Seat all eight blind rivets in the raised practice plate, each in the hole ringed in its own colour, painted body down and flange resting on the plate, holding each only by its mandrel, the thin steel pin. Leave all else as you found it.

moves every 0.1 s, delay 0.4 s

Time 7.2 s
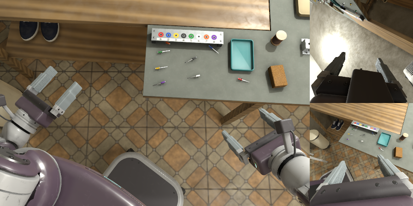C577 R553658276471573562586492550094e553551222 L441665308558508581422534553094e372604277

R500499499 L500499499
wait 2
Re498501498 Le500500501
Re497502497 L501498499e499501502
R501499499e496503495 Le499501502
Re495503495 Le499501501
Re496502496 Le500500501
Re498502498 Le500500500
Re499501499 Le500500500
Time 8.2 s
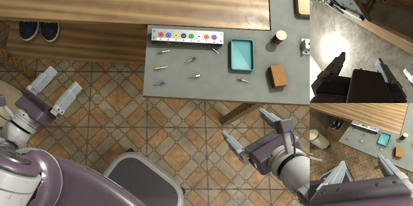C577 R553658276471573562586492550094e553551221 L441665308558508581422534553094e372604277

Re499501499 Le500501501
Re499501499 Le500501501
hold
hold
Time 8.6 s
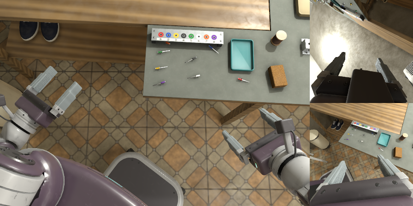C577 R553658276472573562586492550094e551552220 L441665308558508581422534553094e371604278

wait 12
R501501499 L501500499
R501505499e500505500 L501505499e500505500
R500512499e500512500 L500512499e500512500
R500518499e500519500 L500518500e500519500
R500524500e501524501 L500524500e500524500
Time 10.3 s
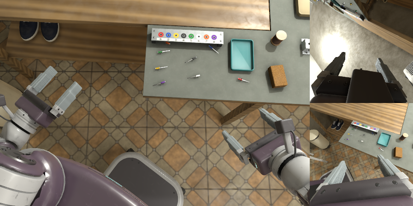C577 R553658276471573562586492550094e551552219 L441665308558508581422534553094e371604278

R501527500e502527502 L501527499e500527500
R501525499e501525501 L501524499e500525500
R501523499e500523500 L500522499e500523500
R500522499e499523500 L500522499e500523500
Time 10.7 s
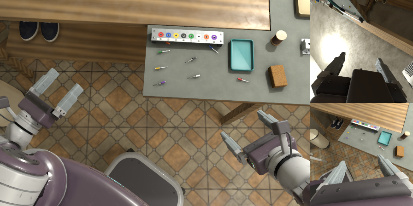C577 R553663275471573562586492550094e551557220 L441670308558508581422534553094e371609278

R500523499e500524500 L501523499e500524500
R501521500e499522499 L501521499e500521501
R501521500e500522500 L500521500e500521500
R500520499e500521500 L500520500e500521500
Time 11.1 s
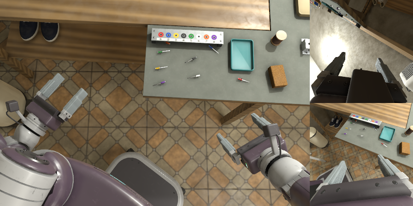C577 R553673276471573562586492550094e551568220 L441680308558508581422534553094e371620278

R500520499e500521500 L500520499e500521500
R501517499e499518498 L501516499e500518500
R501511499e498512498 L501510499e499512501
Le499505501
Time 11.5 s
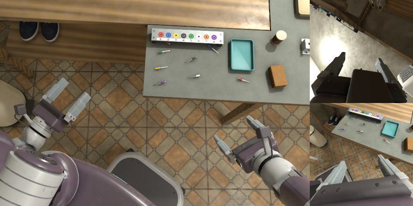C577 R553683276471573562586492550094e551577220 L441690308558508581422534553094e371630278

hold
hold
hold
hold
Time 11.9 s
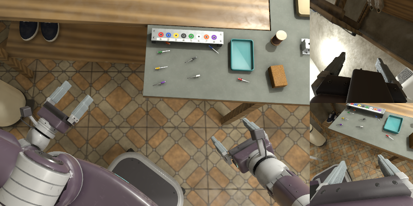C577 R553690275471573562586492550094e551585219 L441697308558508581422534553094e371637278

L508499501498504502460
L516499503496509505460
L523498504495513507460
L527498504495515508462
Re500500501 L530497503496517510500e537468539
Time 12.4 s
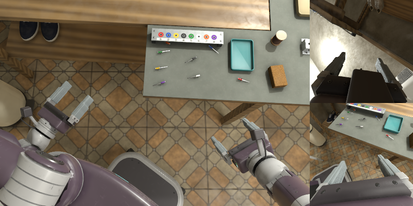C577 R553690275471573562586492550094e551585219 L441697308558508581422534553094e371637278

L530496503497517510500e542467535
L530495502499517510500e544468532
L530495502500517511500e546469528
L531496501501516511500
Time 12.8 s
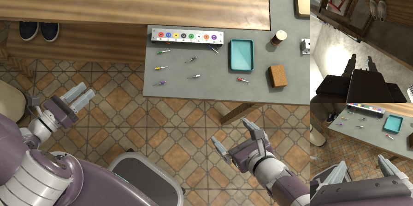C577 R553690276471573562586492550094e551585219 L450697309570518569429531563018e380628291

L531496501502516511500
R500499499 L533496501503516511500
L534496501504516511500
L536497501504515512500
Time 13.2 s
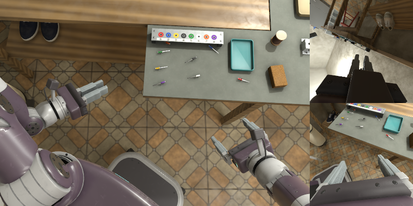C577 R553690276471573562586492550094e551585219 L462695311581532550443523579016e398615306

L536498501504514512500
L532501500504510511500
L524503500503507510500
L515505500501503508500
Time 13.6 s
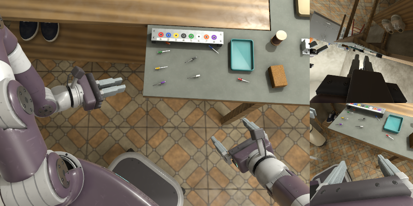C577 R553690276471573562586492550094e551585219 L476694312584543532460511591016e421603313

L508504500500501505500
L503503500500500503500
L501501500
hold
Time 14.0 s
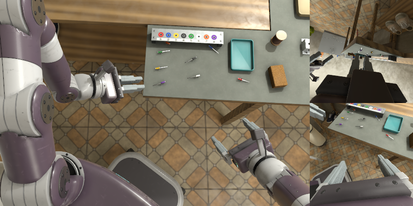C577 R553690276471573562586492550094e551585219 L490695313580556521474501596016e443594312

hold
hold
hold
hold
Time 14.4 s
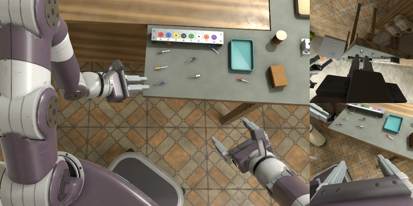C577 R553690276471573562586492550094e551585219 L492696313577560521474500597016e448593311

L499499499
L499498498
hold
L500499499
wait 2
L502500500
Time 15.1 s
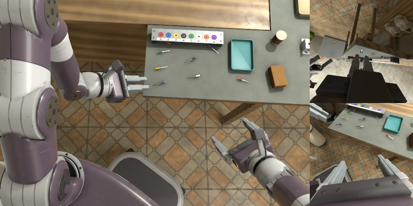C577 R553690276471573562586492550094e551585219 L492696313577560521474500597016e448593311

L504501500
L505501500
L505500500500501500500
L505500501
L505501501
L505501501
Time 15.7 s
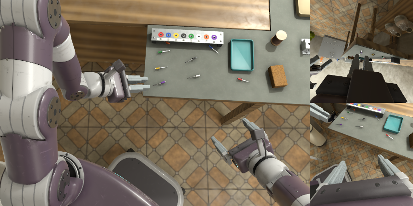C577 R553690276471573562586492550094e551585219 L493696313577560521474500597016e449593311

L505501500
L504501500
L504501500
L504502500500501500500
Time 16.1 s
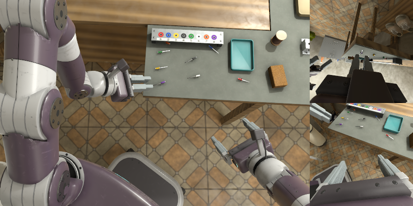C577 R553690276471573562586492550094e551585219 L496697314577560520475500597016e451594311

L505502500
L504502501
L504502501
L504503500
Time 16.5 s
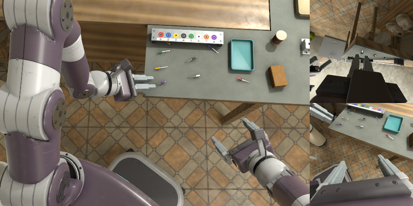C577 R553690276471573562586492550094e551585219 L498698314577560520475500597016e453594311

L503503500
L503503500
L503503500500501500500
L503503499
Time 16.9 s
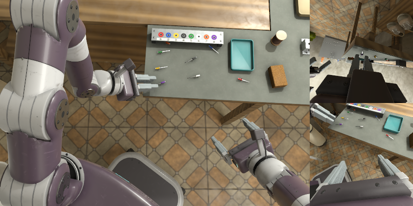C577 R553690276471573562586492550094e551585219 L500699315578560519476500597016e455596312

L502503499
L502502500
L501502500
L501502499
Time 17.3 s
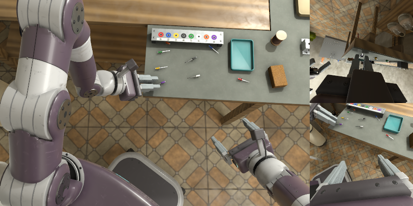C577 R553690276471573562586492550094e551585219 L501701315578560519477500597016e457597312

L501502499
L500499499
hold
hold
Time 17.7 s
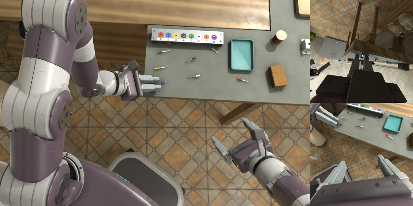C577 R553690275471573562586492550094e551585219 L502702315578560519477500597016e458599313

hold
hold
hold
L499500499500500500491
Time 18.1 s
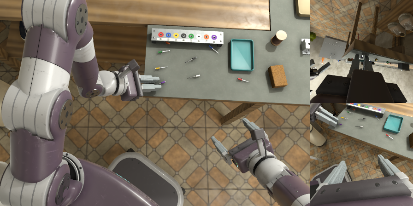C577 R553690276471573562586492550094e551585219 L502702315578560519477500597016e458599313

hold
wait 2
L500500499500500500495
hold
hold
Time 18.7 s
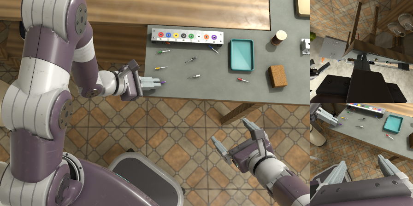C577 R553690276471573562586492550094e551585219 L502702315578560519477500597004e458599313

hold
L499496499
L498492498500500501506
L498491499504502503500
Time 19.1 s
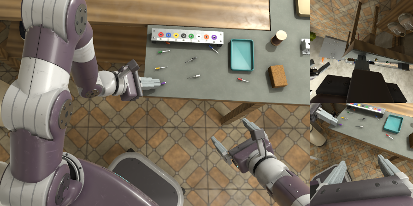C577 R553690275471573562586492550094e551585219 L502702315578560519477500597001e458599313

L499493499508504505500
L501493500512507508500
L501493499514508509500
L502493500514509509500
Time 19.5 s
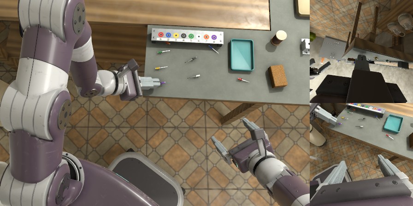C577 R553690276471573562586492550094e551585219 L501700315577561519477499597002e458597312

L503493501515509510500
L504493502515510510500
L504493503514510509500
L505493504514510509500
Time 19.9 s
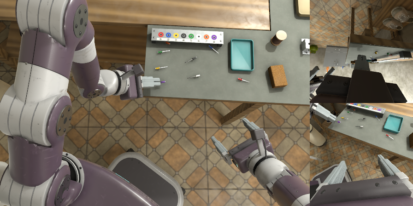C577 R553690276471573562586492550094e551585219 L501698315572565522488480597002e460592308

L506494504515510509500
L506494504515510509500
L507494505514510509500
L508494506514510509500
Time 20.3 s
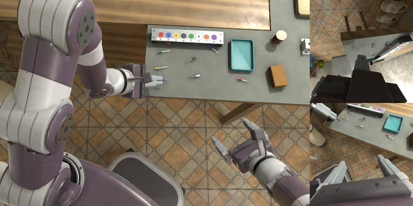C577 R553690275471573562586492550094e551585219 L503695317567570527506460591002e464586303

L509494507514511509500
L509494507514511509500
L510495508514510509500
L511495509514510509500
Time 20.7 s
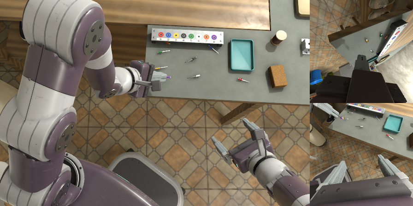C577 R553690275471573562586492550094e551585219 L506693319562572532525444579002e468582298

L512495509514511510500
L512494509514511510500
L513495510514510509500
L514495511514510509500
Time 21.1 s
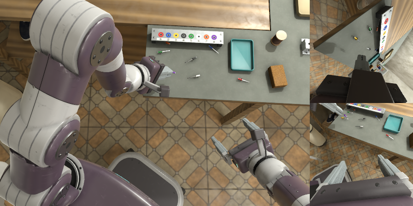C577 R553690275471573562586492550094e551585219 L511691323557573538545434560002e472580294

L515495512514510510500
L515495512513511511500
L516496513513510511500
L516496513513510511500
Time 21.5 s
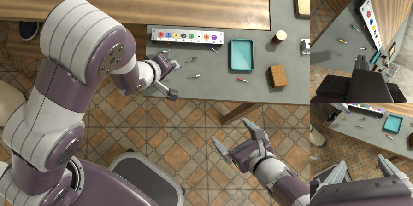C577 R553690275471573562586492550094e551585219 L516689327553572544562431538002e476579291

L517497513513510511500
L518497515513511511500
L519497515512510511500
L519497516512510512500
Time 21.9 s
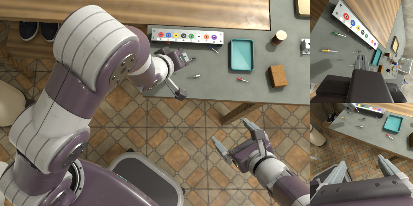C577 R553690275471573562586492550094e551585219 L523688332549572549577437515002e481580288

L519497516512511512500
L519498516511511513500
L518498515510511513500
L518499515509511513500
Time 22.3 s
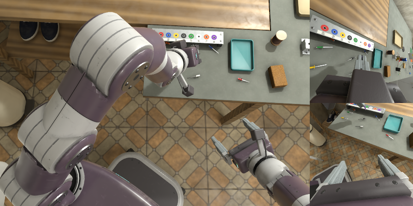C577 R553690275471573562586492550094e551585219 L531687339546570555586450492002e485582287

L517500515509512513500
L515501513508512514500
L512501511506512514500
L508502508504511512500
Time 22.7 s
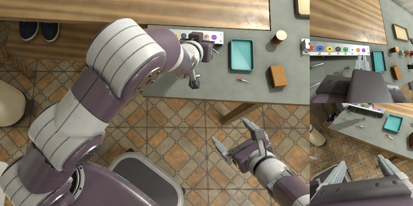C577 R553690275471573562586492550094e551585219 L539687346542570558591470471002e489586287

L505501505503510509500
L502501503502507506500
L500500502501504504500
hold
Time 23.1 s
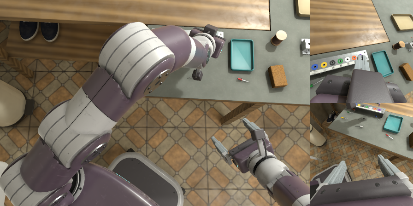C577 R553690275471573562586492550094e551584219 L546688351538572558588492453002e493590288

hold
hold
L499499500501501500500
hold
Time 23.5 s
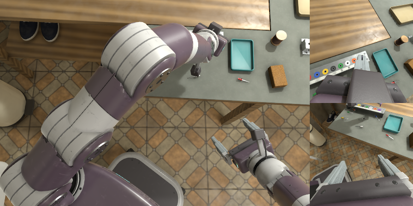C577 R553690275471573562586492550094e551584219 L547688353537574557584500446002e493592289

L499499499500500500500
hold
hold
hold
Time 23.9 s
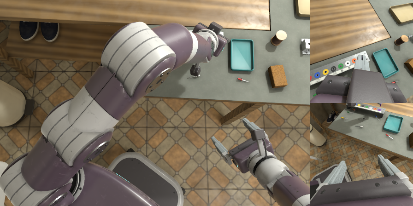C577 R553690275471573562586492550094e551585219 L547688353537573557583501445002e493592289

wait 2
L500501500
L500504499
L500506499
L500505499
hold
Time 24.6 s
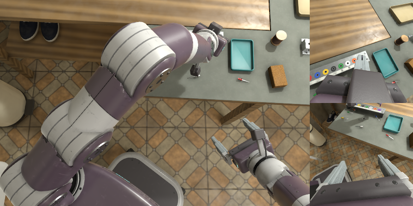C577 R553690275471573562586492550094e551585219 L547688353537574557584500445002e493592289

hold
L499500500
L499501500
hold
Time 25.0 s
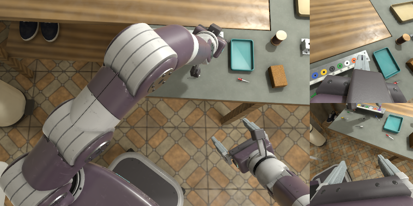C577 R553690275471573562586492550094e551585219 L547691353537574557584500445002e494594290

L499501499
L499502499
L499502499
L499502500
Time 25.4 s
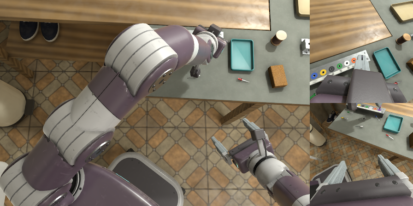C577 R553690275471573562586492550094e551584219 L547691353537574557584500445002e494594290

hold
L499501499
L499502499
hold
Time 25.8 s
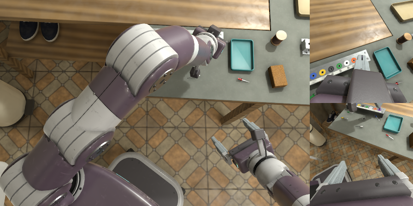C577 R553690275471573562586492550094e551584219 L547692353537573557584500445002e494595290

L499501500
L499501500
hold
L500501499
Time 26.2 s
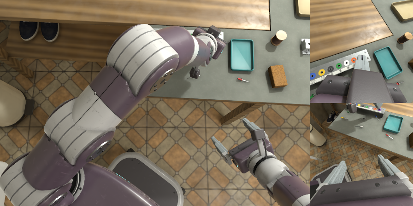C577 R553690275471573562586492550094e551584219 L547693353537573557584500445002e495595291

L500502499
L499502499
hold
hold
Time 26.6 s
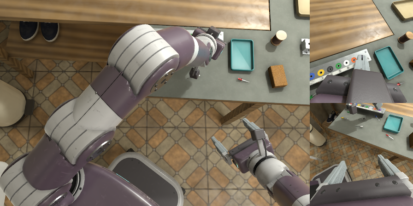C577 R553690275471573562586492550094e551585219 L547694353537574557584500445002e495596291

hold
L499499499500500500510
L499499499500500500508
hold
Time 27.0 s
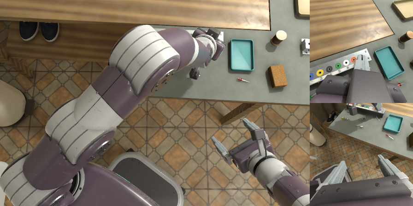C577 R553690275471573562586492550094e551585219 L547695353537573557584500445002e495597291

hold
L499498499
L497495497
L495491494499502501500
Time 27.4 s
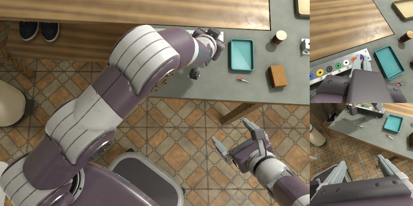C577 R553690275471573562586492550094e551584219 L547695352537573557584500445009e495597291

L492489491496506503500
L488488490494510505500
L483487490492513507500
L478489491491514509500
L474493492490514510500
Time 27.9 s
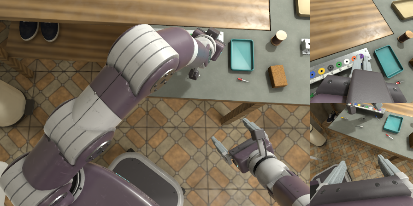C577 R553690275471573562586492550094e551585219 L546694351537574556583501444009e494595290

L473497494490513510500
L472500495490514511500
L471504497491514512500
L472506499492513512500
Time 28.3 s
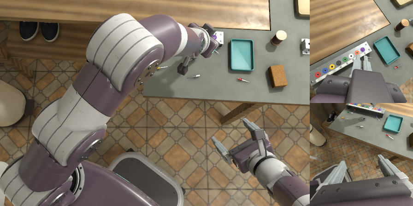C577 R553690275471573562586492550094e551585219 L540689347537583542572502431009e488587290

L475507500492513512500
L477508500492513513500
L479509500493513513500
L482509501494513513500
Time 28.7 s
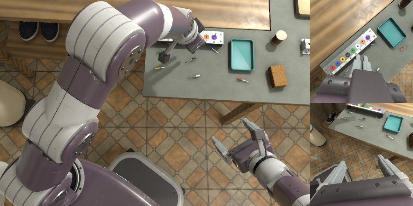C577 R553690275471573562586492550094e551585219 L529689345530592523557502418009e482585293

L486508501495512511500
L490507500496510510500
L494505500498508507500
L497503499499505505500
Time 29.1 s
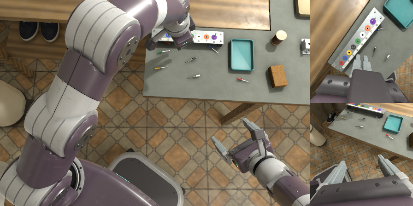C577 R553690275471573562586492550094e551585219 L519692346516598508540501408009e481589298

L498501499499503503500
hold
hold
hold
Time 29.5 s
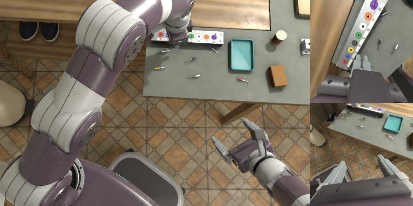C577 R553690276471573562586492550094e551584219 L515696346503600501525500403009e482594301

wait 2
L499500499
L497501499
L496502498
L496503498
L496503498
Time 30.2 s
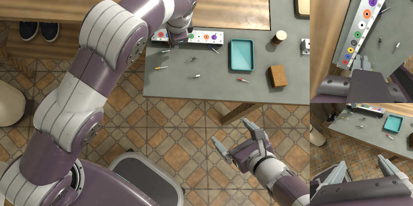C577 R553690275471573562586492550094e551584219 L514696346500600500523500403009e483596301

L496503498
L496503498
L496504498
L496504498
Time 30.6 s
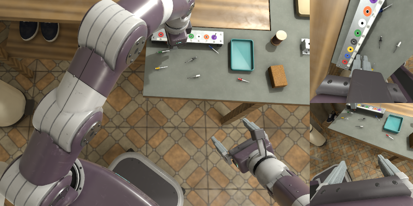C577 R553690275471573562586492550094e551584219 L513697346500600500523500403009e483596301

L496503498
L497503498
L497503499
L497504499
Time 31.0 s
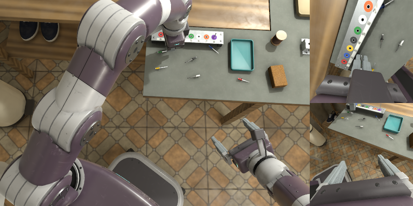C577 R553690275471573562586492550094e551584219 L512699345500600500523500403009e482596302

L497504499
L498504499
L498505499501501500500
L499505499
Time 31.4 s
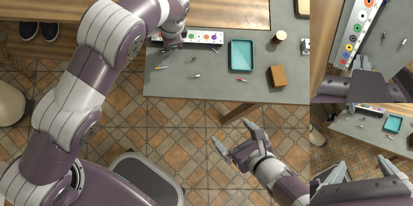C577 R553690275471573562586492550094e551584219 L511701345500600500523500403009e482596302

L499503499500500500500
L500502499
L500502499
L500502499
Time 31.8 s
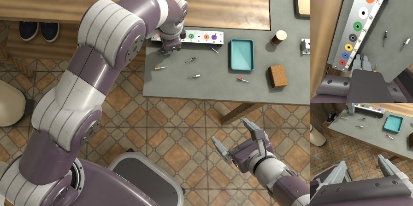C577 R553690275471573562586492550094e551584219 L510703345500600500522500403009e482597302

L500499499
hold
L499499500
L499499500
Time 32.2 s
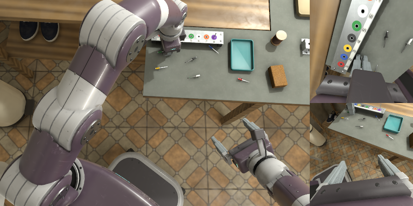C577 R553690275471573562586492550094e551584219 L510705345500600500522500403009e482598303

hold
hold
L500499499500500500497
hold
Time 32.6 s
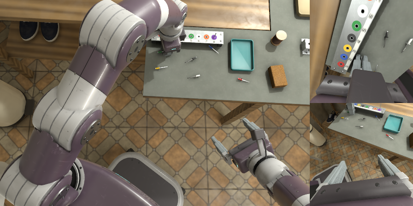C577 R553690275471573562586492550094e551585219 L510705345500600500522500403009e482598303

L499500500
L499500500
L499500500500500500495
hold
hold
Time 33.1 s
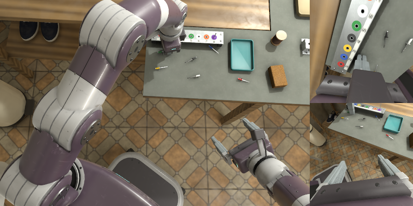C577 R553690275471573562586492550094e551585219 L510705345500600500522500403003e482598303

hold
L500497499
L501495499501499500506
L501490500501495500500
L500486500501490499500
L499483501501485498500
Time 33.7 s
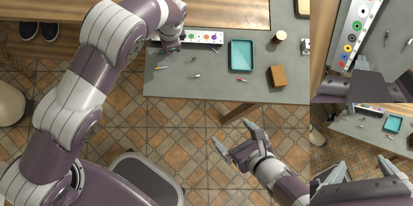C577 R553690275471573562586492550094e551585219 L510705345500600500522500403001e482598303

L498481501502481498500
L498481501502480498500
L499481501501480498500
L499482501501481498500
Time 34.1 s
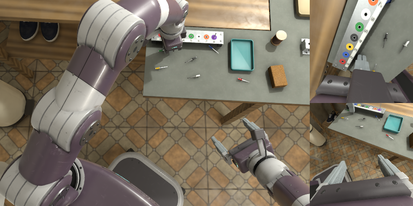C577 R553690276471573562586492550094e551584219 L510701345500600501529501404001e482596302

L499484500501481498500
L498485500501480498500
L498486500501480497500
L499486500501481497500
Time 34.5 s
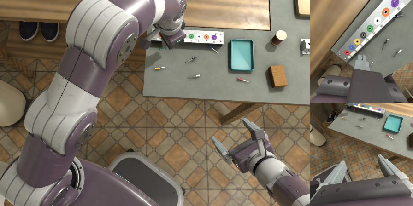C577 R553690275471573562586492550094e551585219 L510694346503600504555502417001e480590299

L499487500500481498500
L498489500500481498500
L498490500500480497500
L498490500500480497500
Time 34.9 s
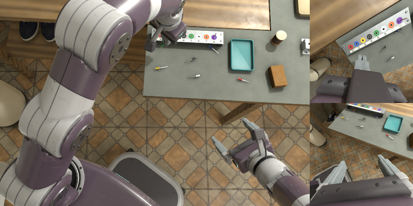C577 R553690275471573562586492550094e551585219 L509687346505600507577501436001e477585297

L498491499500480498500
L498493499500481498500
L499494499500481497500
L499494499499480497500
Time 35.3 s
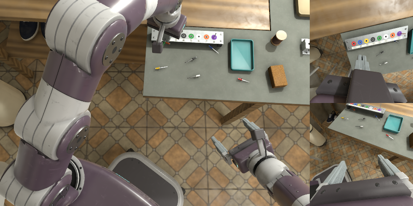C577 R553690275471573562586492550094e551585219 L509683346506599509592498460001e476582295

L498495499499480497500
L498496499499481498500
L498498499499481498500
L498499499499480498500
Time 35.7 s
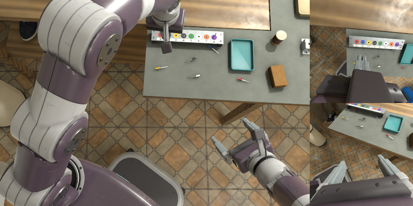C577 R553690275471573562586492550094e551585219 L508680346507599510599494488001e475580294

L498500498499480498500
L498501498499481498500
L498502498498481498500
L498503498498480498500
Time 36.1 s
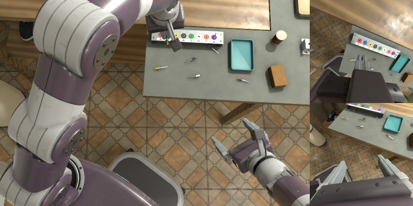C577 R553690275471573562586492550094e551585219 L508679346507599511598491517001e474579293

L499504498498480498500
L499505497498481498500
L498506497498481498500
L498507497498480499500
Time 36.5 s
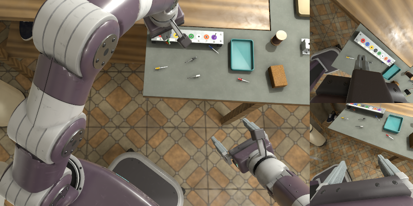C577 R553690275471573562586492550094e551585219 L507679346507599511589489545001e474579293

L499508498498480499500
L499509498498481499500
L499510498498481499500
L499511497498481499500
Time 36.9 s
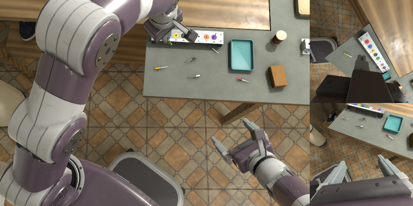C577 R553690275471573562586492550094e551585219 L507682345507599510572489569001e474580294

L499512497497480499500
L499513497497480500500
L499515497498480500500
L500516497498481500500
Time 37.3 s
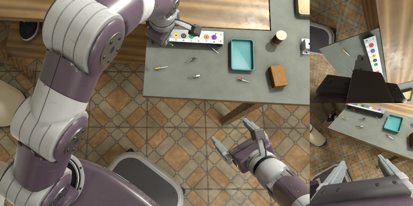C577 R553690275471573562586492550094e551585219 L506686344505600508549491587001e476582295

L500516497498481500500
L499517497498481500500
L499518498498481500500
L500516498498484501500
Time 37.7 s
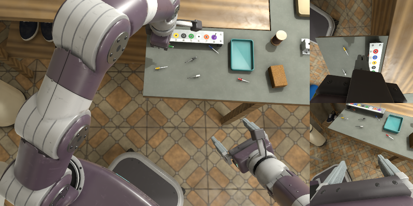C577 R553690275471573562586492550094e551585219 L506692343503600505521494598001e477586298

L500513498499487501500
L500508498500491500500
L500505499500494500500
hold
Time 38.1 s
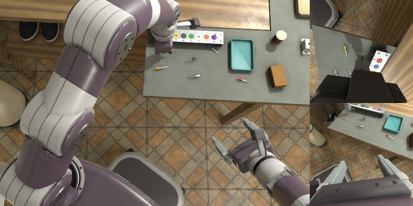C577 R553690275471573562586492550094e551584219 L506700343502600502493498600001e479592300

L499501499500499500500
hold
hold
L499500499499500500510
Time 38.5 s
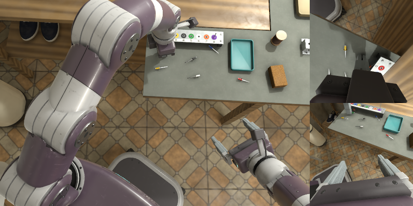C577 R553690275471573562586492550094e551584219 L506704342501600501478499598001e480595302

L499500499499500500508
L500500499500500500500
hold
L500497500
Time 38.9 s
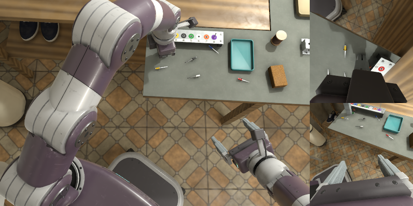C577 R553690275471573562586492550094e551585219 L506705342501600501477499597002e481595302

L500494500
L500491500499500497500
L499491499496501493500
L498491499494501489500
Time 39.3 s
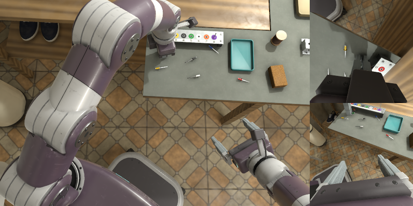C577 R553690275471573562586492550094e551585219 L506705342501600500477500597009e481595302

L498490499493501485500
L499490499493501482507
L499491500495501481500
L498493499497500481500
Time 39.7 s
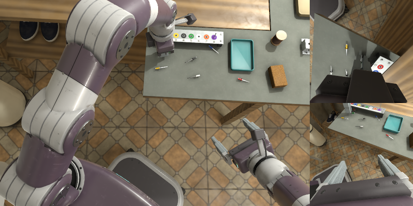C577 R553690275471573562586492550094e551585219 L506702342507600497478505598009e478594302

L498494499498500480500
L498495499500499480500
L497497499501498480500
L498498499504496481500
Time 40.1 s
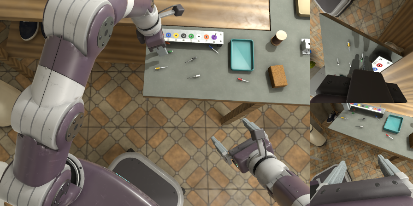C577 R553690275471573562586492550094e551585219 L506698342531594489482518597016e470592305

L499499499506495482500
L499500499509495483500
L500502499511494485500
L500503499512494488500
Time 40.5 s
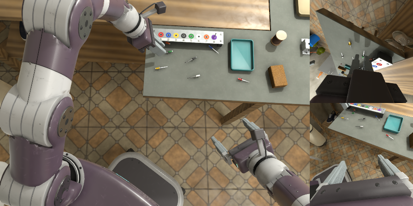C577 R553690276471573562586492550094e551585219 L505696342557582490486521597016e462593308

L500503499511495492500
L501503499509496495500
L501503499506497498500
L501501499504498499500
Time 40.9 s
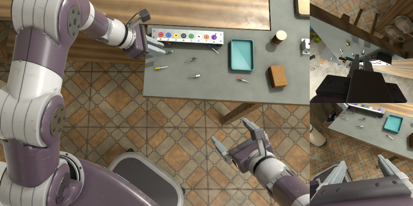C577 R553690276471573562586492550094e551585219 L505697342574567505482512598016e456595310

hold
L500499499501500500500
hold
hold
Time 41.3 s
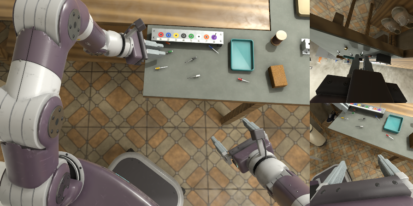C577 R553690276471573562586492550094e551585219 L505699342578561517477502597016e455598310

hold
L501499499
L502500500
L503501500
L503501501
L502501501501500499500
L502502500
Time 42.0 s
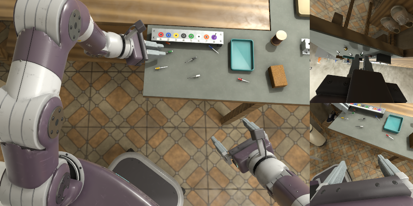C577 R553690276471573562586492550094e551585219 L506699342578560518477501597016e456598309

L502503500
L502503500
L501502499
L501502499
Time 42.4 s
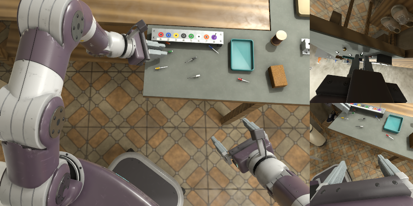C577 R553690276471573562586492550094e551585219 L507700343578560518477500597016e457599310

L501502499
L501502499
L500499499
hold
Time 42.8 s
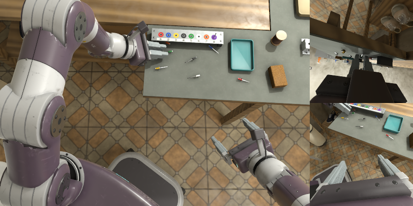C577 R553690276471573562586492550094e551585219 L508701343578560518477500597016e457601310

hold
hold
hold
hold
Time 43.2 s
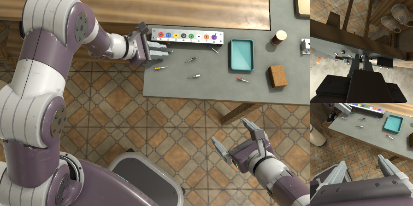C577 R553690275471573562586492550094e551585219 L508702343578559519477500597016e457601310

L500499499500500500491
hold
L500500499500500500495
hold
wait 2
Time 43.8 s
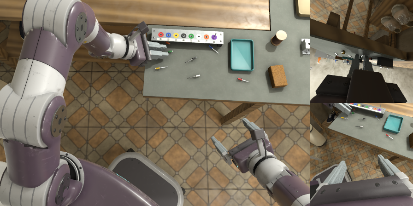C577 R553690276471573562586492550094e551585219 L508702343578560518477500597005e457601310

L499496499
L498492499501500501500
L498490499503502504500
L499491498506505507500
L500490499509508509506
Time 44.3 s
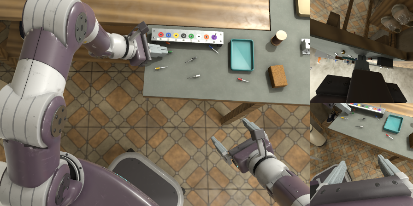C577 R553690275471573562586492550094e551585219 L508702343578560518477500597001e457601310

L501490499510509511500
L501489500511510512500
L502490500512511512500
L503490501512511511500
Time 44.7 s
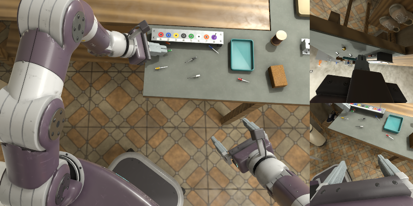C577 R553690276471573562586492550094e551585219 L507698343575563519480494598001e458597308

L505491501511511511500
L505492501511510512500
L506492501511511512500
L506493501511511511500
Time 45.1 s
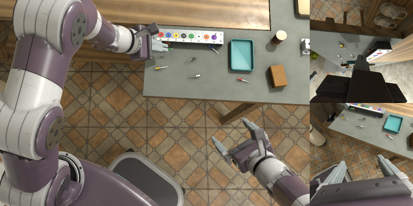C577 R553690276471573562586492550094e551585219 L508695343567572519497477597002e460590303

L507493502511511511500
L507494502511511511500
L508494503511511511500
L508494503511511511500
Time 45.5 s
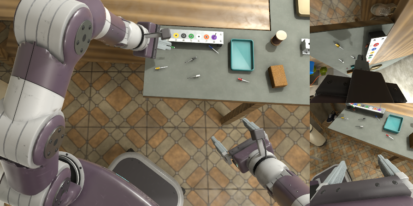C577 R553690276471573562586492550094e551585219 L510691344558579522517462591002e464585299

L509494503511511511500
L509495503511511511500
L509496503511511511500
L509497503511511511500
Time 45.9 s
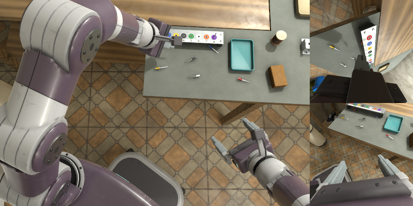C577 R553690275471573562586492550094e551585219 L513689345549583526538453580002e468583295

L510497503511511512500
L510497503511511512500
L509497504511511512500
L509497505510511512500
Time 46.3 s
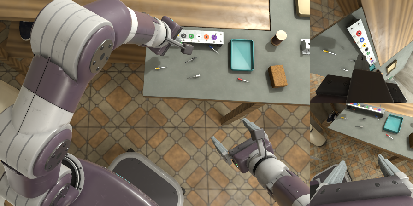C577 R553690275471573562586492550094e551585219 L517688346540586532558449564002e473582292

L509498504510510512500
L509499504510510512500
L509499505511510513500
L508500504510510513500
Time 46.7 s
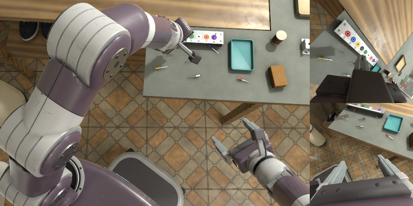C577 R553690275471573562586492550094e551585219 L521687348530586540576452545002e478582290

L507500503510510513500
L506501504510509513500
L505501504510509514500
L505502504510509514500
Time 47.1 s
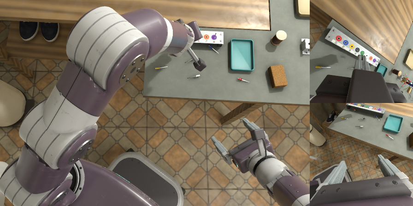C577 R553690275471573562586492550094e551584219 L525687350521584549589462526002e484583289

L504502503510508514500
L502502502508507512500
L501501502506505510500
L500501501504503507500
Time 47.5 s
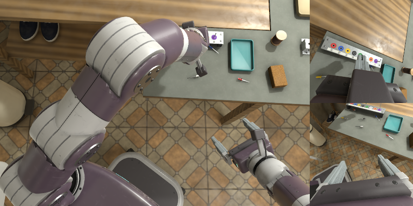C577 R553690275471573562586492550094e551584219 L528688352513580558597479508002e490587288

L499501500503502504500
L499500500
hold
hold
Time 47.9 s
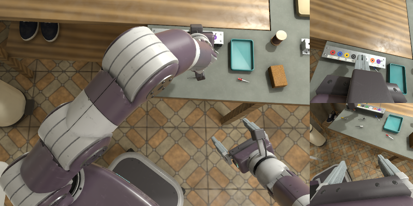C577 R553690275471573562586492550094e551584219 L530689353505575566600496497002e494591287

hold
hold
L499501499
L500503499
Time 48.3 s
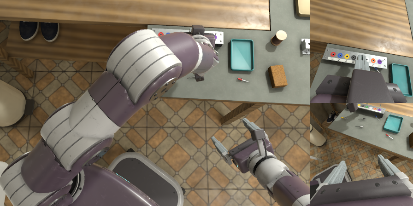C577 R553690275471573562586492550094e551585219 L530689354504573568600500495002e495592286

L500503499
L499502499
L499501499
hold
L499501500
L499501500
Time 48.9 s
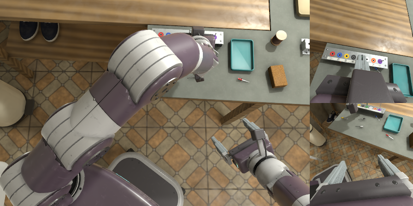C577 R553690275471573562586492550094e551585219 L530691353504573568600500495002e496593287

L499502499
L500502499
L500503499
L499504500
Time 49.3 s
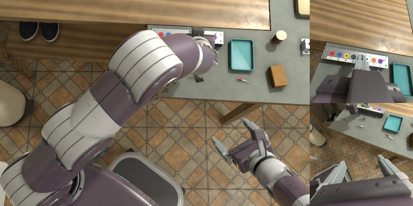C577 R553690275471573562586492550094e551585219 L530691353504573568600500495002e496593287

L499503500
L499502499
L499502499
L499502499
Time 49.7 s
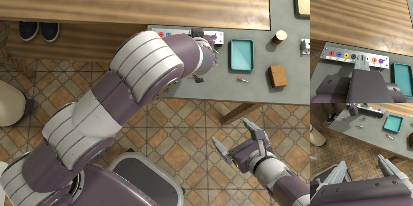C577 R553690275471573562586492550094e551585219 L530693353504573568600500495002e496594287

L499502499
L499502499
hold
L500501500
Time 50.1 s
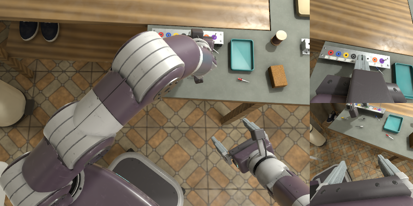C577 R553690275471573562586492550094e551585219 L530694353504573568600500495002e497595287

L500501500
L499502500
L499503499
hold
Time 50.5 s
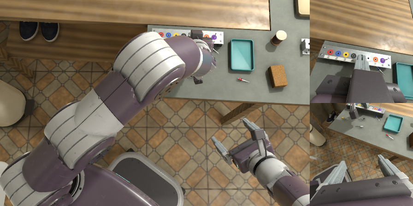C577 R553690275471573562586492550094e551585219 L530695353504573568600500495002e497596288

hold
L499503500499501501500
hold
hold
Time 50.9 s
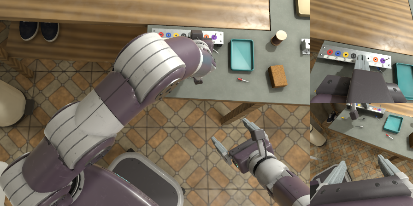C577 R553690275471573562586492550094e551585219 L530695353504572569600500495002e497596288

L499502500499500500500
L499499500500500500510
L499499500500500500508
L500499500
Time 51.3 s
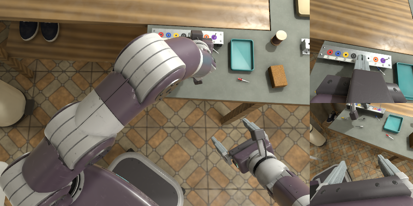C577 R553690275471573562586492550094e551585219 L530696353503572569600501494002e498597288

hold
L499498498
L499496495
L499495493498499498500
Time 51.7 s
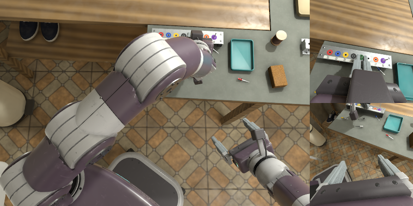C577 R553690276471573562586492550094e551585219 L530696353503572569600501495009e498597288

L499494492495497494500
L499493492493494490500
L500492491492492488500
L500493489491491487506
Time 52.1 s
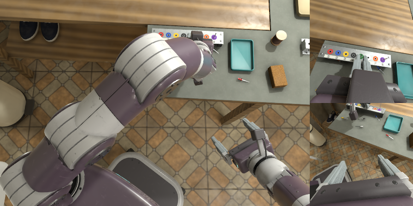C577 R553690275471573562586492550094e551584219 L530695352504572569600500495009e498596287

L500493488490491486500
L499494487489491486500
L499495487489491486500
L498496487489490487500
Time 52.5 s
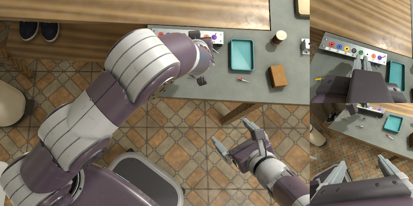C577 R553690275471573562586492550094e551585219 L530692349509578562599486504009e495591286

L498497487490490487500
L498498486489490487500
L498499486489490487500
L498500487489490488500
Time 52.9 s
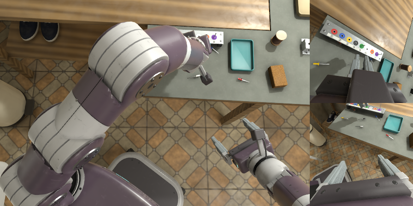C577 R553690275471573562586492550094e551585219 L530690344518584551592468521015e490586286

L498500486489490488500
L497501486489490488500
L497501487489490488500
L497502487488490489500
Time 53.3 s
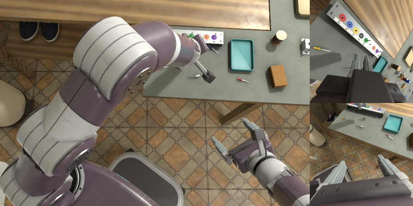C577 R553690275471573562586492550094e551585219 L530689338527587541581457540015e486582286

L498503487488489489500
L497504488488489489500
L498503489489489489500
L498503489489489489500
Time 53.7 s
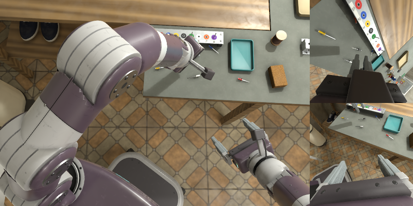C577 R553690275471573562586492550094e551585219 L529690333536588532565452558015e481582284

L498503490489489489500
L498504490488489489500
L498504491488489489500
L498505491489489490500
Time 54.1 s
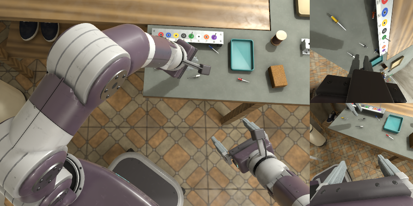C577 R553690275471573562586492550094e551585219 L529691328546586524547454576015e477584284

L498504492489489490500
L499504493489489489500
L499505494489488489500
L499505495489488489500
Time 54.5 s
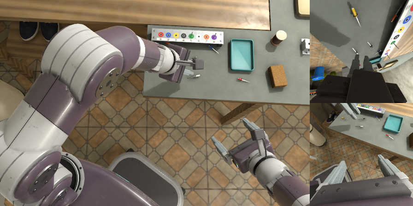C577 R553690275471573562586492550094e551585219 L528693325556581518526463589015e475586285

L499505495489488489500
L499505496489488489500
L500504498490489489500
L500504499491490490500
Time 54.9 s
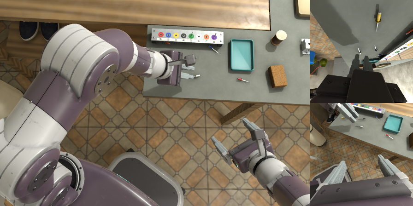C577 R553690275471573562586492550094e551585219 L528695322565575515505475597015e473589287

L500503499493491491500
L500502499495493493500
L500501500497496496500
L499501500498498498500
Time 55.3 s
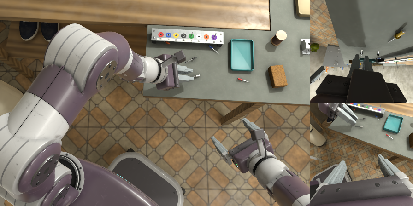C577 R553690275471573562586492550094e551585219 L528697321573566516486491599015e472594290

hold
L500499499500499499500
L500499499
L499499499500500500500
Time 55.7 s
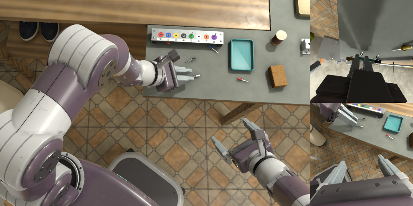C577 R553690275471573562586492550094e551585219 L528699321577561518477500597015e472598292

hold
hold
hold
L501500500
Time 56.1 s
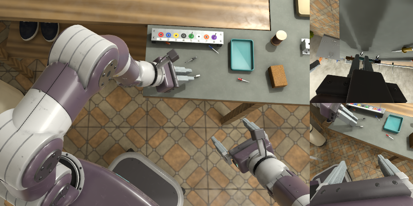C577 R553690275471573562586492550094e551585219 L528699321578560519476501597015e472598292

L503501500
L504502501501501500500
L503503501
L503504500
L502504499
L501502500
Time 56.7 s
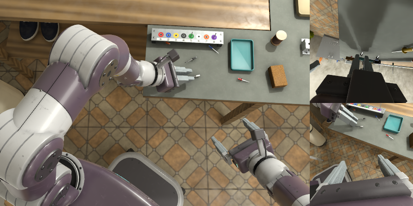C577 R553690275471573562586492550094e551585219 L528699321578560518476501597015e472598292

L501501500
L501502500
hold
L500499499
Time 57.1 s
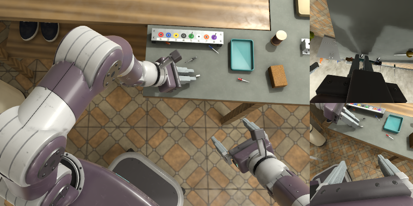C577 R553690275471573562586492550094e551585219 L530701322578560518477500597015e473600293

L499499499
hold
hold
hold
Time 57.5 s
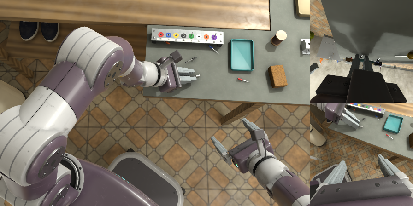C577 R553690275471573562586492550094e551585219 L530702322578560518477500597015e473601293

hold
L500500500500501500491
hold
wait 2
L500500499500500500495
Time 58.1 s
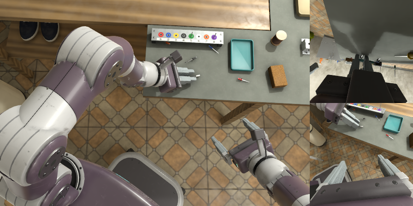C577 R553690275471573562586492550094e551585219 L530702322578560518477500597015e473601293

hold
hold
hold
L498496499
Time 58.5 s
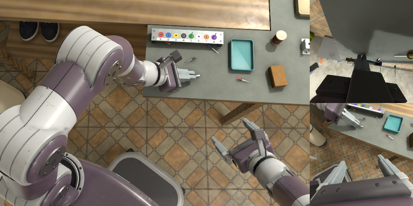C577 R553690275471573562586492550094e551585219 L530702322578560518478500598003e473601293

L497492498500500500506
L498490499503503503500
L499491500507506506500
L499490501510508508500
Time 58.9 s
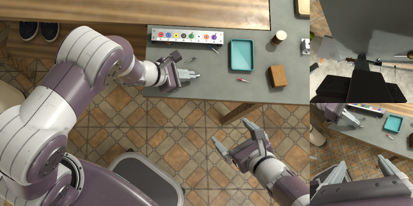C577 R553690275471573562586492550094e551585219 L530701322578560518478500598001e473601293

L499489502511510509500
L499489503512511510500
L499491503512511511500
L500491505513511511500
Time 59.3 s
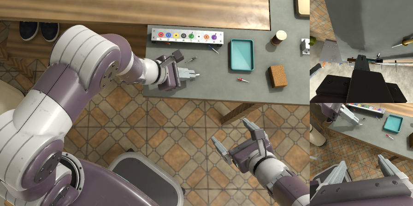C577 R553690275471573562586492550094e551585219 L529698322575563517484493598002e472597291

L500491506513510510500
L501492507512510510500
L501492508512511510500
L501492509513511510500
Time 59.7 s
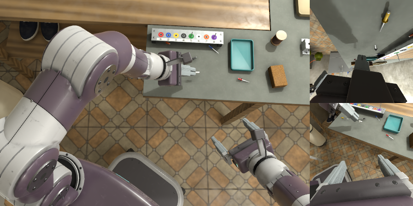C577 R553690275471573562586492550094e551585219 L529694323568571518501474597002e472591288

L501493510513510511500
L502494510512510511500
L502494511512510511500
L502495511512510511500
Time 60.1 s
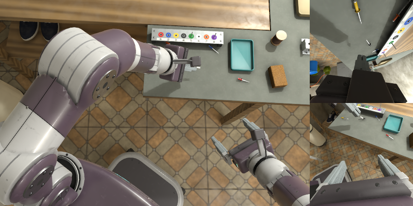C577 R553690275471573562586492550094e551585219 L530691327560577522521459589002e473588285

L502495511512510511500
L502495512512510511500
L503495512512510511500
L503496513512510512500
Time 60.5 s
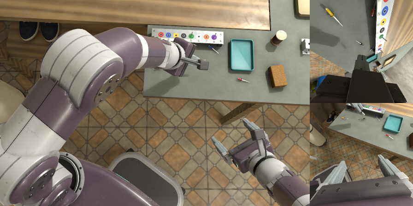C577 R553690275471573562586492550094e551585219 L531689331551581528541449575002e475586283

L503497513512510512500
L503497513512509512500
L502497512511509512500
L503498512511509513500
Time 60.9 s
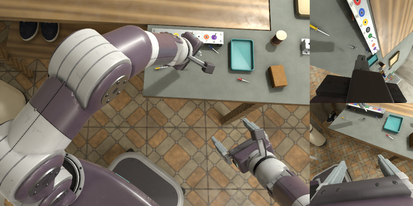C577 R553690275471573562586492550094e551585219 L532687337542584535560445559002e478585283

L503499512511509513500
L503499512511509513500
L502499511510509513500
L502499510510509514500
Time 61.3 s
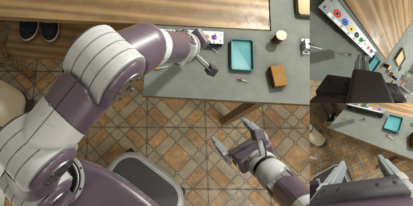C577 R553690275471573562586492550094e551585219 L533687342533584543576450540002e482585284

L502500510510509514500
L502501509510508514500
L502501508510508514500
L502501507509508515500
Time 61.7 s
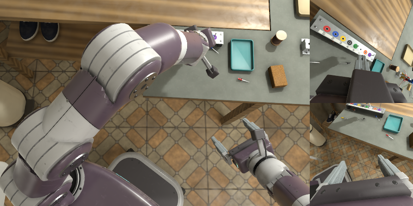C577 R553690275471573562586492550094e551585219 L534687347523582552590461522002e488586286

L501502506509508515500
L500502504507507513500
L500502502506505510500
L500501501504503507500
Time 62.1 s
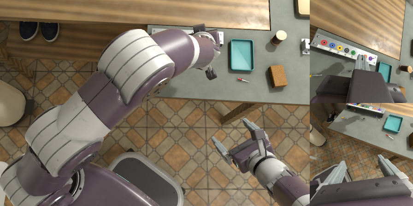C577 R553690275471573562586492550094e551584219 L536688351513578561598479506002e493590285

L499501500503502504500
L499499500501501502500
hold
hold
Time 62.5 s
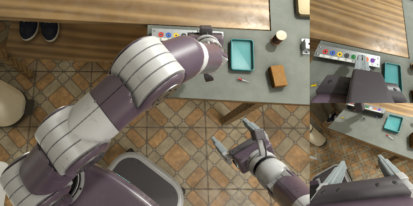C577 R553690275471573562586492550094e551584219 L536689353505573568600497496002e497594285

hold
hold
L499501500
L499503500
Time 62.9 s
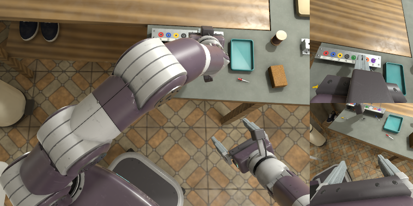C577 R553690275471573562586492550094e551584219 L536689353504573569600500495002e498595285

L499503499
L499502499
hold
L499501500
hold
L500501499
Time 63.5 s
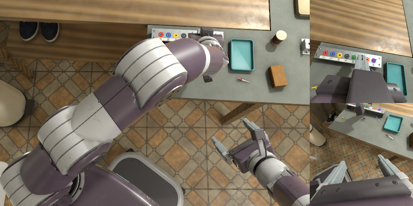C577 R553690275471573562586492550094e551585219 L536691353504573569600500495002e498596285

L500501499
L499502500
L499501500
L499501499
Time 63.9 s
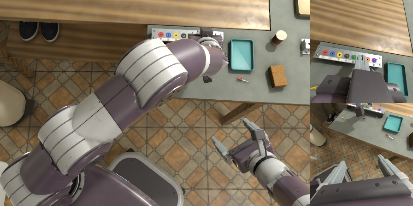C577 R553690275471573562586492550094e551585219 L536691353504573569600500495002e498596285

L499502499
L499502500
L500501500
L500501500
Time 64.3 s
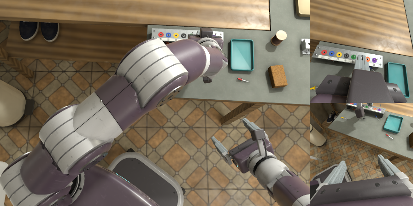C577 R553690275471573562586492550094e551585219 L536692353504573569600500495002e498597285

L499502499
L499502499
L499501499
L499501500
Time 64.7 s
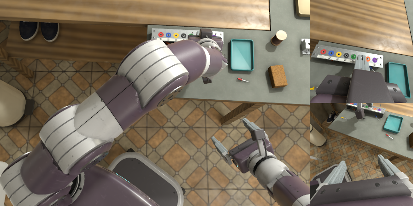C577 R553690275471573562586492550094e551585219 L536693353504573569600500495002e499598286

L499501500
L499501499
L499501499
hold
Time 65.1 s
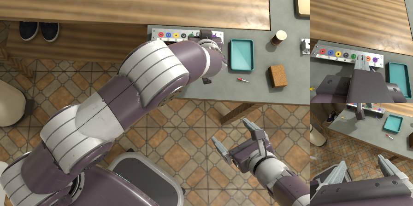C577 R553690275471573562586492550094e551585219 L536694353504573569600500495002e499599286

hold
hold
L499499499500500500510
L499499499500500500508
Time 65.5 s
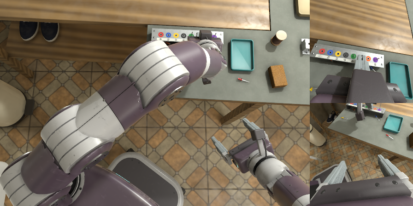C577 R553690275471573562586492550094e551585219 L536695353504573569600500495002e499599286

hold
hold
L499498499
L499495496
L499493494499499498500
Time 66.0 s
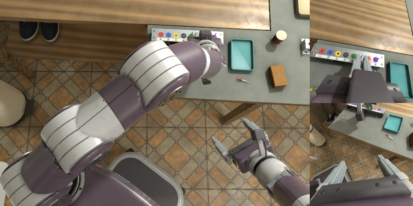C577 R553690275471573562586492550094e551585219 L536695353504573569600500495009e499599286

L500492493497497494500
L500492493495494490500
L499493492493492487500
L499493491492491486506
L498493490491490485500
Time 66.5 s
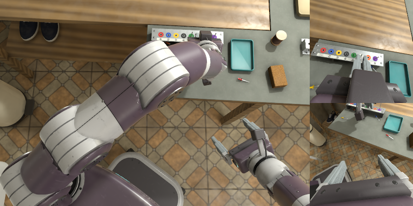C577 R553690275471573562586492550094e551585219 L536694352504573568600499495009e499598285

L498494491491490486500
L498495491490490486500
L498496491490490486500
L496497491491490486500
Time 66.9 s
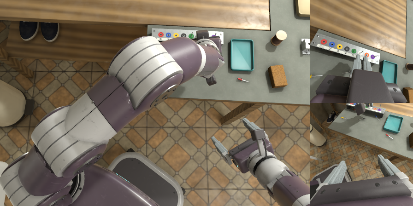C577 R553690275471573562586492550094e551585219 L536691349510578562598482506012e495592284

L496497492491490487500
L496498492491490487500
L496499492490489487500
L495500492490489487500
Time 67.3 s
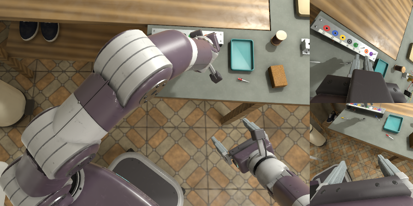C577 R553690275471573562586492550094e551585219 L536689345518583553590464524015e491588284

L496500493491489487500
L495500493491488487500
L495501492490488488500
L495501493490488488500
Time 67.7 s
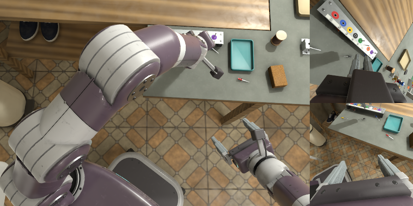C577 R553690275471573562586492550094e551585219 L534688342527585545577453543015e487585285

L495502494491489488500
L495502495491489489500
L494503495491488489500
L495504495490488488500
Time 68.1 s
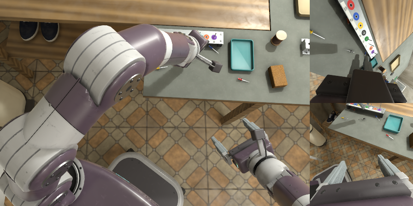C577 R553690275471573562586492550094e551585219 L533688339536585539558447562015e482585284

L495503495491487488500
L495503495491487489500
L495503496491488489500
L495504496491488488500e495505505
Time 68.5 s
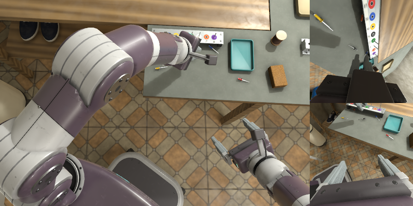C577 R553690275471573562586492550094e551585219 L531690337543583534537449577015e478587284

L496505497491488488500
L495505498491487489500
L496505498491487489500
L496504498492487488500
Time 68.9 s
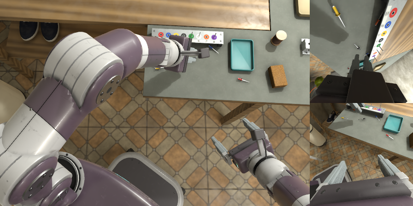C577 R553690275471573562586492550094e551585219 L529691335551580532513456589015e474589284

L497505498492487488500
L497504499492488488500
L497505500492487488500
L498505500492487487500
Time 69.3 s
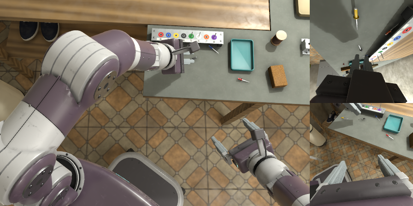C577 R553690275471573562586492550094e551585219 L527694335558575532490468594015e472591286

L499504500493489488500
L499503501495491490500
L499502501496493493500
L499501500497495496500
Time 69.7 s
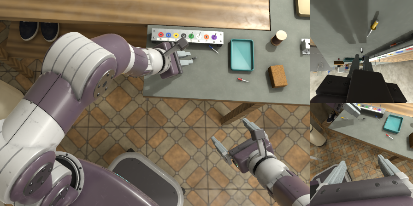C577 R553690275471573562586492550094e551584219 L526696335565568535468483593015e471595287

L500500500499497497500
hold
hold
L499499499500500500500
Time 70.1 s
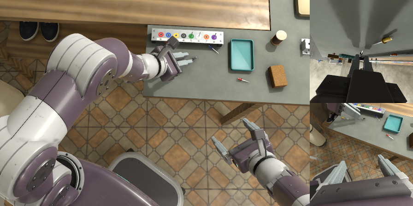C577 R553690275471573562586492550094e551585219 L526698335569561538453497588015e471599289

hold
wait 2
L501500500
L502501500500501500500
L502502501
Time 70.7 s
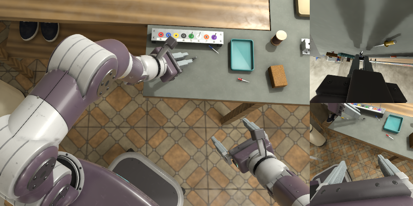C577 R553690275471573562586492550094e551585219 L526698335570560540451500587015e471600289

L502503501
L502503501500501500500
L502502500
L501503500
L501503500
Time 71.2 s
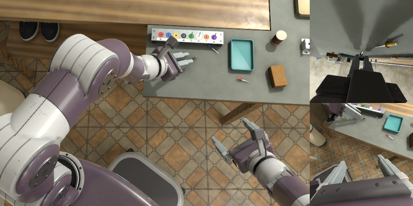C577 R553690275471573562586492550094e551584219 L527699336570560539452500588015e471600289

L501503500
L502502500
hold
L501501500
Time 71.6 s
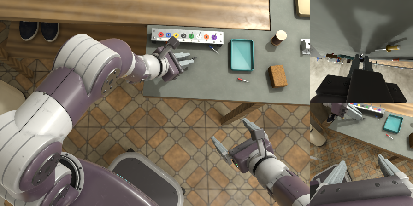C577 R553690275471573562586492550094e551584219 L528701336570560538453500588015e472602290

L501502500
L500499499
hold
hold
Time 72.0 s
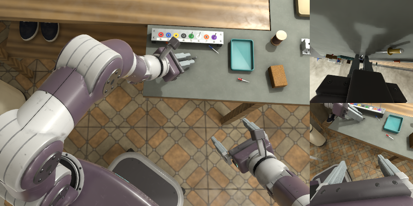C577 R553690275471573562586492550094e551584219 L528701336570560538453500588015e473603290

hold
hold
hold
L499499500500500500491
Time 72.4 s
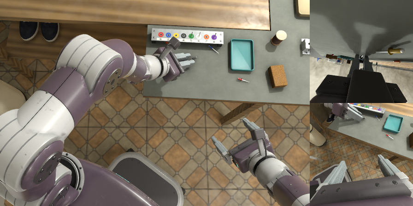C577 R553690276471573562586492550094e551585220 L528701336570560538453500588015e473603290

L499500500
hold
hold
L500500499500500500495
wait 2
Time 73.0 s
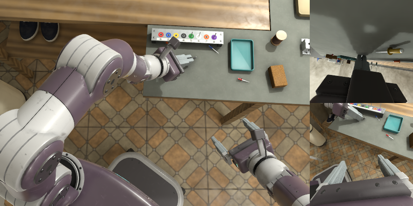C577 R553690275471573562586492550094e551584219 L528701336570560538453500588003e473603290

hold
L498496499
L498492498500501501506
L498490499502503504500
L498490499505506507500
L498490499507508510500
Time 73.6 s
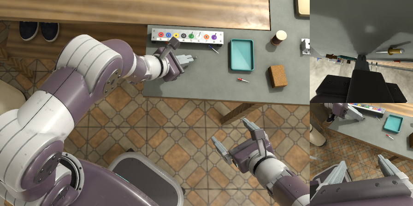C577 R553690275471573562586492550094e551585219 L528701336570560538453500588001e473603290

L498489500508510512500
L498489501508511513500
L498490502509511513500
L498491502509511514500
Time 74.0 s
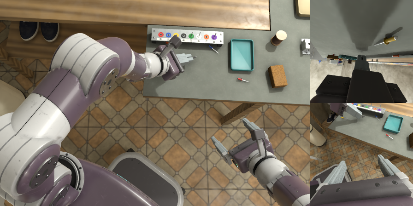C577 R553690275471573562586492550094e551584219 L528698336569562537457494590001e472599289

L498491503509511513500
L498491504509511513500
L498492504509511513500
L498492505509511514500
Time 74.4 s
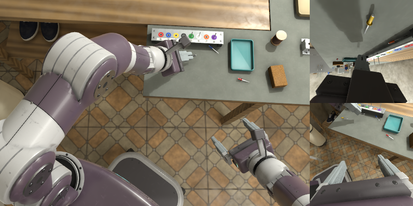C577 R553690275471573562586492550094e551585219 L527694336562570536473476593001e471594286

L498493505508510514500
L499494506508510513500
L498495506509510513500
L498495506509511514500
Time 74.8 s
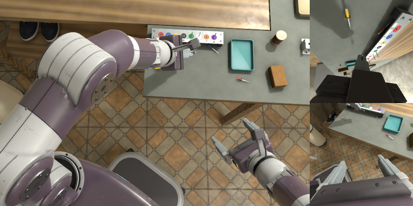C577 R553690275471573562586492550094e551584219 L526691338554576536495461592001e472590284

L498495506508511514500
L499496506508510514500
L499496507508510514500
L499496507508510514500
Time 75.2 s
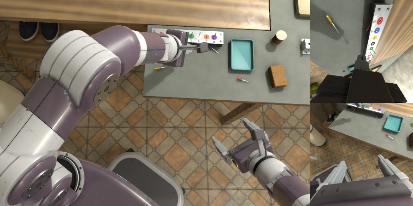C577 R553690275471573562586492550094e551584219 L526689341544581538517451585001e474588283

L498497507507510514500
L498498507507510515500
L499498507507510515500
L499498507507510515500
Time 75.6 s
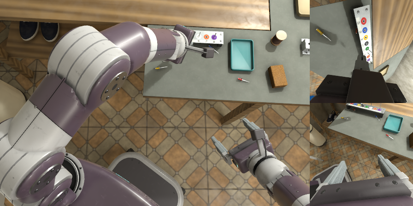C577 R553690275471573562586492550094e551584219 L525687344533584542541447574001e478585284

L498498507507509515500
L498499506507509515500
L499500506507509515500
L499501506507510516500
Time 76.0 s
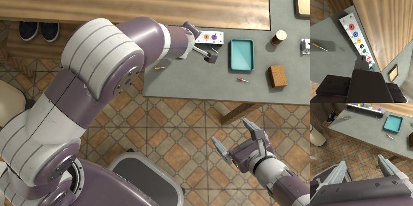C577 R553690275471573562586492550094e551584219 L525687347521586547562451561001e483584286

L499500506506509516500
L499501505506509516500
L499501505506509515500
L499502504506509516500
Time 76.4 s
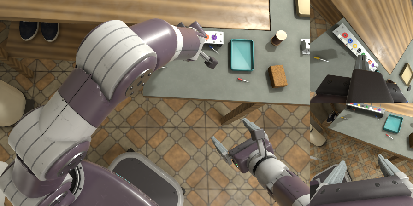C577 R553690275471573562586492550094e551584219 L524687350509584553579462547001e487586286

L499502504505508516500
L499502503504507514500
L499502502504505511500
L499501501503503507500
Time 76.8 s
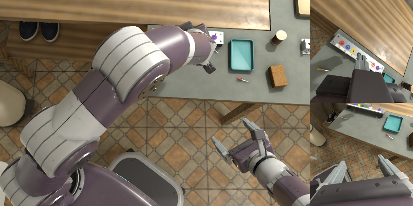C577 R553690275471573562586492550094e551584219 L524688352498580560592478533001e491590286

L499500500502502505500
hold
hold
hold
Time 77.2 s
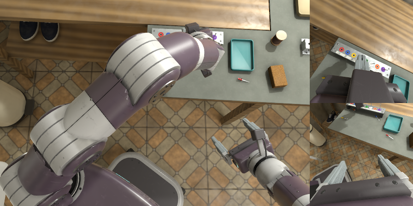C577 R553690275471573562586492550094e551584219 L524689354488574566597496522001e495594286

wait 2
L499501499
L499503499
L499505499
L499505499
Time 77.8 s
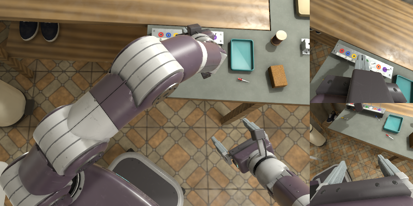C577 R553690275471573562586492550094e551584219 L524689354486573567598500520001e496595286

hold
hold
L500499499
L500501499
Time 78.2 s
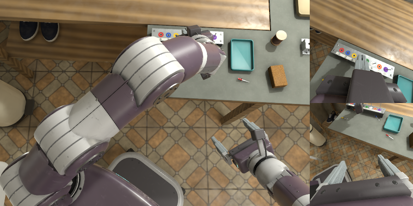C577 R553690275471573562586492550094e551584219 L524691354486573567598500520001e497596286

L499502500
L499502500
L499502499
L499503499
L499504499
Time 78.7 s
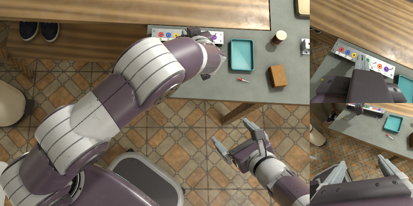C577 R553690275471573562586492550094e551584219 L524692354486573567598500520001e497597286

hold
L498504499
L498504499
hold
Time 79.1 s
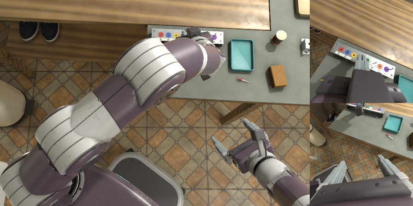C577 R553690275471573562586492550094e551584219 L524692354486572568598500520001e497597286

L498504499
hold
hold
hold
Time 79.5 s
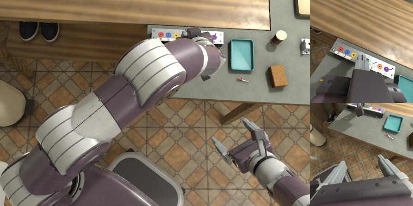C577 R553690275471573562586492550094e551585219 L524693354486572568598500520002e498598286

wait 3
L498498500
L498497500
L499495500
L499495499
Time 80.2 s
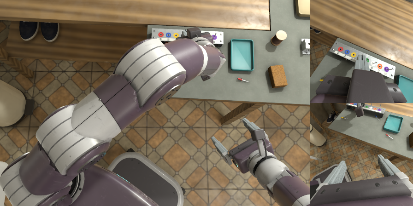C577 R553690275471573562586492550094e551585219 L524693354486572568598500520001e498598286

L499495499
hold
hold
hold
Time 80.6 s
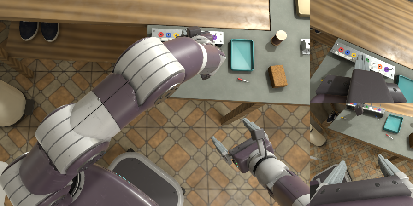C577 R553690276471573562586492550094e551584219 L524692354486573567598500520002e497597286

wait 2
L498501499
L498502499
hold
L499501499
L500501499
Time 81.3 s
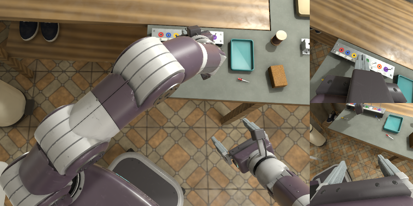C577 R553690275471573562586492550094e551584219 L524691354486573567598500520002e497596286

L499501499
L499500500
L499500501
L500500501
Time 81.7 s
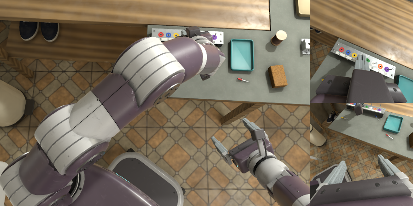C577 R553690275471573562586492550094e551584219 L524692354486573567598500520002e497597286

L500501500
L499502499
hold
L499501499
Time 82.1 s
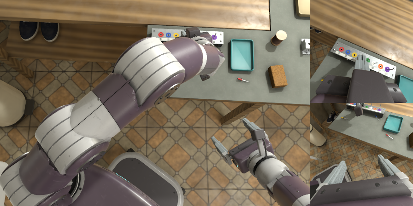C577 R553690275471573562586492550094e551584219 L524693354486573567598500520002e497597286

L499502499
L499503499
L499503500
L499503500
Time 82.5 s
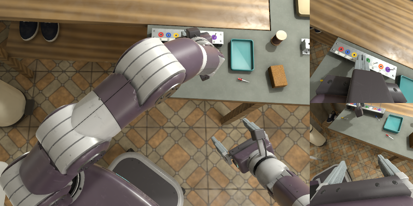C577 R553690275471573562586492550094e551584219 L524693354486573567598500520002e497598286

L499503499
hold
hold
L499500500
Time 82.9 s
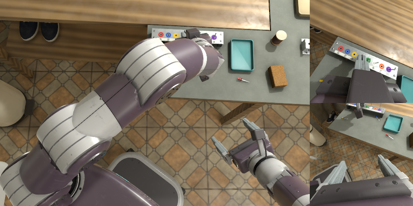C577 R553690275471573562586492550094e551584219 L524695354486573567598500520002e498599287

hold
hold
L499499500500500500510
L499499500500500500508
L499499499
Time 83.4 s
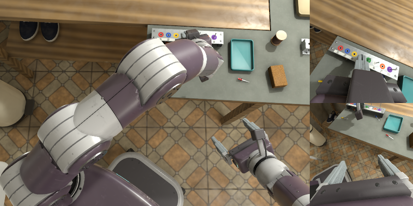C577 R553690275471573562586492550094e551584219 L524696354486573567598500520002e498600287

L500497497
L501494494
L501494494501496497500
L501495495503491494500
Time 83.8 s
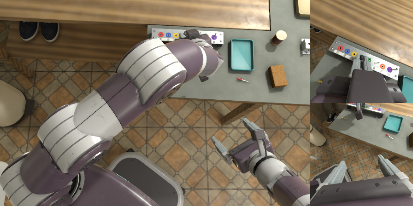C577 R553690275471573562586492550094e551584219 L524696354486573567598500520011e498600287

L502495496505486491500
L503494495506482488506
L502494494507478485500
L502494494508476484500
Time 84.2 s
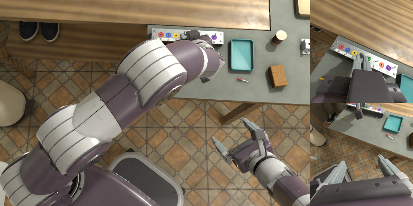C577 R553690275471573562586492550094e551584219 L524694352486573567597498522009e498598286

L501494494508475484500
L501494494509475483500
L500495494509475483500
L499496494510475484500
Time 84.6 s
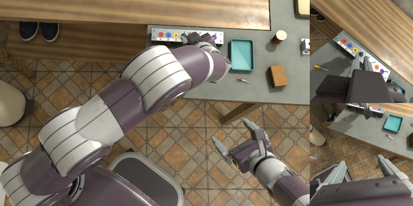C577 R553690275471573562586492550094e551584219 L525692350481570569587480545015e500599283

L498497495510475484500
L498498494510476484500
L497498495510475484500
L496498495511475485500
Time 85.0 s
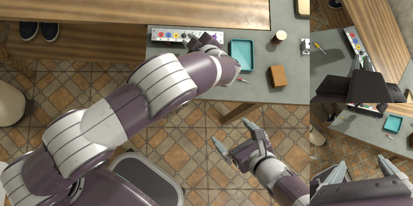C577 R553690275471573562586492550094e551584219 L526691348472568568557455568015e502601281

L495498495511475485500
L495499495512475485500
L494499495512475486500
L493500495512475486500
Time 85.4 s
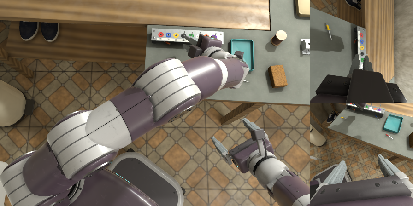C577 R553690275471573562586492550094e551584219 L526690346463566566518435574015e504604280

L493500495512475486500
L493501495512474487500
L492501494513474488500
L492502495513474489500
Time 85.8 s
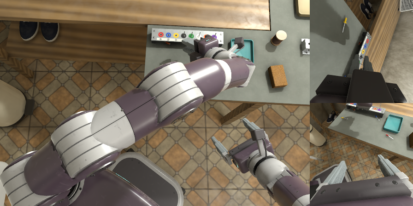C577 R553690275471573562586492550094e551584219 L524690344454564561476424561015e506607280

L491503494513474489500
L491502494514474489500
L491502494514474490500
L491503494514474491500
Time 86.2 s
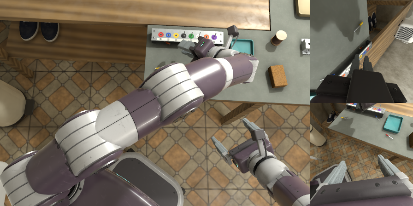C577 R553690275471573562586492550094e551584219 L521690342444564553443424532015e507611281

L491504494514474492500
L491503493515473492500
L491504493515473493500
L491504493515473494500
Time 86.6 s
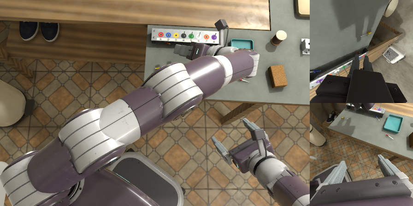C577 R553690275471573562586492550094e551584219 L518691339436564543427432492015e507615283

L492504494515474495500
L492504494515474495500
L492505493515473495500
L493504493515473496500
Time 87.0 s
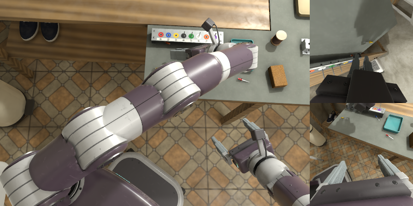C577 R553690275471573562586492550094e551584219 L514693337429564530431447450015e507620286

L494505494515473498500
L494504494515473498500
L494504495514475498500
L496503495512479499500
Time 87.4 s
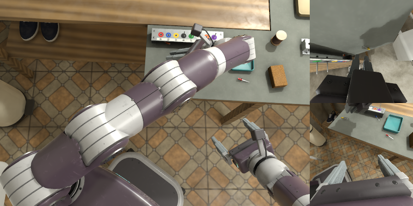C577 R553690275471573562586492550094e551584219 L511695334426565515454467417015e506625289

L497503496509484500500
L497502497507488500500
L498501498505491500500
L498500499503495500500
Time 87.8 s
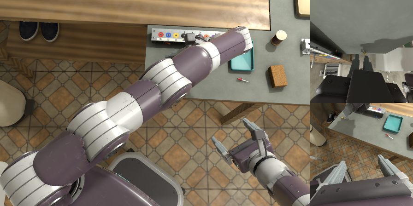C577 R553690275471573562586492550094e551584219 L509698332425566500489488401015e504631292

L499499499501497500500
L499499499
hold
hold
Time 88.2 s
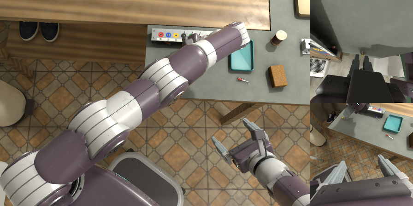C577 R553690275471573562586492550094e551584219 L509699331426567493509499400015e503635294

hold
L498500499
L496501498
L495502497
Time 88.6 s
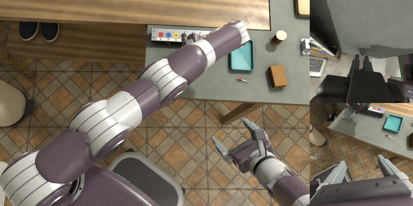C577 R553690275471573562586492550094e551584219 L509699331426566491512500401015e503636294

L496503497500500499500
L497503498
L497503499
L497503499
L497503499
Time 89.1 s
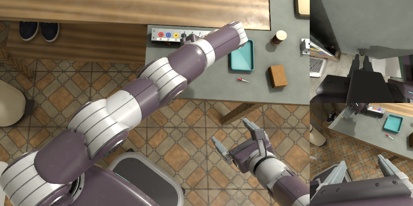C577 R553690275471573562586492550094e551584219 L507700330426567491512500401015e503635294

L497503499
L498502499
L498502499
L498502499
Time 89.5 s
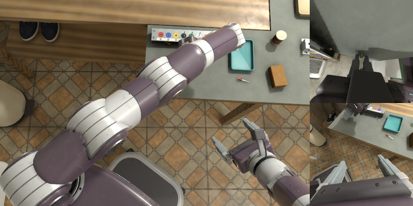C577 R553690275471573562586492550094e551584219 L507702330426567491512500401015e502634294

L499499499
hold
hold
hold
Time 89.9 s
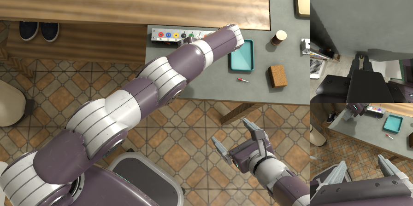C577 R553690275471573562586492550094e551584219 L506702330426567491512500401015e502634294

hold
hold
L499499500500499500491
L499500500
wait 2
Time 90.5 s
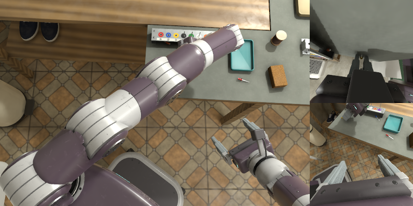C577 R553690275471573562586492550094e551584219 L506702330426567491512500401015e502634294

L499500499500500500495
hold
hold
hold
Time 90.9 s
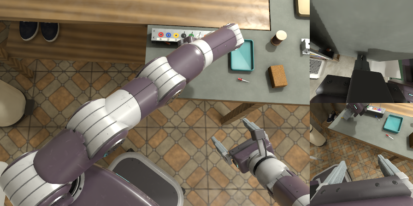C577 R553690275471573562586492550094e551584219 L506702330426567490513500401003e502635294

L500496499
L501492499500501499506
L501491500499505500500
L501494500496510501500
L501494500493517503500
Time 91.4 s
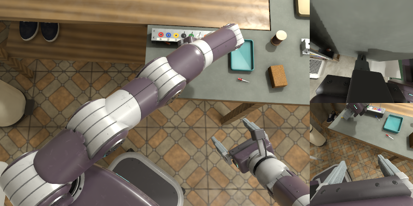C577 R553690275471573562586492550094e551584219 L506702330426567490513500401001e502635294

L501493500491522504500
L502492500490526505500
L502491501488528506500
L502491502487529507500
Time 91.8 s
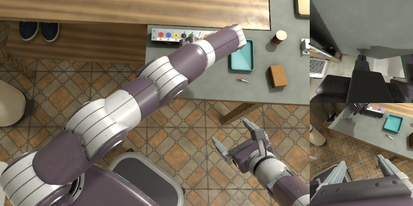C577 R553690275471573562586492550094e551584219 L507700330425566494505497400002e503632293

L503492502487528508500
L503492503487527509500
L503492504486528510500
L503493505486527510500
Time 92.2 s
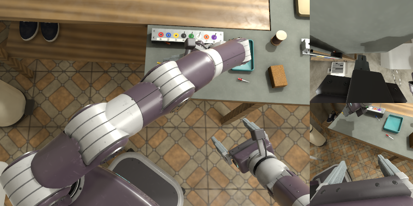C577 R553690275471573562586492550094e551584219 L508697331422561512471481406002e506626288

L503494504486527511500
L503493505486526512500
L503494506486526512500
L503494506486525513500
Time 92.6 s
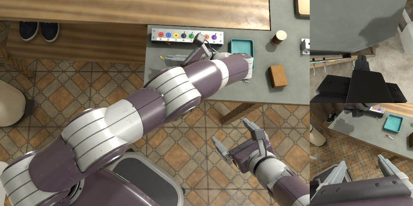C577 R553690275471573562586492550094e551584219 L509694332424556533440459431002e507620283

L502495506486525514500
L503495507486525514500
L503495507486525514500
L503495507486524515500
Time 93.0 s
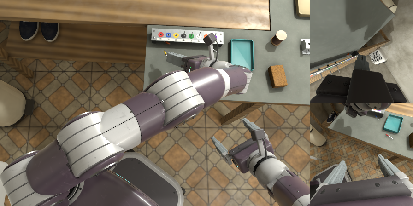C577 R553690275471573562586492550094e551584219 L511692334431551550430436468002e508615280

L502496507487524516500
L503496508487524517500
L503496508487525517500
L502497508488524517500
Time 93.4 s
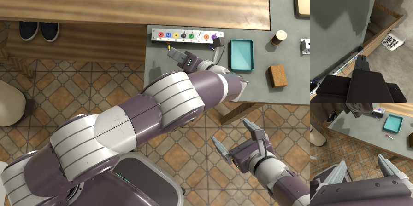C577 R553690275471573562586492550094e551584219 L513690338441550564441420508002e507610277

L502497509488524518500
L502498509488524518500
L502498509489524518500
L502498508489524519500
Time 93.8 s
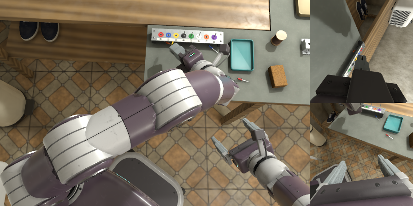C577 R553690275471573562586492550094e551584219 L514688341453550573471413540002e505605277

L502498508490524519500
L502498508491524519500
L502499508491524519500
L501499508491524520500
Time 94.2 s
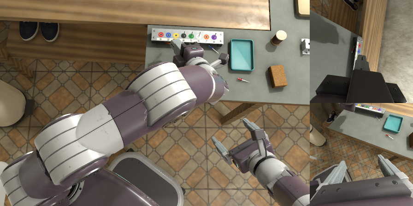C577 R553690275471573562586492550094e551584219 L515688345467552579512419558002e502600278

L501500507492524519500
L501501506493524520500
L501501506493524519500
L500501506494525520500
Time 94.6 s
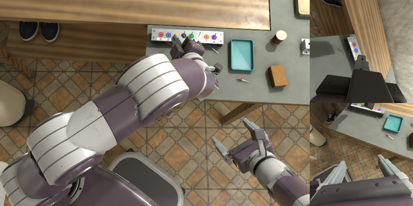C577 R553690275471573562586492550094e551584219 L517687348480555581554437556002e498597280

L500501505495524519500
L499501505495522517500
L499501503496519515500
L499501502497516512500
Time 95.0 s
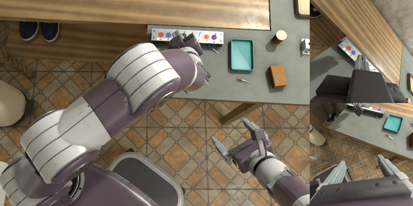C577 R553690275471573562586492550094e551584219 L517688351492560580586463537002e494594283

L500501501498512508500
L499500501499508505500
L499500500500505504500
L499499500500502502500
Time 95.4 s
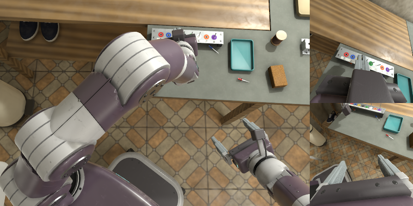C577 R553690275471573562586492550094e551584219 L517689354501564577599489507002e491591285

L500499500
L500499500500500500500
hold
hold
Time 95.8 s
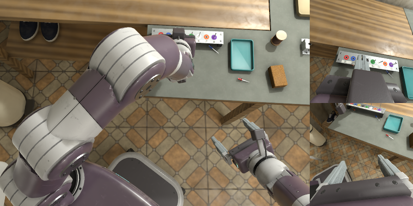C577 R553690275471573562586492550094e551584219 L517689354505566575600499494002e489591287

L499500499
L499502498
L499503498
L499503499
L499502499
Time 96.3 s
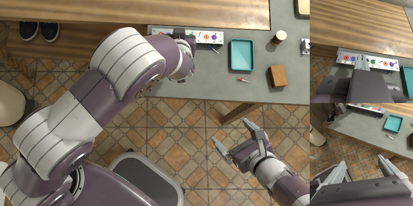C577 R553690275471573562586492550094e551584219 L517689354505566575600500494002e489591287

hold
L499500499
L499501499
hold
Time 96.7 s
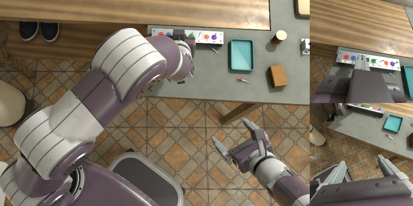C577 R553690275471573562586492550094e551584219 L517691354505566575600500494002e490592287

L500501499
L500501499
L499502500
L499502500
hold
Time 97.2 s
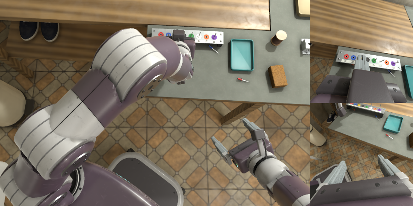C577 R553690275471573562586492550094e551584219 L517692354505566575600500494002e490592287

L500501499
L500501499
L499502500
L499501500
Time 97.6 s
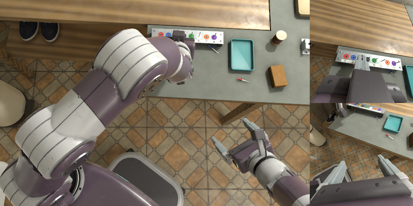C577 R553690275471573562586492550094e551584219 L517693354505566575600500494002e490593287

hold
L500500499
L500501499
hold
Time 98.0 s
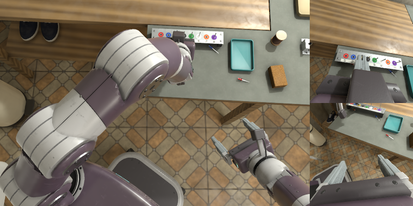C577 R553690275471573562586492550094e551584219 L517694354505566575600500494002e491594288

L499500500
hold
hold
hold
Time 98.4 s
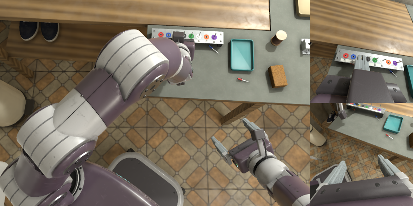C577 R553690275471573562586492550094e551584219 L517694354505566575600500494002e491594288

L500500499
L500501499
hold
hold
L499500499
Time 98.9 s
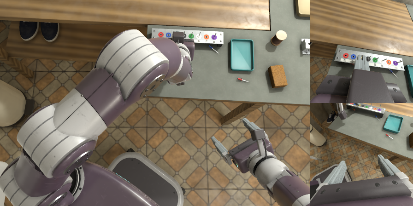C577 R553690275471573562586492550094e551584219 L517695354505566575600500494002e491595288

L499501499
hold
hold
L500501500
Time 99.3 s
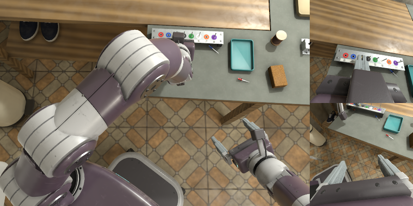C577 R553690275471573562586492550094e551584219 L517695354505566575600500494002e491595288

hold
hold
L499501499
hold
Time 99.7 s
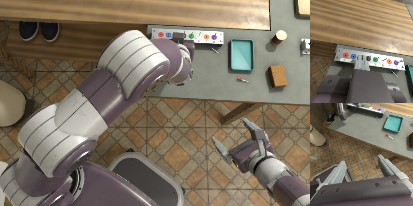C577 R553690275471573562586492550094e551584219 L517695354505566575600500494002e491595288

hold
L500499500500500500500
hold
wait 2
L499499499500500500510
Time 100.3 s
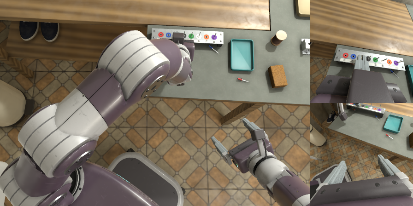C577 R553690275471573562586492550094e551585219 L517695354505565575600500494002e491596288

L499499499500500500508
hold
hold
L499499499
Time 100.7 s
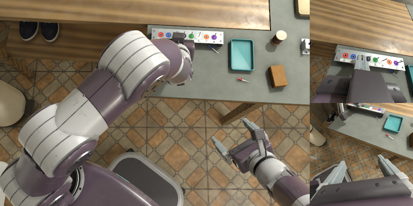C577 R553690275471573562586492550094e551584219 L517695354505566575600500494005e491596288

L499497496
L499495493500499498500
L499493491501496495500
L499492490503493491500
L498491489505491488500
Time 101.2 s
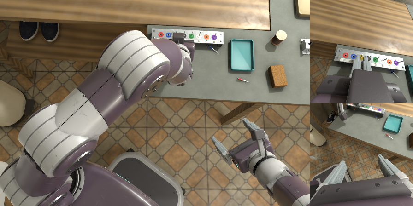C577 R553690275471573562586492550094e551584219 L517695354505566575600500494010e491595288

L497489490506489486540
L495490491506488485540
L494492493506489485540
L493494494506490484520
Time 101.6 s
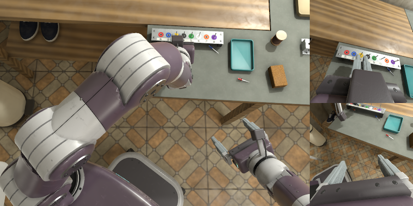C577 R553690275471573562586492550094e551584219 L517693351505564577600493499010e491593285

L493494495506490484500
L493495497506490484500
L493496498506490484500
L492497498506490484500
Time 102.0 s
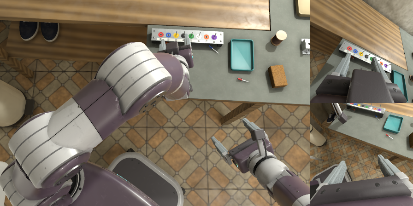C577 R553690275471573562586492550094e551584219 L515689347505556583595471513068e492593282

L491498499505491484500
L491498500505492483500
L491499501506492483500
L492500502506492483500
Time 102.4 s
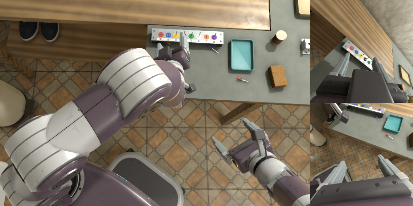C577 R553690275471573562586492550094e551584219 L513687345505548588583449523070e492594280

L493500502506493483500
L493501502506494482500
L493502502505494482500
L494502503505495482500
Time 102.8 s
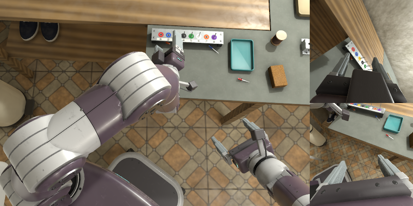C577 R553690275471573562586492550094e551584219 L509687346504540592564428528070e492597280

L495501503506495482500
L496502503506496482500
L497503502505497483500
L498502502504497485500
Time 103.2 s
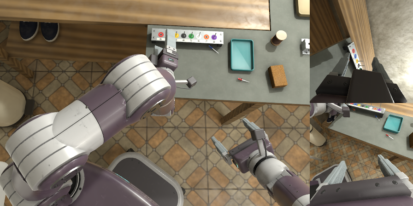C577 R553690275471573562586492550094e551584219 L506688347504531595540413527070e492602281

L499501501503498489500
L499501500502499493500
L499500500502500495500
L499500500
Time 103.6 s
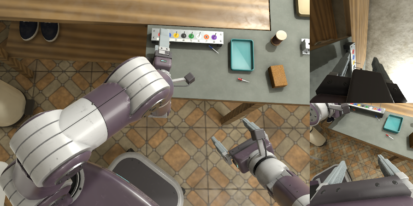C577 R553690275471573562586492550094e551584219 L505689348505523597515403522070e492608283

hold
hold
hold
hold
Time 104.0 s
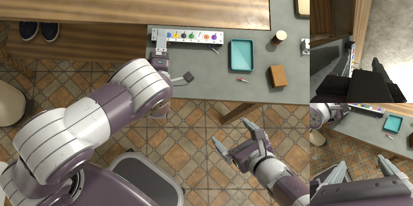C577 R553690275471573562586492550094e551584219 L505690349506518598502402518070e492611283

L500500500
L500501502
L500501504
L499501504
L499502504
L500502504
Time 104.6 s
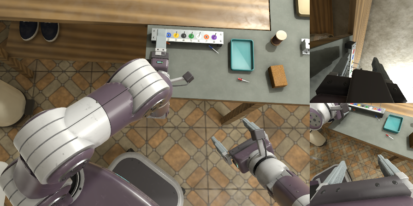C577 R553690275471573562586492550094e551584219 L505690349506518598501402518070e492612284

L500501504
L500500504
L500500505
L500501505
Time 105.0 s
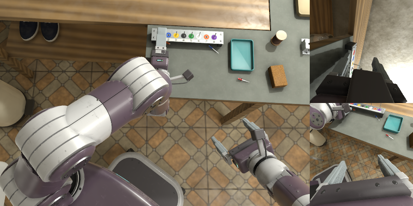C577 R553690275471573562586492550094e551584219 L505691351506518598501402518070e492613285

L499501504
L499500504501499500500
L500500505
L500500505
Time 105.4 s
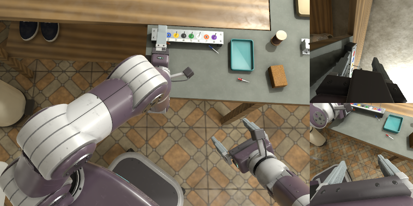C577 R553690275471573562586492550094e551584219 L505692353506518598501402518070e491614286

L499500504
L499499504
L500499505
L500500505
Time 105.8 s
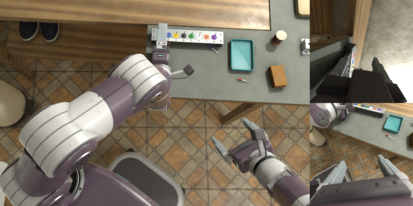C577 R553690275471573562586492550094e551584219 L505692355505517598501402517070e491615287

L500500505
L500500504
L499500503
L499501501
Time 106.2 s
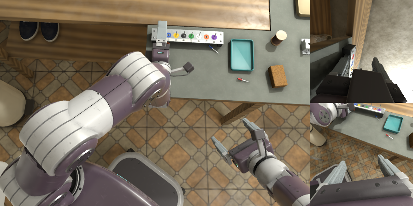C577 R553690275471573562586492550094e551584219 L505692358505517598501401517070e491615288

L499501500500500499500
L500501500
L500501500
L500502499
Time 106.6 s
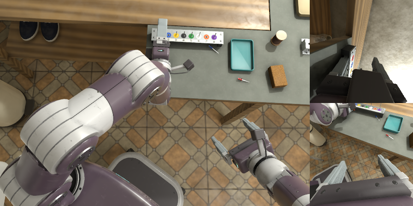C577 R553690275471573562586492550094e551584219 L505693360505517598501402517070e490616289

L499499499
hold
hold
hold
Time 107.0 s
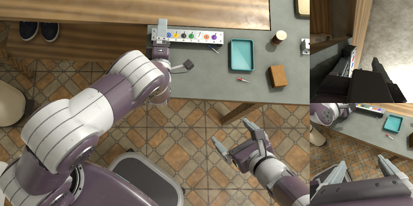C577 R553690275471573562586492550094e551584219 L505693360505517598500401517069e490617290

hold
hold
L500500499
L500501499
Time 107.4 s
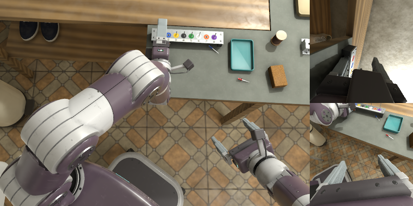C577 R553690275471573562586492550094e551585219 L505693360505517598500402517069e490616290

L499501495
L499500490
L499500483
L498500478
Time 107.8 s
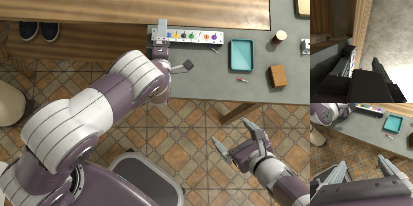C577 R553690275471573562586492550094e551584219 L505693360505517598500401517069e490617290

L498500474
L498501473
L499501474
L499501477
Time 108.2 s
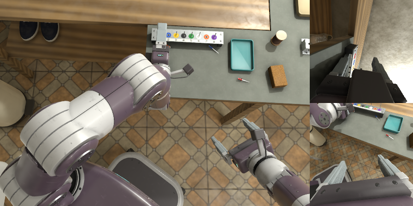C577 R553690275471573562586492550094e551585219 L505693355505517598500401517069e491616288

L498501482
L498500486
L499493490
L499486492
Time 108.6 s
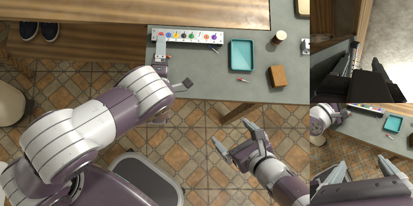C577 R553690275471573562586492550094e551585219 L504693344506517598500401517069e494615282

L499487495
hold
L500498500
hold
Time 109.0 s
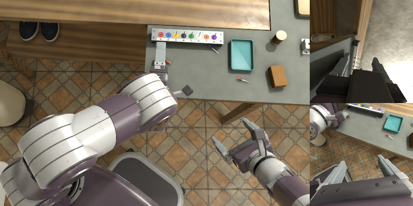C577 R553690275471573562586492550094e551585219 L504691339506517598500402517070e495614278

hold
hold
L499498500495500501496
L498498501490499503500
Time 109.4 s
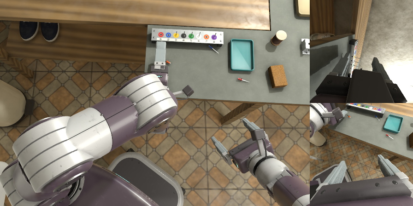C577 R553690275471573562586492550094e551585219 L504689338505517598501402517070e495611277

L498498502486498504496
L498498501483497503500
L498498501481498502496
L498499501480499501500
L498500501481499501496
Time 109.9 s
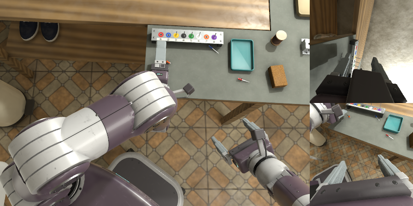C577 R553690275471573562586492550094e551584219 L504689339505524597502403524066e494606277

L498501500481500500500
L499502499481501499496
L499501499481502497500
L499502499481502496496
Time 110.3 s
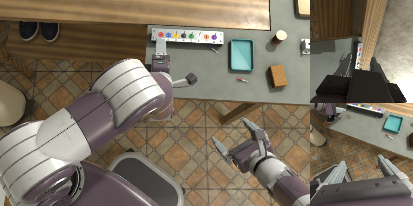C577 R553690275471573562586492550094e551585219 L504689339501548588505413548058e489594277

L499503499481503496500
L499504499482503495496
L500504499482504494500
L500504498483505492496
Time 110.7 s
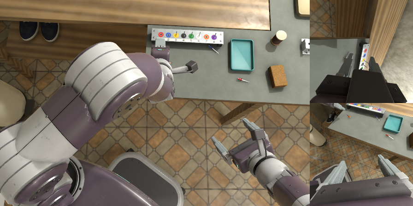C577 R553690275471573562586492550094e551585219 L503689339503570571505429570050e482585279

L500505498483505491500
L500504498484505491496
L500505498485506490500
L500505498486506489496
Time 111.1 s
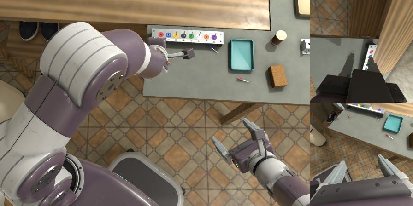C577 R553690275471573562586492550094e551585219 L503691339511586550504449586042e476581284

L500505498486506488500
L500505498487506487496
L500505499488505486500
L501505499489505485496
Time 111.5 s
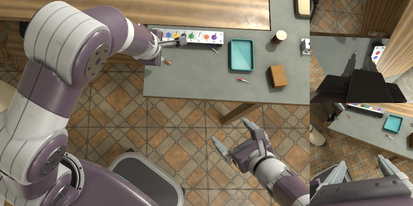C577 R553690276471573562586492550094e551584219 L504693339526592528506470595034e470581291

L501505498490506485500
L501504498491506484496
L501504499492505484500
L500503499494504485500
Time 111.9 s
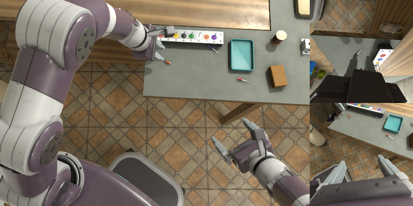C577 R553690275471573562586492550094e551584219 L504695338544589507510487599026e464586298

L500502499495503488500
L500501499497502492500
L500501499498501495500
hold
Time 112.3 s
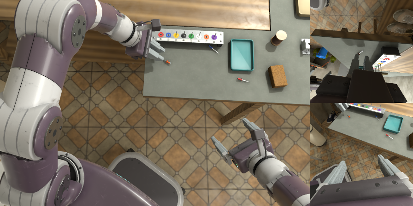C577 R553690275471573562586492550094e551584219 L505697338563577491517497599018e458595306

L500500498500500499500
hold
L500499499
hold
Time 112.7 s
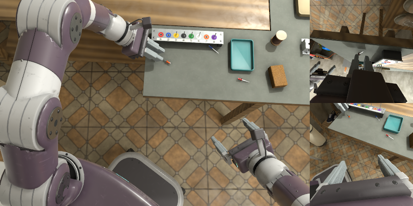C577 R553690276471573562586492550094e551584219 L505698338572568485520500598018e455601309

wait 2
L501500499500501500500
L503501499
L504502500500502500500
L504502500500502500500
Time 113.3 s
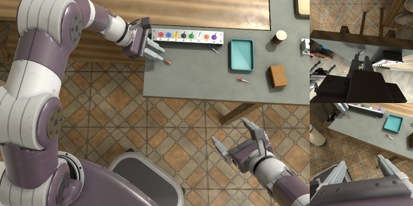C577 R553690276471573562586492550094e551584219 L505698338573567485520500598018e455601310

L503502499500502500500
L503503498500502500500
L502503499
L502503499
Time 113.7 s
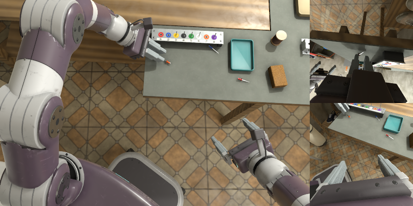C577 R553690276471573562586492550094e551584219 L506699338572567483522500597018e456602310

L501503499
L501502498
L501501498
L501502498
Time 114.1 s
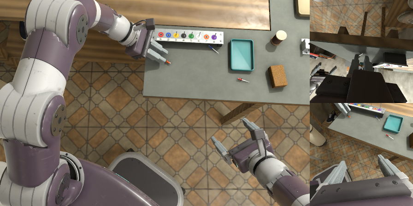C577 R553690276471573562586492550094e551584219 L507701338572567482524500597018e457604311

L500499499
hold
hold
hold
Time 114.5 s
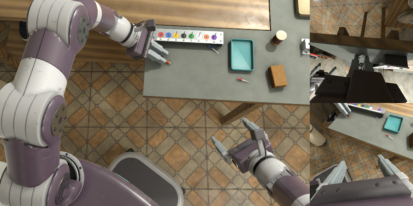C577 R553690275471573562586492550094e551584219 L507702338572567482524500597018e457605311

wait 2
L500499499500500500489
hold
L500500499500501500495
hold
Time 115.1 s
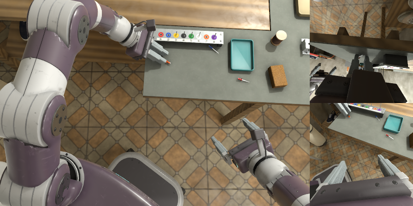C577 R553690276471573562586492550094e551584219 L508702338572567482524500597018e457605311

hold
hold
L498496500
L497492500501500501506
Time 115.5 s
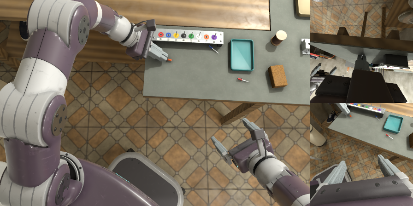C577 R553690275471573562586492550094e551584219 L508702337572567481525500597001e457605311

L498489500505501502500
L499490499509504504500
L501490499512506506500
L503489501515508507500
L504489502516508508500
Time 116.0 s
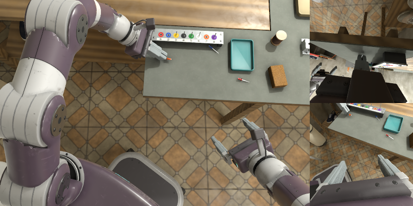C577 R553690276471573562586492550094e551585219 L507700338571568482525499597002e457604311

L505489502515509508500
L506491502515509507500
L508491502515510507500
L509492502515510507500
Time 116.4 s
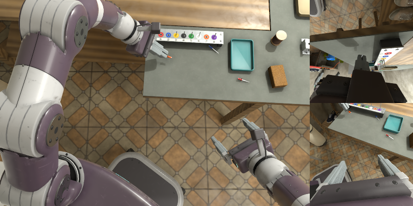C577 R553690276471573562586492550094e551584219 L508696338564576490535484592002e459596306

L510492504515510507500
L511492504515511506500
L512493504515511506500
L513493505515510507500
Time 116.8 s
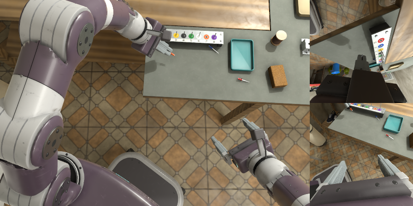C577 R553690276471573562586492550094e551584219 L511692339554584499549469581002e463590300

L513494505515510507500
L514495505515511506500
L514495505515511506500
L514495505515511507500
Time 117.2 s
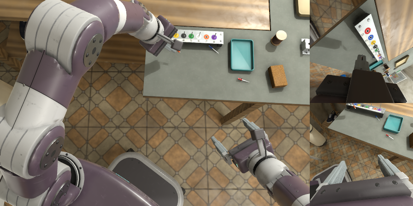C577 R553690275471573562586492550094e551584219 L516690341547588510564458564002e468586295

L515495505515510507500
L516496505515510507500
L515497506514510507500
L512498505512509506500
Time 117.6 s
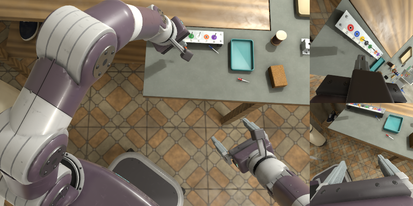C577 R553690275471573562586492550094e551584219 L522688344541588522577453543002e472585292

L509498504509506505500
L508498503508505504500
L509498503508506504500
L510499503509507505500
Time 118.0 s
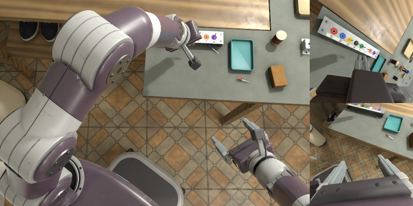C577 R553690275471573562586492550094e551584219 L528687346536587535587456521002e478585289

L510500504511507507500
L511500505513507509500
L511500505514508510500
L512500505514509510500
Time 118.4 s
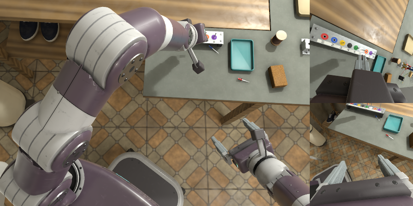C577 R553690275471573562586492550094e551584219 L532687348534584542591459508002e483584290

L511501505514509510500
L509502505514509510500
L508502505515508510500
L505502503513507510500
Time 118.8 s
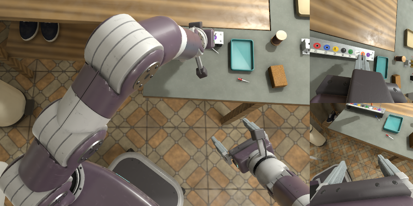C577 R553690275471573562586492550094e551584219 L537687350529579553595471491002e489586289

L503501502510506508500
L501501501507504506500
L501501501505502504500
hold
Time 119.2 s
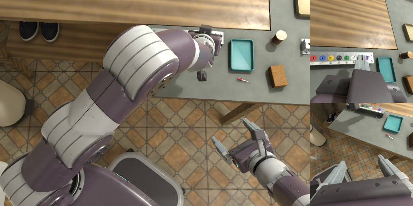C577 R553690275471573562586492550094e551584219 L541689352525571565596489475002e494591287

L499500500501500501500
hold
hold
hold
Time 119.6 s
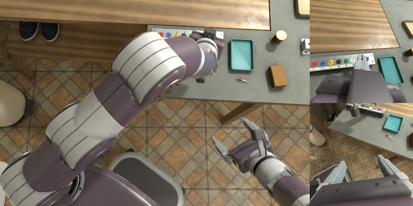C577 R553690275471573562586492550094e551584219 L542689353523567571595500469002e497594286

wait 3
L499500499
L499502498
L499504497
L499503498
hold
L499500499
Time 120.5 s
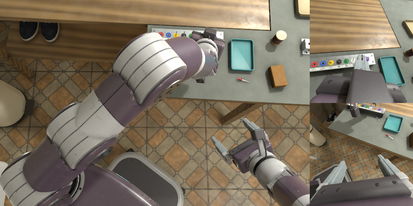C577 R553690275471573562586492550094e551584219 L542690353523567571595500469002e497594286

L499501499
hold
L500500500
L499501500
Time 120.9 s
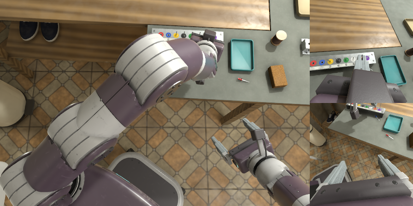C577 R553690275471573562586492550094e551584219 L542691353522567571595500469002e498595287

L499502500
hold
L499502499
L499502499
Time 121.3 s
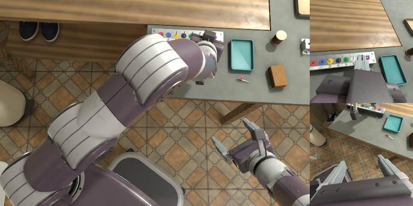C577 R553690275471573562586492550094e551584219 L542692353522567571595501469002e498595287

L499503499
L499502500
L500502500
hold
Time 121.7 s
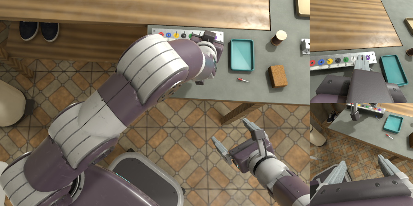C577 R553690275471573562586492550094e551584219 L542693353522567571595500469002e498596287

L499501499
L499501499
hold
L499500500
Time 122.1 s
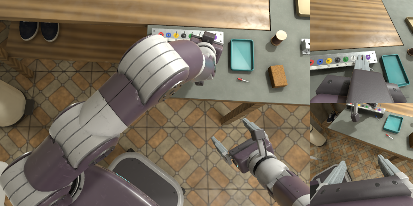C577 R553690275471573562586492550094e551584219 L542694353522567571595501469002e499597287

L499500500
hold
hold
hold
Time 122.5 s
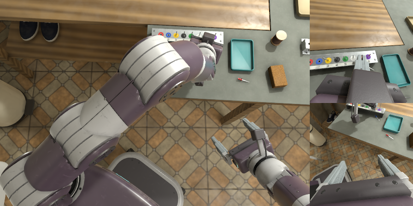C577 R553690275471573562586492550094e551584219 L542695353522567571595501469002e499598287

L499499499500500500510
L499499499500500500508
hold
hold
R499499506501499501460 L498496498
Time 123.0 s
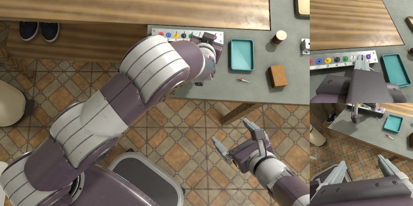C577 R553690275471573562586492550094e551584219 L542695353522567571595501469002e499598288

R500499519502498502460 L496490494
R500499532503497503460 L491482491
R500499541504497503460 L484475489
R499499546505496502471 L474472491
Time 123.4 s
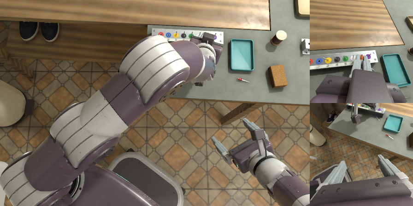C577 R553690275471573562586492550094e551584219 L541695353522567571595501469010e499598287

R499500548505496502500 L463471496500500500500
R500500549506496502500 L455475503
R500500549506497502500 L452479509
R500501548507497502500 L451484513
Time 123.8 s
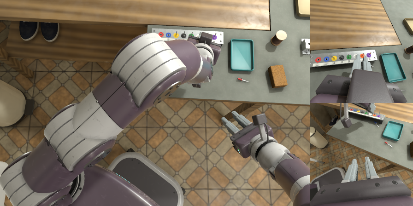C577 R554690288466570563584493553014e553589226 L538689349523567571595500469010e496591285

R500502548507497502500 L450487515
R500503549507498502500 L449490516500500500500
R499504548508498502500 L449493516
R498506543507498503500 L449494517
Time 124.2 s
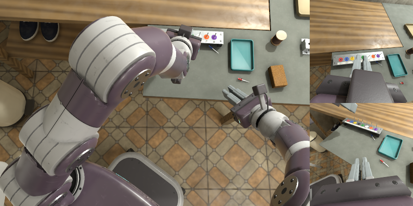C577 R554691308460564565581492558010e554598237 L521678350523567571595500469010e484579284

R498507535506499503500 L449495517
R499507525504500503500 L453496514
R499505514502500504500 L461497510
R499503506 L472498507
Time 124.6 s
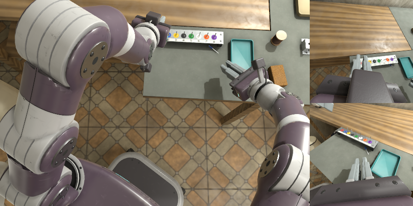C577 R554693329454557569579490561010e555611247 L500674357524567571595500468010e470573288

R500502502 L481499504
R500500501501501501500 L488499502
hold
R500499499
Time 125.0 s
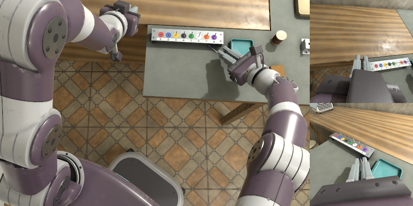C577 R553696340450551570578491562010e556624252 L481673363524567571595500468010e458572292

hold
hold
hold
hold
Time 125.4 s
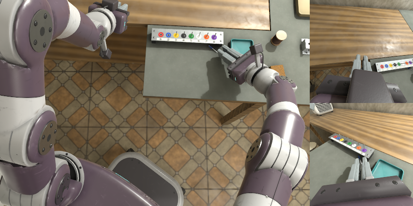C577 R553697341450550571578492561010e556625252 L475673365523567571595500469010e455572293

hold
R500498498
R500498497
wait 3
R499499500
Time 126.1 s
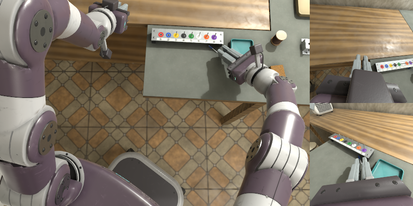C577 R553697341450550571579492561010e556625252 L475673365523567571595500469010e455572293

R498500501
R497502501
R496503501
R497502501
R497502501
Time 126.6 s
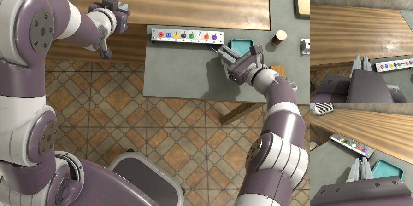C577 R553697341450549571579492561010e556625252 L475673365523567571595501469010e455572293

R498503501
R498503501
R498503501
R498503501
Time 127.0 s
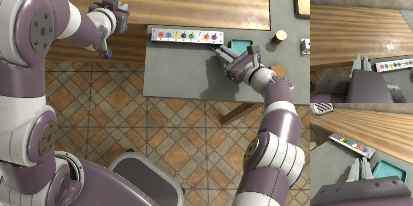C577 R551698342450550571579492561010e555626253 L475673365523567571595500469010e455572293

R498503501
R498503501
R498502501
R498501500
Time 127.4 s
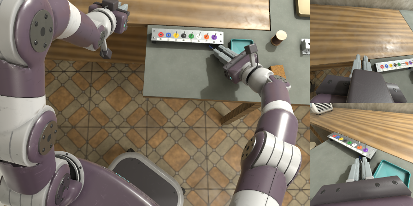C577 R550700343450550571579492561010e554628254 L475673365523567571595500469010e455572293

R498501500
R498502500500499500500
R500499499500500500500
hold
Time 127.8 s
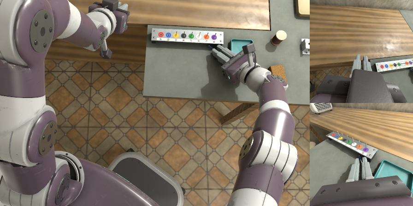C577 R550702344450550571579492561010e554630254 L475673365523567571595500469010e455572293

hold
hold
hold
hold
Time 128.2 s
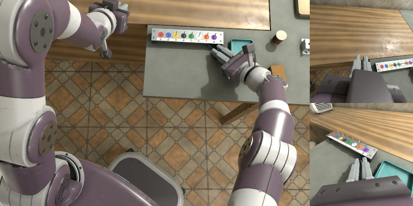C577 R550702344450549571579492561010e554630254 L475673365523567571595501469010e455572293

R500500498500499500497
R500500498500499500490
hold
R500500499
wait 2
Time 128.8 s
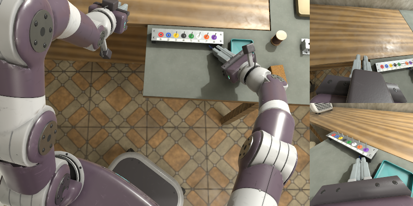C577 R550702344449550571578492562001e554630254 L475673365523567571595500469010e455572293

R503499495500500500506
R506498491
R507498490
R507497490
R505495492
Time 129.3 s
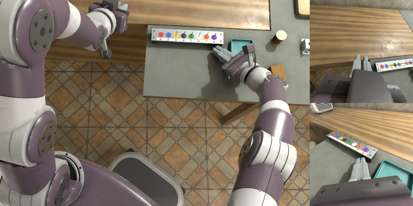C577 R550702344449549571578492562001e554631254 L475673365523567571595500469010e455572293

R503493495500500499500
R501491498500497495500
R499489499499494491500
R498487499499492487500
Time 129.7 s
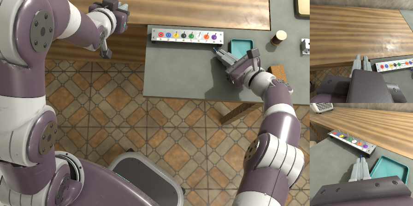C577 R553701340449549571578492562002e556629253 L475673365523567571595501469010e455572293

R497487499499491485500
R495487499500489484500
R493488500500489484500
R492488500500489484500
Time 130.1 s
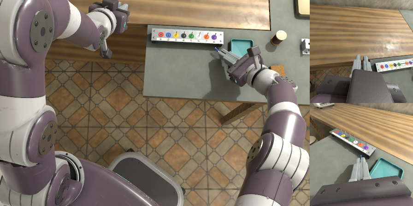C577 R553698339450554568574485566002e556624252 L475673365523567571595501469010e455572293

R491489501500488484500
R490490501500488485500
R489491501501488485500
R488491502501488485500
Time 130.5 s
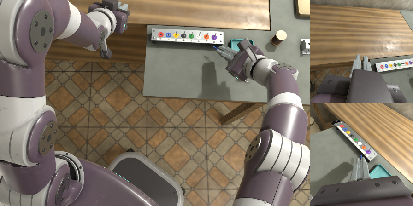C577 R551693340454565560558470576002e552617253 L475673365523567571595501469010e455572293

R487492502501488485500
R486493502501488485500
R486493502502488485500
R486494502502487486500
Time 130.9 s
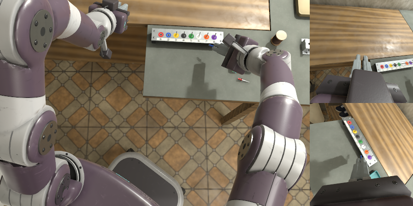C577 R546689341460575553535459584002e548611254 L475673365523567571595501469010e455572293

R485494503502487486500
R485494503502487486500
R485495503502487486500
R484496503503487486500
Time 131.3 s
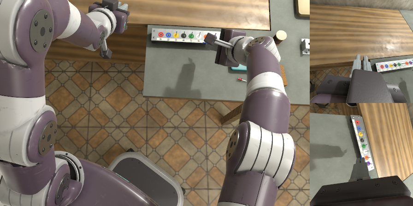C577 R541687342468581549510452587002e541607255 L475673365523567571595500469010e455572293

R484497503503487486500
R484497503503487487500
R484497504503487487500
R484497504504487487500
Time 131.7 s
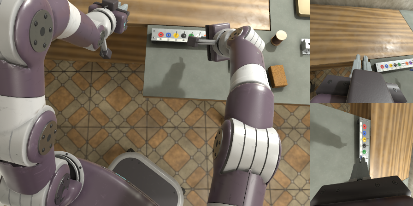C577 R534685344476586546483450585002e535605257 L475673365523567571595500469010e455572293

R485498504504487487500
R485498504504486487500
R485499504503486487500
R486499503503487487500
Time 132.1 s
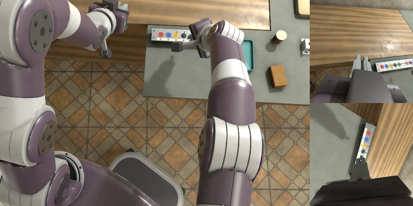C577 R527684346485588546457453577002e529603257 L475673365523567571595500469010e455572293

R486499503504486487500
R487500504504486487500
R487501504504486488500
R488501504504486488500
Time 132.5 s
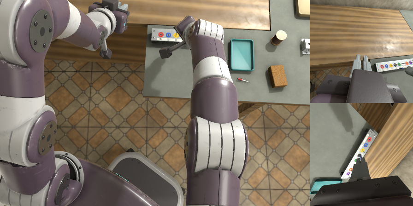C577 R521684348492588547434460564002e523603258 L475673365523567571595500469010e455572293

R489501503504486488500
R490501503504486487500
R492502503504486488500
R493502503504486488500
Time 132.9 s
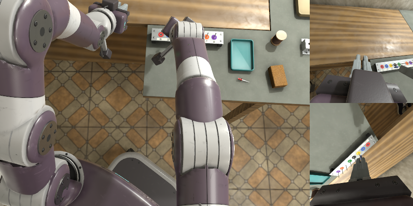C577 R516685350498586551416470546002e518604258 L475673365523567571595500469010e455572293

R495502502504486488500
R497502501503488490500
R498502501503490492500
R499501500502494494500
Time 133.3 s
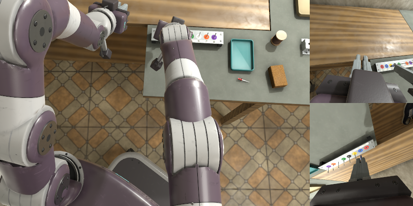C577 R512686352502583556405485526002e514605258 L475673365523567571595500469010e455572293

R500500500501496496500
hold
hold
hold
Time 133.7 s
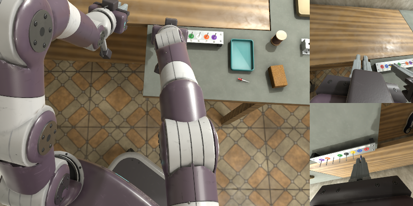C577 R510687353504580560400498509002e513606258 L475673365523567571595500469010e455572293

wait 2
R500501498
R501504497
R501506497
R501505497
R500505498
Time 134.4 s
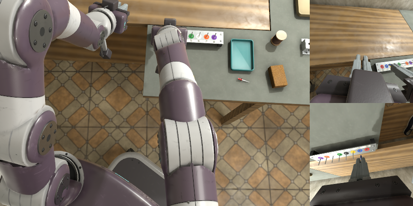C577 R510687354504580560400500507002e513607259 L475673365523567571595500469010e455572293

R500505498
R500504498
R500502498
R500501499
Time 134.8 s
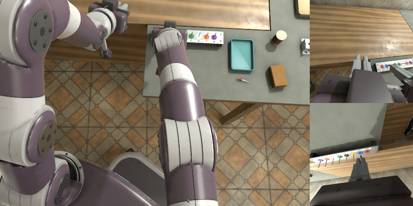C577 R511690353504580560400500507002e513608259 L475673365523567571595500469010e455572293

R500501499
R500501499
R500502499
R500502499
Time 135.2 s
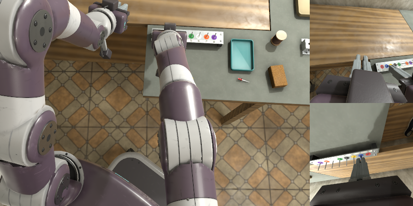C577 R511692353504580560400500507002e513609259 L475673365523567571595500469010e455572293

R501503498
R501503498
R500503499
R500503499
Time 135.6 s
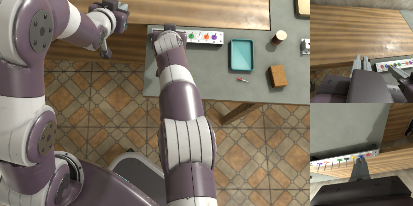C577 R511693353504580560400500507002e513610259 L475673365523567571595500469010e455572293

R500503499
R500503499
R500504498
hold
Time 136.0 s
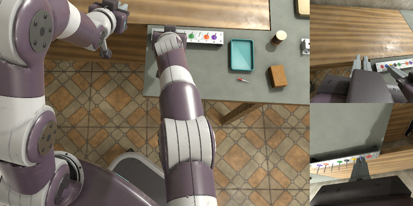C577 R511695353504580560400500507002e513611260 L475673365523567571595500469010e455572293

R500503498
R500503498499499500500
hold
hold
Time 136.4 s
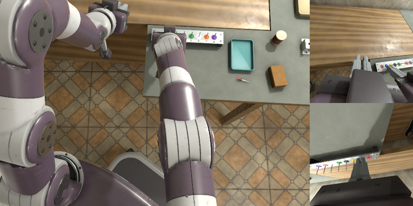C577 R511695353504579561400500507002e513612260 L475672365523567571595500469010e455572293

hold
R500499499500500500510
R500499499500500500508
hold
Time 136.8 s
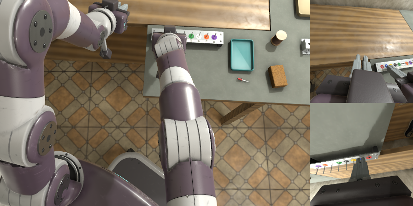C577 R511695353504579561400500506002e513612260 L475673365523567571595500469010e455572293

hold
R500497497
R500496494
R501496493499498498500
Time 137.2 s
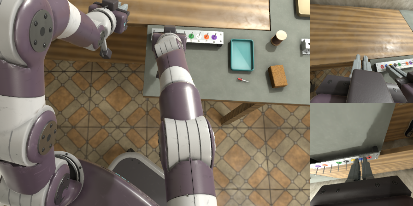C577 R511696353504579561400500506010e513612260 L475673365523567571595500469010e455572293

R501497494500495496500
R502495495501490493500
R504495494502485489500
R507494493503481486506
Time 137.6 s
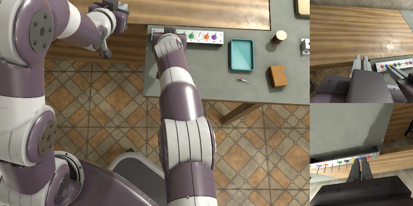C577 R511695352504579561400500506010e513611259 L475673365523567571595500469010e455572293

R509494492503479485500
R511493491503478484500
R513494490504478484500
R515494490504477484500
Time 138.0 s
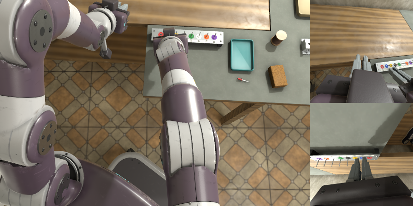C577 R512693350503578563402513488013e513608258 L475673365523567571595500469010e455572293

R517496489504477484500
R519496488504477483500
R521497487504478483500
R523497487504478484500
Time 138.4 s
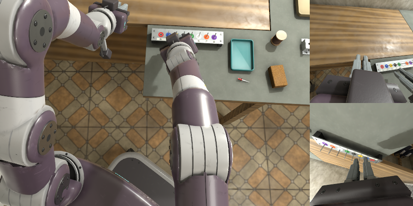C577 R517691347499574567416536460016e517603255 L475673365523567571595500469010e455572293

R525498487505477484500
R526500487505477484500
R527500487506477484500
R528501486506478485500
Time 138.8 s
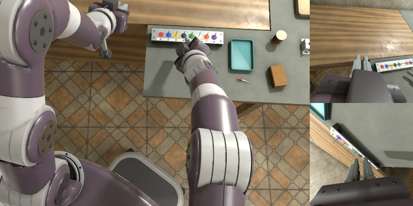C577 R525689342494571570445556438016e523600253 L475673365523567571595500469010e455572293

R529501485507478485500
R530501485507477485500
R530502486508477485500
R529503487509478485500
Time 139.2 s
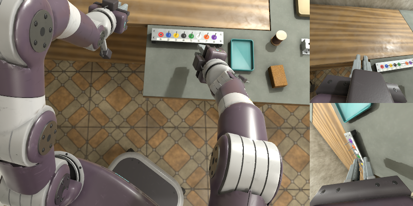C577 R536690337486568572483570431016e532599250 L475673365523567571595500469010e455572293

R528504486510479485500
R527503487510478485500
R526503487510478485500
R525503488511479485500
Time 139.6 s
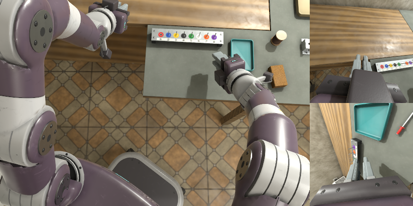C577 R548691331476564573522577440016e543601247 L475673365523567571595500469010e455572293

R522504488511479486500
R520504489512478486500
R518504490512479486500
R517504491512479485500
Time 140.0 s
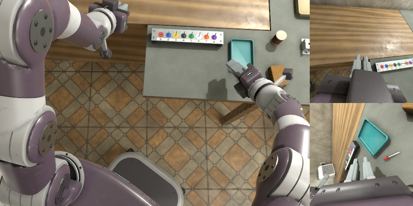C577 R560692326466560573555575463016e553606244 L475673365523567571595500469010e455572293

R514504491512479485500
R512503492512479486500
R510503493512479486500
R508504493512479486500
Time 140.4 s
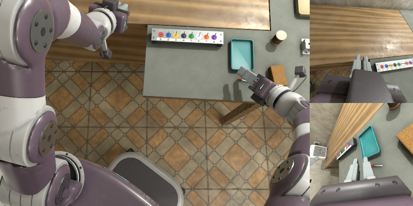C577 R568694322456556570576565497016e562614242 L475673365523567571595501469010e455572293

R506504494511479486500
R505503495511478486500
R503503495511478486500
R501503495511479487500
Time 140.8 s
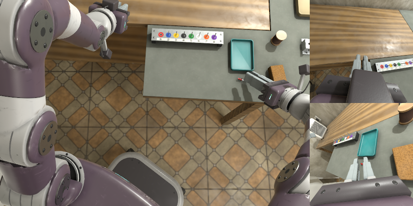C577 R573696319446555564584545532016e567621241 L475673365523567571595501469010e455572293

R500503497510481488500
R499502498508485490500
R498501498506489493500
R498500498504491495500
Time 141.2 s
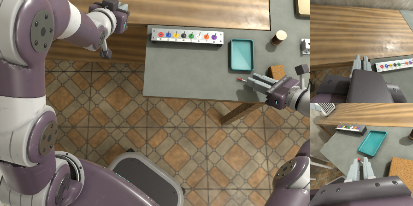C577 R575698317438557554575520563016e570629242 L475673365523567571595501469010e455572293

R499500499503494497500
R499500499501497498500
hold
hold
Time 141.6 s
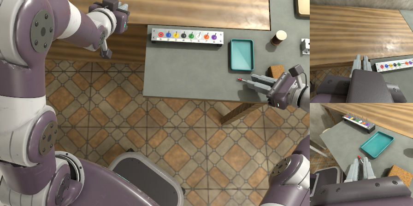C577 R575699317435560547561504579016e570634243 L475673365523567571595501469010e455572293

hold
hold
hold
R499500499501499500500
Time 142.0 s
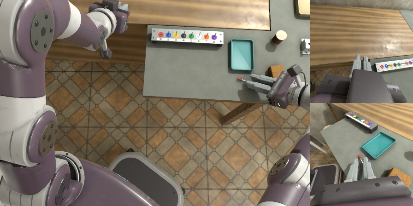C577 R575699317435561545558501581016e570636243 L475673365523567571595501469010e455572293

R498500501
R498501502501499500500
R497501502
R497502501501499500500
R498502501501498500500
R498503500
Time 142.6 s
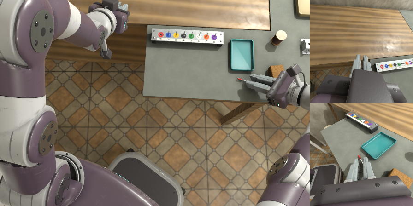C577 R574700317435560545557500582016e570637244 L475673365523567571595501469010e455572293

R497503500
R497503500
hold
R499499499
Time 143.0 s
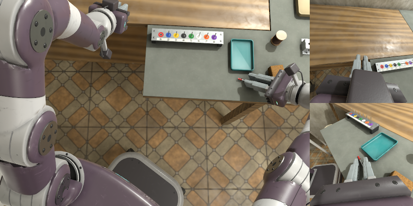C577 R574701318433560544555500583016e570640244 L475673365523567571595501469010e455572293

R500499499
hold
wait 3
R499499499500500500491
hold
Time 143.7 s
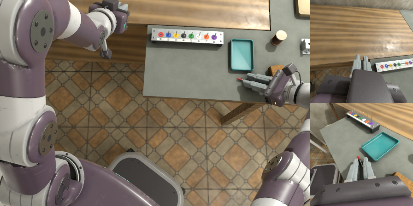C577 R573702318433560544555500583016e570641244 L475673365523567571595501469010e455572293

R500500499
hold
hold
hold
R499500499500500500495
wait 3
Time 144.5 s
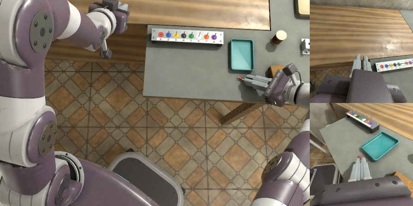C577 R573702318433560544555500583003e570642244 L475672365523567571595501469010e455572293

R500496498
R501492498500501500506
R501490498497503501500
R499492498494506503500
R498491499490510506500
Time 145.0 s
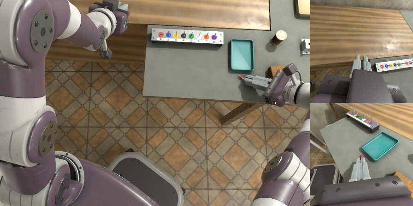C577 R573702318433560544555500583001e570642244 L475673365523567571595501469010e455572293

R498490500487514507500
R497487501484517508500
R495486501482518509500
R493486502482519510500
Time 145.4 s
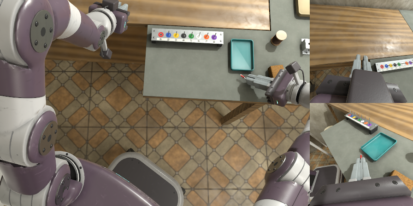C577 R573699318434560545559504581002e570637244 L475673365523567571595501469010e455572293

R491487503482519510500
R489486505482520509500
R487486506483520509500
R484487506483520509500
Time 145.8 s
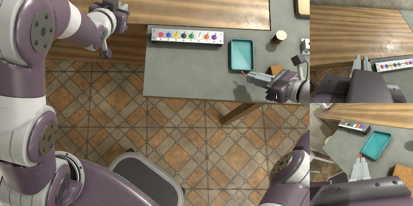C577 R572695319438563546574529561002e569628245 L475673365523567571595501469010e455572293

R482487507483520509500
R480487509484521509500
R478488510484521510500
R475488511485521510500
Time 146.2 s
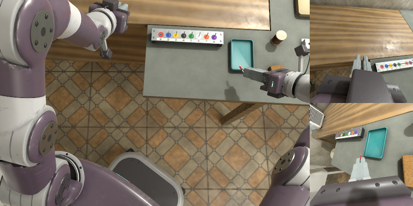C577 R568689321442566547581552527002e565618246 L475673365523567571595501469010e455572293

R474488512485522510500
R473490513486522510500
R472490514486522510500
R470491514487523510500
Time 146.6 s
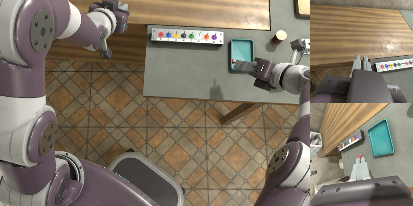C577 R560685325447570548575565489002e558609247 L475673365523567571595501469010e455572293

R470492514487523510500
R469494514488523511500
R469494515489523511500
R470495514490523512500
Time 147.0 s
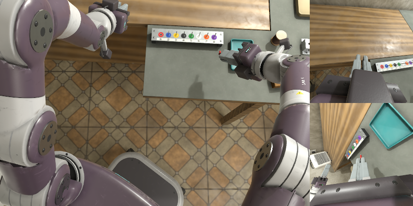C577 R548681331452573549556568453002e550603250 L475673365523567571595501469010e455572293

R471497514490524512500
R472499513491524512500
R472499513492524512500
R474501512492524513500
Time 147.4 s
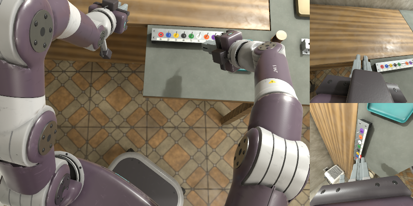C577 R535678338457575551525563427002e541599252 L475673365523567571595501469010e455572293

R476502512492523514500
R478504511493523514500
R479505510493524514500
R481505509494524514500
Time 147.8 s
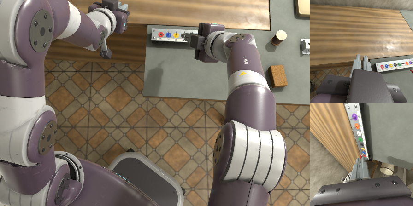C577 R523678344463575554486553417002e533598255 L475673365523567571595501469010e455572293

R483507508494524514500
R487508507494523514500
R489509505494523514500
R492509504495522513500
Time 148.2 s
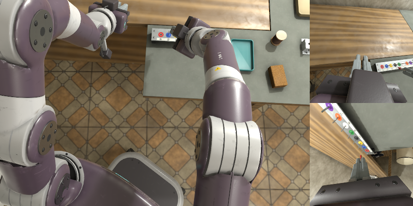C577 R513680349467575558449537423002e526600257 L475673365523567571595501469010e455572293

R494509502496518511500
R496507501497514508500
R498504500498511506500
R499503500499507504500
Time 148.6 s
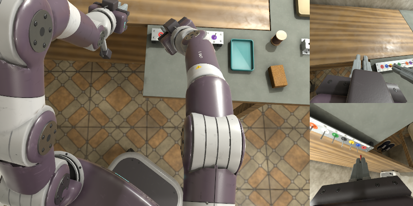C577 R507684353472574561419517443002e521602259 L475673365523567571595500469010e455572293

R500502499500504503500
R500500499500502502500
hold
R500499498500501500500
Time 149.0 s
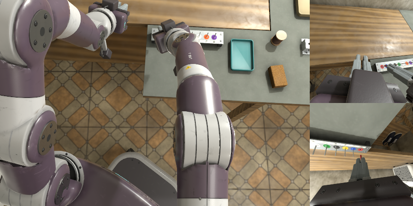C577 R505687354477574563407503462002e518604261 L475673365523567571595500469010e455572293

hold
hold
hold
R501501498
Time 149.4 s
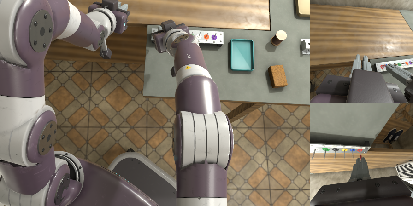C577 R505688354477574564406500466002e518605261 L475673365523567571595500469010e455572293

R501504498
R501505498
R501505498
R501504498
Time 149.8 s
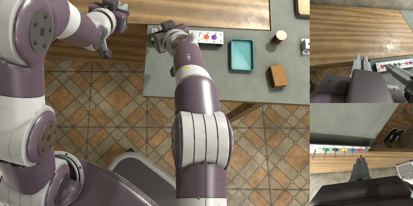C577 R505688354478574564406500467002e518605261 L475673365523567571595500469010e455572293

R500505498
R500504498
R500502498
R500501499
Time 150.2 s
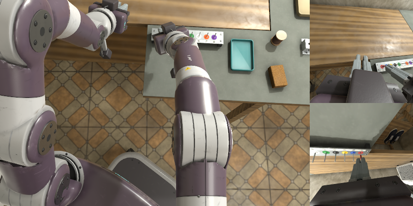C577 R505691354478574564406500467002e518606261 L475673365523567571595500469010e455572293

R500501499
R500502498
R500502498
R500502498
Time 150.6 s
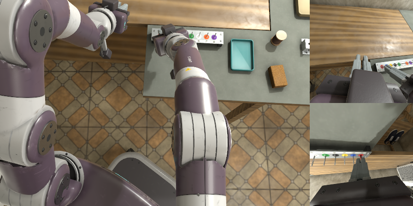C577 R505692354478574564406500467002e518608261 L475673365523567571595500469010e455572293

R501502498
R501503499
R500503499
R500503499
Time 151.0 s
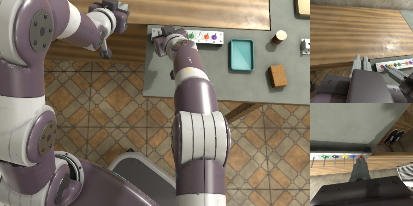C577 R505694354478574564406500467002e518609261 L475673365523567571595500469010e455572293

R500503498
R500504498
hold
hold
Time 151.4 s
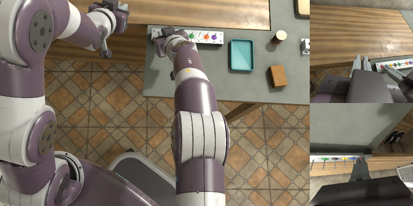C577 R505695354478574564406500467002e518610262 L475673365523567571595500469010e455572293

hold
hold
R501503497
hold
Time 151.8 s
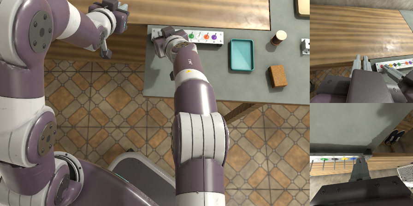C577 R505696354478573565406501467002e518611262 L475672365523567571595500469010e455572293

hold
R500499499500500500510
R500499499500500500508
hold
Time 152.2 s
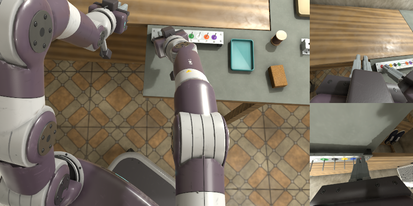C577 R505696354478573565406500467002e518611262 L475673365523567571595500469010e455572293

hold
R500498497
R502496493499500500500
R504492489
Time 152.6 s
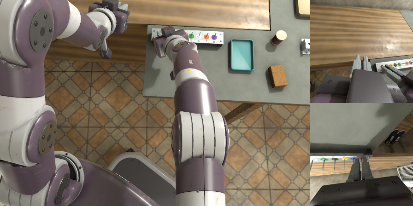C577 R505696354477573565406500467010e518611262 L475673365523567571595500469010e455572293

R505483484
R506475479
R507468476
R508464475500500500540
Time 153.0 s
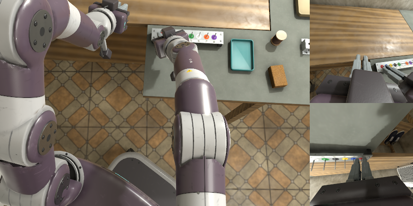C577 R506695353478573564406500467010e518610261 L475673365523567571595500469010e455572293

R508462475
R508461476
R506466481
R504473485
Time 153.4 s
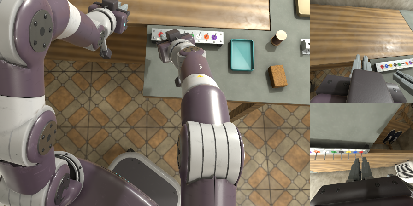C577 R508684345478573564406500467010e520599255 L475673365523567571595500469010e455572293

R503481490
R502487493
R501493496
hold
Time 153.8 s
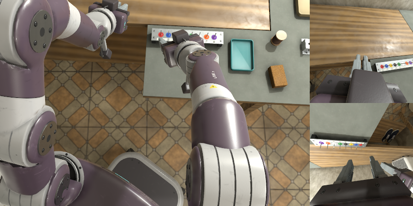C577 R511669337478573565406500467050e521584246 L475673365523567571595500469010e455572293

hold
hold
hold
hold
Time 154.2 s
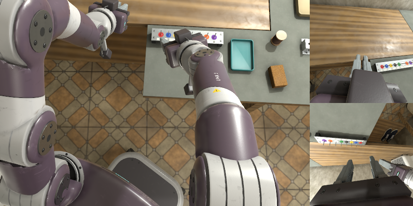C577 R512664335478573564406500467050e522579243 L475673365523567571595500469010e455572293

hold
hold
hold
hold
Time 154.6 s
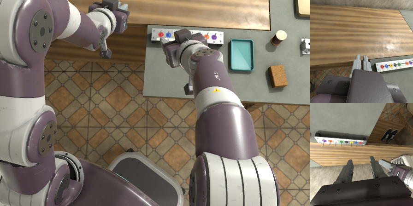C577 R512664335478573564406500467050e522579243 L475673365523567571595500469010e455572293

hold
hold
hold
hold
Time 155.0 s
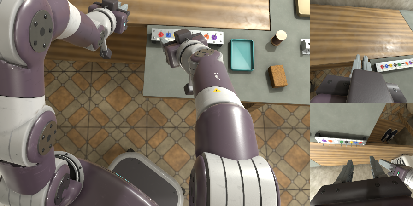C577 R512664335478573564406500467050e522579243 L475673365523567571595500469010e455572293

done
